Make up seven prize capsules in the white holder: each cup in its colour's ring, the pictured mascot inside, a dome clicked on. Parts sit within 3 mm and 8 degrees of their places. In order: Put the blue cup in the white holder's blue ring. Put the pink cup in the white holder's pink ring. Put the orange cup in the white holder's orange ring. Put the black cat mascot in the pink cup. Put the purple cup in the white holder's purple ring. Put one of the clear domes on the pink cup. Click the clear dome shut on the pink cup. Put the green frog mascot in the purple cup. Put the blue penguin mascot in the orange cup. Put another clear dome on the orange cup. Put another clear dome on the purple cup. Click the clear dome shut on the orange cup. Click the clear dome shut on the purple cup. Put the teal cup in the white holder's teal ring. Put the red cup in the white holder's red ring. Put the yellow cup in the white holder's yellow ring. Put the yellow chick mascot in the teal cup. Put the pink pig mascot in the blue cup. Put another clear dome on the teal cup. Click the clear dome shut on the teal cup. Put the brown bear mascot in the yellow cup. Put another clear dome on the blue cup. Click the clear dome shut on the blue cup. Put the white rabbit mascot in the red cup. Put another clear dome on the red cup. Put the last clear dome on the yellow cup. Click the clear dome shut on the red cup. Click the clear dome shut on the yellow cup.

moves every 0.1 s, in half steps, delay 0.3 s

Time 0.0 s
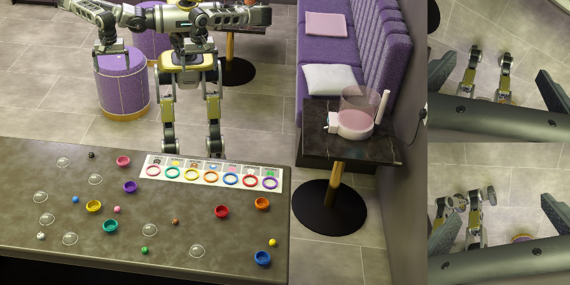C541 R403764661500600500401500488110e356714716 L491753645500600500401500488110e551714682

hold
R500506500 L500506500
R500520500e500518500 L500520500e500518500
R500536500e500536500 L500536500e500536500
R500546500e500546500 L500546500e500546500
R500550500e499546498 L500550500e502548499
R500546500e499544498 L500548500e502544499
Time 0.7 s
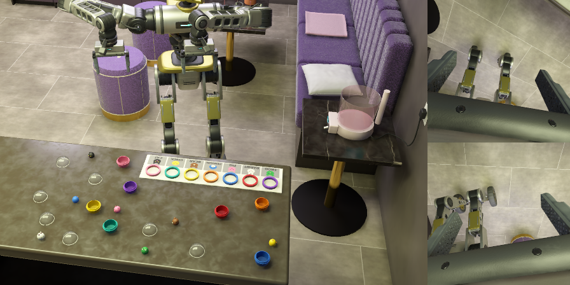C541 R403767661500600500401500488110e356715716 L491756645500600500401500488110e551715682

R500538500e500540500 L500538500e500538500
R500524500e503532501 L500524500e496532502
hold
hold
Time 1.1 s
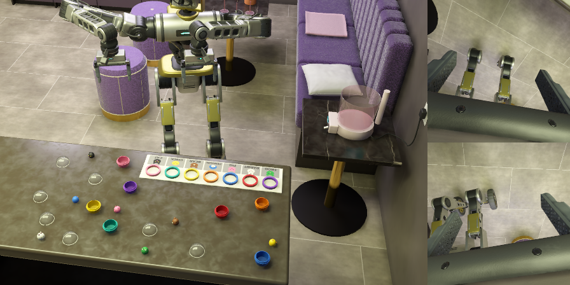C541 R403777661500600500401500488110e356725715 L491767645500600500401500488110e552726681

hold
hold
hold
hold
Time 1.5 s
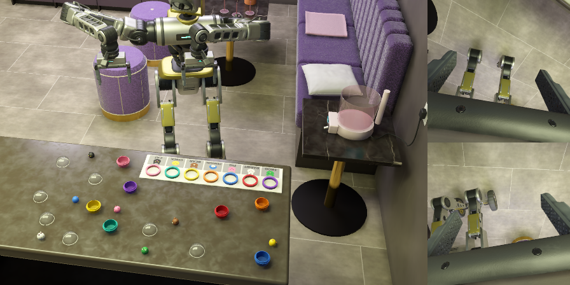C541 R403779661500600500401500488110e356729716 L491768645500600500401500488110e551730682

R498502501
R494502501499504498500
R489502501499506498500
R485504501501508497500e492510514
R480504502500510496500e491512516
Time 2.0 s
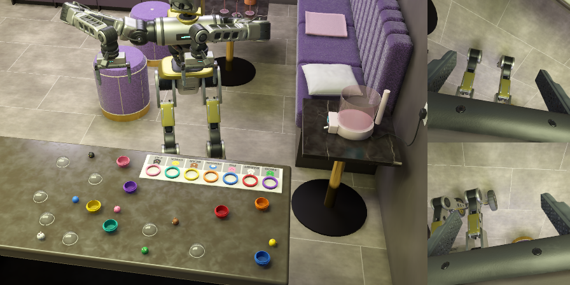C541 R403779661500600500401500488110e356730716 L491769645500600500401500488110e551730682

R480506504499512494500e487522518
R480510504499514494500e485528519
R480514504501514493500e486532517
R481516503501514490500e485538515
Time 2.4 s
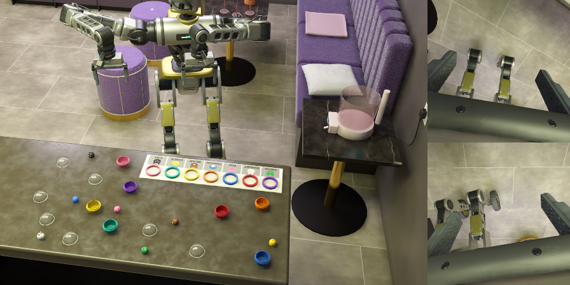C541 R400780662502600500400502494110e354732718 L491769645500600500401500488110e551730682

R486520503501514488500e486544512
R492522502501512488500e489546506
R498524501503510489500e489552501
R504528498503508489500e493552495
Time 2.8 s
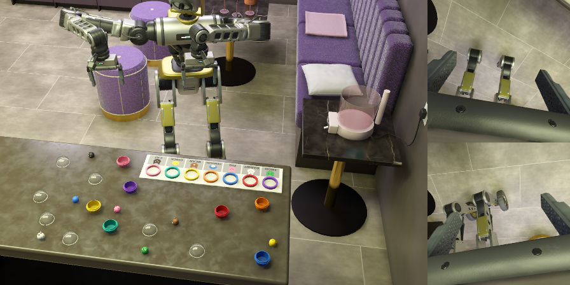C541 R396783663509600499400509504110e351740722 L491769645500600500401500488110e551730682

R513528495503506489500e495554487
R521526493503502489500e499552478
R529526491504500491500e501554472
R534524488505498493500e508548464 Le500496500
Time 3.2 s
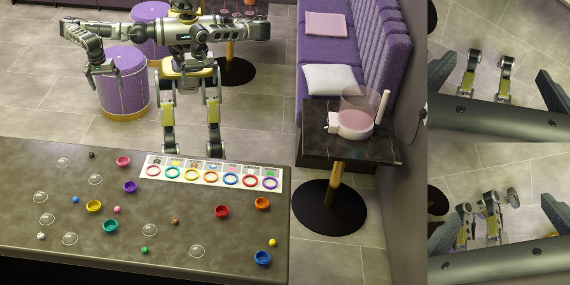C541 R395789662519598500403519513110e348754722 L491769645500600500401500488110e551730682

R542520486503494494500e509536459
R548514483503490496500e514534451
R549510485503488501500e517524448
R549506485500488504500e521512446
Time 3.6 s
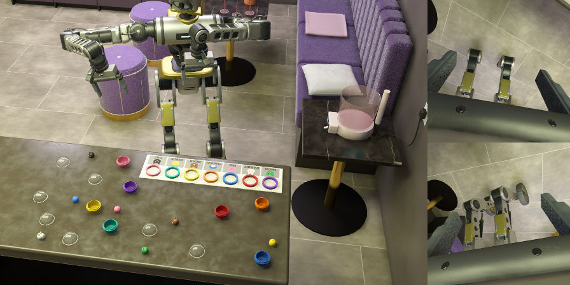C541 R401794661525597503404524514110e349762717 L491768645500600500401500488110e551729682

R547502486498488505500e525510445
R544500485498488508500e524498448
R541498487499488510500e525490450 L500500500
R536494487497490511500e525488454
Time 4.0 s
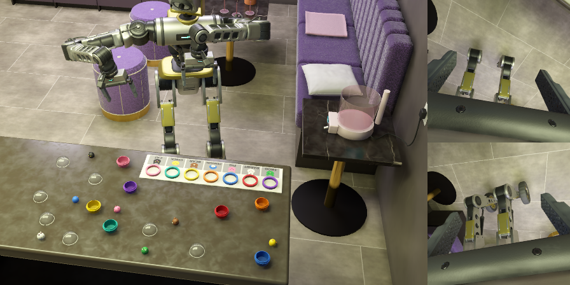C541 R412796657524597506403524506110e353767705 L491769645500600500401500488110e551730682

R533494489495490512500e524482460
R527492490493490513500e522478465
R522492490494492515500e521476468
R519492492495494512500e521478472 Le500498500
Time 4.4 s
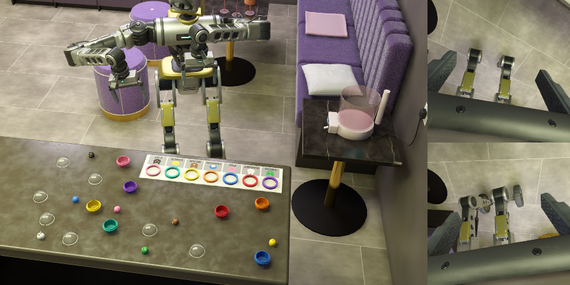C541 R421796654517598506401517497110e359766694 L491768645500600500401500488110e551729682

R514492492494494510500e517482477
R511494494496496509500e513486482
R509494495498498508500e511486487 Le501498502
R505496497498498505500e507490492
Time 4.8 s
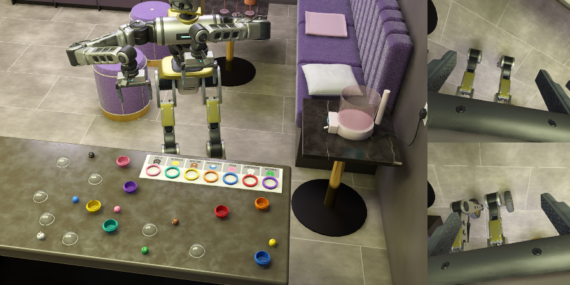C541 R426794652505600502401506490110e365760686 L491769645500600500401500488110e551729682

R502498499e504496495
Re500500500
hold
hold
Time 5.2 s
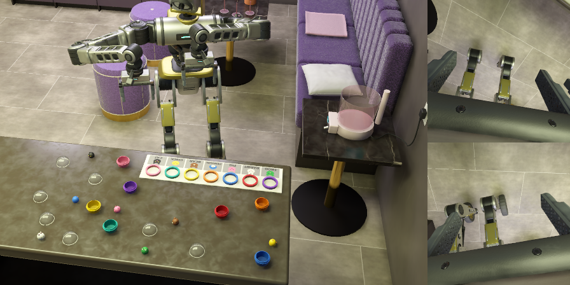C541 R428793651500600500401500488110e366758683 L491769645500600500401500488110e551729682

hold
B502500501
B511500506
B526500513
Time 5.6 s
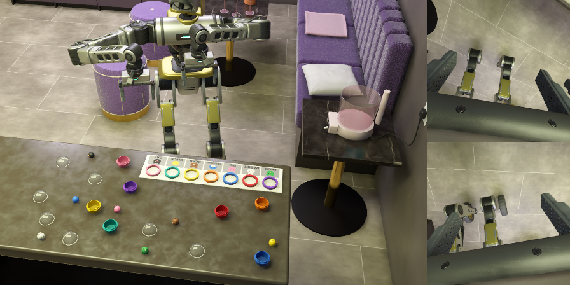C541 R428793651500600500401500488110e366758683 L491769645500600500401500488110e551729682

B540501520
B550501525
B555501528
R502500499 L502500499 B553501527
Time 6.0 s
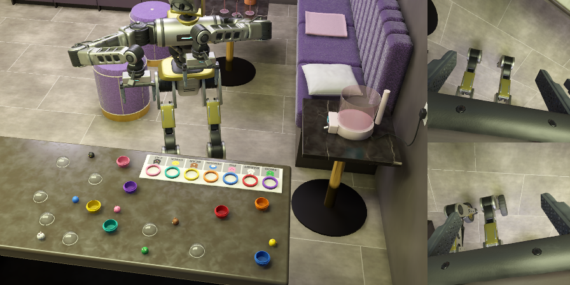C541 R430792646500600500401500486110e368758676 L494768641500600500401500486110e553729678

B546501523
B534501517
L497498504 B518501510
R497498504 B507500500
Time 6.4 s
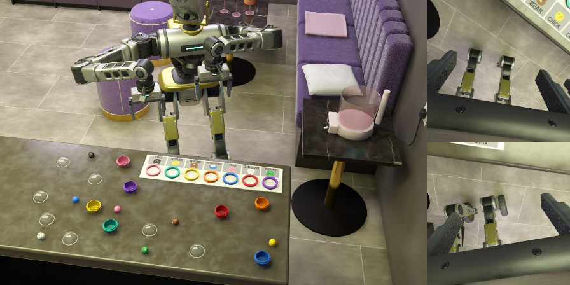C541 R444793616500600501403500477110e381758639 L508769617500600500403500477110e565729659

R497498504 B508500487
B518500474
R500502496500500500500 B529499461
R499502498 L500502496 B539498450
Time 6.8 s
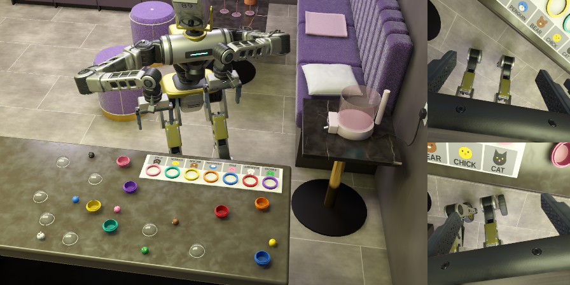C541 R448792609500600500403500475110e383758633 L512768611500600500403500475110e567729653

B547497440
L497502499 B553497433
R499502498 B556497428
B557496426
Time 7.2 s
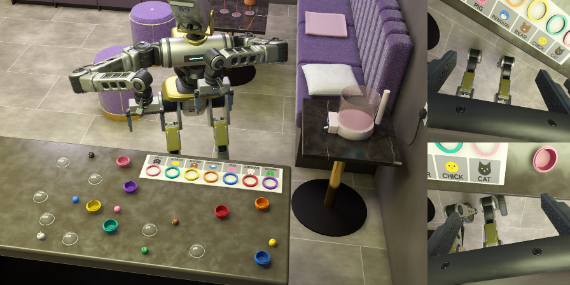C541 R439793602500600500401500486110e377758633 L503768597500600500401500486110e562729635

R498500501 B556496426
B554496429
B550497434
B544497442
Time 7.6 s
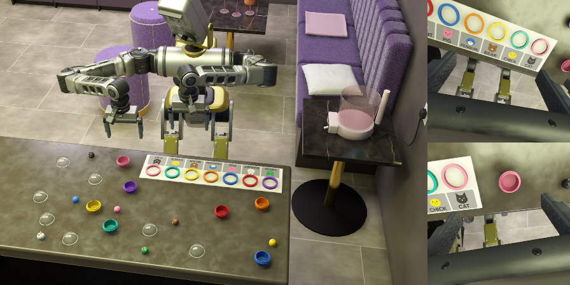C541 R419793590500600500400500507110e365758634 L480769572500600500400500507110e546729596

B536498452
B527499464
R503498501 L503498501 B518500477
B508500490
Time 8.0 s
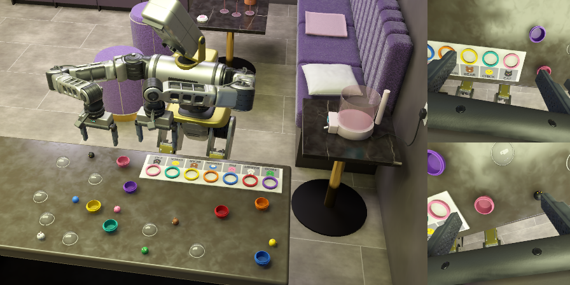C541 R398793583500600500404500527110e354758637 L454769553500600500404500527110e524729564

R502500499
hold
R500500500
hold
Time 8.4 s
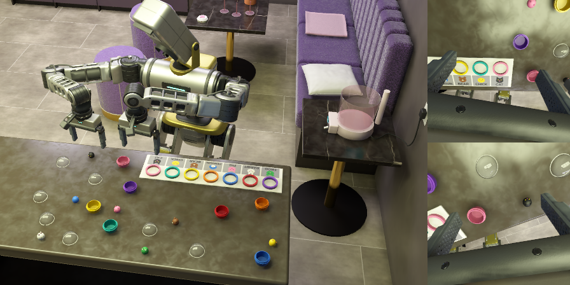C541 R390793582500600500406500535110e351758639 L444769547500600500406500535110e514729552

hold
hold
R503504501500500500460 L511506492500496500460
R508508502500500500460 L530516479500492500460
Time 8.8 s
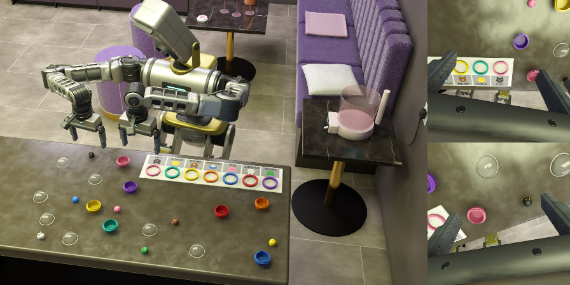C541 R390793582500600500406500534110e351758639 L444768548500600500406500534110e514729553

R517516507500500500461 L561530458500486500470
R524522510 L588544441500478500500
R526528511 L603552430500474500500
R527530512 L608554426500474500500
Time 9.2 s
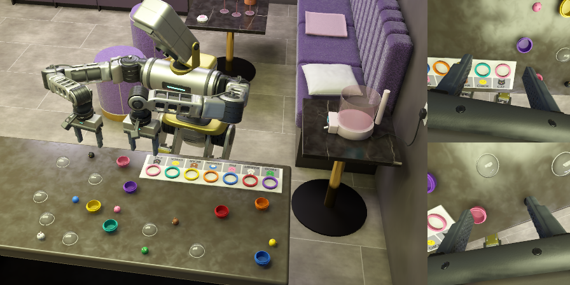C541 R391794582500600500406500535066e351759639 L449771544500600500405500530065e517730552

R527528512 L609554425500474500500e590532503
R529528512 L609556425500472500500e583530510
R529528512 L608554426500472500500e573530513
R527528512 L608554426500472500500
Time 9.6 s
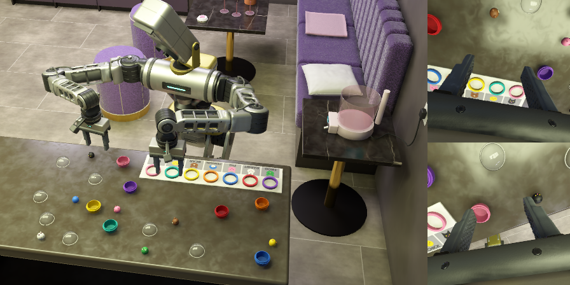C541 R397800585500600500406500535066e351761638 L471782529500600500401500512065e537737549

R527528512 L608554426499474498500
R527528512 L608554426499474498500
R527528512 L608554426500472500500
R527530512 L609554425500472500500
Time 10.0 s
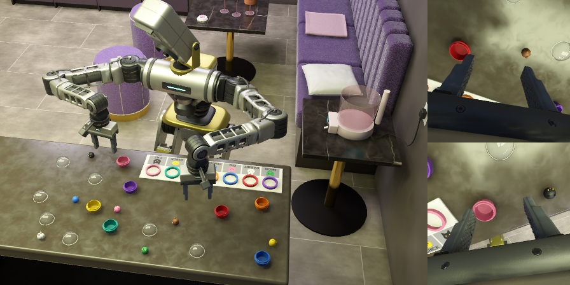C541 R403806588500600500406500535066e351763636 L495794512499600500400499490065e554744552

R529528512 L609554425499474498500
R529528512 L606554427499474498500
R526528511 L604552428499474498500
R524526510 L597548431498476501500
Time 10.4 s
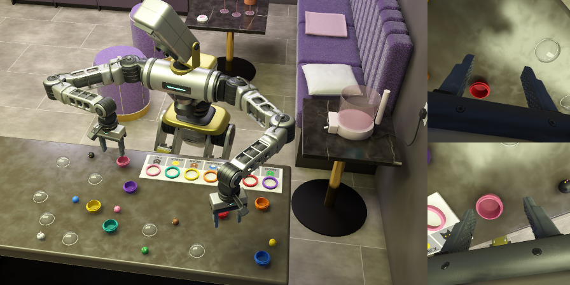C541 R409813590500600500406500535066e352766634 L519806496500600501405500470065e561751554

R518518508 L569534451498482501500
R512510505 L537520471497490499500
L513508486499496498500
hold
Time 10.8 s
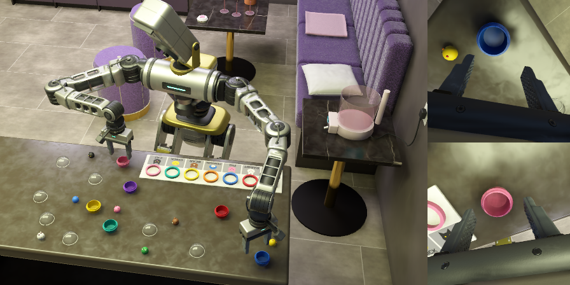C541 R415818592500600500406500535066e354769631 L541817481499600501412500453065e558757552

hold
hold
hold
hold
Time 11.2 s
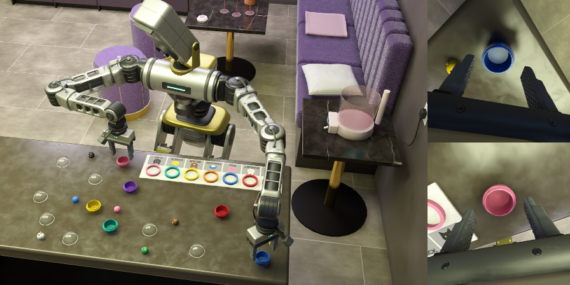C541 R416819593500600500406500535066e354770630 L544819479500600500413500450065e554759550

R498518501 L500516500
R498534501 L501534502
R500536500 L501536502
R500526500 L501526502
R500516500 L500518500
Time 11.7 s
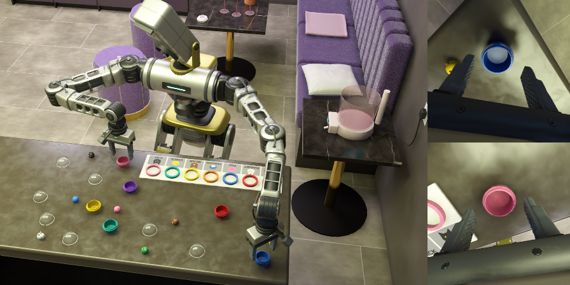C541 R416821593500600500406500535066e354771630 L544820479500600500413500450065e554760550

R500510500 L500512500
R500506500
hold
hold
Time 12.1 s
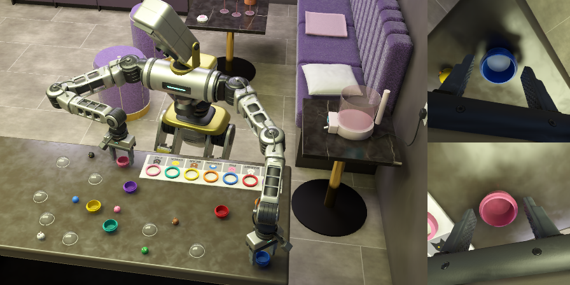C541 R416827593500600500406500535066e355774631 L544827479500600500413500450065e554763550

R500498500500500500479 L500500500500500500479
hold
hold
R500500500500500500494
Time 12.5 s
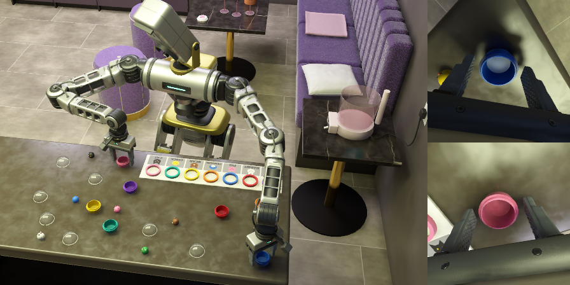C541 R416827593500600500406500535066e355774631 L544827479500600500413500450065e554763550

hold
L500500500500500500496
hold
hold
R502480499 L495478512500502500500
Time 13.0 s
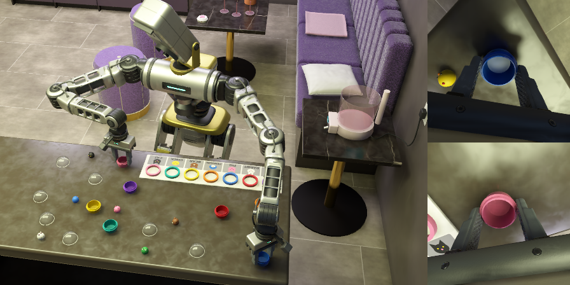C541 R416827593500600500406500535047e354774631 L544827479500600500413500450047e554763550

R506458499 L487458526500504500500e544468519
R511452499 L477452549500508500500
R513458500 L467458570500510500500
R517470498 L460468585501512502500
R519484497 L454484596501514502500
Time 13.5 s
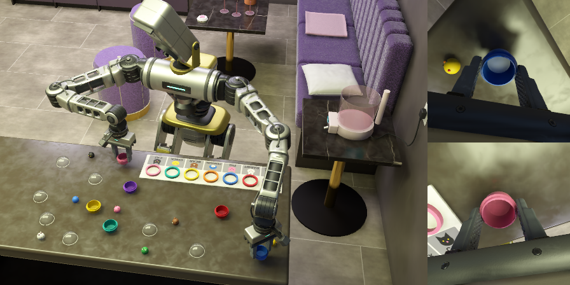C541 R417820593500600500406500535047e355770629 L541820485500600500412500453047e562758554

R521498497 L451496602503516501500
R521500497 L448500606503516501500
R521500497 L448500606500516500500
R519500497 L448500606500516500500
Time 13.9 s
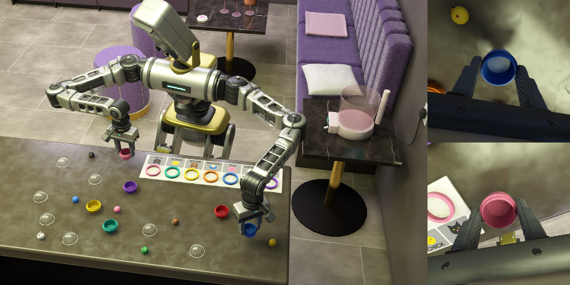C541 R421816592500600500406500535047e357769624 L532816505500600499407500463047e575756563

R519500497 L448500606503516501500e517494518
R521500497e513496477 L450502605503516501500
R521500497 L450500605503516501500
R521500497 L448500606503518501500
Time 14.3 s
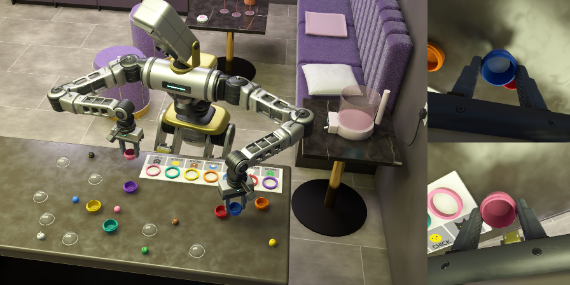C541 R425816592500600500406500535047e360770620 L521816528500600499403500474047e581755568

R519502497 L447502604500516500500
R519500497 L450500600500516500500
R517500498 L461500583503514501500
R511500499 L475502555503508501500
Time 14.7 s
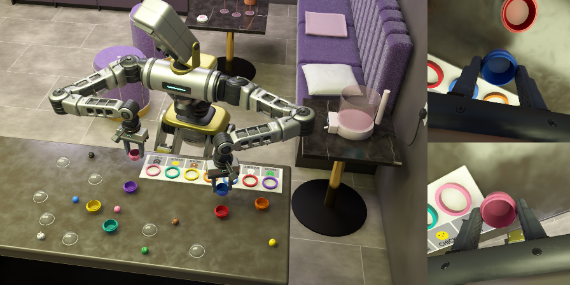C541 R430816591500600500406500535047e362770615 L510816551500600499401500486047e580755567

R506500499 L486502528
hold
hold
L499500498500502500500
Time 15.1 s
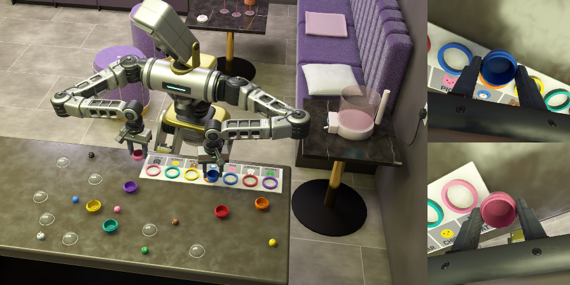C541 R432816591500600500406500535047e364770613 L504816563500600500400500493047e576754564

hold
hold
B500500505
B500500519
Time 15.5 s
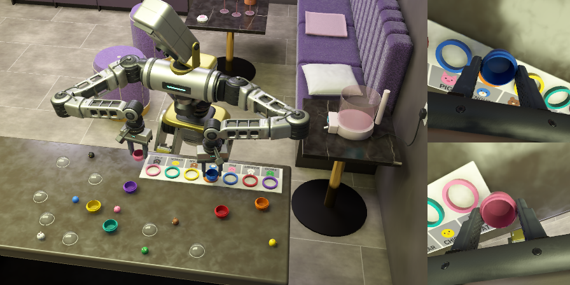C541 R433816591500600500406500535047e364770612 L504816564500600500400500494047e576754563

L501500502 B500500537
R502500499 L503500501 B500500551
B500500556
B500500552
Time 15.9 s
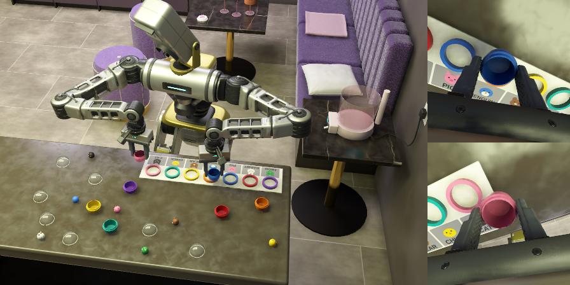C541 R435816589500600500405500531047e365770610 L507816565500600500401500490047e577754565

B500500539
B500500520
hold
R498500501 L497500499
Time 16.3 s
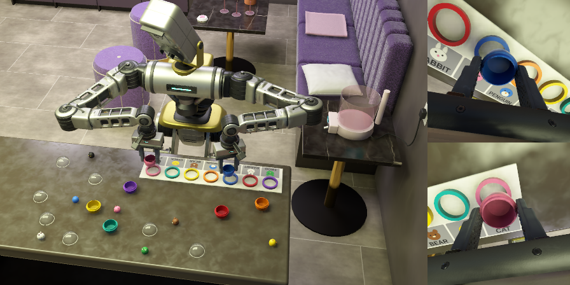C541 R445816583500600500401500515047e373770592 L520816570500600500403500474047e590754582

hold
hold
hold
R500520500 L500520500
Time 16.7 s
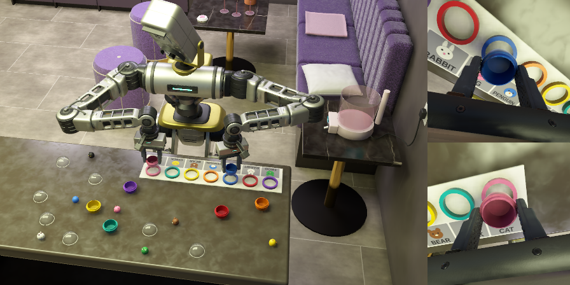C541 R447816582500600500401500514047e375770589 L522816571500600500404500472047e592754586

R498540501 L500540500
R498542501 L500542500
R500532500 L500532500
R500520500 L500522500
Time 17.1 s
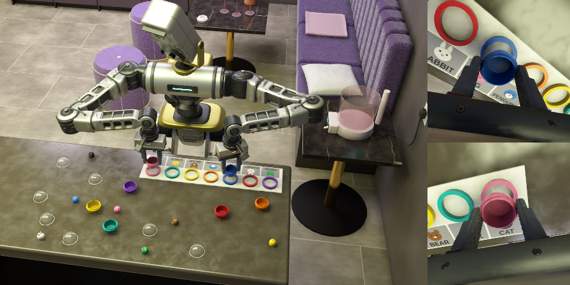C541 R446820582500600500401500514047e375772589 L522820571500600500404500472047e592756585

R500512500 L499514498
hold
R500502500500500500514 L500500500500500500514
hold
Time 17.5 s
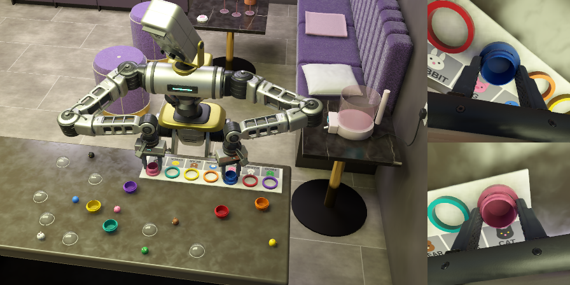C541 R446825582500600500401500514047e375775590 L522825571500600500404500472047e591758585

hold
hold
hold
hold
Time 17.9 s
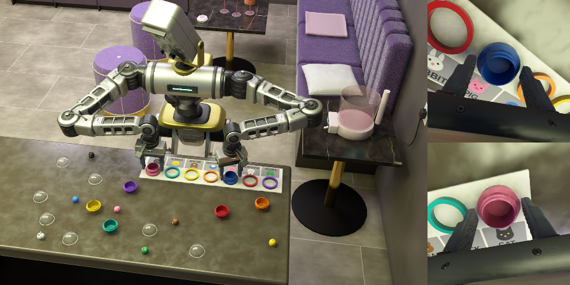C541 R446826582500600500401500514061e375775590 L522826571500600500404500472061e591758585

R500478500 L500484500
R500460500500502500500 L500468500
R496462502500510500500 L502468499
R490474503500522500500 L504476495500502500505
R479488507500546500500 L509488488
R469496510500568500461 L514496483500502500500
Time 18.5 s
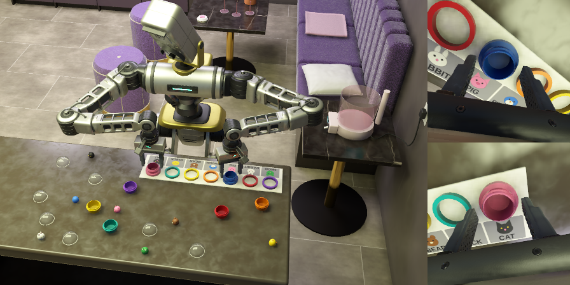C541 R446820582500600500401500515061e375773590 L522821571500600500404500472061e592757585

R464500513500580500500 L515500481500504500500
R462500514500584500500 L516500480
R462500514500584500500 L516500480500504500500
R462500514500584500500 L517500482
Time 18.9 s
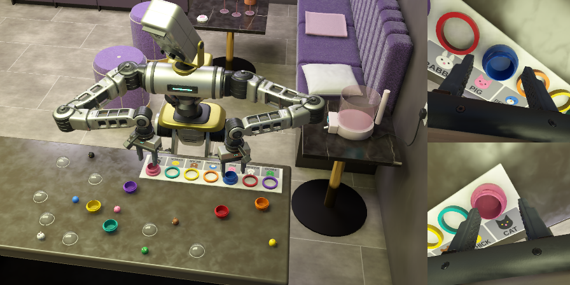C541 R441818584500600500415500552037e371772593 L524819568500600500403500474066e593756587

R461502512500586500500 L516500482500504500500
R461500512500586500500e469492544 L516500480
R462500514502586499500e472486545 L516500480500504500500
R464500513502586499500 L516500480
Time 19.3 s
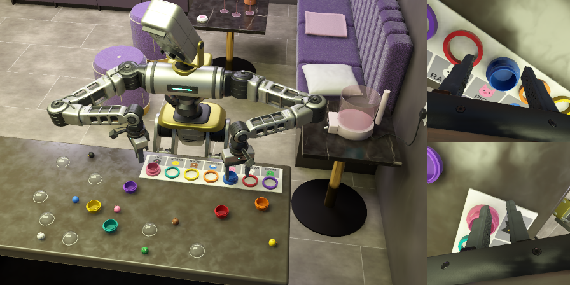C541 R432818587500600499471501596022e362772604 L528819564500600500403500477066e595757590

R463500507500584500500 L515500481499504498500
R461500503501584502500 L516500480
R460500501501586502500 L516500480500504500500
R461500503500586500500 L517500482
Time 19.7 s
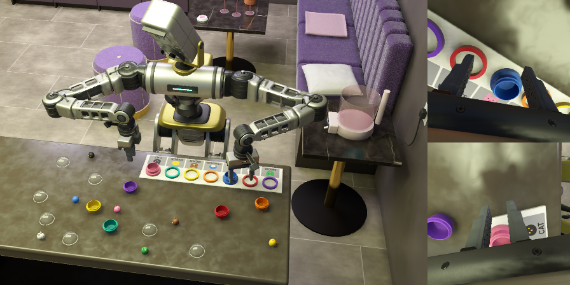C541 R424818590501600500527500596022e357770612 L531819560500600500402500479066e596757591

R459500504500584500500 L516500482500504500500
R460500506500584500500 L515500481
R458500507500586500500 L516500480500504500500
R457500509500586500500 L516500480
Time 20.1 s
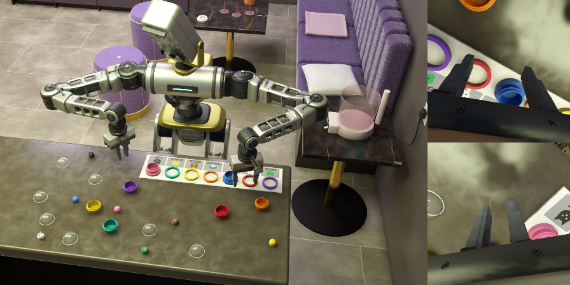C541 R416818590500600500579500561022e352768622 L535819555500600500402500482066e596757592

R458500511500584500500 L516500480500504500500
R461500512500584500500 L516500480
R460500515501584502500 L517500482499504498500e501494502
R461500517501584502500 L516500482e500492500
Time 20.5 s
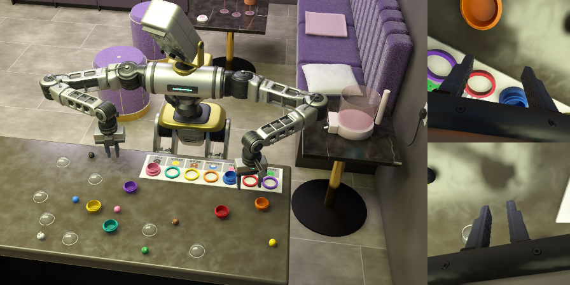C541 R405818592501600500600499493022e349765637 L538819550500600500401500485066e597757592

R462500518500586500500 L515500481500504500500
R463500520500586500500 L516502480
R464500522500584500500 L516500480500504500500
R466500521500584500500 L516500480
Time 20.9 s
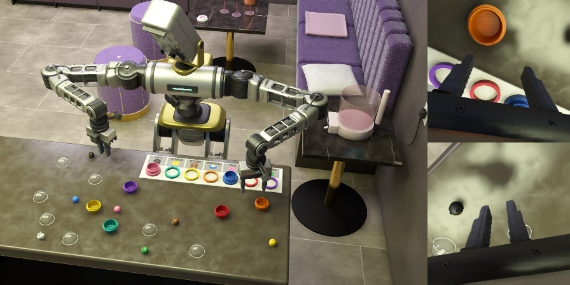C541 R398818595500600500580500441022e348762646 L542819547500600500401500487066e597756593

R467500523500584500500e509488550 L515500481500504500500
R469500522500584500500 L515500481
R468500520500584500500 L515500481500504500500
R467500515501578502500 L516500482
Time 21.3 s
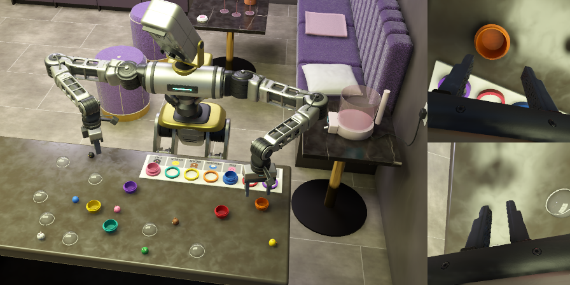C541 R389818601500600500521500402022e350756661 L546819542500600500400500490066e597757592

R475500509500556500500 L511500487
R487500505500532500500 L507500492
R495500503 L503500496497502499500
R498500501500502500500
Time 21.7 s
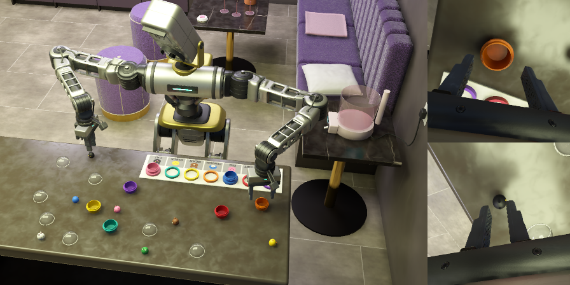C541 R383818604500600500470500405022e352754668 L548819538500600500400500492066e596757592

R500500500500500500500 L500500500500500500500
hold
R499502498 L498502501
R499516498500496500500 L501518502
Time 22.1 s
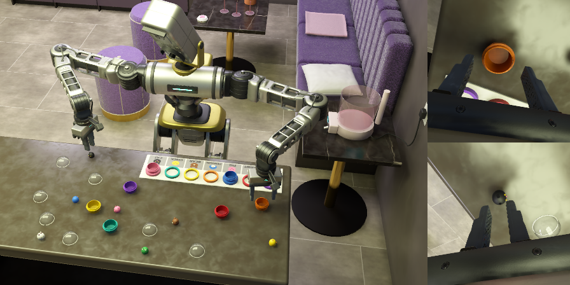C541 R382818604500600500461500408022e352753670 L549819538500600499400500493066e596757592

R500530500500494500500 L501532502
R500530500 L500534500
R500522500 L500528500
R500516500 L502518499
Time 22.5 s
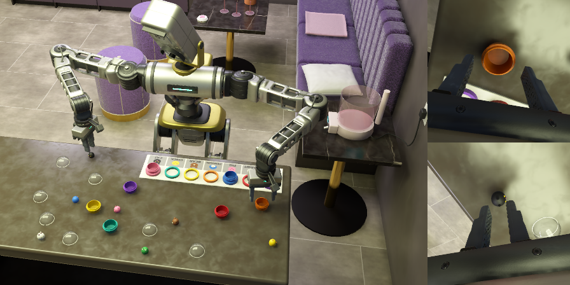C541 R382820604500600500463500407022e352753669 L549822538500600500400500493066e596757592

R500510500 L500510500
L500504500
hold
R500500500500500500485 L500500500500500500478
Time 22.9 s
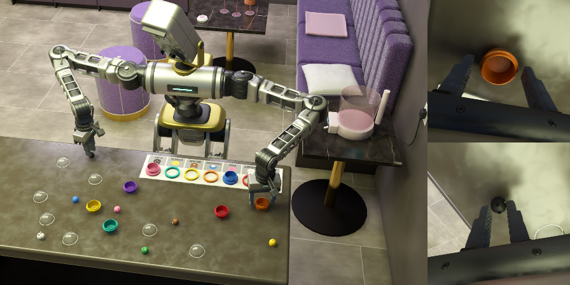C541 R382825604500600500463500407022e352753668 L549827538500600500400500493066e596759591

hold
hold
R500502500500500500497
hold
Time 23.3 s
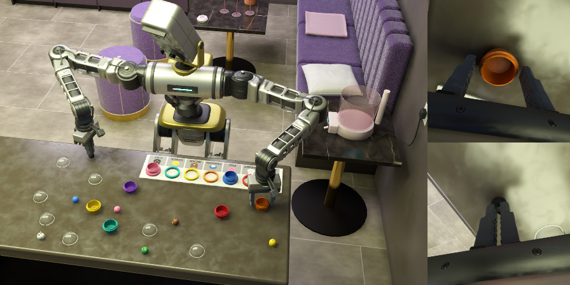C541 R382825604500600500463500407006e352753668 L549827538500600500400500493050e596759591

L500500500500500500495
R500500500500500500508
hold
hold
hold
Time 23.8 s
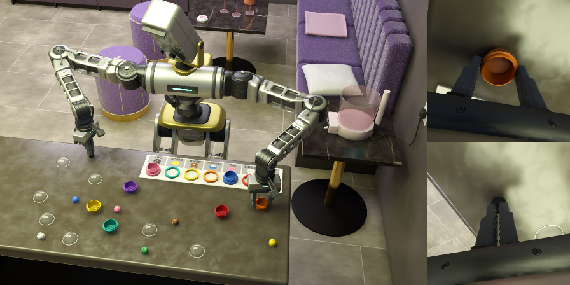C541 R382825604500600500463500407005e352753668 L549827538500600500400500493048e596759591

hold
R506480499500490500500 L496478502
R515458494500476500500 L489456508
R529442486500454500500 L478446519500502500500
R543442479502432499500 L467450527e497478499
R548464472500420500500 L462470530500502500500e493486492
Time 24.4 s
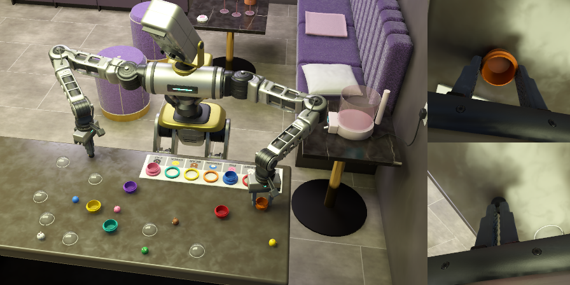C541 R382823604500600500466500406005e352753668 L549825538500600500400500493047e596759591

R551488468500416500500 L460490531500504500500e493492490
R554500469500414500500 L460500531e491500487
R554502470500414500500 L458500532501502502500e491500487
R556500474500416500500 L458502532e490500485
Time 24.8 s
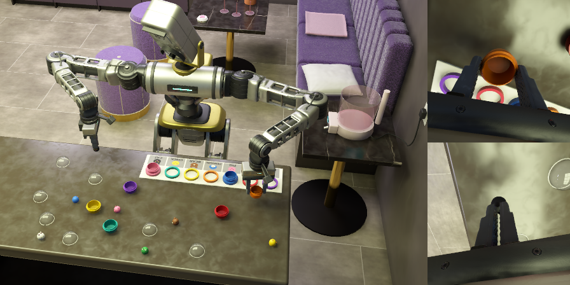C541 R391813600500600500512500401005e349757659 L542815543500600499400500494047e596755591

R558500477500416500500 L460500531500502500500e490494485
R560500481499416498500e512518421 L460500531500504500500
R560500485499416498500e519512422 L458500532
R562500489500416500500e522512420 L458500532500502500500
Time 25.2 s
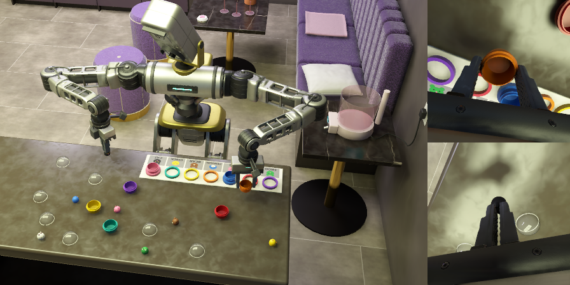C541 R403813593500600500570501428005e348763640 L533816550500600500400500496047e594755589

R561500494500416500500 L460500531500504500500
R559500495500416500500 L460500531
R558500494500414500500 L460500531501502502500
R557500487500414500500 L460500531501502502500
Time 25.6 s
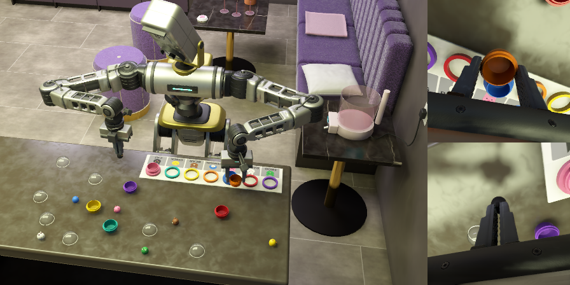C541 R416812590500600500599500484005e352766622 L524816557500600499400500498047e591753584

R557500483499416498500 L460500531500504500500
R556500481499416498500 L458500532
R555500479500416500500 L458500532500502500500
R555500479500418500500e550498446 L460502531501502502500
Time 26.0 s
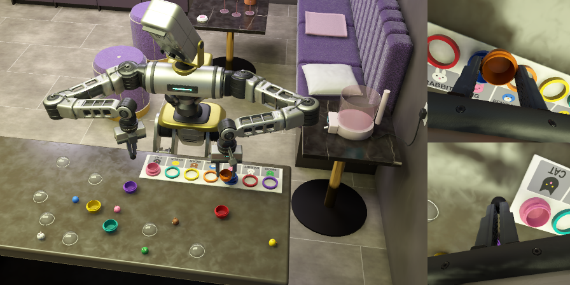C541 R429812588499600500588501547005e360770606 L515816564500600500400500500047e586753579

R552500483500424500500 L465506528501502502500
R537500489500444500500 L475508521
R521500493499466498500 L483510511500502500500
hold
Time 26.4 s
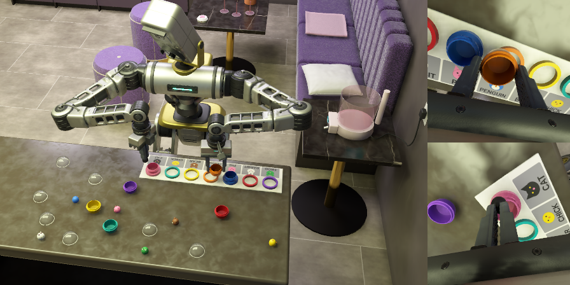C541 R441813584500600500543500590005e371771593 L506816571500600499400500502047e578752572

R502500499500496500500
hold
hold
R498522501 L501520502
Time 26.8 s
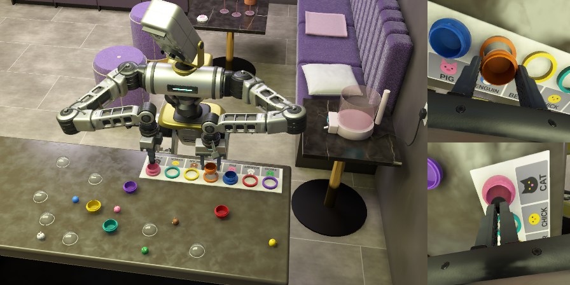C541 R447813582500600499515500599005e376771588 L502817574500600499400500504047e574753569

R498542501 L503536501
R500544500 L502536499
R500534500 L500526500
R500522500 L500518500
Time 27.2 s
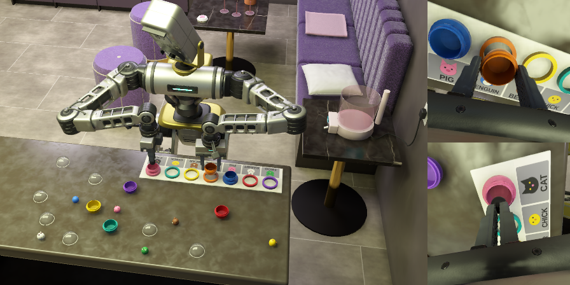C541 R446814582500600499515501599005e376772589 L503819574500600500400500503047e574754569

R500514500 L500510500
L500504500
R501502502500500500510 L500502500500500500514
R501500502500500500506
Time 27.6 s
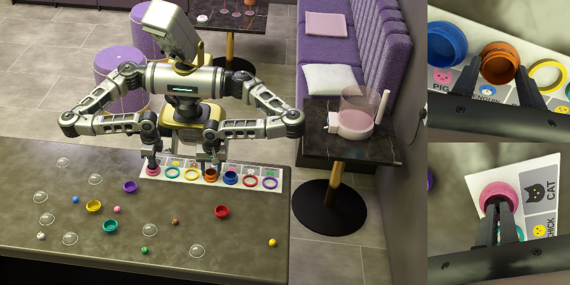C541 R446822582500600500515500599005e375776590 L503825574500600500400500503047e574758568

R500500500
hold
hold
hold
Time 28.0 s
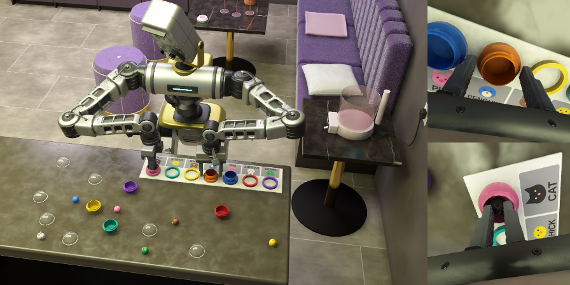C541 R446823582500600499515501599012e375776590 L503826574500600500400500503061e574758568

R500490500 L500482500
R499482498 L498466501
R489482492500496500500 L490466499
R472488481500492500540 L477476495500500500504e474480487
R439494458500484500540 L448488487
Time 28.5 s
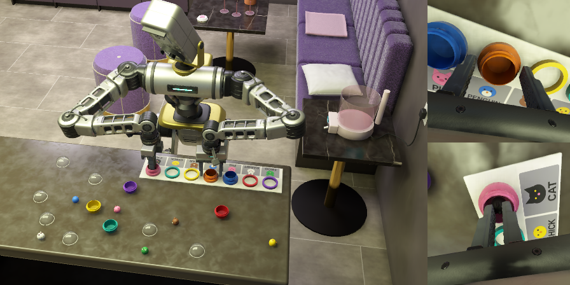C541 R446821582500600500515500599011e375776590 L503823574500600499400500503061e574756568

R410498440500476500536 L423496485
R396500429502470499500 L411500482
R392500427500468500500 L407500480
R391500425498468501500 L405500481
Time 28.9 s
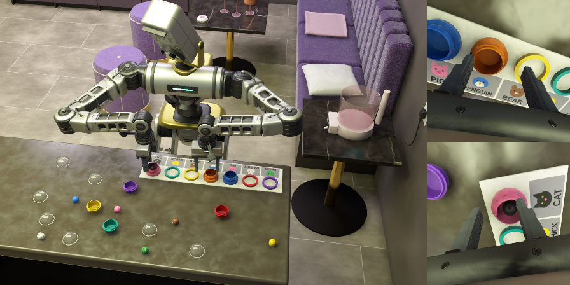C541 R440819577500600499508501600051e370773594 L497819573500600499400500503065e568753565

R391500425498468501500 L405500481
R392500427500468500500 L407500480
R392500427500468500500 L407500480e413498495
R393500424498468501500 L408500482
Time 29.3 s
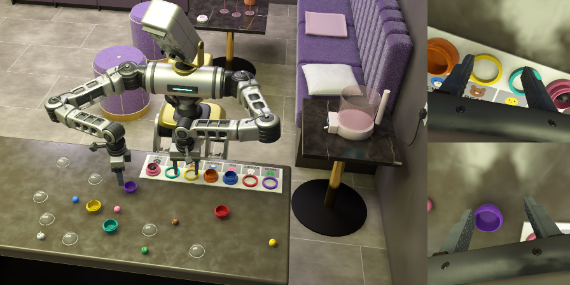C541 R416819562501600500486500599068e360770606 L477819569500600500400500503065e547754558

R393500424498468501500 L407500480500500500500
R393500424499468503500 L407500480
R394500426499468503500 L410500481
R404500432498470501500 L417500481
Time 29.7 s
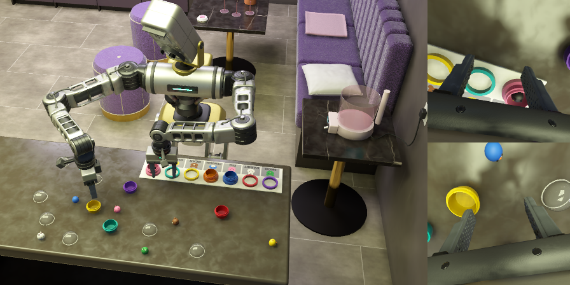C541 R392819546501600500463500593068e358768609 L456819564500600500400500503065e527755556

R414500438498474501500 L424500482
R432500450499478503500 L440500487
R457500467499484503500 L461500491
R478498480 L481500494
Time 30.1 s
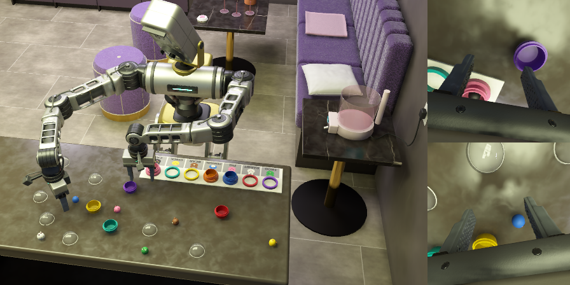C541 R369819530501600500443500582068e363767602 L437819560501600500400501503065e508757560

L494500497
hold
hold
R502506499 L500504500
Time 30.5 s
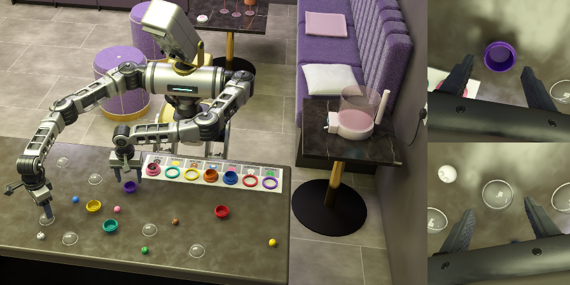C541 R358819523501600500434500575068e369766594 L427819559501600500400501503065e499758564

R502524499 L501518497
R501544497 L501532497
R499546498 L502534499
R500536500 L500528500
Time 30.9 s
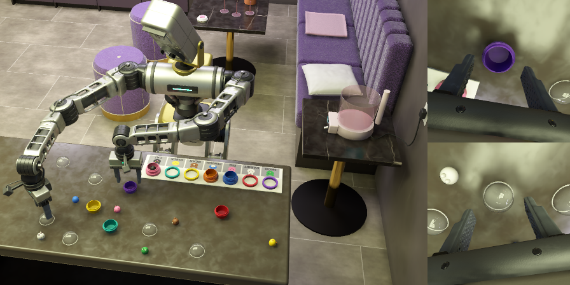C541 R358819522500600500434500575068e369766593 L427819558500600500400500503065e499758564

R500522500 L500518500
R500514500 L500510500
hold
hold
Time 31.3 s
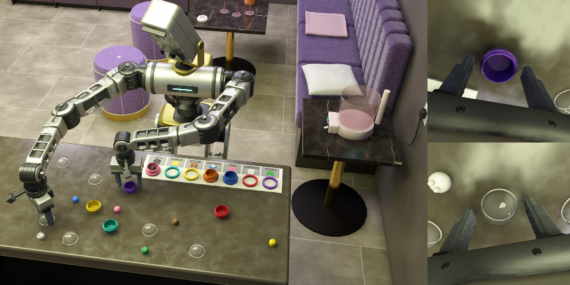C541 R358828522500600500434500575068e370770593 L427826558500600500400500503065e498761564

R500500500500500500477 L500500500500500500479
hold
hold
hold
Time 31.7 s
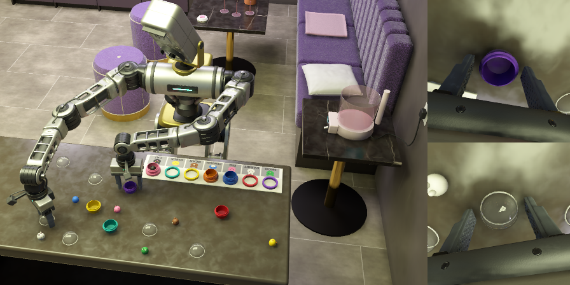C541 R358830522500600500434500575068e371770593 L427827558500600500400500503065e498762564

hold
L500500500500500500496
R500498500500500500496
hold
R500500500
hold
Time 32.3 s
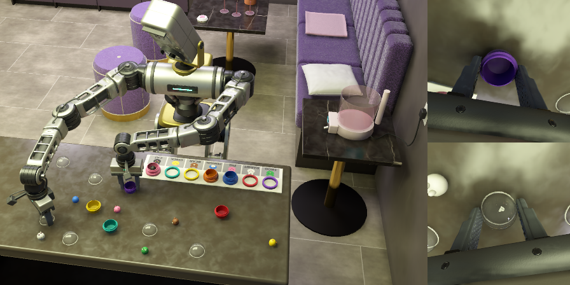C541 R358830522500600500434500575048e371770593 L427827558500600500400500503047e498762564

hold
R510478506500498500500 L514478501
R524456514 L533458502
R547438532500496500500 L568446504
R566436546500494500500 L600450505
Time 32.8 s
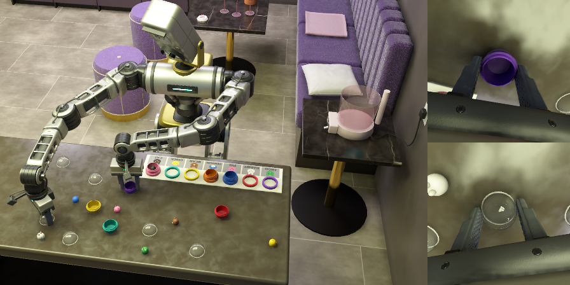C541 R359828522500600500434500575047e370770594 L428826558500600500400500504047e500761564

R580456555500492500500 L619468506
R586482558501492497500 L627488508
R587498560503492496500e479496532 L630500509
R587500560502492499500 L630500509
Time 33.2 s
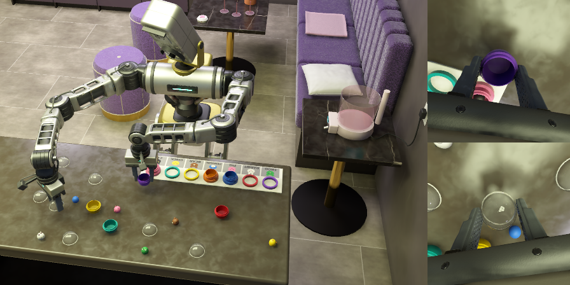C541 R372816531499600499430500572047e362766603 L448816559500600499400500503047e520754557

R587500560502492499500 L629500507
R587502560502492499500 L629502507
R586502558502492499500 L629502507e628496542
R586502558502492499500 L631502506e626496557
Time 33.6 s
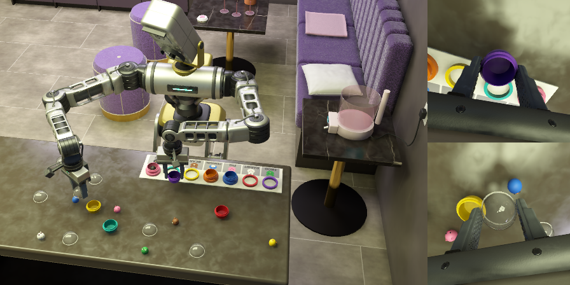C541 R388816542499600499427500568047e359766608 L472815561500600499400500503047e541753557

R587500560501492497500 L630500509e623500572
R588500557499492498500 L630500509e620506587
R586500558500492500500 L629502507e611514599
R586500558502492499500 L631502506e597514611
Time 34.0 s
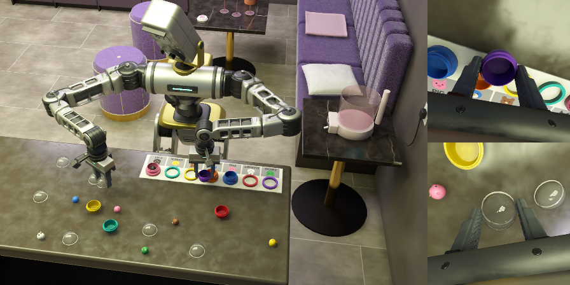C541 R407816555500600500423500564047e358767608 L500815562500600499400500503047e569753566

R586502558502492499500 L631502506
R584502559502492499500 L627500508
R583500557500494500500 L625502507
R579500553500494500500 L619504506
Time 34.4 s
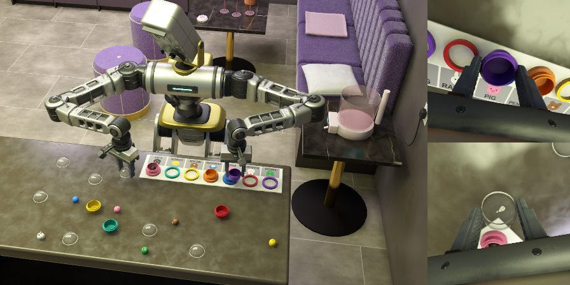C541 R429816570500600500419500558047e364769601 L532816564500600500400500503047e598756594

R558500539500494500500 L590508506
R533500523 L552512504
R515500510 L522508499
hold
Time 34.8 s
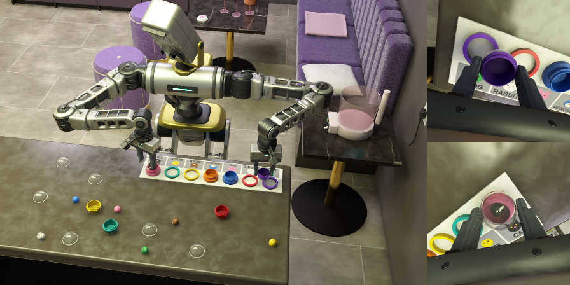C541 R445816581500600499416500554047e374771590 L556817566500600500400500503047e606760618

hold
L500500500
L500502500
R499510498 L500516500
R498522501 L500532500
R498524501 L500534500
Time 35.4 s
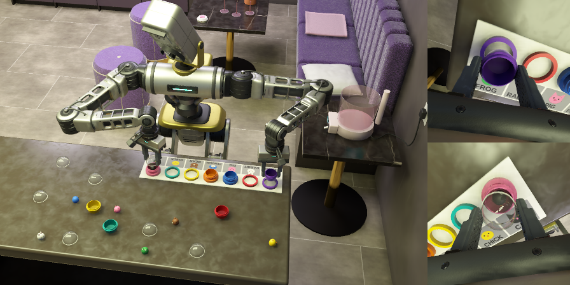C541 R447816582500600500416500554047e375771589 L559818566500600500400500503047e606761620

R500520500 L500528500
R500514500 L500520500
R500508500 L500512500
hold
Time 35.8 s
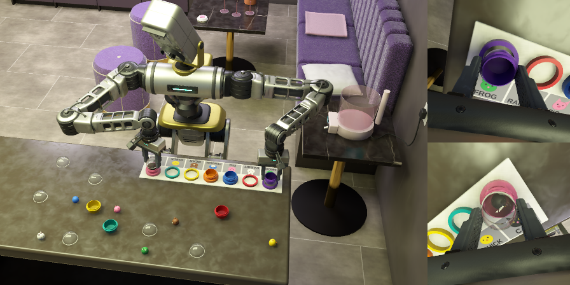C541 R446820582500600500416500554047e375773589 L559823566500600500400500503047e606761620

R500500500500500500512 L500502500500500500514
hold
hold
R500500500
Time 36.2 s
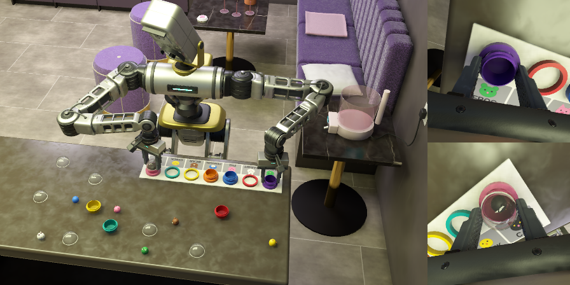C541 R446822582500600500416500554048e375774590 L559826566500600500400500503047e606761619

R500498500
R500486500
R500472500
R500470500
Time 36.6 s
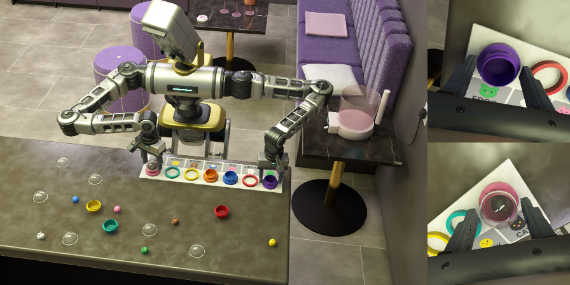C541 R446822582500600500416500554059e375774590 L559826566500600500400500503061e606761619

R500478500502500499475
hold
R500500500500500500500
R500502500
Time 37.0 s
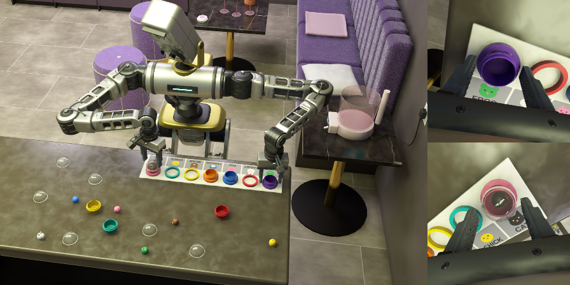C541 R446816582500600500416500554059e375771589 L559826566500600500400500503061e606761619

hold
hold
hold
hold
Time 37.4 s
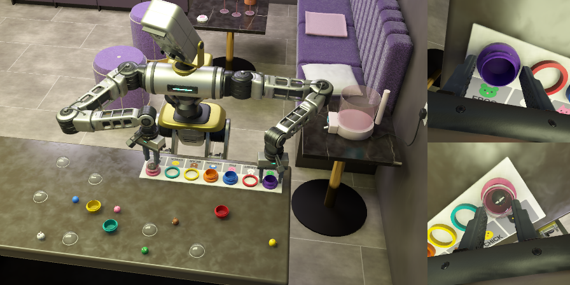C541 R446816582500600500416500554034e375771589 L559826566500600500400500503061e606761619

R500510500
R500518500
R500520500
R500522500
R500522500
hold
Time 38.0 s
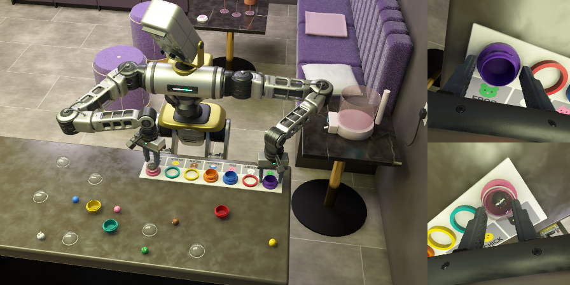C541 R446818582500600500416500554034e375772589 L559826566500600500400500503061e606761619

hold
hold
R500502500 L499478498
R499482498 L498458496
R497472490500498500500 L493460488500492500500
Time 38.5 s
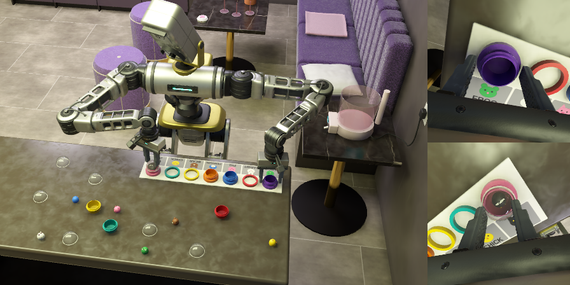C541 R446818582500600500416500554034e375772589 L559826566500600500400500503061e606761619

R495472473500496500506 L485472472500480500500
R488486445500494500500 L469486439500458500500
R483496418500492500500 L453496409500438500461e468482395
R480500404500490500500 L444500396500430500500e456480385
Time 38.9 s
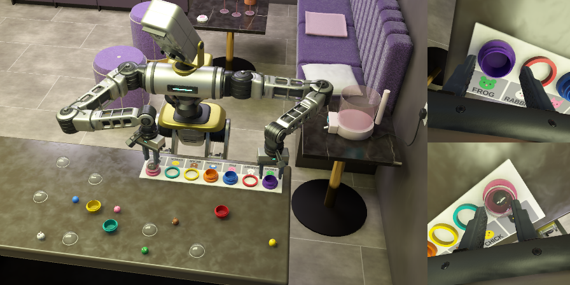C541 R446814581500600500415500553034e375770589 L558819564500600500400500499061e606761619

R480500400500488500500 L441502391500426500500e447480390
R480500400497488499500 L441500391498424501500e437488397
R480502400497488499500 L439500392498424501500e427488403
R478508401498488501500 L441502391500424500500
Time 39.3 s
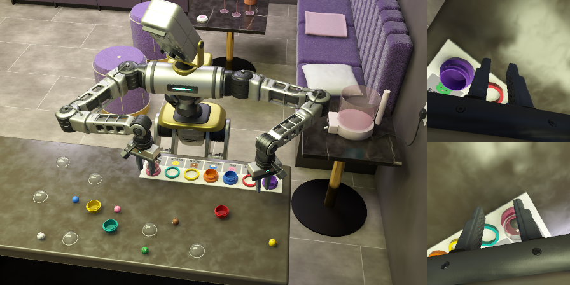C541 R442813560500600501411500546040e376768588 L546818541500600500414501448022e597756592

R480512400498488501500 L442500388499424498500
R480516400500488500500 L441502391497424499500
R479518402500488500500 L442500393498426501500
R482516412498490501500 L448502405498434501500
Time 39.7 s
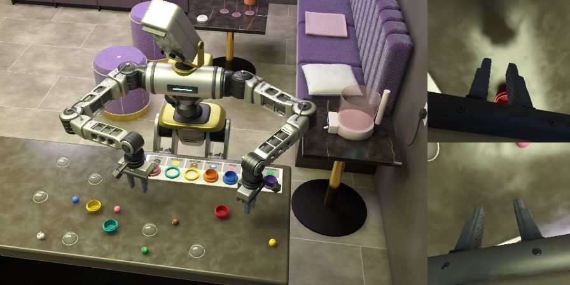C541 R437814541500600500408500539040e380767585 L535818521500600501450501413022e584755577

R485514422497492499500 L456502415497442499500
R488512436497492499500 L466500430497452499500
R493510454 L475500450497466499500
R497506474498498501500 L486502471498480501500
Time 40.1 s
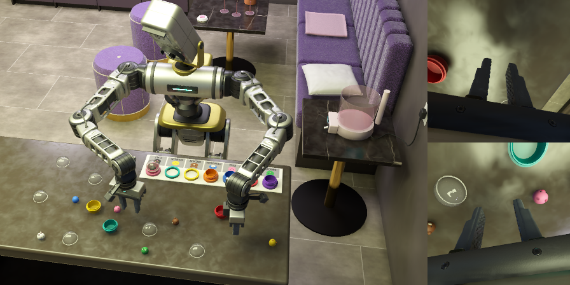C541 R433817521500600501405500532040e389767579 L522818499500600501500501400022e561756562

R499502489 L496502489500492500500
hold
L502500499
hold
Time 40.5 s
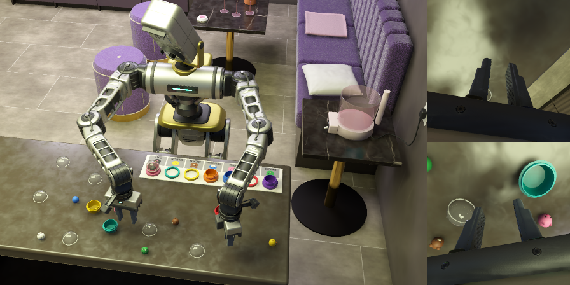C541 R431819512500600501404500529040e397767576 L517818490500600501523501403022e544758557

hold
B500500497
B500500486
B500500471
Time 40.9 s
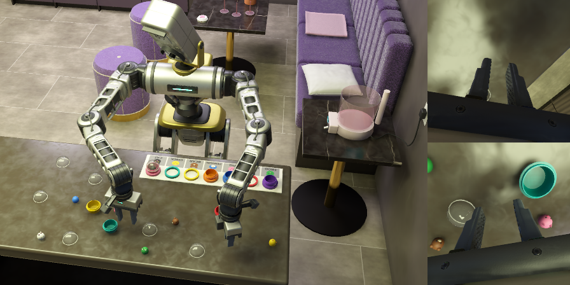C541 R432819512500600500404500529040e397766576 L517818489500600501522501403022e543759557

R496502502 L496500500 B500500456
B500500444
L497500499 B500500435
B500500431
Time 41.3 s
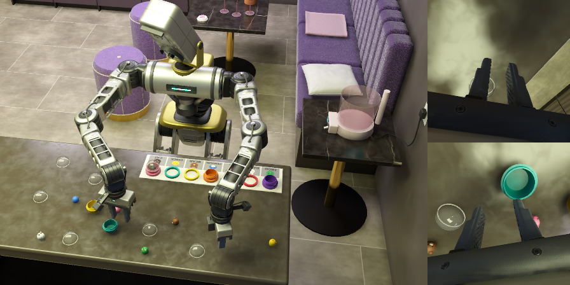C541 R423819515500600500406500534040e394767579 L508818487500600500517500401022e539759554

R498500501 B500500431
L500500500 B500500435
B500500443
R502500499 B500500455
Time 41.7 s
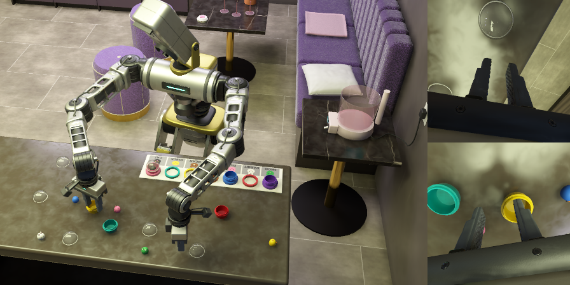C541 R397819529500600500415500552040e382767597 L475818485500600501497501400022e519759545

L502500499 B500500469
R504500498 L504500498 B500500485
R503500496 L505500497
L504500498
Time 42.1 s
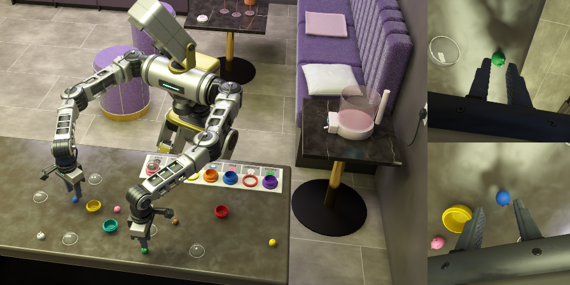C541 R378819545501600500425501566040e373767617 L447818488501600500480501402022e497759539

hold
hold
hold
hold
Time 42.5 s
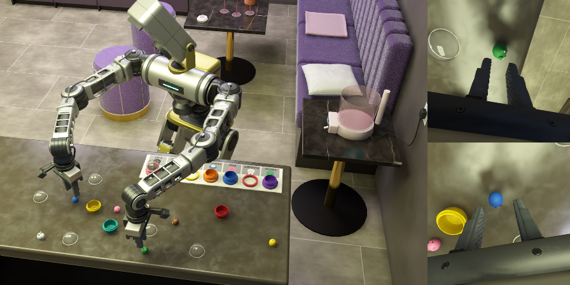C541 R378819545500600500425500566040e374767617 L446818488500600500479500402022e497759539

R504506495 L508506498
R508514493 L514512497500502500500
R507522496 L511522496
R502528499 L504526498
R500528500 L500524500
R500522500 L500518500
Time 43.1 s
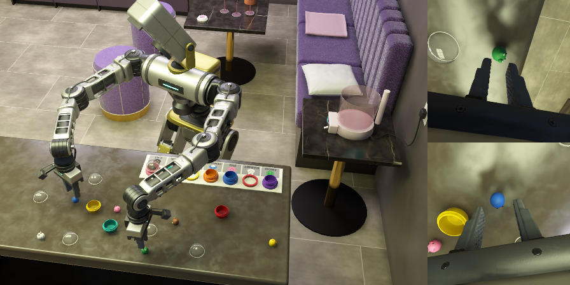C541 R379821544500600500425500566040e374767616 L448819488500600500479500402022e499759538

R500514500 L500512500
R500508500 L498508501
hold
hold
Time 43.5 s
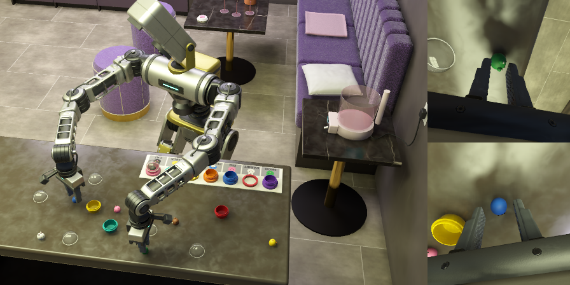C541 R379826544500600500425500566040e375770616 L448824487500600500478501402022e499762538

R500500500500500500479 L500500500500500500485
hold
hold
L500500500500500500497
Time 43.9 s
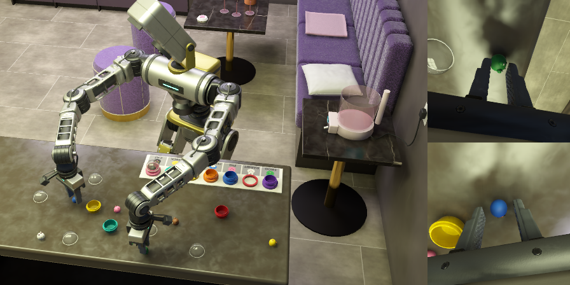C541 R379827544500600500425500566040e375770616 L448825487500600500478500402022e499762538

hold
hold
L500500500500500500508
hold
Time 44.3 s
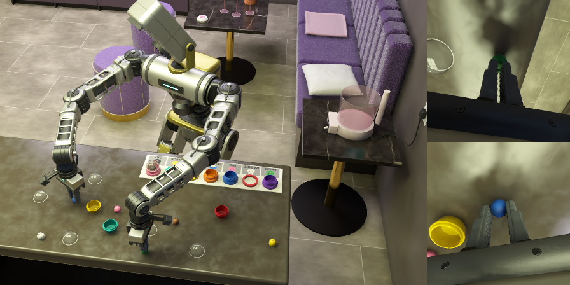C541 R379827544500600500425500566021e375770616 L448825487500600500478500402005e498762538

hold
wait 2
R511480503 L508480507500490500500
R526458506 L522458515500478500500
R551442513500498500500 L543442529500458500500
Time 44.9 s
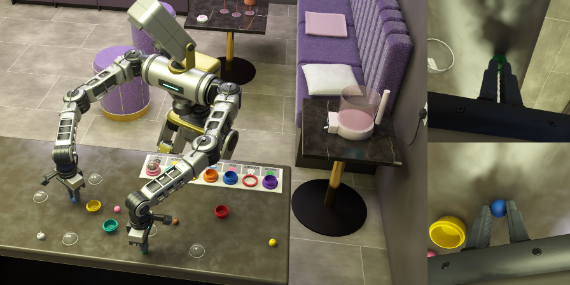C541 R379827544500600500425500566021e375770616 L448825487500600500478500402005e499762538

R574442519 L560442543500438500500
R589464525500498500500 L572462552501426502500
R594486526 L578486556503422501500
R594500526502496499500 L578500556502418499500
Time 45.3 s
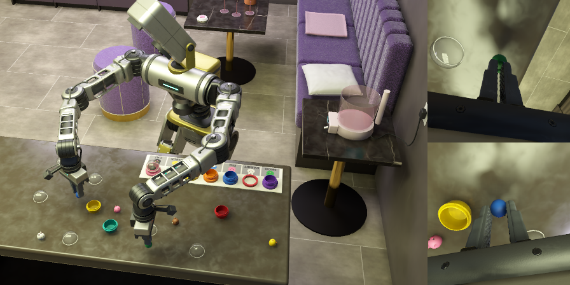C541 R385820545500600500425500566021e374767617 L453817491500600500496500400005e509757536

R594502526 L578500556502418499500
R596502525 L578502556502418499500
R596500525500498500500 L578502556502418499500e584496529
R596500525500496500500 L578502556502418499500
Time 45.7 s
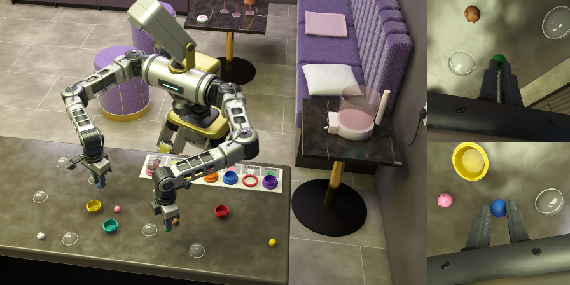C541 R405815551500600500423500564021e374766616 L469812502500600500551500414005e533753537

R594500526 L578500556502418499500
R596500525 L578500556502420499500
R596500525502496499500 L577500554500420500500
R594500526 L575500555500418500500
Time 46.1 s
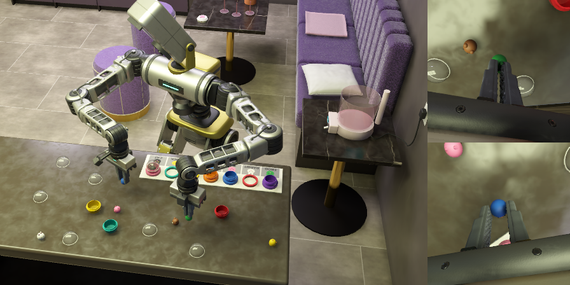C541 R426815556500600500422500563021e380767612 L486812515500600500591500459005e552753543

R594500526499498498500 L576500556502418499500
R594500526499498498500 L578500556502420499500
R593500525500496500500 L577500554500420500500
R593500525 L574500553500420500500
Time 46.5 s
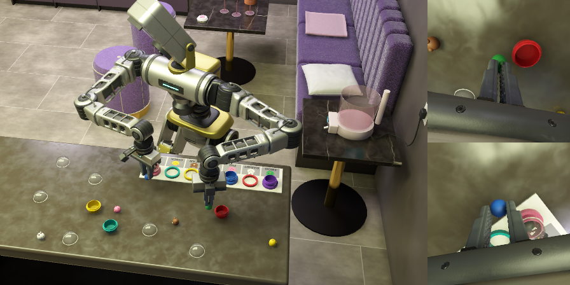C541 R449815563500600500421500561021e392768604 L505812528499600500596501527005e574758559

R588500523500498500500e566506480 L571500550502426499500e546528584
R564500518 L552500538502446499500
R537500509 L530502522502468499500
R515500503 L512502509502484499500
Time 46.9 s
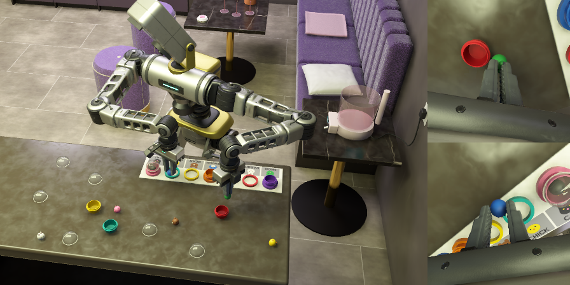C541 R470815568500600500420500560021e407769598 L522812540499600499564501576005e586763577

L504500503
hold
hold
B500500501
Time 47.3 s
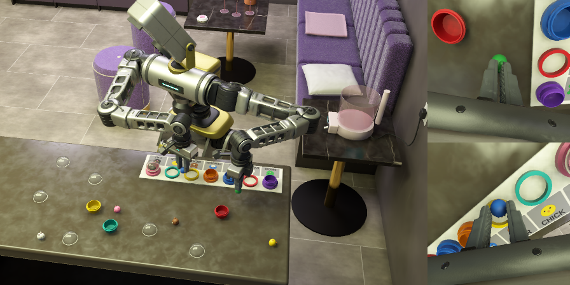C541 R477815570500600500419500559021e411769597 L527813544500600500546500589005e588765583

B500500509
B500500523
R502500499500498500500 B500500540
L503500501 B500500554
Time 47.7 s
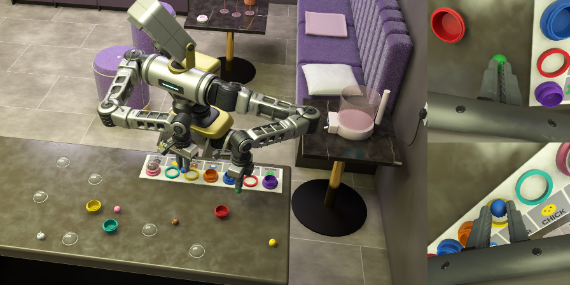C541 R477815570500600500419500559021e411769597 L528812545500600500546500589005e589765583

B500500562
R501500502 B500500564
B500500560
B500500550
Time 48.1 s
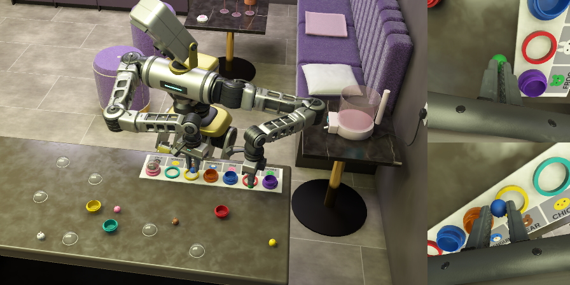C541 R488815571500600500412500547021e417769590 L542813552500600500534500594005e595765595

B500500536
B500500519
L497500499
R497500499
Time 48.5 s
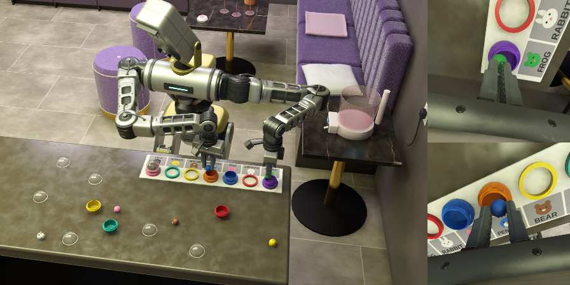C541 R501815573500600500405500532021e429769580 L557813564499600500517500598005e603765617

L499500498
hold
hold
R500502500 L500504500
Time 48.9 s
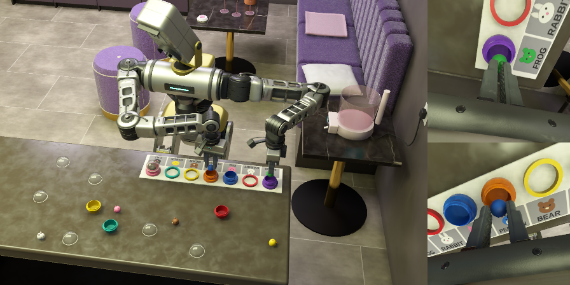C541 R502815574500600500405500530021e431769578 L559812565500600500515500599005e604765621

R500516500 L501522502
R502532499 L504542503
R502532499 L504542503
R501526502 L502534499
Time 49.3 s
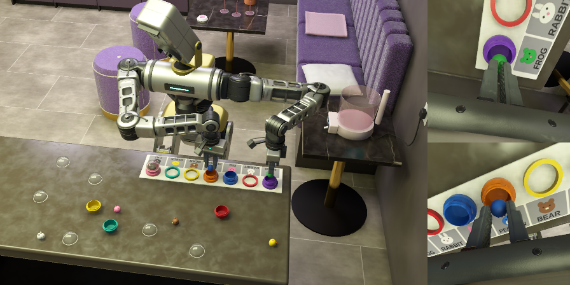C541 R503815574500600500405500530021e431769578 L559813565500600500515500599005e604765621

R501518502 L500522500
R500510500 L498514501
hold
hold
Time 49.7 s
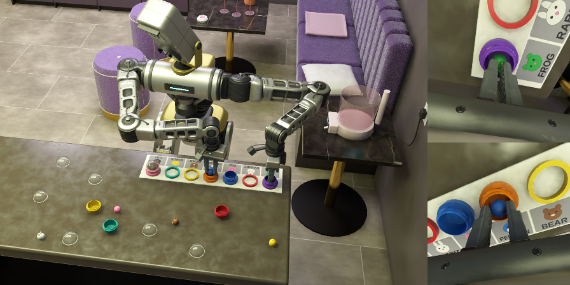C541 R503822574500600500404500530021e431772579 L559822566500600500515500599005e604764622

hold
R500502500500500500503 L500500500500500500510
L500500500500500500506
hold
hold
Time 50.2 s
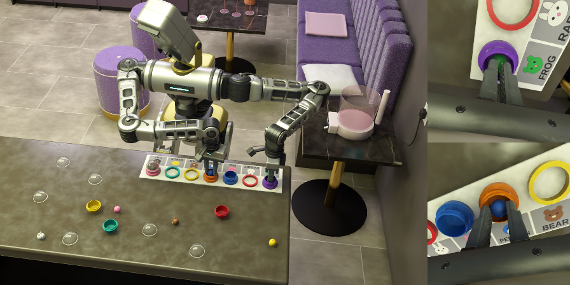C541 R503822574500600500405500530021e431772579 L559823566500600500515500599005e604764622

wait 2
R497494499 L499492498
R490486499 L497482495
R465484494500504500500 L485480481500498500500
R433488489500506500540 L470486466500496500540
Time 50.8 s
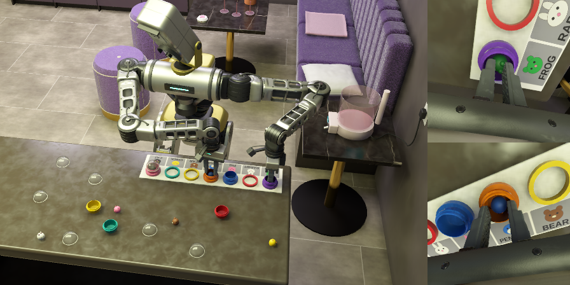C541 R503822574500600500404500530024e431772579 L559823566500600500515500599011e604764622

R402494483500508500540 L455494451500496500540
R385498481500508500526 L449498444500494500540
R380500481500508500500 L448500442500494500524
R380500481501510502500e393508529 L450500441500494500500
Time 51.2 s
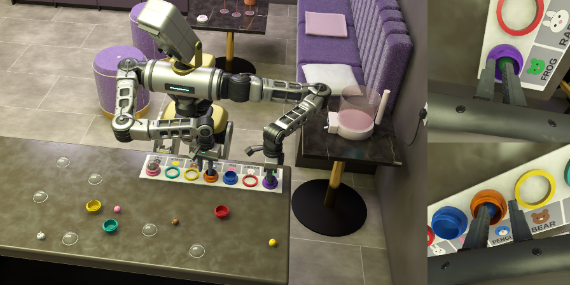C541 R495820573500600500405500532042e423771578 L556819562500600500514500599013e604763616

R379500479501510502500e391506539 L450500441500496500500
R379502479500508500500 L448500442500496500500e462480425
R380500481500508500500 L448500442498494501500
R380500481501510502500 L448500442498494501500
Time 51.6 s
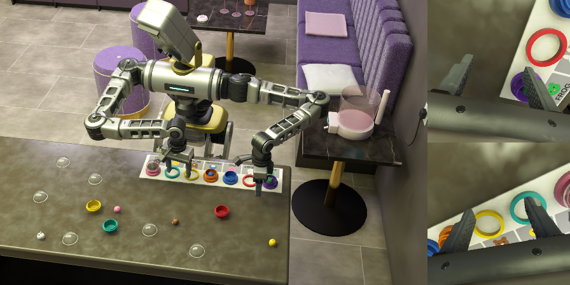C541 R469819568500600500408500538068e399772582 L545819549500600500510500600068e599759596

R380500481501510502500 L448502442500494500500
R379500479501510502500 L449500439500494500500
R378500480500510500500 L447498440
R379500482500508500500 L448500442498496501500
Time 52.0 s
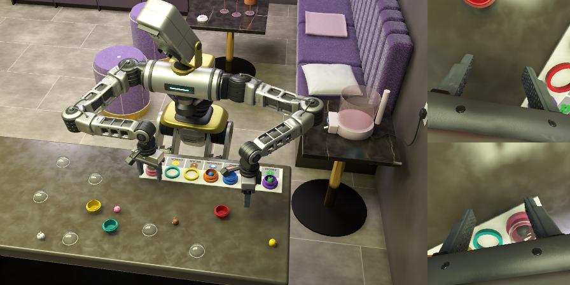C541 R440819563500600500411500545068e373771597 L532819535500600500505500600068e587755577

R380502481501508502500 L448500442498494501500
R381500478501510502500 L448500442500494500500
R379500479500510500500 L450500441500494500500e433496457
R379500482500510500500 L450500441e432492462
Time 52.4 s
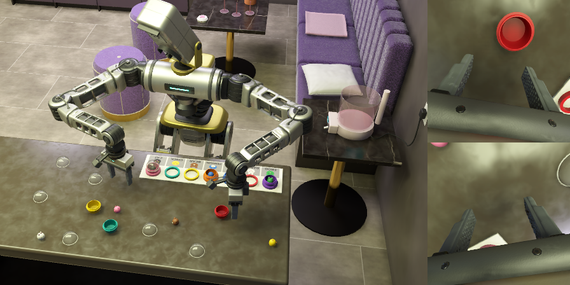C541 R413819559501600500414500551068e360769611 L520819522500600500501500600068e574754565

R380500481500510500500 L448500442497496499500e428502464
R379500479498508501500 L447500440497494499500e426508469
R379500479499508503500 L450500441500494500500e422508474
R380500481501510502500 L450500441500494500500
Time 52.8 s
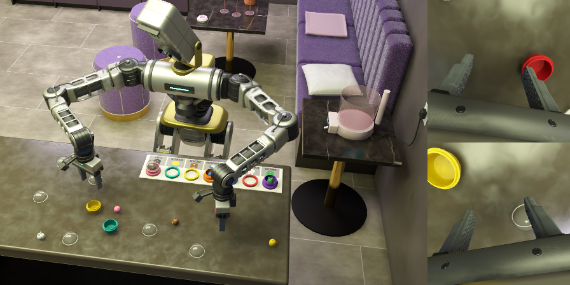C541 R386819555501600501418500558068e355767621 L509819509500600500498500600068e559753556

R385500481500510500500 L450500441498494501500
R392500481498508501500 L454500445498494501500
R422498486499506503500 L467500461
R457498492 L480500477
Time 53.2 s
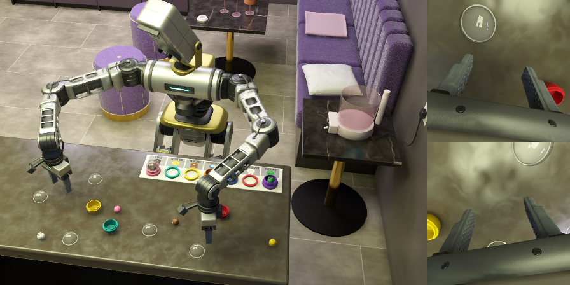C541 R360819551501600501423500563068e354767622 L497819496500600501493499600068e540756551

R484500495
R496500497
hold
hold
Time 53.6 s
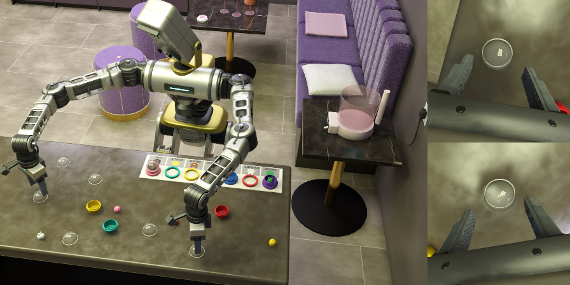C541 R346819549500600501425500566068e355766620 L491819489500600500491500600068e529758550

R500524500 L502522499
R500544500 L502544499
R502546499 L500548500
R502534499 L500536500
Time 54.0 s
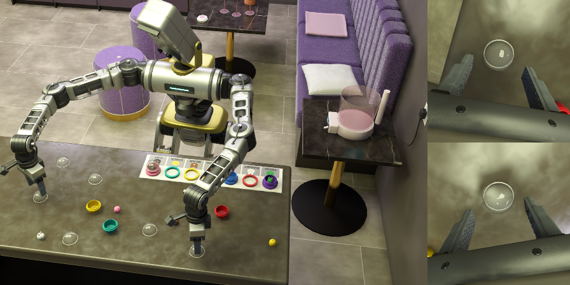C541 R345820548500600500425500566068e355767620 L491819488499600500491500600068e528759550

R500522500 L502522499
R500514500 L500514500
R500506500
hold
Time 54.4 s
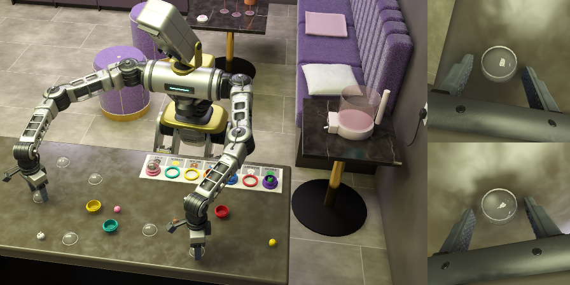C541 R345829548500600500425500566068e356770619 L491829488500600500491500600068e527763550

R500500500500500500477 L502500499500500500477
hold
L500500500
hold
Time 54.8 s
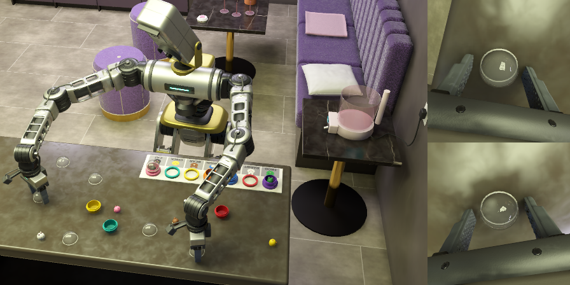C541 R345830548500600500425500566063e356770619 L491830488500600500491500600068e527764550

hold
hold
R514478504500500500496 L506478506500500500496
R533456507500498500500 L513456516
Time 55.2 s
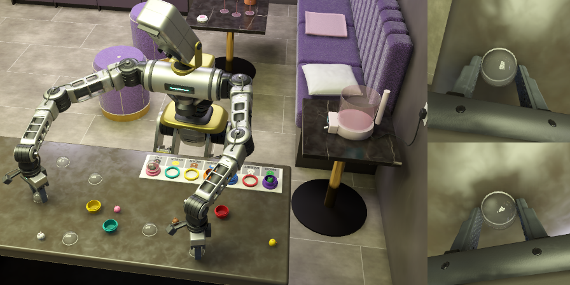C541 R345830548500600500425500566048e356770619 L491830488500600500491500600048e527764550

R570438512500496500500 L532438533
R603436514499494498500 L546436550
R620458519500492500500 L553458560
R625486521502492499500e502492495 L553484564
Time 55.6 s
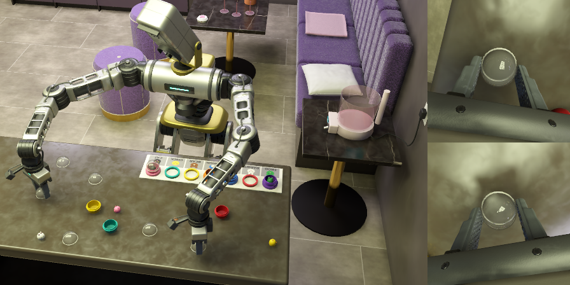C541 R350824549500600500424500565047e355768621 L493824491500600500491500600047e532760550

R628500522502492499500 L555500563
R628500522501492497500 L555500563
R628500522501492497500 L555500563
R627502520500492500500 L554500562
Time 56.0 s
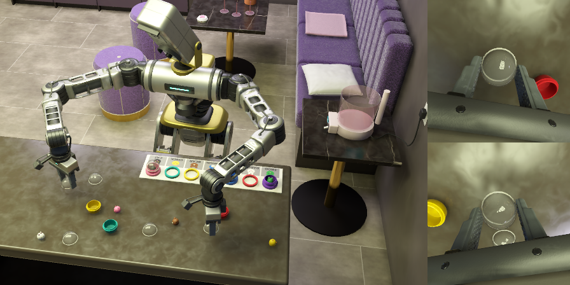C541 R376816553499600500421500561047e354766622 L505816504500600499491501600047e553753554

R627502520500492500500 L554502562
R625500521502492499500 L554502562e562494546
R625500521502492499500 L554500562
R627500520499492498500 L554500562
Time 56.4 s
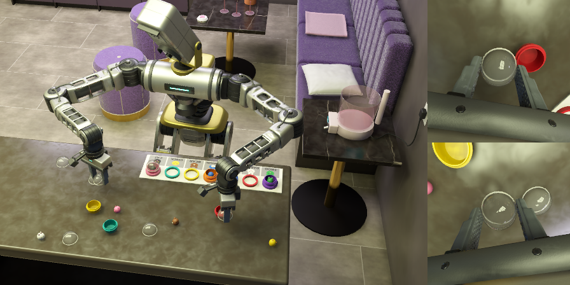C541 R404816558499600500417500556047e358767615 L517816517499600499491501600047e570752562

R627500520499492498500 L554500562
R625500521500492500500 L554500562
R625500521500492500500 L553500560
R625500521499492498500 L553500560
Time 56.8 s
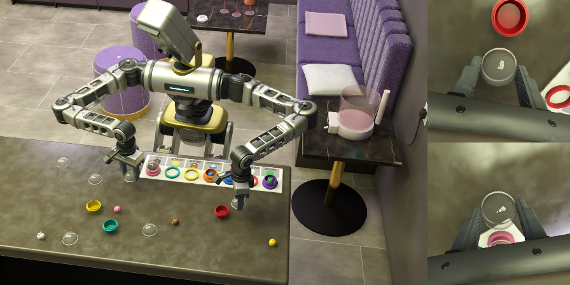C541 R432816562500600500414500551047e368769601 L529816531499600499491501600047e584753574

R627500520499492498500 L554500562
R627500520502492499500 L554500562
R625500521500492500500 L554500562
R625500521499492498500 L553500560
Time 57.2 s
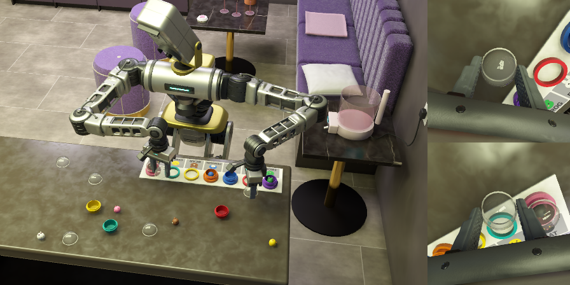C541 R463816567500600500411500545047e394770584 L542816546499600499491501600047e597757593

R622500520499492498500 L553500560
R612500519499492498500 L548500556
R582498512499494498500 L534502541
R547498506 L520500523e501516536
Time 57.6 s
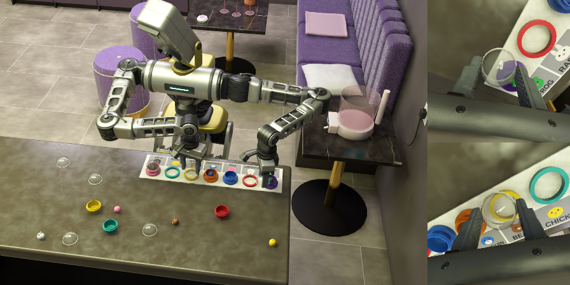C541 R490817572499600501408499539047e419769578 L554816559499600499491500600047e604763612

R520500503 L509500509
L503500501
hold
hold
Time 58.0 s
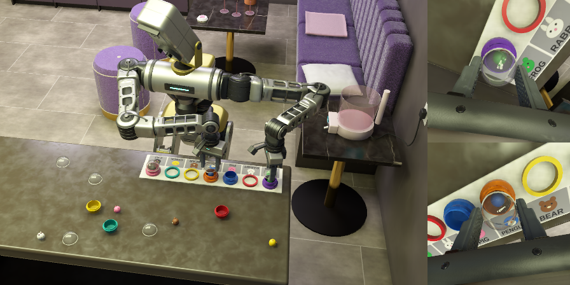C541 R503816574500600500407500537047e430768578 L559816565499600500491500600047e604765621

hold
R499512498 L501512502
R499522498 L503524501
R499524498 L503524501
R500518500 L500518500
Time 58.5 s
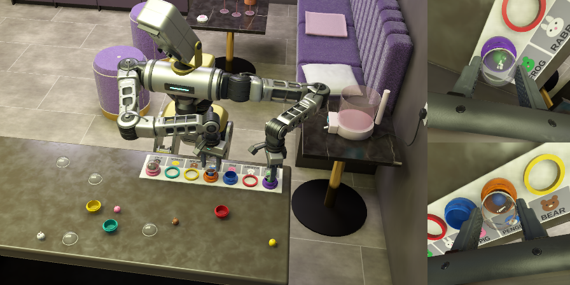C541 R503816574500600500407500537047e431768578 L559816565500600500491500600047e604766621

R500512500 L500512500
R500506500 L500508500
R500504500
R500502500500500500511 L500500500500500500512
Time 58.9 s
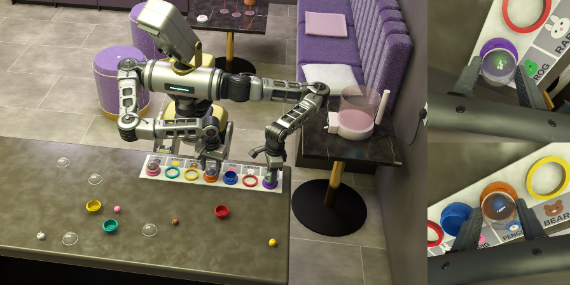C541 R503821574500600500407500537047e431770578 L559821566500600500491500600047e604765622

hold
hold
hold
R500496500 L500498500
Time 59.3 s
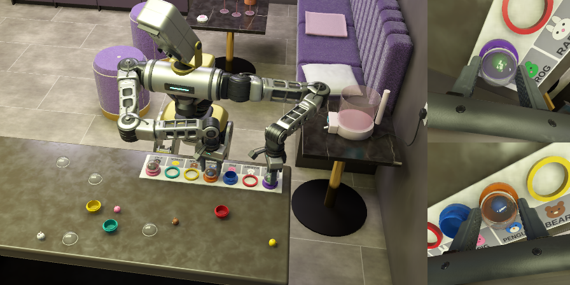C541 R503822574500600500407500537058e431771578 L559822566500600500491500600058e604765622

R500484500 L500484500
R501470502 L497470499
R501472502 L498470501
R500480500500498500476 L500480500500500500475
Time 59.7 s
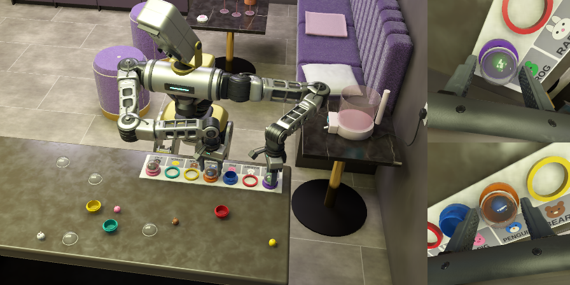C541 R503821574500600500407500537058e431770578 L559821566500600500491500600059e604765622

hold
R500500500500500500500 L500500500
hold
L500502500
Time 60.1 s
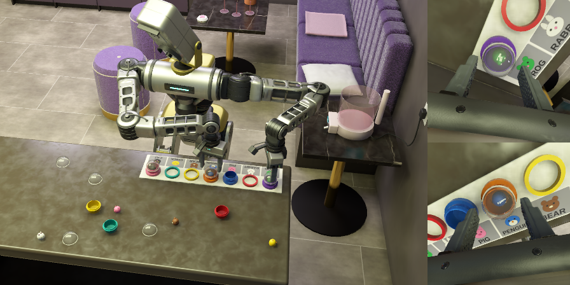C541 R503816574500600500407500537057e431768578 L559816566500600500491500600042e604765622

hold
hold
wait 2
R500508500 L500508500
R500518500 L500518500
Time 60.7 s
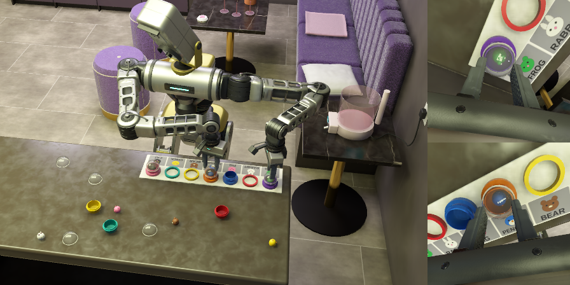C541 R503816574500600500407500536034e431768578 L559816566500600500491500600034e604765622

R500522500 L500520500
R500524500 L500522500
R500524500 L500524500
hold
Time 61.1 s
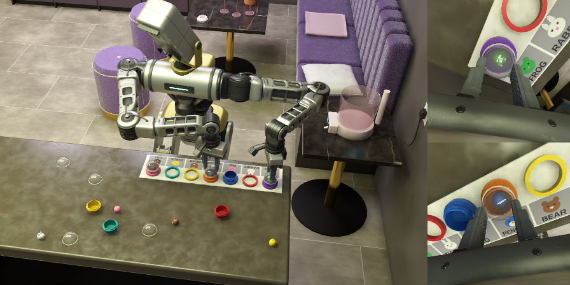C541 R503817574501600500407501537035e431769578 L559817566500600500491500600034e604765622

hold
R500502500 L500502500
R498478496 L499482498
R488448491 L494472494
R472432481500500500532e474446494 L485472490500502500532
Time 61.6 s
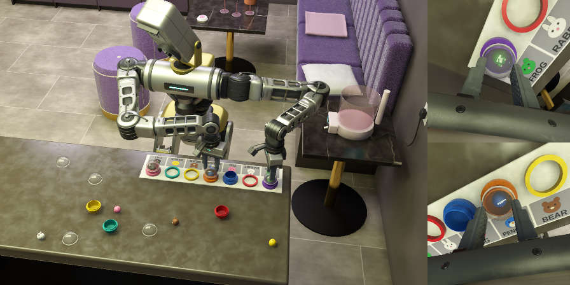C541 R503818574501600499407501537035e431769578 L559818566500600499491501600034e604765622

R441454459 L469484476500506500500
R413482436500502500500 L451494460500510500500
R395496425 L443498454500510500500
R393500424 L443500454500510500500
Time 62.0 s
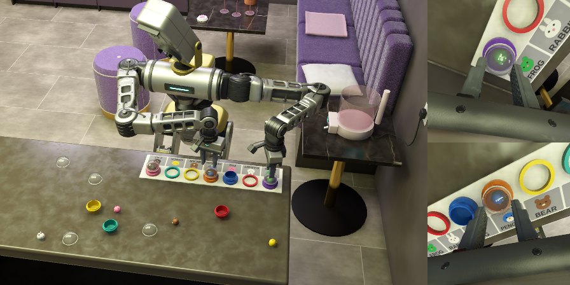C541 R500809572500600500407500536034e428762577 L558813564500600500492500600042e604765619

R395502425 L444502455498512501500
R394502423501502502500 L441502455498512501500e468474424
R394506421 L441502455500510500500e464470426
R393512424 L443506454500510500500
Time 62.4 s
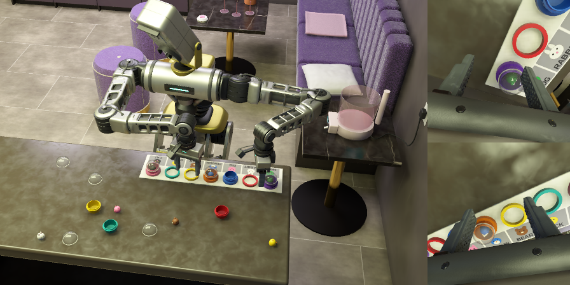C541 R476806555501600500407500537066e406761579 L545813554500600500500500600066e600759598

R393522424500502500500 L443512454500512500500
R394528423 L443514454498512501500
R394532423 L443514454498510501500
R394532423498502501500 L443516454500510500500
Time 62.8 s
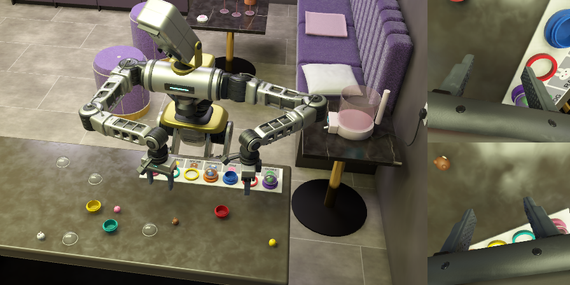C541 R456808540500600501408500538066e397761581 L533813545500600500507500600066e593754585

R398530426 L444516455500512500500
R405530431 L449514460498510501500
R432524450 L463512470498508501500
R461516471 L479508482
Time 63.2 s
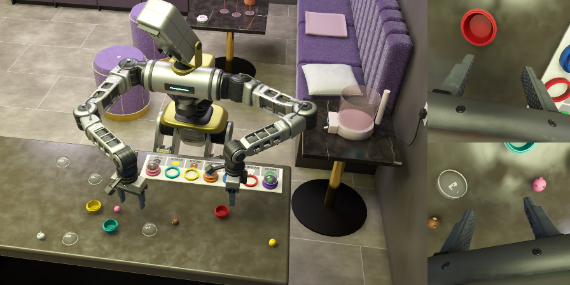C541 R429815521501600501408500540066e393763583 L519817534500600500517500599066e579753569

R486506487 L492504493
hold
R502500499
hold
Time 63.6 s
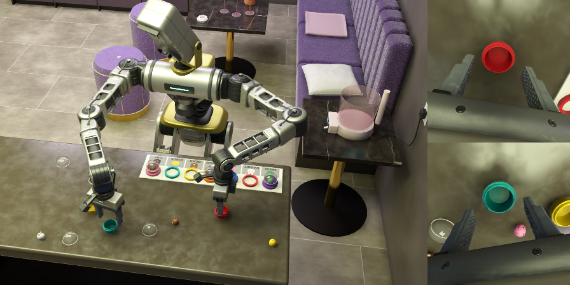C541 R416819512501600501408500540066e397764582 L512819528500600500522500598066e574753565

R502502499 L500502500
R503516501 L502516499
R503532501 L503532501
R500534500 L503534501
R500526500 L501528502e496500497
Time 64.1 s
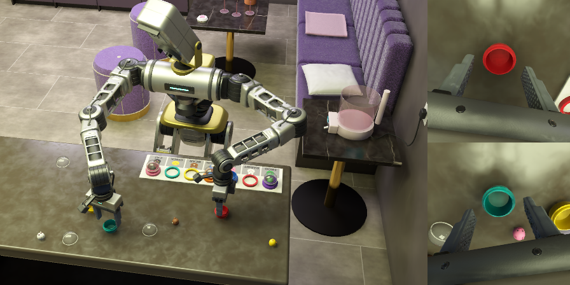C541 R416820512500600500408500540066e398764581 L512819528500600500522500598066e574753564

R500516500 L500518500e496500497
R500510500 L499508498
L500504500
L500502500
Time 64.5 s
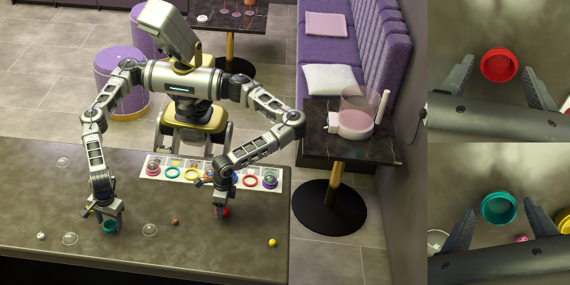C541 R416826512500600500408500540066e398767581 L512826528500600500522500598066e573755564

R500500500500500500478 L500500500500500500478
L500500500
hold
hold
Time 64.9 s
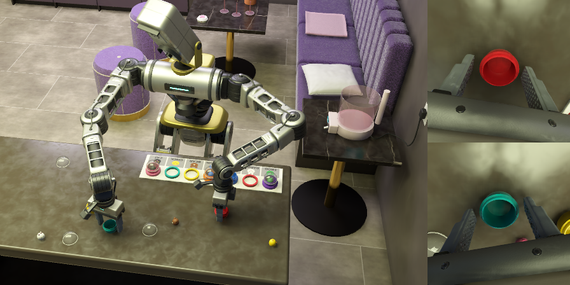C541 R416827512500600500408500540066e398768581 L512827528500600500522500598066e573756564

R500500500500500500496
L500500500500500500495
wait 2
R507478510 L504478507
R518456524 L511458517
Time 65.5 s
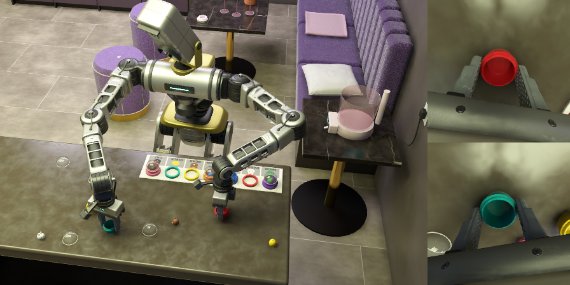C541 R416827512500600500408500540047e398768581 L512827528500600500522500598047e573756564

R538440552 L522454531
R554440575 L531464545
R565458590 L536480553
R569484597 L539492556
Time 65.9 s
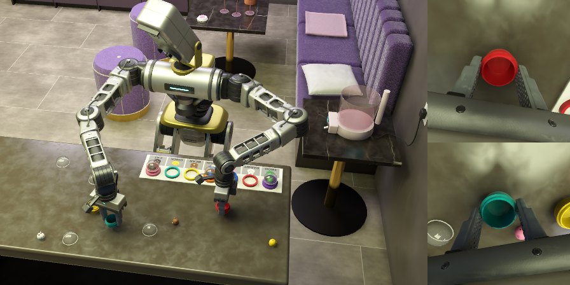C541 R419821516500600500408500540047e395766583 L514821531500600499522501598047e575754565

R570500599 L539500556
R571502598 L539500556
R571502598 L539500556
R571502598 L538500557
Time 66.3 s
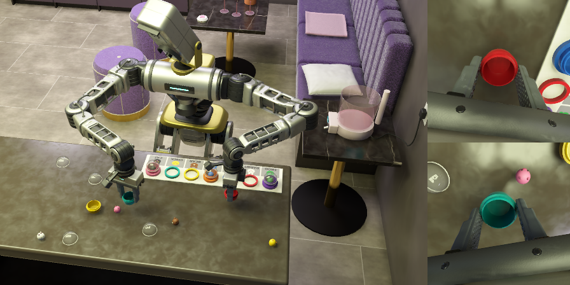C541 R433814535500600499408500539047e385763587 L522818542500600499521501598047e585754574

R571500598 L538500557
R571500598 L539500556
R569504594 L539500556
R564510588 L536502553
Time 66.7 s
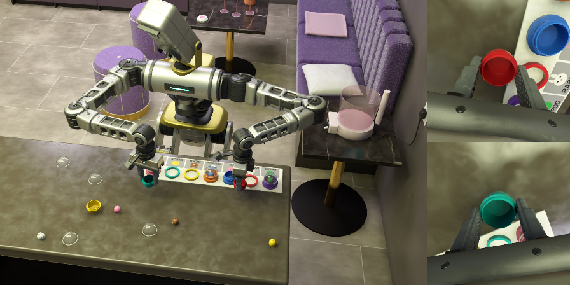C541 R450814559500600500408500540047e384765588 L532818556500600499521501598047e596757590

R547518566 L527502538
R528522539 L516500521
R514516517 L506500511
L502500504
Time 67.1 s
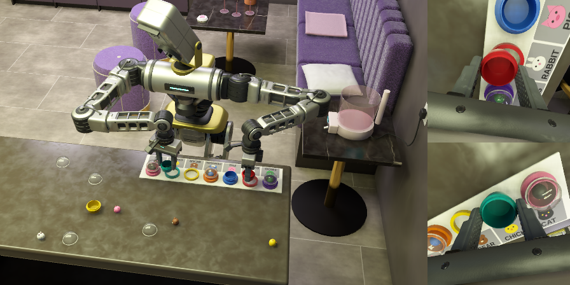C541 R463815576500600500408500539047e390766585 L539818566500600499522501598047e601760601

hold
hold
R500518500 L502518499
R500534500 L503534501
R500534500 L503534501
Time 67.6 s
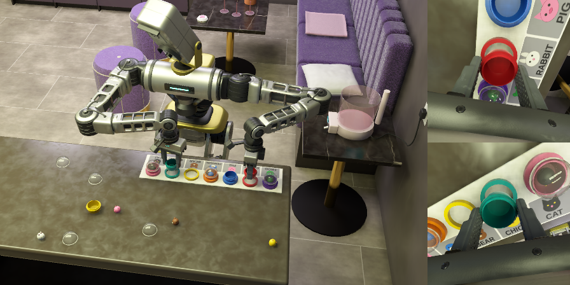C541 R465818579500600500408500540047e393768583 L540818568500600500522500598047e602761605

R499526498 L500526500
R500518500 L500516500
R500510500 L500510500
hold
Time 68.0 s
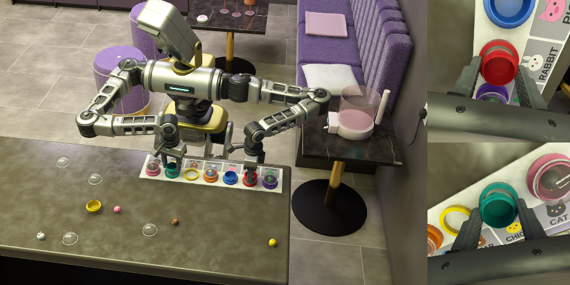C541 R465823579500600500408500540047e393771584 L541823568500600500522500598047e602761606

R500502500500500500514 L500502500500500500514
hold
hold
hold
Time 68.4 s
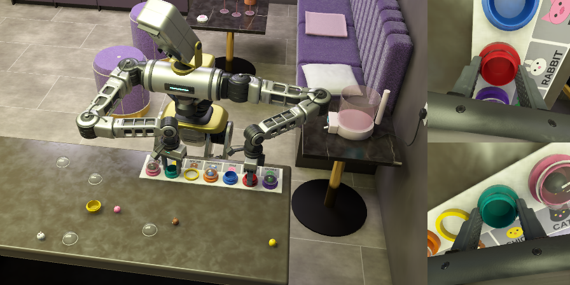C541 R465826579500600500408500540047e393772584 L541826568500600500521500598047e602761605

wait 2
R500478500 L500482500
R500454500 L500468500
R497434499 L499468498500502500500
R493426495 L501478493500508500479
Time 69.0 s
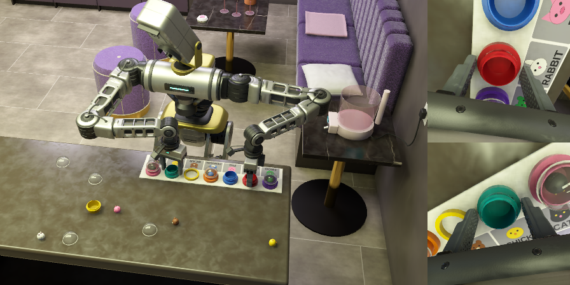C541 R465826579500600501408500540061e393771584 L541825568500600500521500598061e602761605

R474448482 L506488469500526500500
R450478466500500500505 L512498446500548500500
R428494451 L514500424500570500500
R415498444 L516500412500582500500
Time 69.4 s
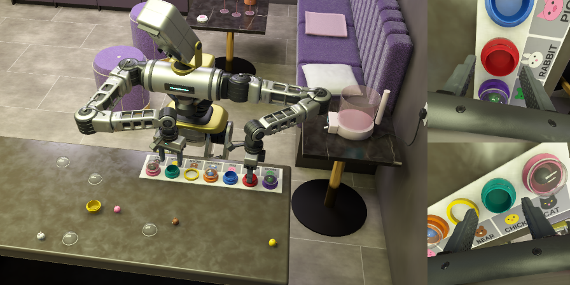C541 R465813579500600500408500539061e393765583 L541820568500600499524501597053e602761606

R410500440e465500524 L518500404500588500500e479484448
R410502440 L518500404500590500500
R410506440 L520498403497590499500
R410508440 L519502405500588500500
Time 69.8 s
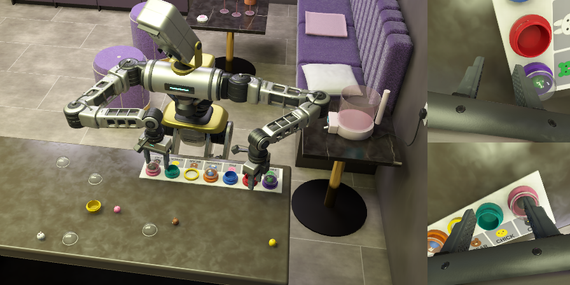C541 R450810569500600500408500539066e381764589 L544819552499600500566500575040e600759598

R412514439 L518502404500588500500
R410520440 L518500404498590501500
R411524441 L518500404497590499500
R413524440 L519500405497588499500e450490441
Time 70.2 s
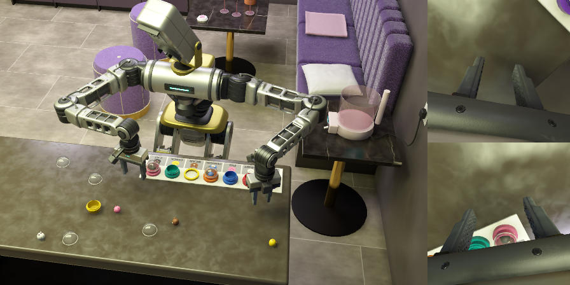C541 R428811554501600500408500540066e370765598 L548819528500600501599500510040e592756583

R414524442 L517502406500586500500
R419522446 L517500414498580501500
R442516461 L512502439498560501500
R469510476 L508502464499536498500
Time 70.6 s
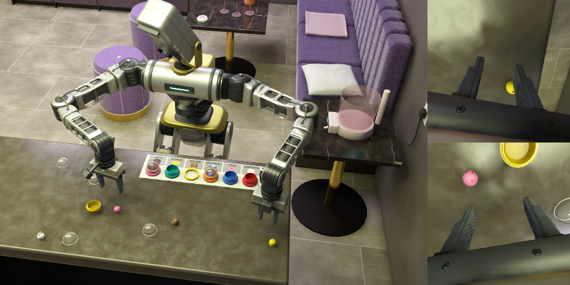C541 R411816543501600501408500540066e368766601 L552819510500600501588500453040e584755573

R488504491 L503502485499516498500
hold
R500500500
hold
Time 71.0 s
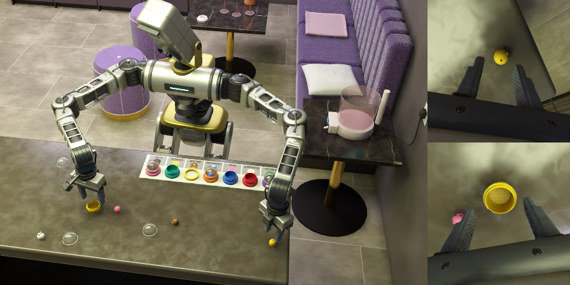C541 R398819534501600501408500540066e369767600 L554819496500600501559501420040e574755565

R502502499 L500502500
R501516502 L501516502
R501532502 L502532504
R498534501 L504534503
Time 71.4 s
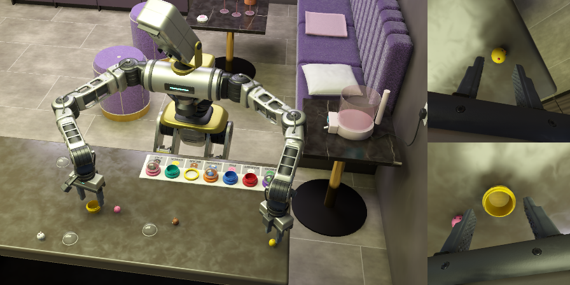C541 R397820534500600500408500539066e369767600 L554819496500600500558500418040e574755564

R500524500 L503526501
R500516500 L500516500
R500510500 L497510499
hold
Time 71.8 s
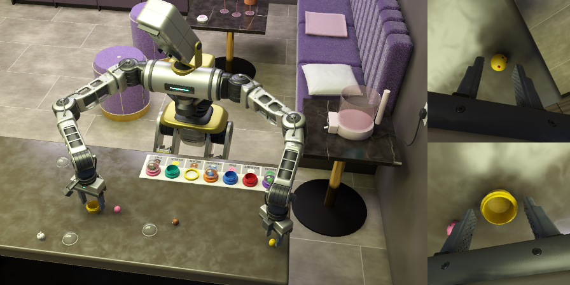C541 R397825534500600500408500539066e369769600 L555825496500600500558500418040e574758564

R500502500 L500502500
R500500500500500500479 L500500500500500500479
hold
hold
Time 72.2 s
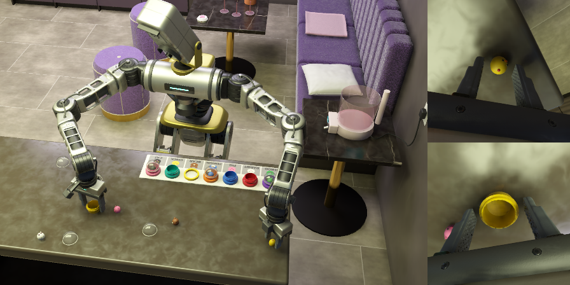C541 R398827534500600500408500539066e369770600 L555827496500600500558500418040e573759564

R500500500500500500493
hold
hold
R512478505500500500506 L500480500
R530456513 L500458500
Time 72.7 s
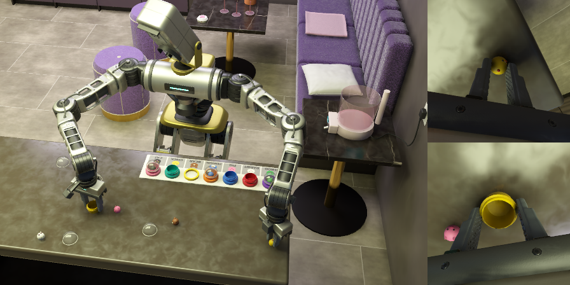C541 R398827534500600500408500539047e369770600 L555827496500600500558500418021e573759564

R559446529 L501448502
R587452544 L501454502
R602470549 L502472499
R606490552
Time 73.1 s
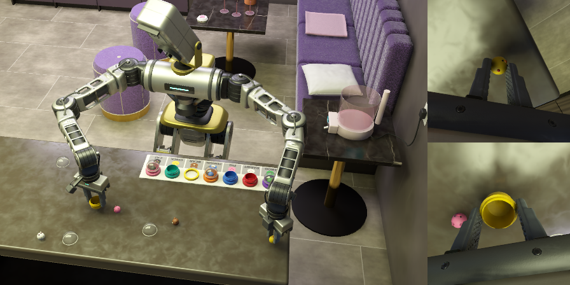C541 R402821536500600500408500540048e369768600 L555821496500600500558500418021e574757564

R607500554 L500500500
R607502554
R607502554
R606500552
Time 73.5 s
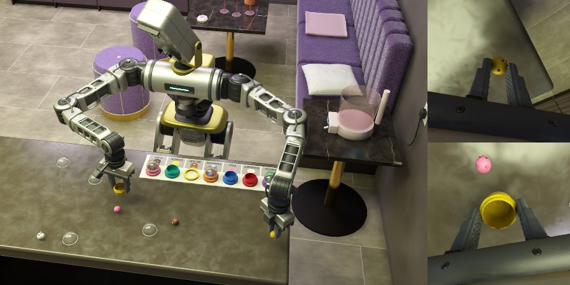C541 R424816547500600500408500539048e372766597 L555816496500600500558500418021e574755565

R606500552
R606500552
R606500552
R606500552
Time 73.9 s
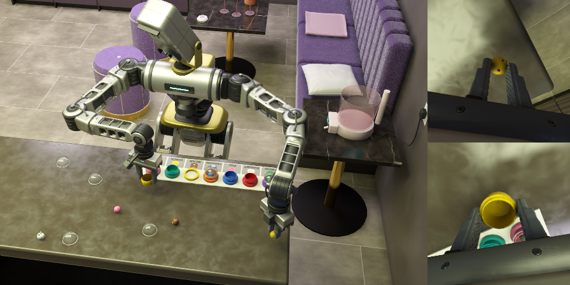C541 R450816560500600500408500539048e384768588 L555816496500600500558500418021e574755565

R603502551
R596506548
R568510533
R540510519
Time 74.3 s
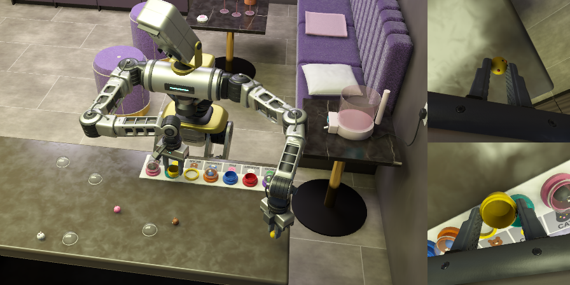C541 R471816570500600500408500539048e398769582 L555816496500600500558500418021e574755565

R515506508
hold
R500500500
hold
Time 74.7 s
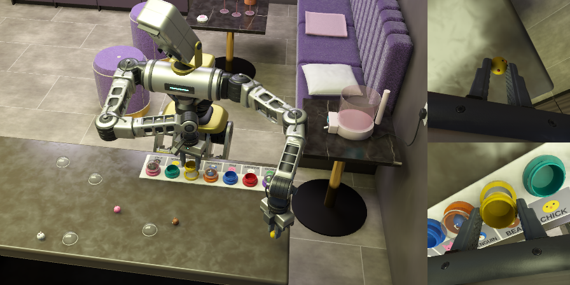C541 R484818576500600500408500539048e412770579 L555816496500600500558500418021e574755565

R500504500
R500518500
R500532500
R500532500
R500524500
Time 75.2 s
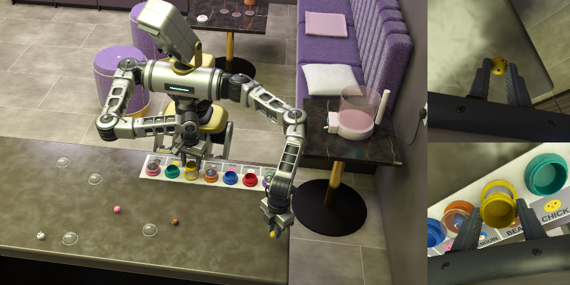C541 R484820577500600500408500539048e412771579 L555816496500600500558500418021e574755565

R500518500
R499510498
R499504498
R500502500500502500513
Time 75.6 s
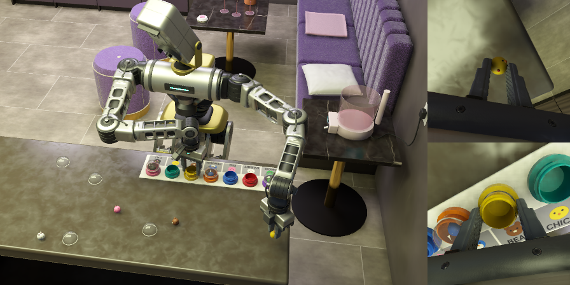C541 R484825577500600500408500539048e412773579 L555816496500600500558500418021e574755565

hold
hold
hold
hold
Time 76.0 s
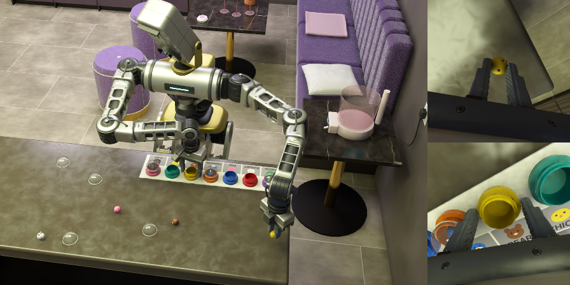C541 R484826576500600500408500540061e412774579 L555816496500600500558500418021e574755565

hold
R500478500 L500496500
R498456501 L498492501
R491442500 L487492509500494500500
R478442501 L474494523500488500500
R454462502 L447496549500476500500
R431488503 L421498572500462500500
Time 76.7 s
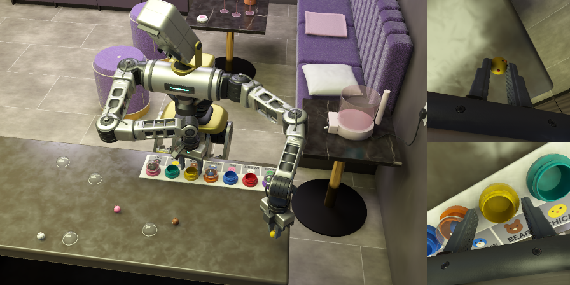C541 R484820577500600500408500540061e411770579 L554815496500600500558500419021e575754565

R421500504 L405500586500456500500e518488517
R419500505 L403500589501454502500
R418500504 L402500592501454502500
R418500504 L402500592501454502500
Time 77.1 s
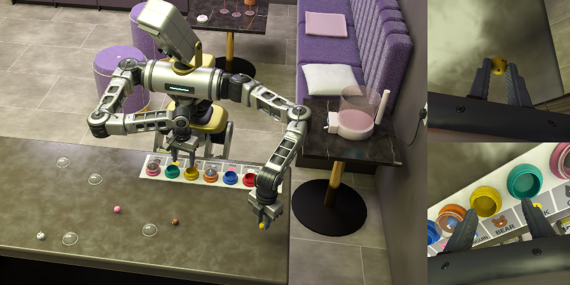C541 R474813577500600500408500540061e403768580 L544815506501600500572500430021e579753569

R418500504 L399500591501452502500
R418500504 L399500591500452500500e465486473
R416502505 L402502592502454499500e455482468
R416502505 L402500592503454501500e443486463
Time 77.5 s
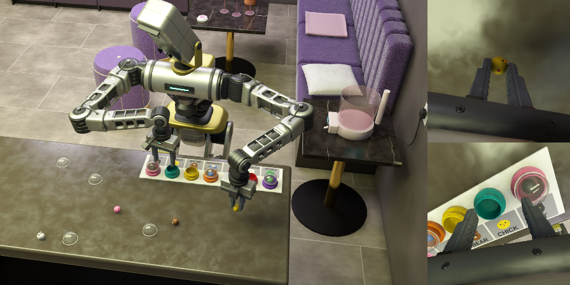C541 R456813578501600500408500540061e385768587 L523815526500600500591500458021e580751569

R418500504 L401500590501452502500e432488459
R418498504 L401500590501452502500e421484459
R418500504 L401500590501452502500e401482460
R418502504 L403500589500452500500
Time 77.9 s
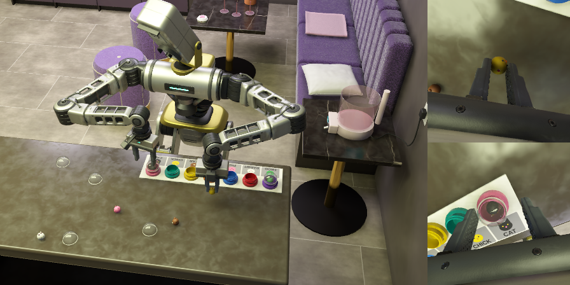C541 R438813579501600500408500540061e369768600 L501815546500600500600500492021e570748563

R420508503 L405500588501454502500
R425514504 L412500582501458502500
R446526502 L437500559503468501500
R469534501 L464500533503480501500
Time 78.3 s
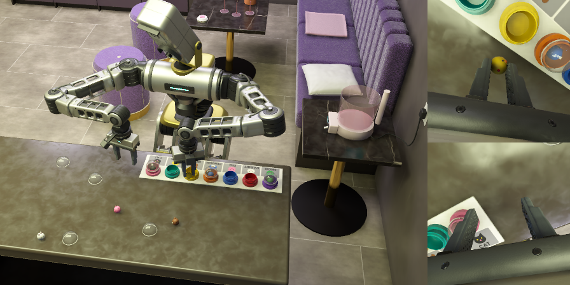C541 R420813580501600500408500540061e358767615 L480815565500600499596500527021e549745554

R488524499 L486500512
R497508499 L495500503500498500500
R500502500
hold
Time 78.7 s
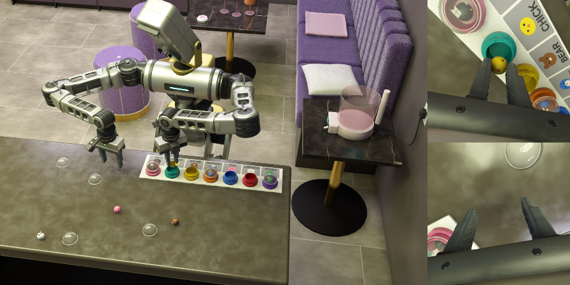C541 R408819580501600500408500540061e353768627 L465815579500600500587500549021e531744552

L502502499
L504516498
L504532500
L503534501
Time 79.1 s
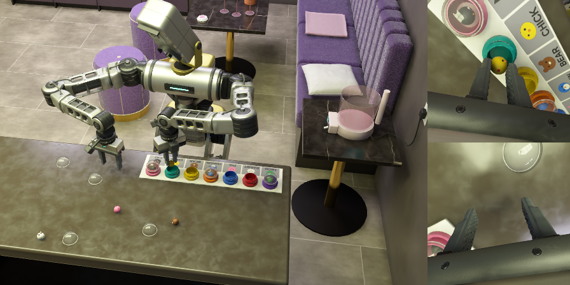C541 R407820580500600500408500540061e352768627 L465815579500600500587500550021e530744552

L500526500
L500516500
L500510500
hold
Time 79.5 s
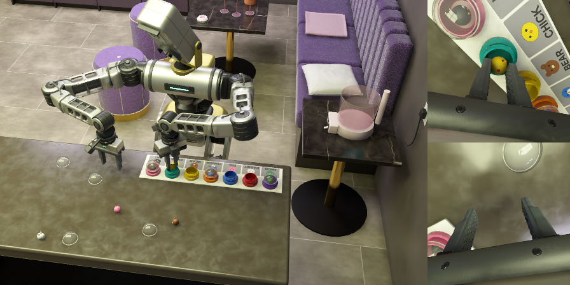C541 R408820580500600500408500540061e352768627 L465820579500600500587500550021e529747551

L500502500
hold
L500502500500500500503
hold
hold
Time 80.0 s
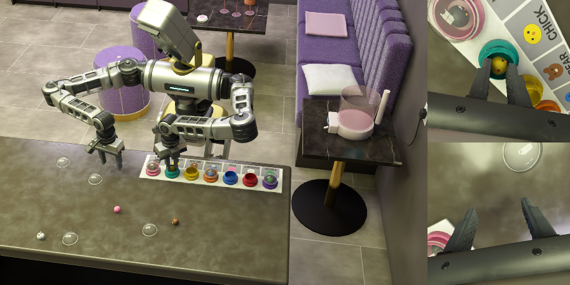C541 R408820580500600500408500540061e352768627 L465822579500600500587500550021e529748551

hold
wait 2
R498498501500500500507 L499490498
R493498499 L496480493
R475498500 L481478469500494500500e495486503
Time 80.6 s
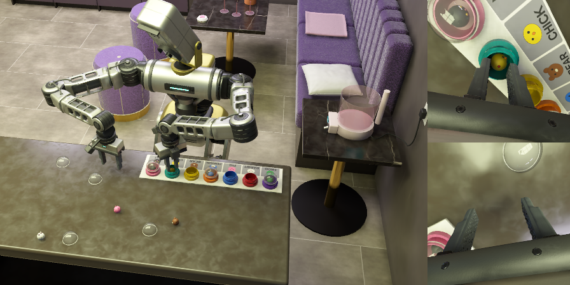C541 R408820580500600500408500540061e352768627 L465822579500600500587500550024e529748551

R451500502 L463484445500488500497e489490501
R431500503 L448492421500484500500
R420500503500502500500 L439496408498482501500
R415500503 L436500403498480501500
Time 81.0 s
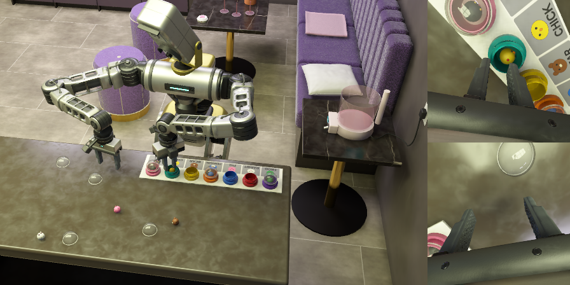C541 R404819580500600500408500540068e352768629 L463819575500600500585500553024e529746551

R413500504500502500500 L435500401500478500500
R413500504 L437500400500480500500
R415500503498502501500 L436500403498480501500
R421500502 L440502407498482501500
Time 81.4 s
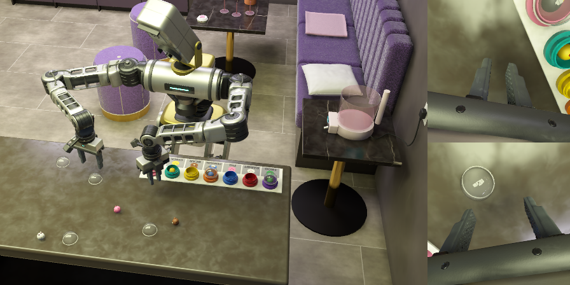C541 R386819581500600500409500541068e349766641 L449818555500600500577500564021e521748552

R428500502501502502500 L445502416498482501500
R445500503 L458500436498486501500
R464500501 L472500461498492501500
R482500501 L487500480498496501500
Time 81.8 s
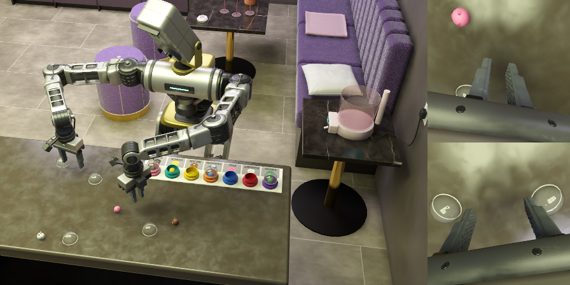C541 R368819582501600500409501542068e348764651 L436818534500600501567499575021e507753554

L495502491
hold
R500500500
hold
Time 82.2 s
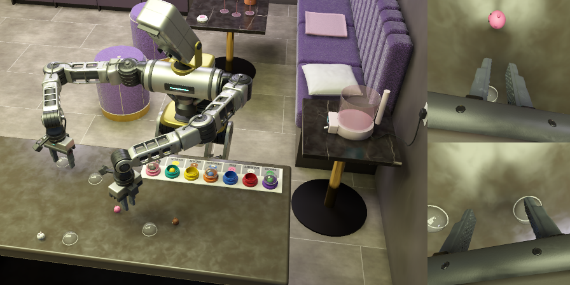C541 R361819582500600500409500543068e348763653 L431818526500600501562500578021e495756559

B500500493
B500500478
R498500501500502500500 L496498502 B500500465
B500500464
B500500477
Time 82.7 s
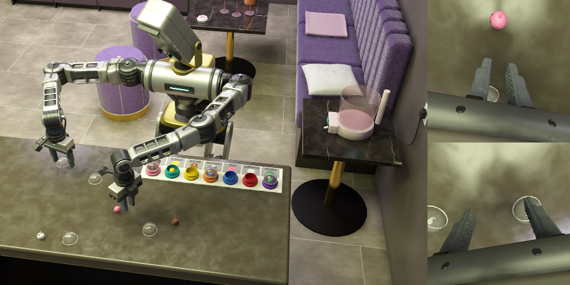C541 R360819584500600500410500544068e348763657 L429818527499600500563500577021e493756558

hold
R504500498 L504502498
hold
L500500500
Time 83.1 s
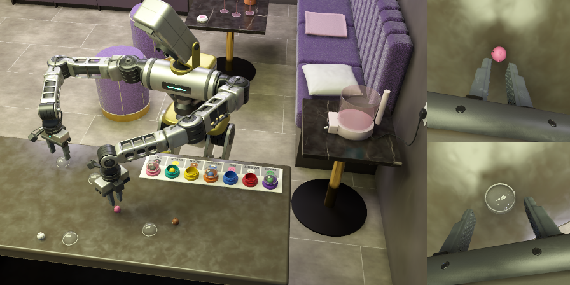C541 R355819595500600500415500552068e349763666 L418818532500600500570500572021e486756558

hold
hold
R499522503 L498516501500498500500
R498544505 L497530504
R498546505 L499532503500498500500
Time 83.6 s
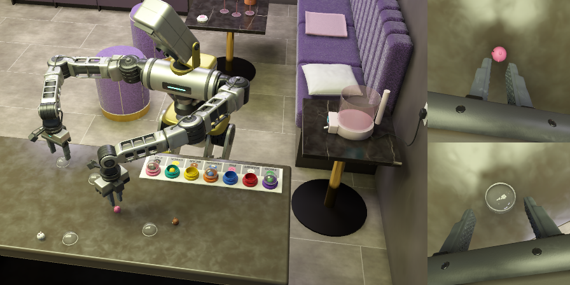C541 R355819594500600500415500552068e349763666 L419818532499600500569500572021e486756558

R499534503 L500522500
R500522500 L500514500
R500514500 L498508501
L500504500
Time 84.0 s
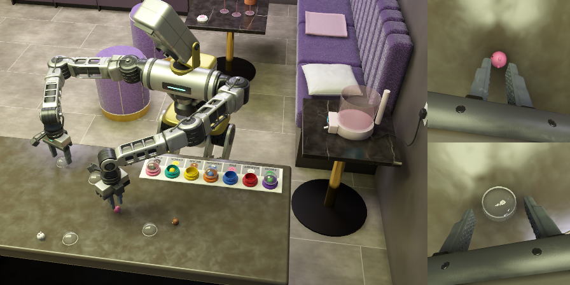C541 R355826595500600501415500552068e349764666 L419823532500600500569500573021e486759558

hold
R500500500500500500478 L500500500500500500485
hold
hold
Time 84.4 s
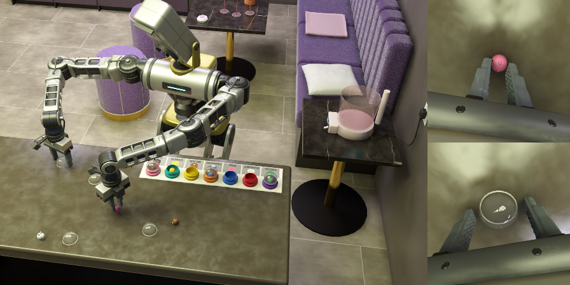C541 R355830595500600500415500552068e349765666 L419825532499600500568500573021e486760558

R500500500500500500493
hold
hold
hold
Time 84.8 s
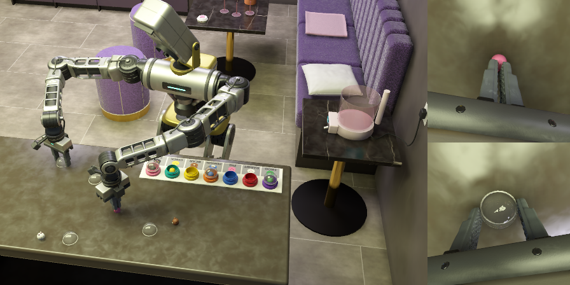C541 R355830595500600500415500552048e349765666 L419825532499600500568500573005e485760558

hold
R509478500500500500509 L508480502500510500500
R521454497 L518456508500522500500
R545430496 L537430514500544500500
R566422496500498500500 L553420521500566500500
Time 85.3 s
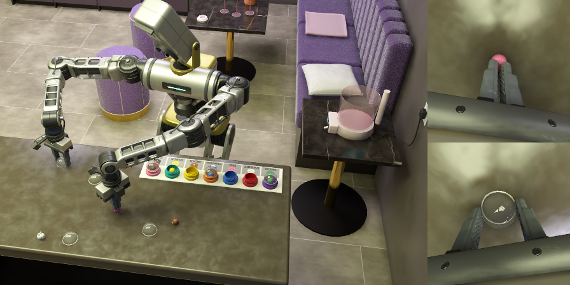C541 R355830595500600501415500552046e349765666 L419825532499600500569500572005e485760558

R576440497 L564436526500578500500
R580468497502498499507 L565464528502582499500
R579488496502498499500 L565486528502584499500
R579496496500498500500 L565498528502584499500
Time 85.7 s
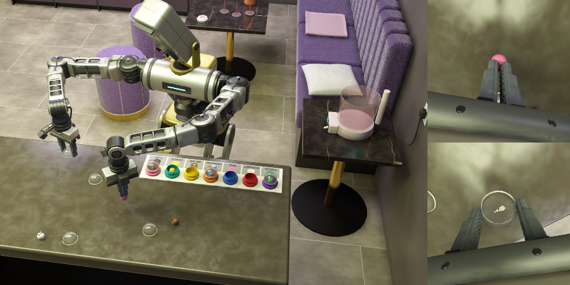C541 R366815594499600500414500551047e349763665 L428810536499600500591501541005e496751553

R580500497499498498500 L565500528500582500500
R579500496499496498500e504500448 L564500526499582498500
R579500496e508504439 L564500526499582498500
R579500496e510508435 L565500528502582499500
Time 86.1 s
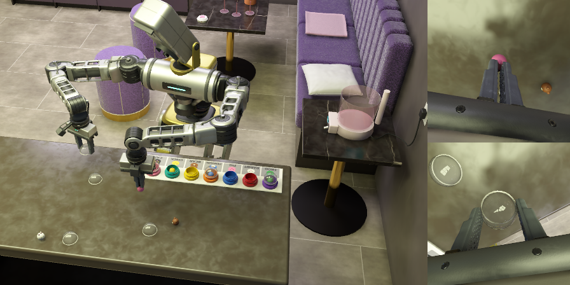C541 R384812593499600500414499550047e348764657 L442807542499600500598501479005e512747548

R580502497502498499500 L565500528502582499500
R579500496 L565500528502584499500
R579500496500498500500 L564500526502584499500
R580500497 L564502526500582500500
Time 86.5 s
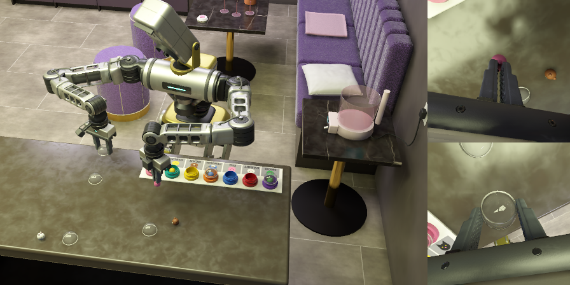C541 R401812593500600500413500549047e350766644 L456807548500600500567500426005e527748546

R579500496499498498500 L564502526500582500500
R579500496 L565500528500582500500e563500516
R578500496500498500500 L563500527501580497500
R573500497500498500500 L559500525501576497500
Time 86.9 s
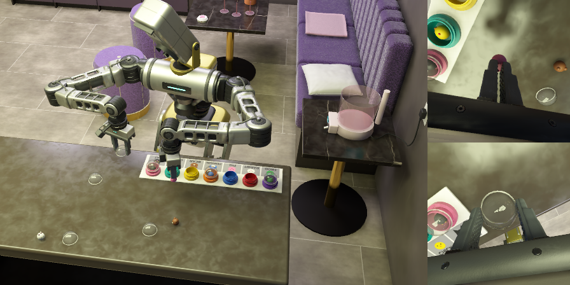C541 R421812592500600500412499547047e357769623 L472807555500600500503500400005e544750548

R553500496 L542500518502556499500
R529500498 L524500510500532500500
R511500499 L509500504500514500500
hold
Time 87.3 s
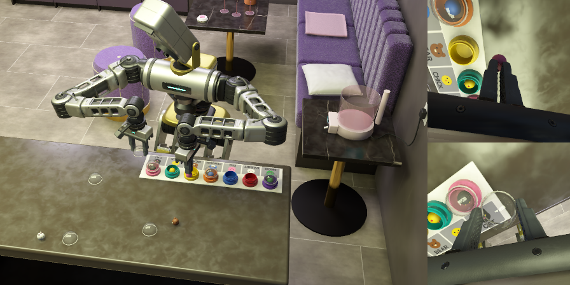C541 R436812591499600500411499546047e368770608 L485807560500600500451500413005e556751552

R500500500500498500500
hold
hold
B500500501
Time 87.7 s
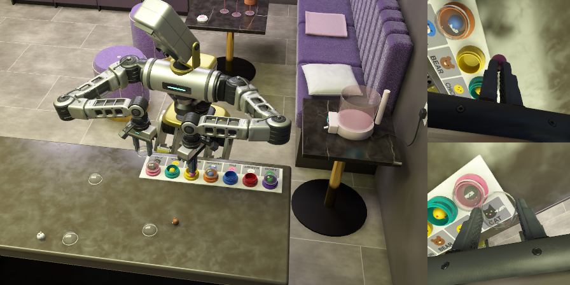C541 R438812591500600500411500546047e369770607 L486807560500600500446500416005e557751552

B500500509
B500500523
R502500499 B500500539
L503500501 B500500553
B500500563
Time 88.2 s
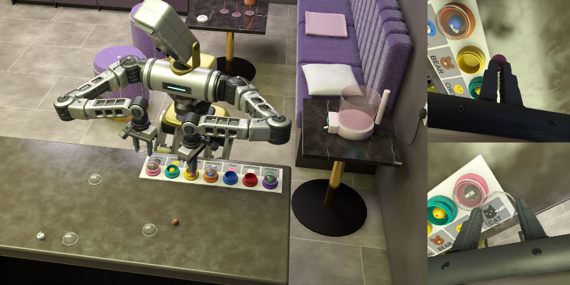C541 R438812590500600500411500545047e369770606 L487807561500600500447500415005e558751553

B500500568
B500500568
B500500564
B500500556
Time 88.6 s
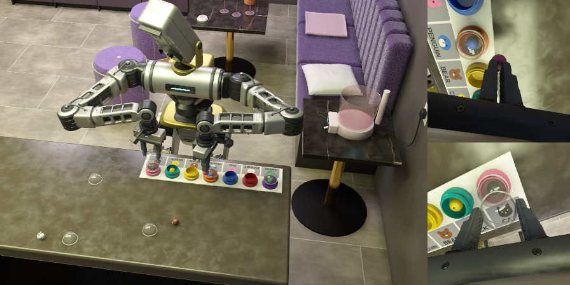C541 R448812585500600500405500531047e377770590 L500807563500600500460500408005e572751566

B500500544
B500500529
B500500512
R498500501 L497500499
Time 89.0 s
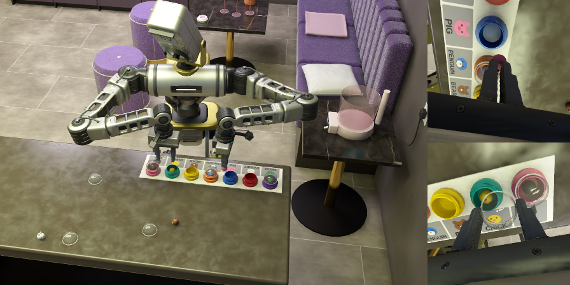C541 R461812580500600500401499512047e391770571 L517807568500600500479500402005e587751586

hold
hold
hold
R503522501 L504528503
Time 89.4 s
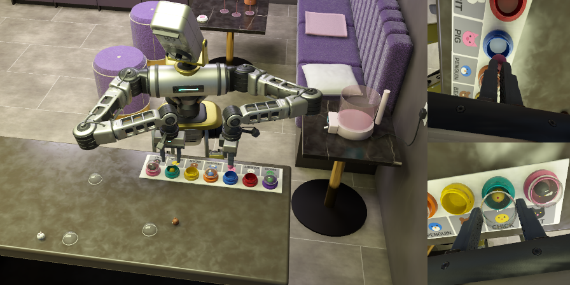C541 R465812579500600500400500507047e395770567 L521807570500600500484500401005e590751591

R505544502 L506554503500498500500
R505540502 L506558503
R503524501 L501546502
R500516500 L500536500
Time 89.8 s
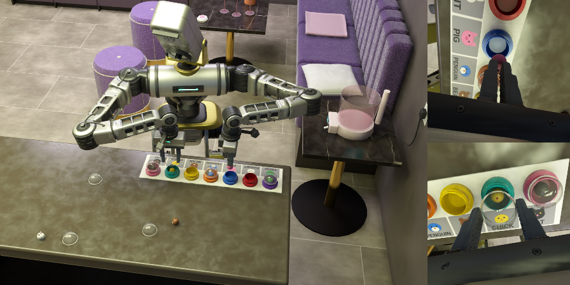C541 R465815579500600500400499507047e395772567 L521811571501600500484500401005e590754591

R500514500 L500528500
R500508500 L500518500
R500504500 L500510500
L500506500
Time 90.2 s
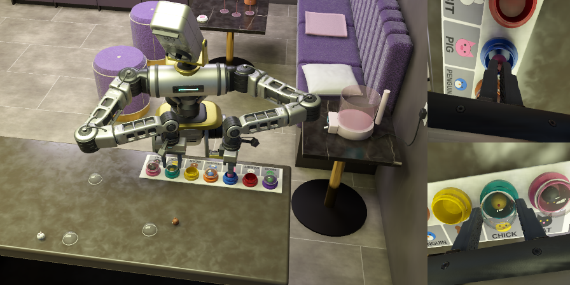C541 R465820579500600500400500507047e395774567 L522820571500600500485500401005e590758591

R500502500500500500512 L500502500500500500510
L500500500500500500506
hold
hold
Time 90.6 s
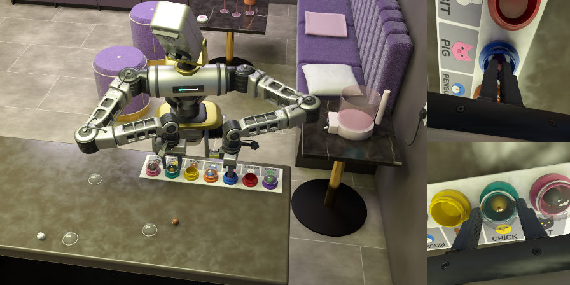C541 R465822579500600500400500507048e395775568 L522823571500600500485500401005e590759591

R500496500
R500484500
R500472500
R500472500
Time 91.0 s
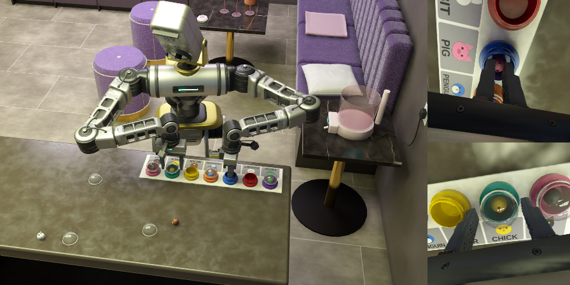C541 R465822579500600500400500507059e395775568 L522823571500600500485500401011e590759591

R500480500500500500475
hold
R500500500
hold
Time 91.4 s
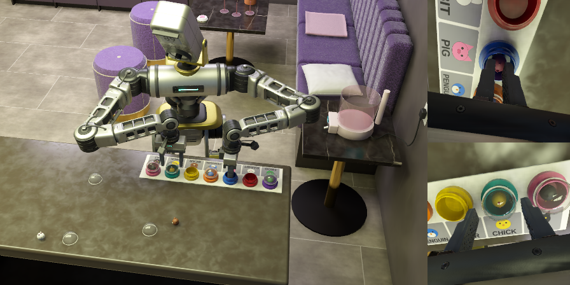C541 R465817579500600500400500507059e395773567 L522823571500600500485500401011e590759591

hold
hold
hold
hold
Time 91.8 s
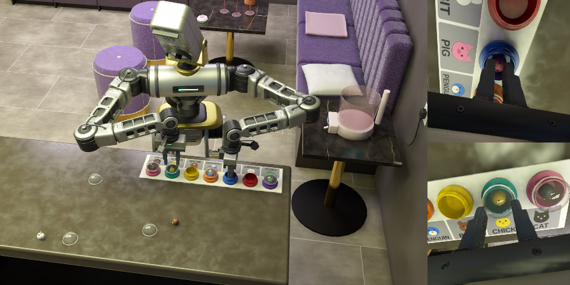C541 R465816579500600500400500507034e395772567 L522823571500600500485500401011e590759591

R500508500
R500518500
R500522500
R500524500
R500524500
hold
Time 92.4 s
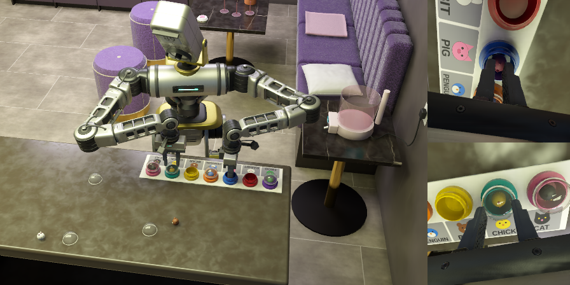C541 R465818579500600500400500507035e395773567 L522823571500600500485500401011e590759591

hold
R500502500 L499488498
R499484498 L498476496
R490474490501502497500 L493474492500492500500
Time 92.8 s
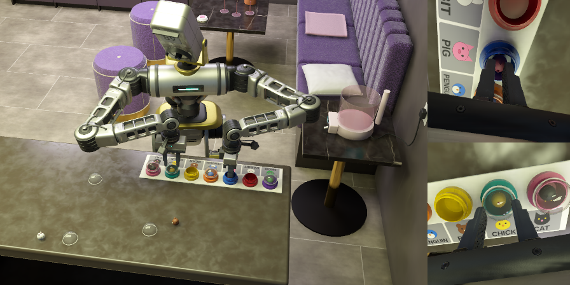C541 R465818579499600499400499507035e396773567 L522823571500600500485500401011e590759591

R477472478499504498500 L487482484500482500510
R452484453499508498500 L471492468500464500500
R428496430500512500534 L456498453500448500500e455490459
R415500419500514500500 L445500445500438500500
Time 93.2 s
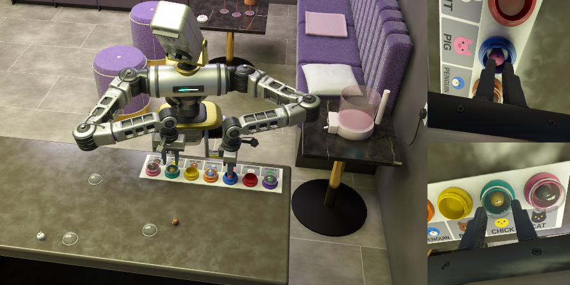C541 R464814578499600500400499508034e394772567 L521819570500600500489500401011e590757590

R411500416500516500500 L446500443500434500500
R410500414500516500500 L446500443500434500500
R410502414500514500500 L446500443500436500500
R410500414498514501500 L446500443498436501500
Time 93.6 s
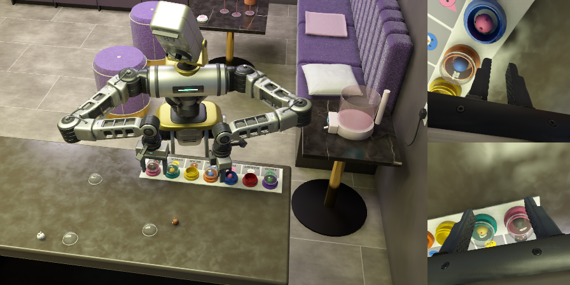C541 R448813563500600500401500517068e380769575 L511818560500600500529500404021e581756582

R412500413498516501500 L446500443498434501500
R413504415498516501500 L446500443500434500500
R413510415498516501500 L446502443500434500500
R412514413498514501500 L446502443497434499500
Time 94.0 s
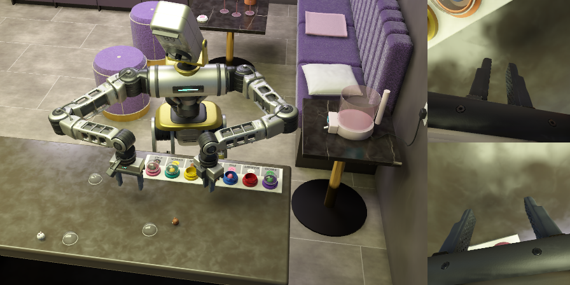C541 R428813544500600500404500528068e370768584 L499818547500600501571500429021e568757574

R412514413500514500500 L446500443497434499500
R412514413500516500500 L446500443498436501500
R415514414499516503500 L448500442498436501500
R420514420499514503500 L451500447500440500500
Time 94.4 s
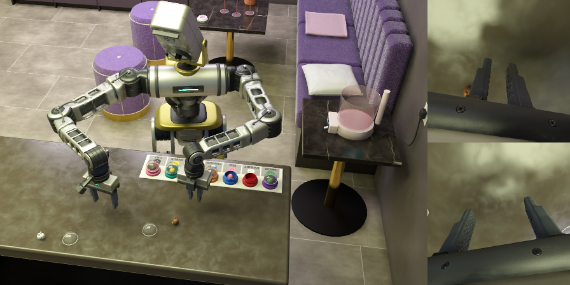C541 R406816523501600501408500540068e370768585 L486818533500600501598500479021e548758568

R428512425498512501500 L455500451500444500500
R446508443498510501500 L466500462498458501500
R467506464 L479500473498472501500
R485504481498502501500 L491500487498486501500
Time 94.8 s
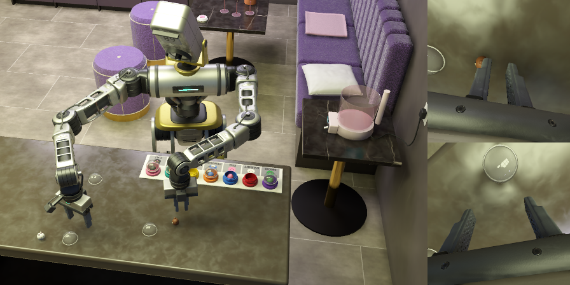C541 R390818508500600501413500549068e375767579 L476818523500600501598500519021e535759567

L495500496
hold
hold
R501522497 L503516501499498498500
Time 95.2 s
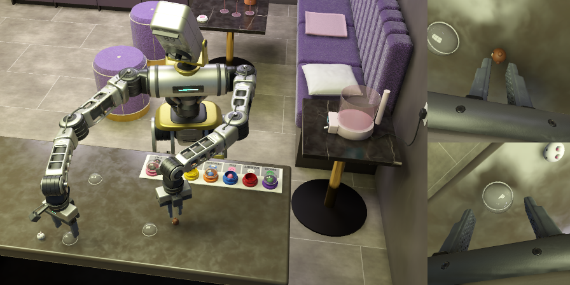C541 R383820501500600501415500553068e383766573 L472818518499600501593500537021e524759568

R502544499 L504530503500494500500
R502546499 L503532501
R502534499 L502522499
R500522500 L500514500
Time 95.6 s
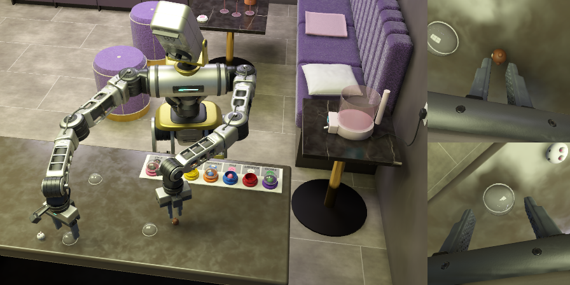C541 R383823501500600500415500553068e383767573 L472820518500600500593500538021e524760568

R498514501 L498510501
R500506500
hold
R500500500500500500477 L500500500500500500485
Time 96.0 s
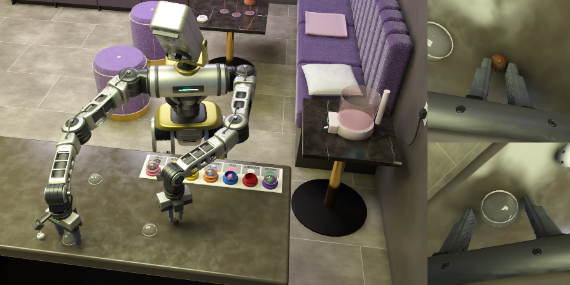C541 R383829501500600500415500553068e384771573 L472825518499600500592501539021e524763568

hold
hold
hold
hold
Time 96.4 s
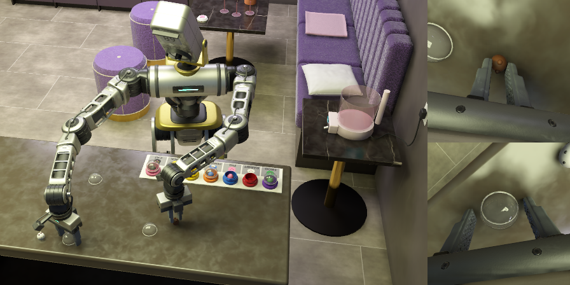C541 R383830501500600500415500553052e384771573 L472825518499600500592501539006e524763568

hold
R500478500500500500496 L502480508500510500500
R500458500 L502456520500522500500
R500448500 L503430539500542500500
R501454502 L504420557500564500500
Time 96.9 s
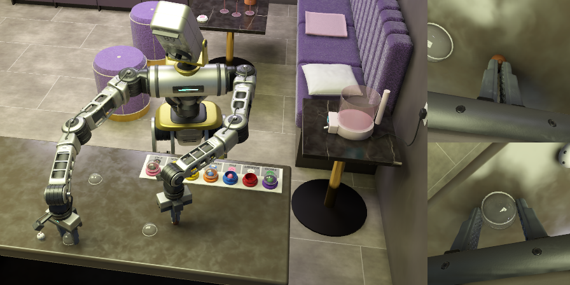C541 R383830501500600500415500553048e384771573 L472825518499600500592501539005e524763568

R500472500 L505436568500576500500
L505464572502578499500
L505486572502580499500
L505496572502580499500
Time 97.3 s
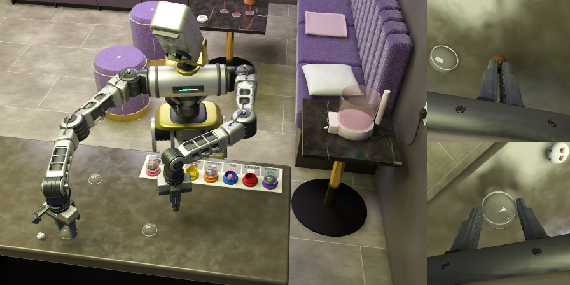C541 R383820501500600500415500553048e383767573 L472812526499600500600501509005e532755567

L505500572502580499500
L502500572500578500500
L502500572500578500500
L505500572502580499500
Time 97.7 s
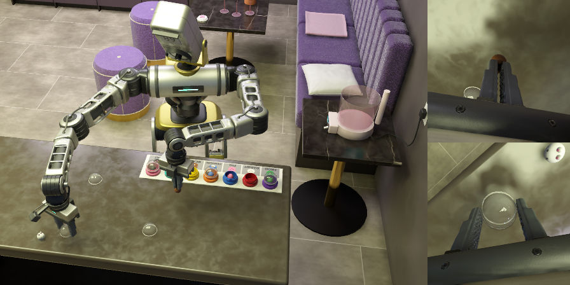C541 R383819501500600500415500553047e383766573 L474807542500600500587500451005e541752567

L505500572502580499500
L504500571502578499500
L503500569502576499500
L503500564501570502500e503498501
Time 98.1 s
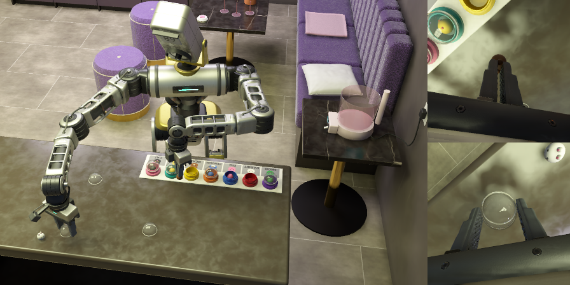C541 R383819501500600500415500553047e383766573 L474807558500600500543500410005e546753568

L502500546501552502500e503496501
L503500526502530499500
L501502511502512499500
L499500503
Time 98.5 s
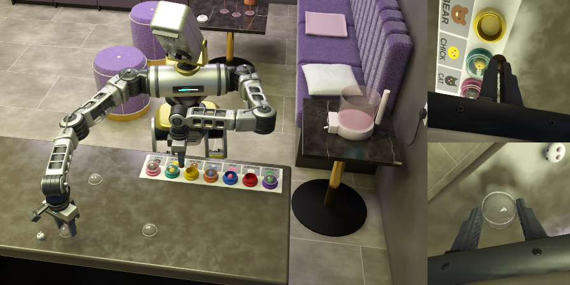C541 R383819501500600500415500553047e383766573 L475807573500600500488500401005e547753568

L500500500500500500500
hold
B500500501
B500500511
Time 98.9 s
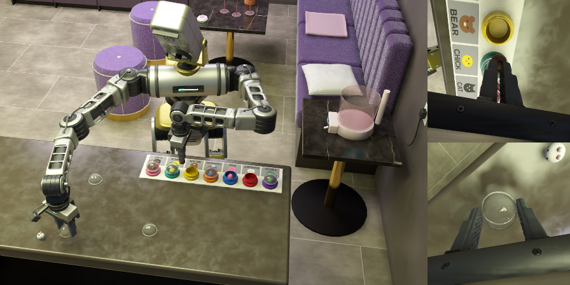C541 R383819501500600500415500553047e383766573 L476807576500600500474500404005e547753568

B500500527
R504500500 B500500539
B500500538
R502500499 B500500526
hold
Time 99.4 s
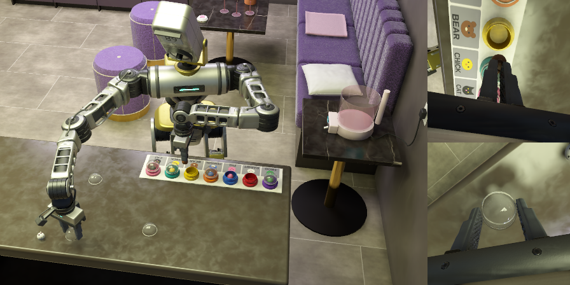C541 R391819496500600500412500548047e386766569 L480807576501600500479500402005e550753571

R496500500
hold
hold
hold
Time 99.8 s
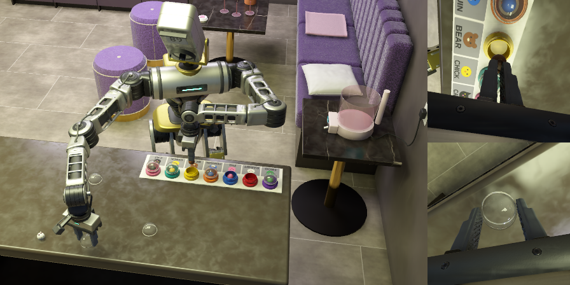C541 R402819490500600500409500542047e393766562 L484807576500600500485500401005e556753577

R500500500 L500528500
L500554500
L500556500
L500546500
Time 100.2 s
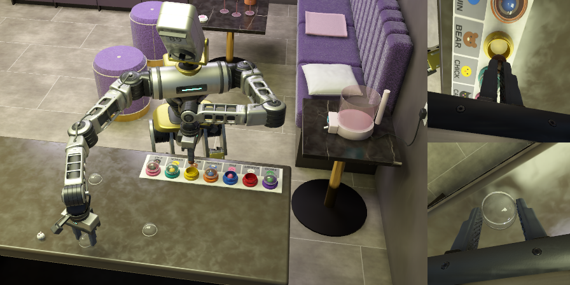C541 R401819491500600500409500542047e393766562 L484807576500600500485500401005e556753576

L500538500
L500530500
L500520500
L500510500
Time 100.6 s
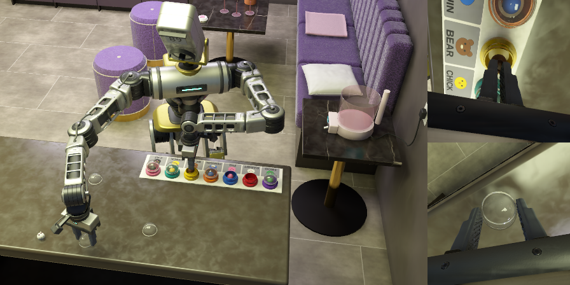C541 R401819491500600500409500542047e393766562 L484819576501600500485501401005e556759576

L500504500
L500502500500500500510
L500500500500500500506
hold
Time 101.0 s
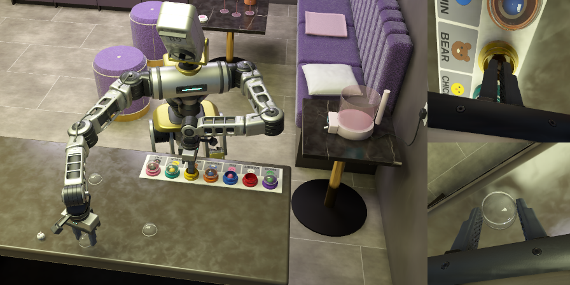C541 R401819491500600500409500542047e393766562 L484823576500600500485500401005e556761576

hold
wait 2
R501482502 L502480499
R507466505 L506458499
R531466520 L525452496
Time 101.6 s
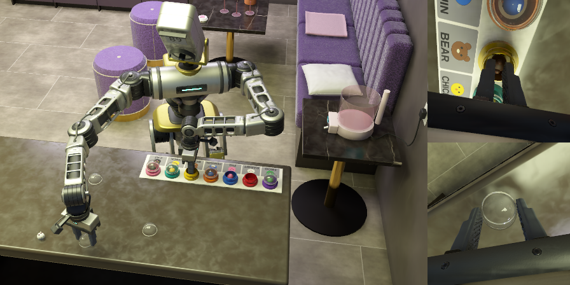C541 R401819491500600500409500542047e393766562 L484823576500600500485500401011e556761576

R557476537500498500500 L545460491
R580488555500496500500 L563478486
R593496563502496499500 L576494484
R601502568502496499500 L580500484
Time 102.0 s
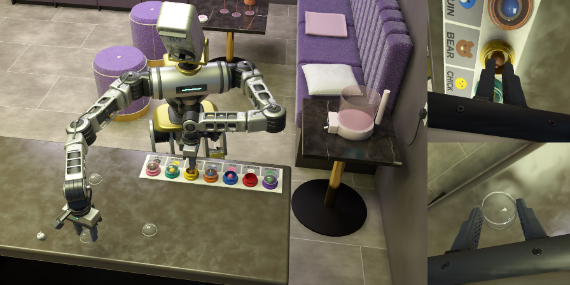C541 R406813494500600500409500542047e389765564 L488815576500600500485500401011e561756578

R603502569502496499500 L580500484
R603500567502496499500 L580500484
R603500567502496499500 L580500484
R603502567502494499500 L580500484
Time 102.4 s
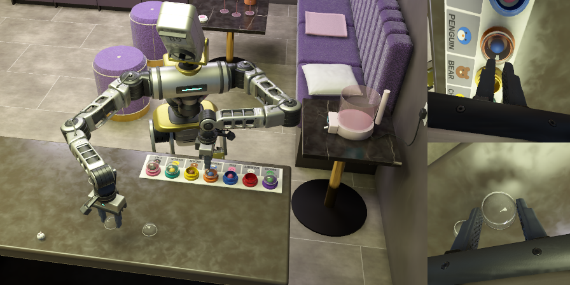C541 R426812507500600500408500539047e386767566 L504813572500600500485500401011e577756586

R601502568 L580500484
R601500568500496500500 L580500484
R602500565500496500500 L580500484
R602500565502496499500 L580500484e539498551
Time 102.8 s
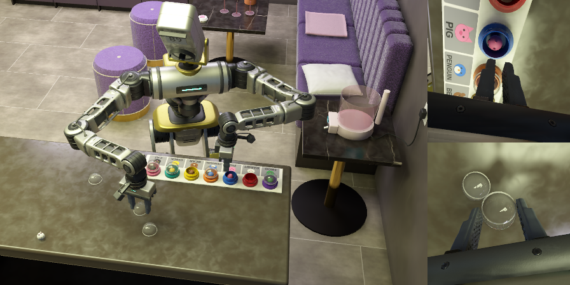C541 R446812520500600500407500536047e389768564 L520813569500600500485500401011e587757594

R600500566502496499500 L580500484e534492550
R601500568500496500500 L580500484e531496549
R602500565499496498500 L580500484
R602500565499494498500e584480484 L580500484
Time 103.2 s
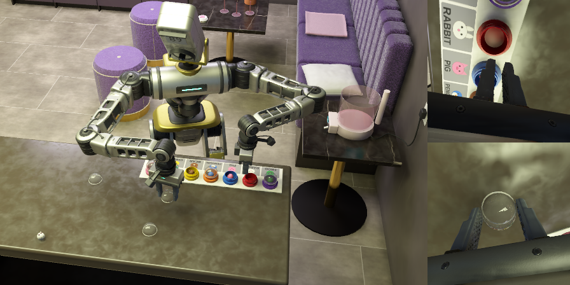C541 R468812535500600500406500534047e401770559 L537813565500600500485500401011e597757605

R600500566e587476489 L580500484
R600498566502496499500e598486497 L580500484
R600500566502496499500 L580502484
R597504566500496500500 L577508483
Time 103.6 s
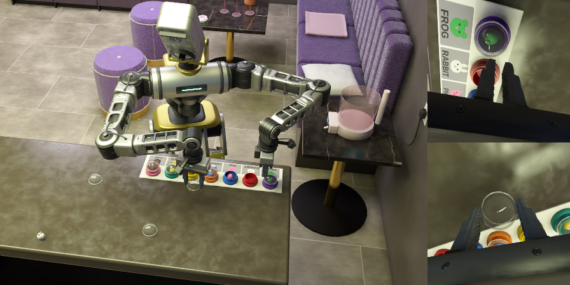C541 R490813549500600500405500530047e419769555 L555813562500600500485500401011e603757615

R592508560499496498500 L571514484
R567516543 L552526490
R537522526 L530534493
R514516508500498500500 L511524496
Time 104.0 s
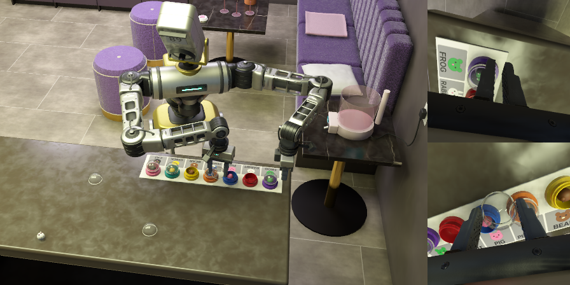C541 R514813566499600500404499527047e446767556 L574814558500600501485501401011e606758623

R504506503 L502510499
hold
R500500500
R499502498
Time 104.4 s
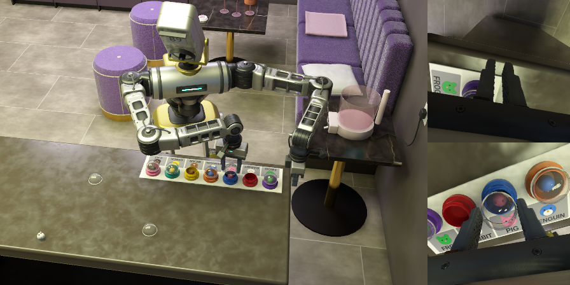C541 R522816571500600500403500526047e451768558 L580819557500600500485501401011e607760623

R498512501
R498522501
R498522501
R500516500
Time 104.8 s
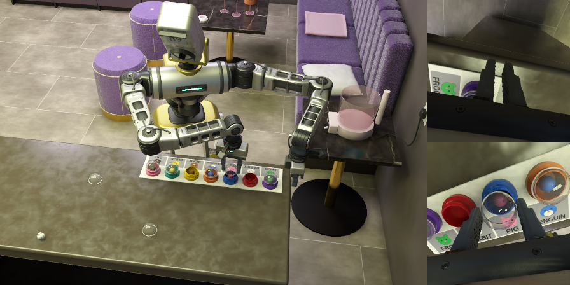C541 R522817571500600500403500526047e451768558 L580820557500600500485500401011e607760623

R500510500
R500508500
hold
R500500500500500500511
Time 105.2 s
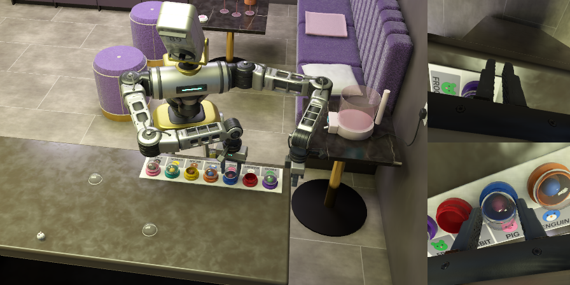C541 R522821571500600500403500526047e451770558 L580820557500600500485500401011e607760623

hold
hold
hold
R500498500
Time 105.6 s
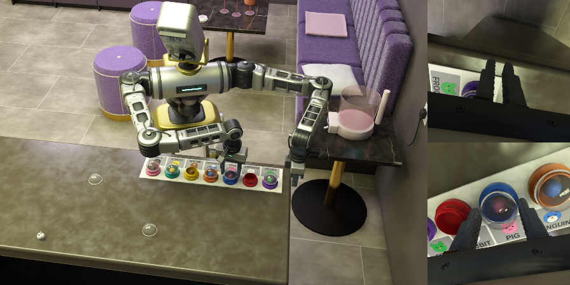C541 R522822571500600500403500526058e451771558 L580820557500600500485500401011e607760623

R500486500
R501472502
R501472502
R500480500500500500475
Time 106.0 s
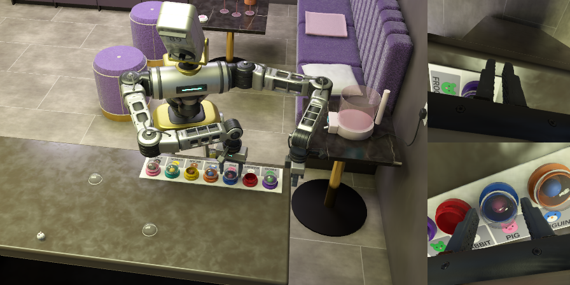C541 R521821571500600500403500526059e451771558 L580820557500600500485500401011e607760623

hold
R500500500
hold
hold
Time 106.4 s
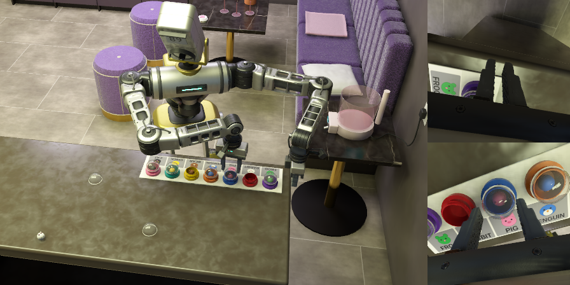C541 R522816571500600500403500526035e451768558 L580820557500600500485500401011e607760623

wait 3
R500508500
R500518500
R500522500
R500524500
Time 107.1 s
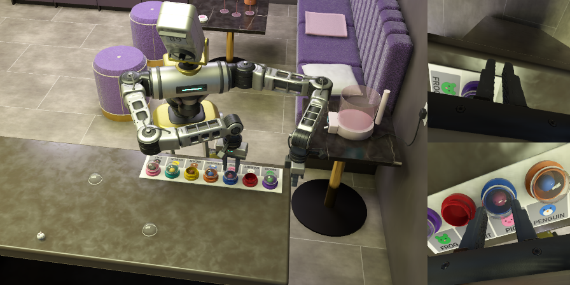C541 R522816571500600500403500526034e451768558 L580820557500600500485500401011e607760623

R500524500 L502502499
hold
hold
R497502499
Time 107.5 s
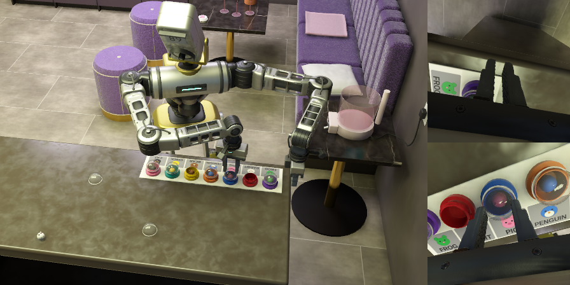C541 R522818571500600500403500526034e451769558 L580819557501600500485500401011e607760623

R496480497500502500500
R485456494500510500500
R468446488500520500488
R435464472500540500500
R404488457500558500500e395482478
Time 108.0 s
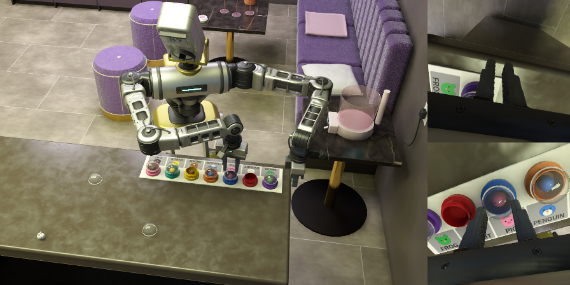C541 R521815571500600500404500527034e451768558 L580820557500600500485501401011e607760623

R385498451500570500500e380484483
R382500450500574500500
R382500450502574499500
R381500449500574500500
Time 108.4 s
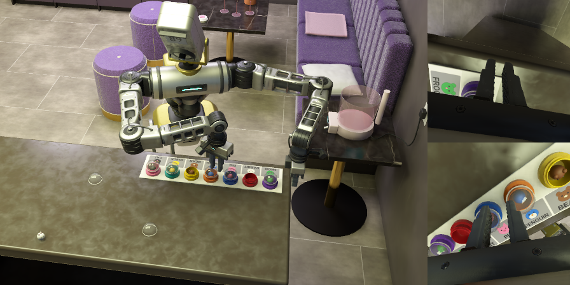C541 R505809564500600500419500558022e437764554 L580819557500600500485500401011e607760623

R379502450501574502500
R381502449501574502500
R380500447501572502500
R381500449500572500500
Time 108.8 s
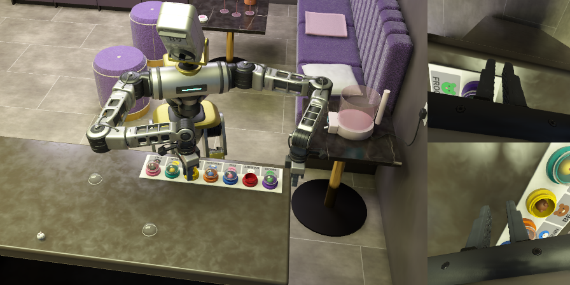C541 R478809553501600500463501593022e410764556 L580819557500600500485500401011e607760623

R379500450500574500500
R381502449501574502500
R381506449501572502500
R381510449498572501500
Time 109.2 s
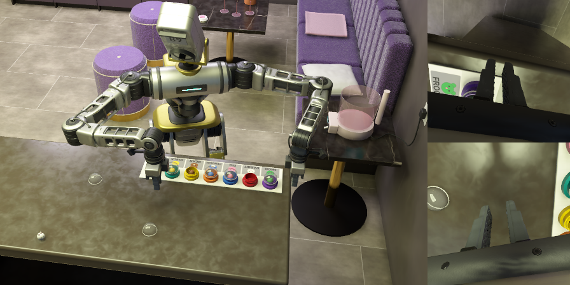C541 R452809542501600500518500598022e387764565 L580820557500600500485500401011e607760623

R381512449498574501500
R381512449501574502500
R381514449501572502500e475492529
R381514449498572501500
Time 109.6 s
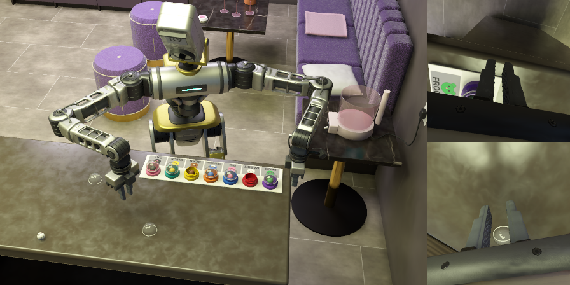C541 R426810530501600500567500574022e373764577 L580820557500600500485500401011e607760623

R379512450498574501500
R381514449500574500500
R380514447498572501500
R384514449499570503500
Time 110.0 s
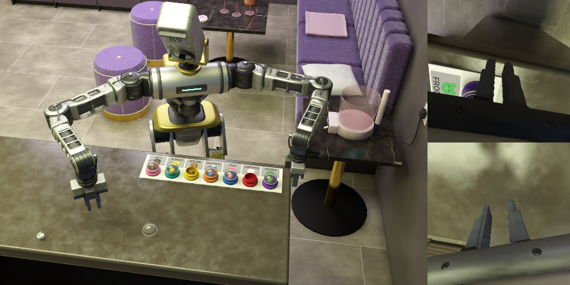C541 R399813519501600500596499526022e367763583 L580820557500600500485500401011e607760623

R397512453499564503500
R410510456498556501500
R426508465498546501500
R448508476501532502500
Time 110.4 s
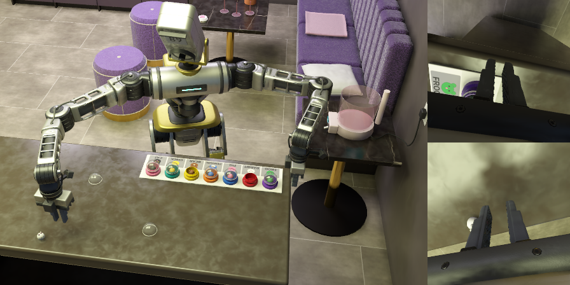C541 R373816509500600500596500472022e369764582 L580820557500600500485500401011e607760623

R474506485501518502500
R491502491
R498500496498500501500
hold
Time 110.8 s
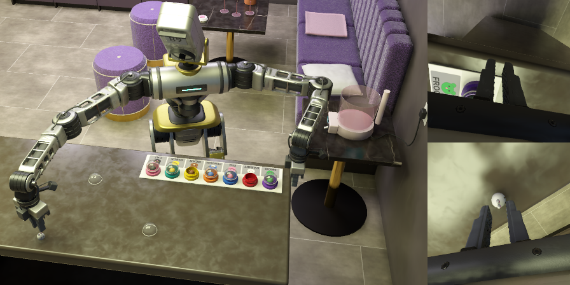C541 R359818503500600500583500444022e377764573 L580820557500600500485500401011e607760623

hold
hold
R503512501500502500500
R503526501500504500500
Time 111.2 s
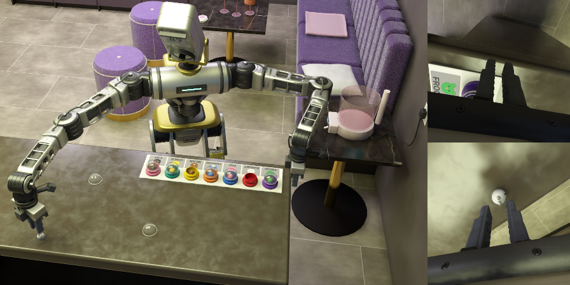C541 R358818502500600500582500443022e379764571 L580820557500600500485500401011e607760623

R501528502500504500500
R500522500
R500512500
R502508499
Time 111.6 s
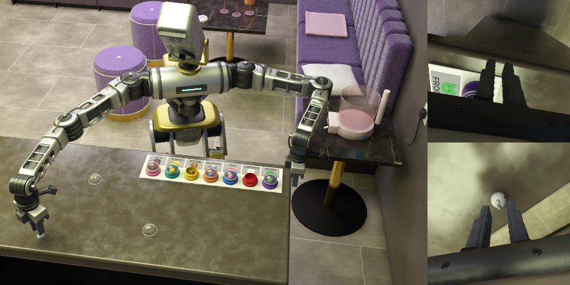C541 R359822502500600500581500441022e378766572 L580820557500600500485500401011e607760623

hold
hold
R500500500500500500485
hold
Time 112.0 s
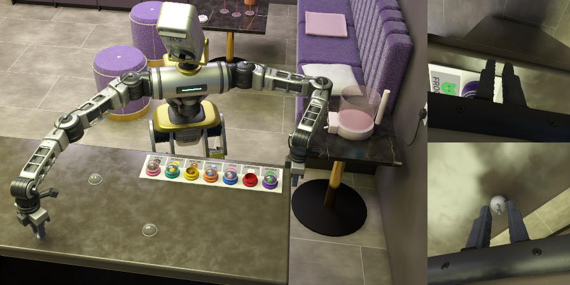C541 R359824502500600500581500441022e379766571 L580820557500600500485500401011e607760623

hold
hold
hold
R500500500500500500497
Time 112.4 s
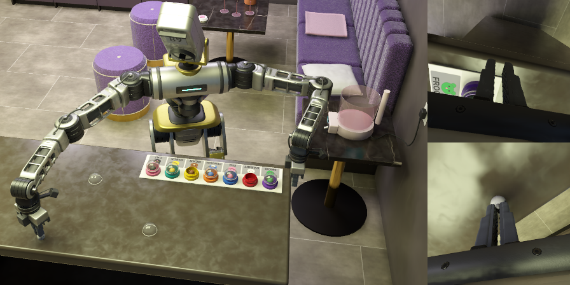C541 R359824502500600500581500441005e379766571 L580820557500600500485500401011e607760623

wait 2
R515478506500496500508
R532456512500490500500 L503500501
R557438521500480500500 L507498501
R582432529500474500500 L509500500
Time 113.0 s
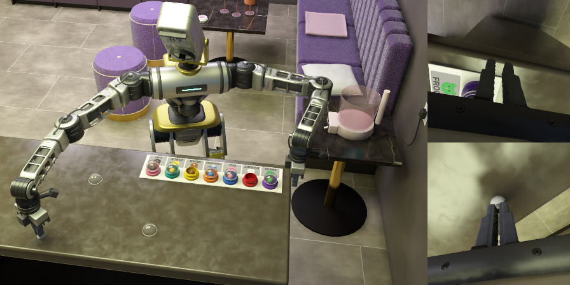C541 R359824502500600500581500441005e379766571 L580820557500600500485500401011e607760623

R600438537500468500500 L510500497
R614454543502464499500 L511500499
R622472545502460499500 L511500499
R625488546502460499500 L512500498
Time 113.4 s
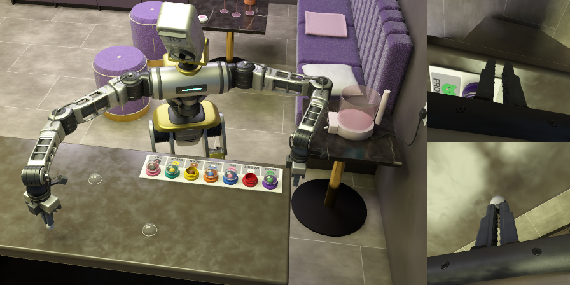C541 R370812506499600499588500452005e371763579 L581819557500600500485500401011e607760624

R625498546502460499500 L512500498
R627502545501458497500 L513500500
R627502545501458497500 L513500500
R627500545502460499500 L512500498
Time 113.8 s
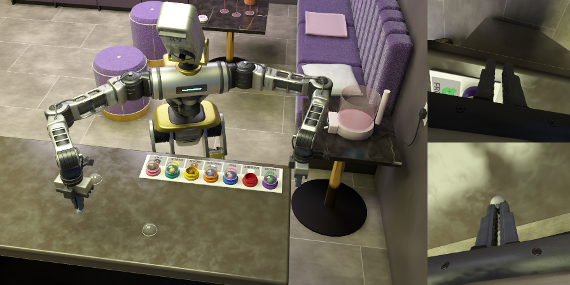C541 R396805516499600499598501479005e368762582 L584819556500600500485500401011e607760624

R625500546502460499500e540502460 L512500498
R624502544502460499500e547498456 L512500498
R624502544502460499500 L512500501
R624500544500460500500 L513500500
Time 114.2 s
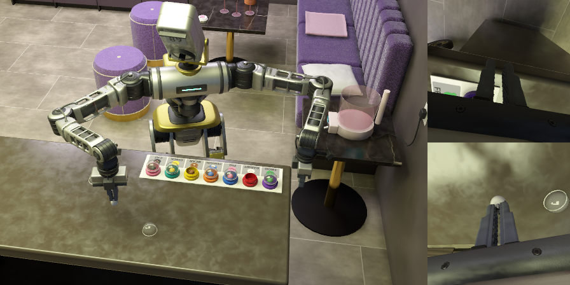C541 R423805526500600499600501510005e373763576 L587819556500600500485500401011e607760625

R623498547500460500500 L512498498
R622500545500460500500 L512500498
R624500544501460497500 L512500498
R624500544501460497500 L513500500
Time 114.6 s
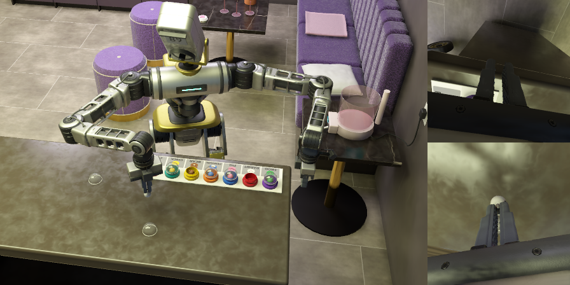C541 R451806535500600500592501540005e386764566 L589819556500600500485500401011e607760625

R622500545500460500500 L512500501
R622500545500460500500 L511502499
R624500544499460498500 L512500498
R624500544499460498500 L512500498
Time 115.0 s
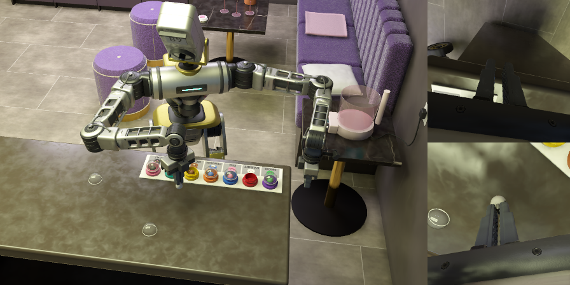C541 R478806545500600500576500566005e408764556 L592819555500600500485500401011e607760626

R622500545499460498500 L513500500
R622500545501460497500 L512500501
R622502545501460497500 L511500499
R619508543499462498500 L512500498
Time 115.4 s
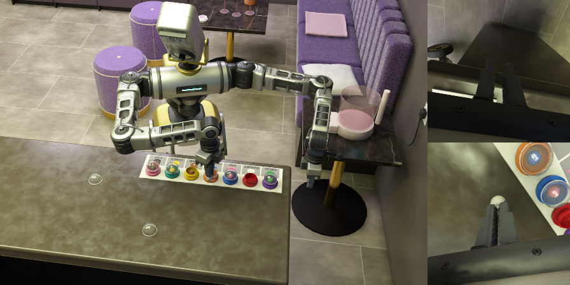C541 R505806555500600500552500585005e434763554 L595819555500600500485500401011e607760626

R599520535499468498500 L511500499
R564534522499480498500
R530532509500490500500 L502500499
R510518501
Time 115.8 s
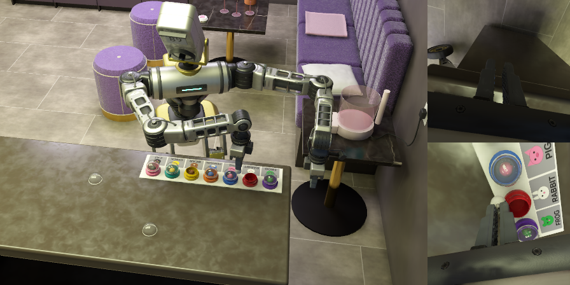C541 R531806565500600500525500597005e460761561 L597819555500600500485500401011e607760626

hold
hold
hold
R500522500
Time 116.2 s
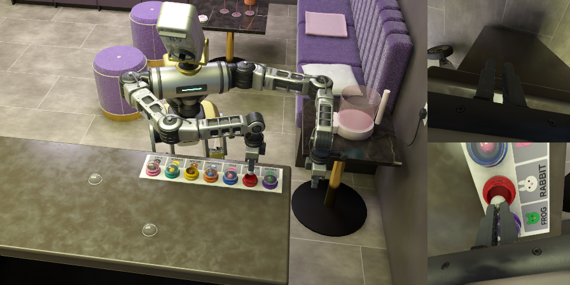C541 R540812568500600500515500599005e469763566 L598819555500600500485500401011e607760626

R501542502
R503544501
R502532499
R500522500
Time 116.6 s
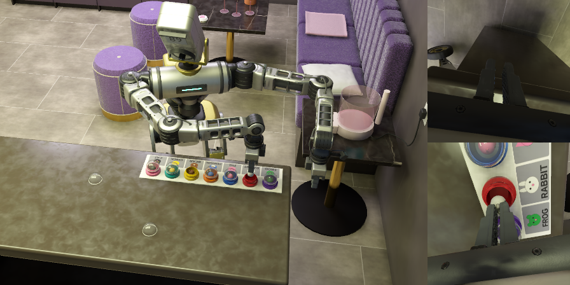C541 R540817568500600500515500599005e468765566 L598820555500600500485500401011e607760626

R500512500
R500506500
R500502500500500500510
R500500500500500500506
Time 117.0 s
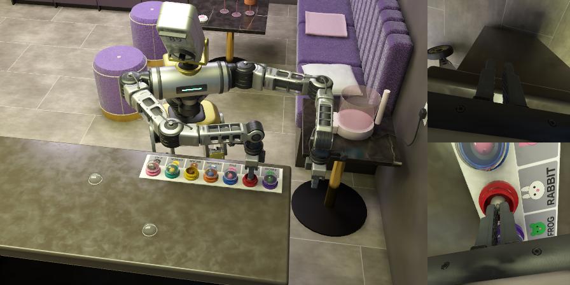C541 R541822568500600500515500599005e469768567 L598819555500600500485500401011e607760626

hold
hold
hold
hold
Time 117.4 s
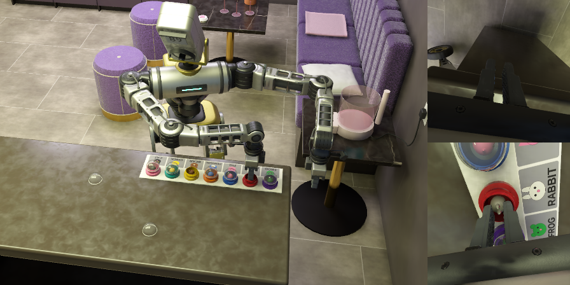C541 R541822568500600500515500599011e469768567 L598819555500600500485500401011e607760626

R497478499500498500500 L497500499500500500540
R490458499500496500500 L491498496500504500540
R461456491500484500500 L469498485500512500540
R429466482500468500540 L444498471500520500518
R399480473500456500540 L418500458500528500500e480494447
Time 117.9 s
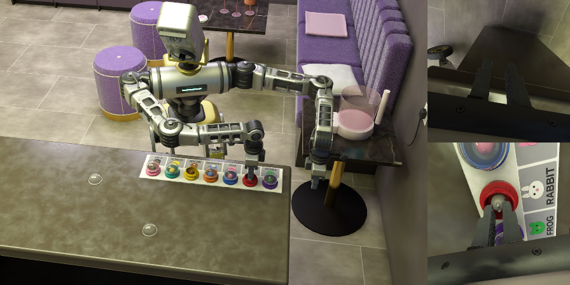C541 R540818568500600500513500599011e468765566 L597819554500600500484500401050e607760625

R382492471500448500540 L403500451500532500500
R373500471500444500524 L397500449500534500500
R373502471501444502500 L397500449500534500500
R373502471501444502500 L399500448500534500500
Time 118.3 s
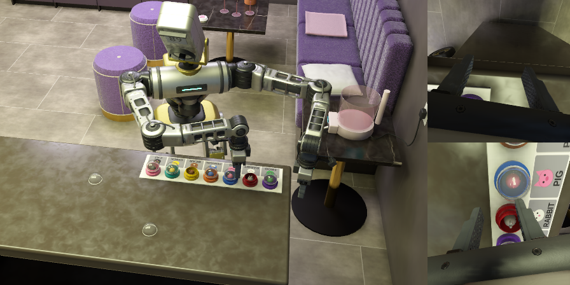C541 R523813564500600499488501599053e455763559 L584819548500600500468500405068e605760618

R372502469503444501500 L399500448500534500500
R372504469501444502500 L397500449498534501500
R372508469501444502500 L398500451498534501500
R374512468501444502500 L400500450500536500500
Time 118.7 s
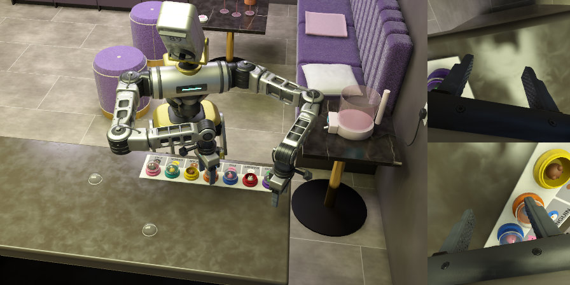C541 R492813557501600500444501583068e420764554 L559819535501600501442501418068e592761598

R374514468501444502500 L399500448500536500500
R375516470500444500500 L397500449500534500500
R375516470500444500500 L400500450498534501500
R377516471499444503500 L401500451498534501500
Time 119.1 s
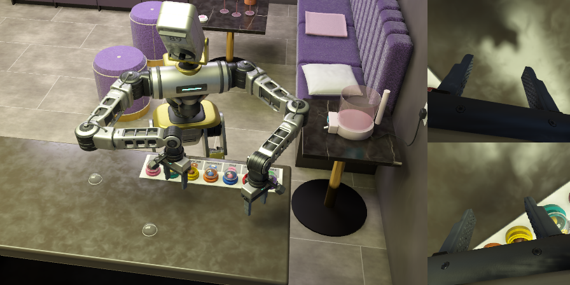C541 R468815551501600500418500557068e399764559 L539819525501600501425501434068e580761587

R385514473499448503500 L409500454498530501500
R417512481501462502500 L434500466500522500500
R453508489500478500500 L462500480499514498500
R481504494500490500500 L486500492
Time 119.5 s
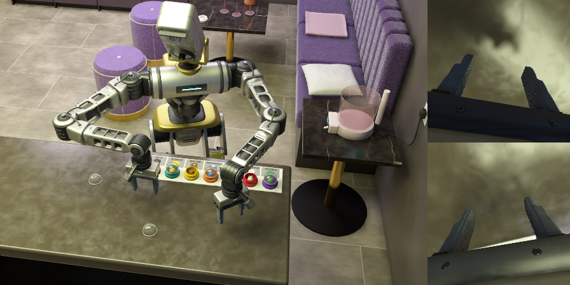C541 R441818545500600500402500519068e377765573 L517819514500600500410500456068e558762576

hold
hold
hold
B500500499
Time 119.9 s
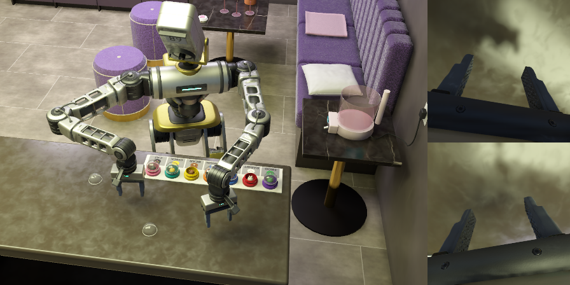C541 R431819542501600500400501504068e370765581 L509819511501600500407501464068e543762574

B500500491
B500500477
L497500499 B500500461
R498500501 L496500500 B500500448
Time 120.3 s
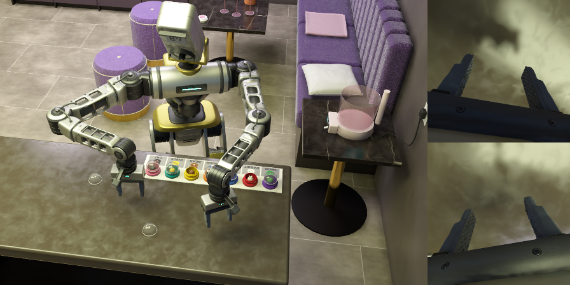C541 R431819543500600500400500505068e370765581 L509819510501600500407501464068e544762574

L496500500 B500500439
R498500501 B500500433
B500500431
B500500435
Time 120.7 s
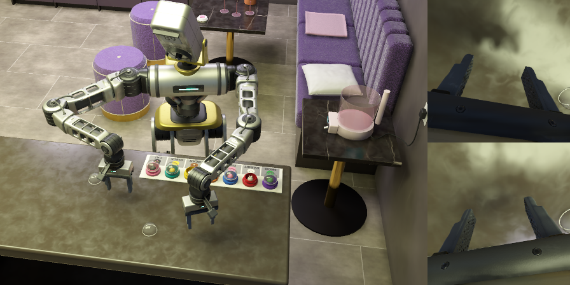C541 R417819550500600500402500517068e363765593 L491819508501600500403501476068e535762567

B500500442
B500500453
B500500467
R502500499 L502500499 B500500484
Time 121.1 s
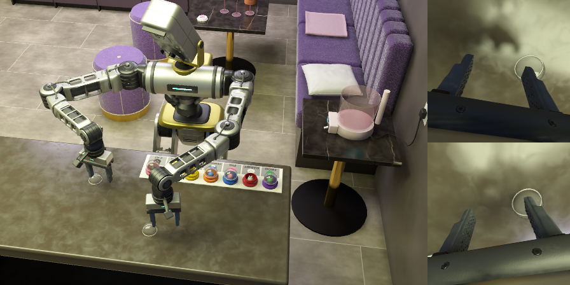C541 R396819566500600500408500539068e352764623 L458819509501600500400501498068e512762556

R504500498 L504500498501500502500
hold
hold
hold
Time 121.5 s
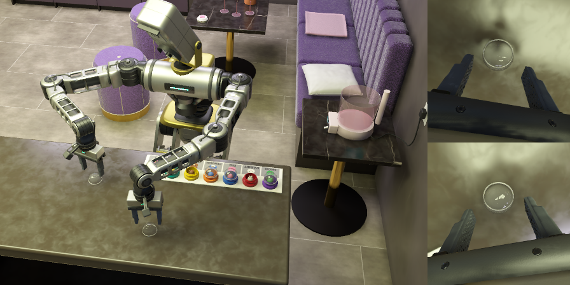C541 R391820572501600500410500545068e351765631 L450819510501600499400501505068e506762554

R499522503 L498522501
R497544504 L498544501
R496546502 L498546501
R500534500 L498536501
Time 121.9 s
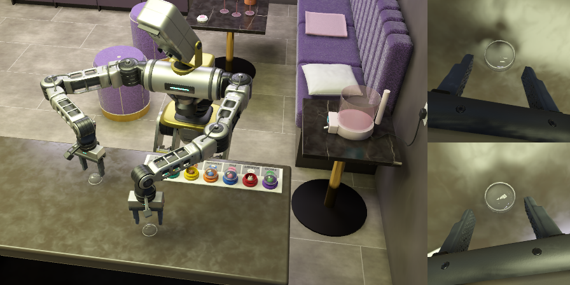C541 R392821571500600500410500544068e351765631 L450821510500600500400500504068e507763554

R503522501 L500522500
R500512500 L500514500
R500506500
R500502500
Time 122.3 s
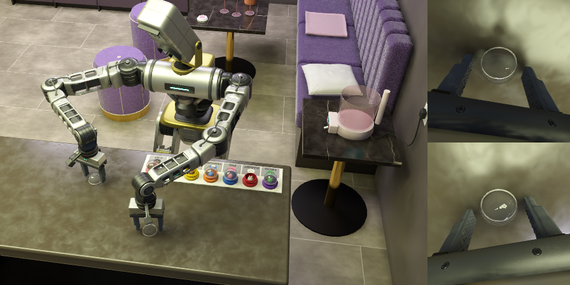C541 R392829572500600500410500544068e351767631 L450829510500600500400500504068e506766555

hold
R500498500500500500477 L500500500500500500478
hold
R500500500
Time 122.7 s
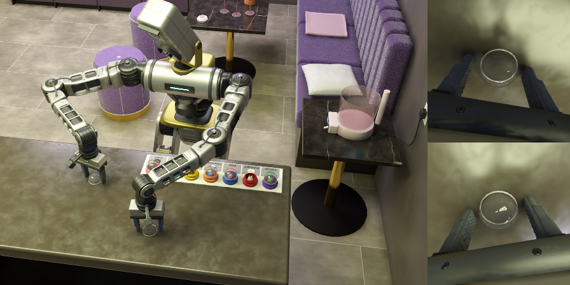C541 R392830572500600500410500544068e351768631 L450830510500600500400500504068e506767555

L500500500500500500491
hold
L500500500500500500496
R500500500500500500497
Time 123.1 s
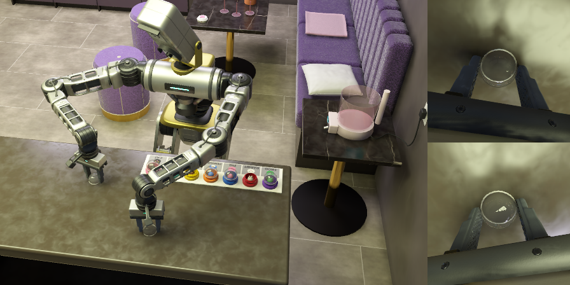C541 R392830572500600500410500544048e351768631 L450830510500600500400500504048e506767555

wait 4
R512480501 L511478508
R529456503 L527456517
R554440503500498500500 L554440532500502500500
R574434503500496500500 L570434546
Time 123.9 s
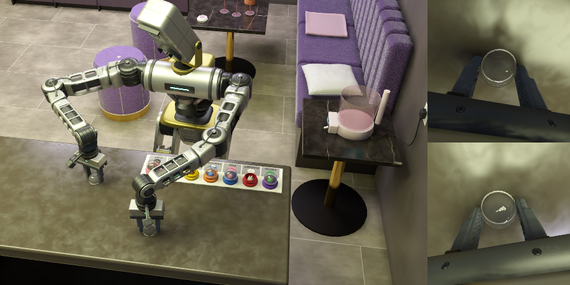C541 R392830572500600500410500544047e351768631 L450829511501600500400501504047e506767555

R589440504 L587440555502502499500
R600460505500498500500 L601460564502504499500
R610480506502496499500e545494416 L609478571
R613492507502496499500e557492412 L613492573502504499500
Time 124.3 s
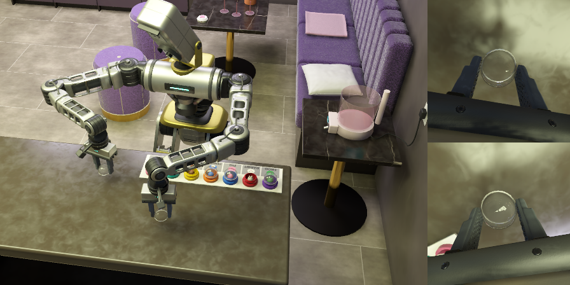C541 R407815572500600500410500543047e354765621 L465815520500600499400501506047e530759550

R613500507500496500500 L614498572502504499500
R615502506500496500500 L614502572503504501500
R615500506500496500500 L613502573503504501500
R612500505499496498500 L613502573502504499500
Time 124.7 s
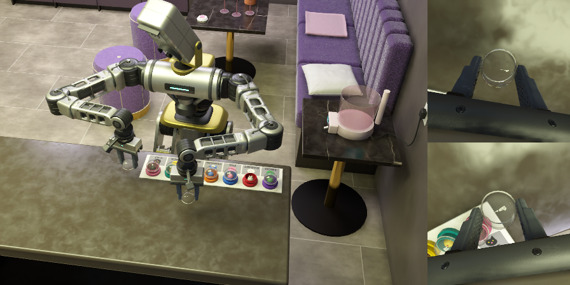C541 R429812574500600500409500541047e362764607 L486812533500600499400500509047e552758554

R612500505499496498500 L612500571
R615500506 L612500571502504499500
R613500507500496500500 L612504571
R609506507499496498500 L611508570502504499500
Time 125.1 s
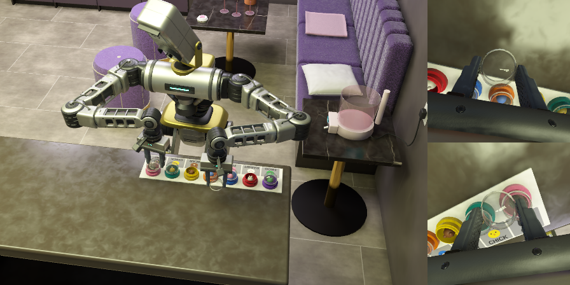C541 R457812575500600500407500538047e386764586 L514812551500600499401500511047e583759572

R591512505499496498500 L593512559
R561520503 L561520537502502499500
R532520501 L531520520
L511512508
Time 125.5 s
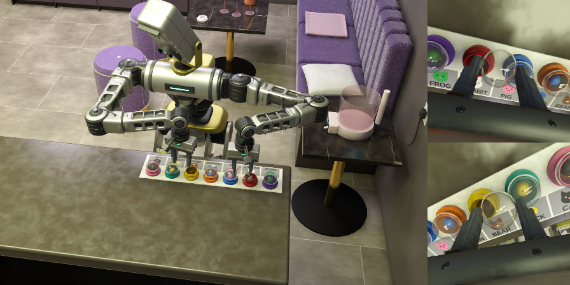C541 R478813576500600500407500535047e403764579 L534813564500600499401500514047e597760593

hold
hold
R500500500
R500506500 L500504500
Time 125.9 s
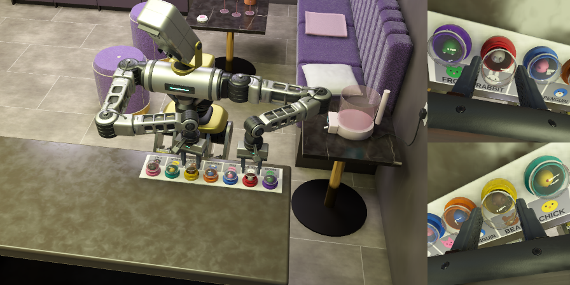C541 R484816576500600500406500535047e412766578 L540816568500600500401500514047e602760605

R500518500 L502516499
R500522500 L503524501
R500520500 L500522500
R500516500 L498516501
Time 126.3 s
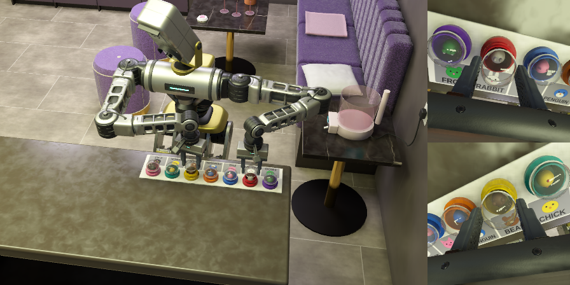C541 R484817576500600500406500535047e412766578 L540817568500600500401500514047e602760605

R500510500 L500510500
R500504500
hold
R500500500500500500511 L500500500500500500511
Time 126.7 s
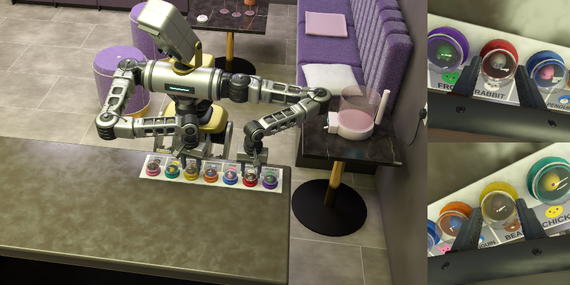C541 R484821576500600500406500535047e412768578 L540821568500600500401500514047e602760605

hold
hold
hold
hold
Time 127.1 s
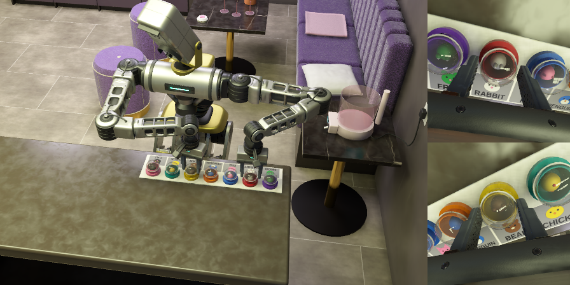C541 R484822576500600500406500535049e412769578 L540821568500600500401500514059e602760605

hold
hold
hold
R500494500 L500494500
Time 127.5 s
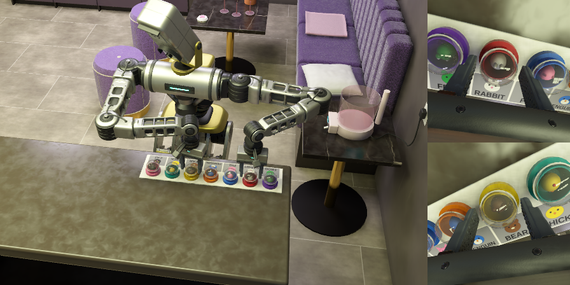C541 R484822576500600500406500535059e412769578 L540822568500600500401500514059e602760605

R500480500 L500478500
R500470500 L500470500
R500474500 L500474500
R500486500500500500475 L500486500500500500475
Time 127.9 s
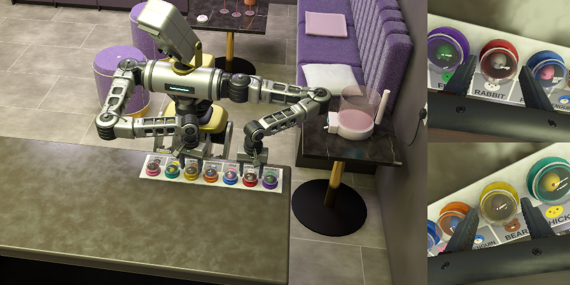C541 R484820576500600500406500535059e412768578 L540819568500600500401500514059e602760605

hold
R500502500 L500502500
hold
hold
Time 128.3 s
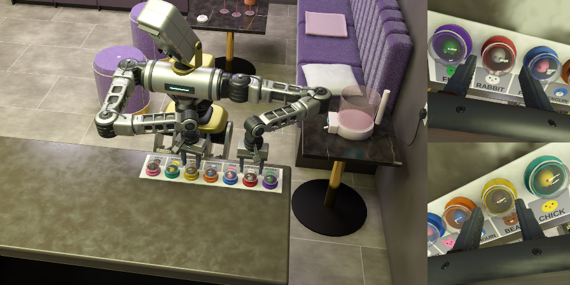C541 R484816576500600500406500535034e412766578 L540816568500600500401500514059e602760605

hold
hold
hold
hold
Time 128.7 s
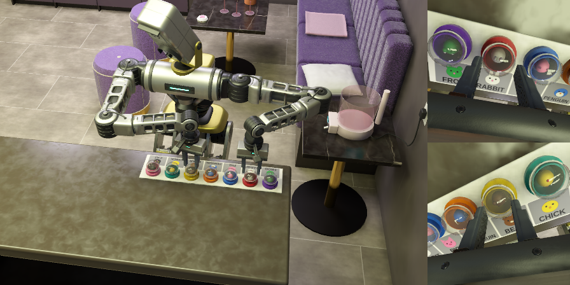C541 R484816576500600500406500535034e412766578 L540816568500600500401500514034e602760605

R500508500 L500508500
R500516500 L500516500
R500520500 L500520500
R500524500 L500524500
R500526500 L501524502
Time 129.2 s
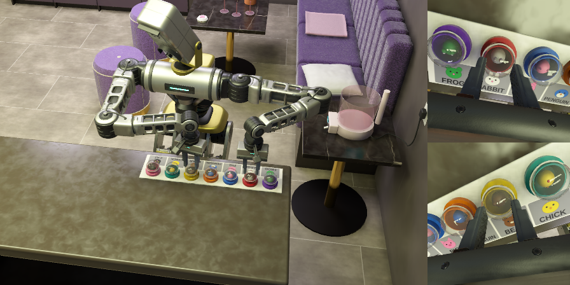C541 R484817576500600500406500535034e412766578 L540817568500600500401500514034e602760605

hold
hold
R500502500 L501500502
R497478499 L501476502
R488442502 L504442498
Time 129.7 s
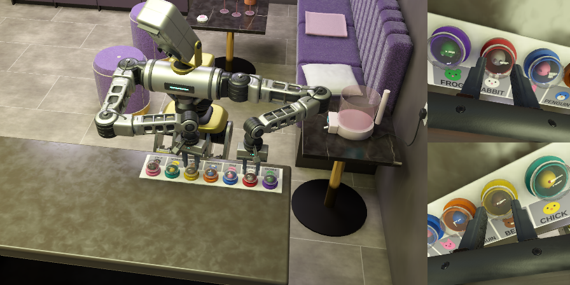C541 R484818577501600499406501535034e412767578 L540818568500600498401501514034e602760605

R471416509 L505416497
R440414515e444448510 L511414494e499492498
R410426524e413440524 L513426491e498492492
R394456528e395460537 L516454487
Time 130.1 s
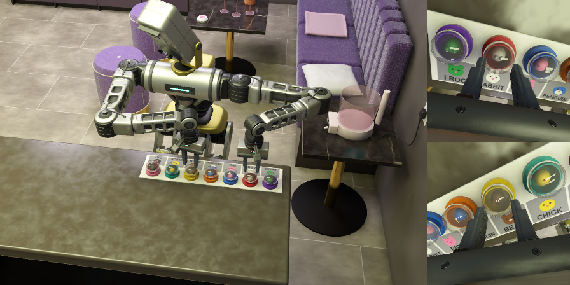C541 R483812577500600500406500535034e411764578 L541812568500600500401500514034e602760606

R391484530501500502536 L517484486501500497536
R388500529503500501500 L519500485
R388502529 L519502485500500500500
R391502530 L518500488
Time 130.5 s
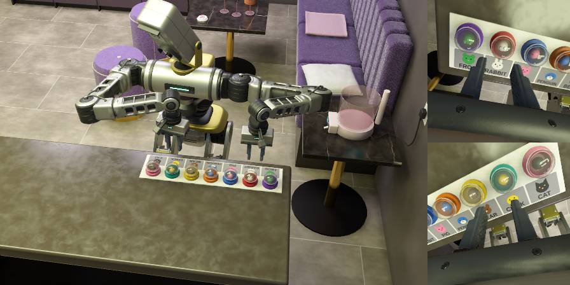C541 R466797581501600499406501535034e394753583 L543797566500600500401500515034e602758605

R401502527 L517500489
R426502519 L511500492
R457502512 L506500494
R482502505
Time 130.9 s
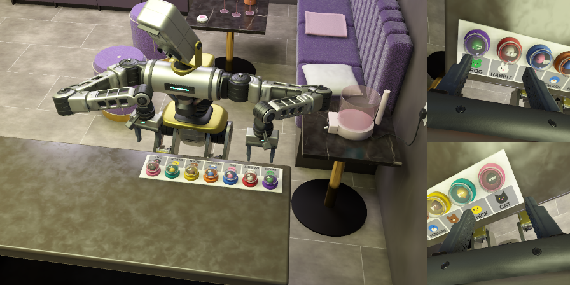C541 R442796588501600500406501535070e371756597 L547796563500600500401500514070e602758606

L502502499
hold
hold
hold
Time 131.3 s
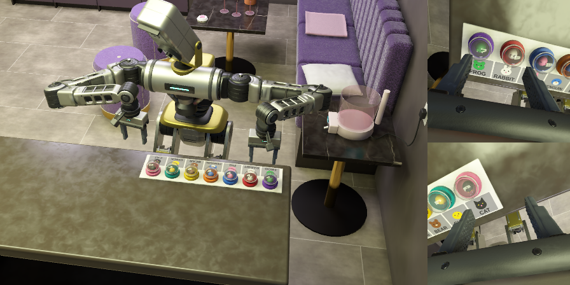C541 R431797591501600500406501535070e362757607 L549796562500600500401500514070e603758607

hold
hold
hold
hold
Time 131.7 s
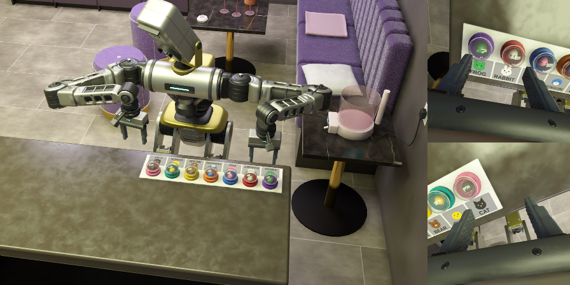C541 R431797591501600501406500535070e362757607 L549797562500600500401500514070e603758607

hold
hold
hold
hold
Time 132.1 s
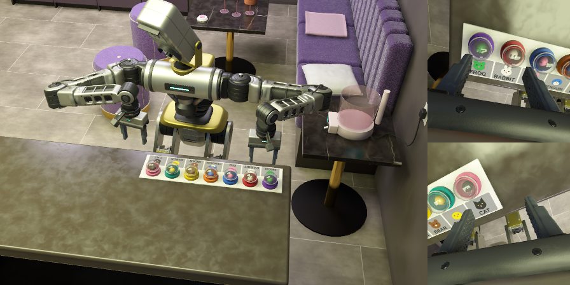C541 R431797591500600501406500535070e362757607 L549797562500600500401500514070e603758607

done
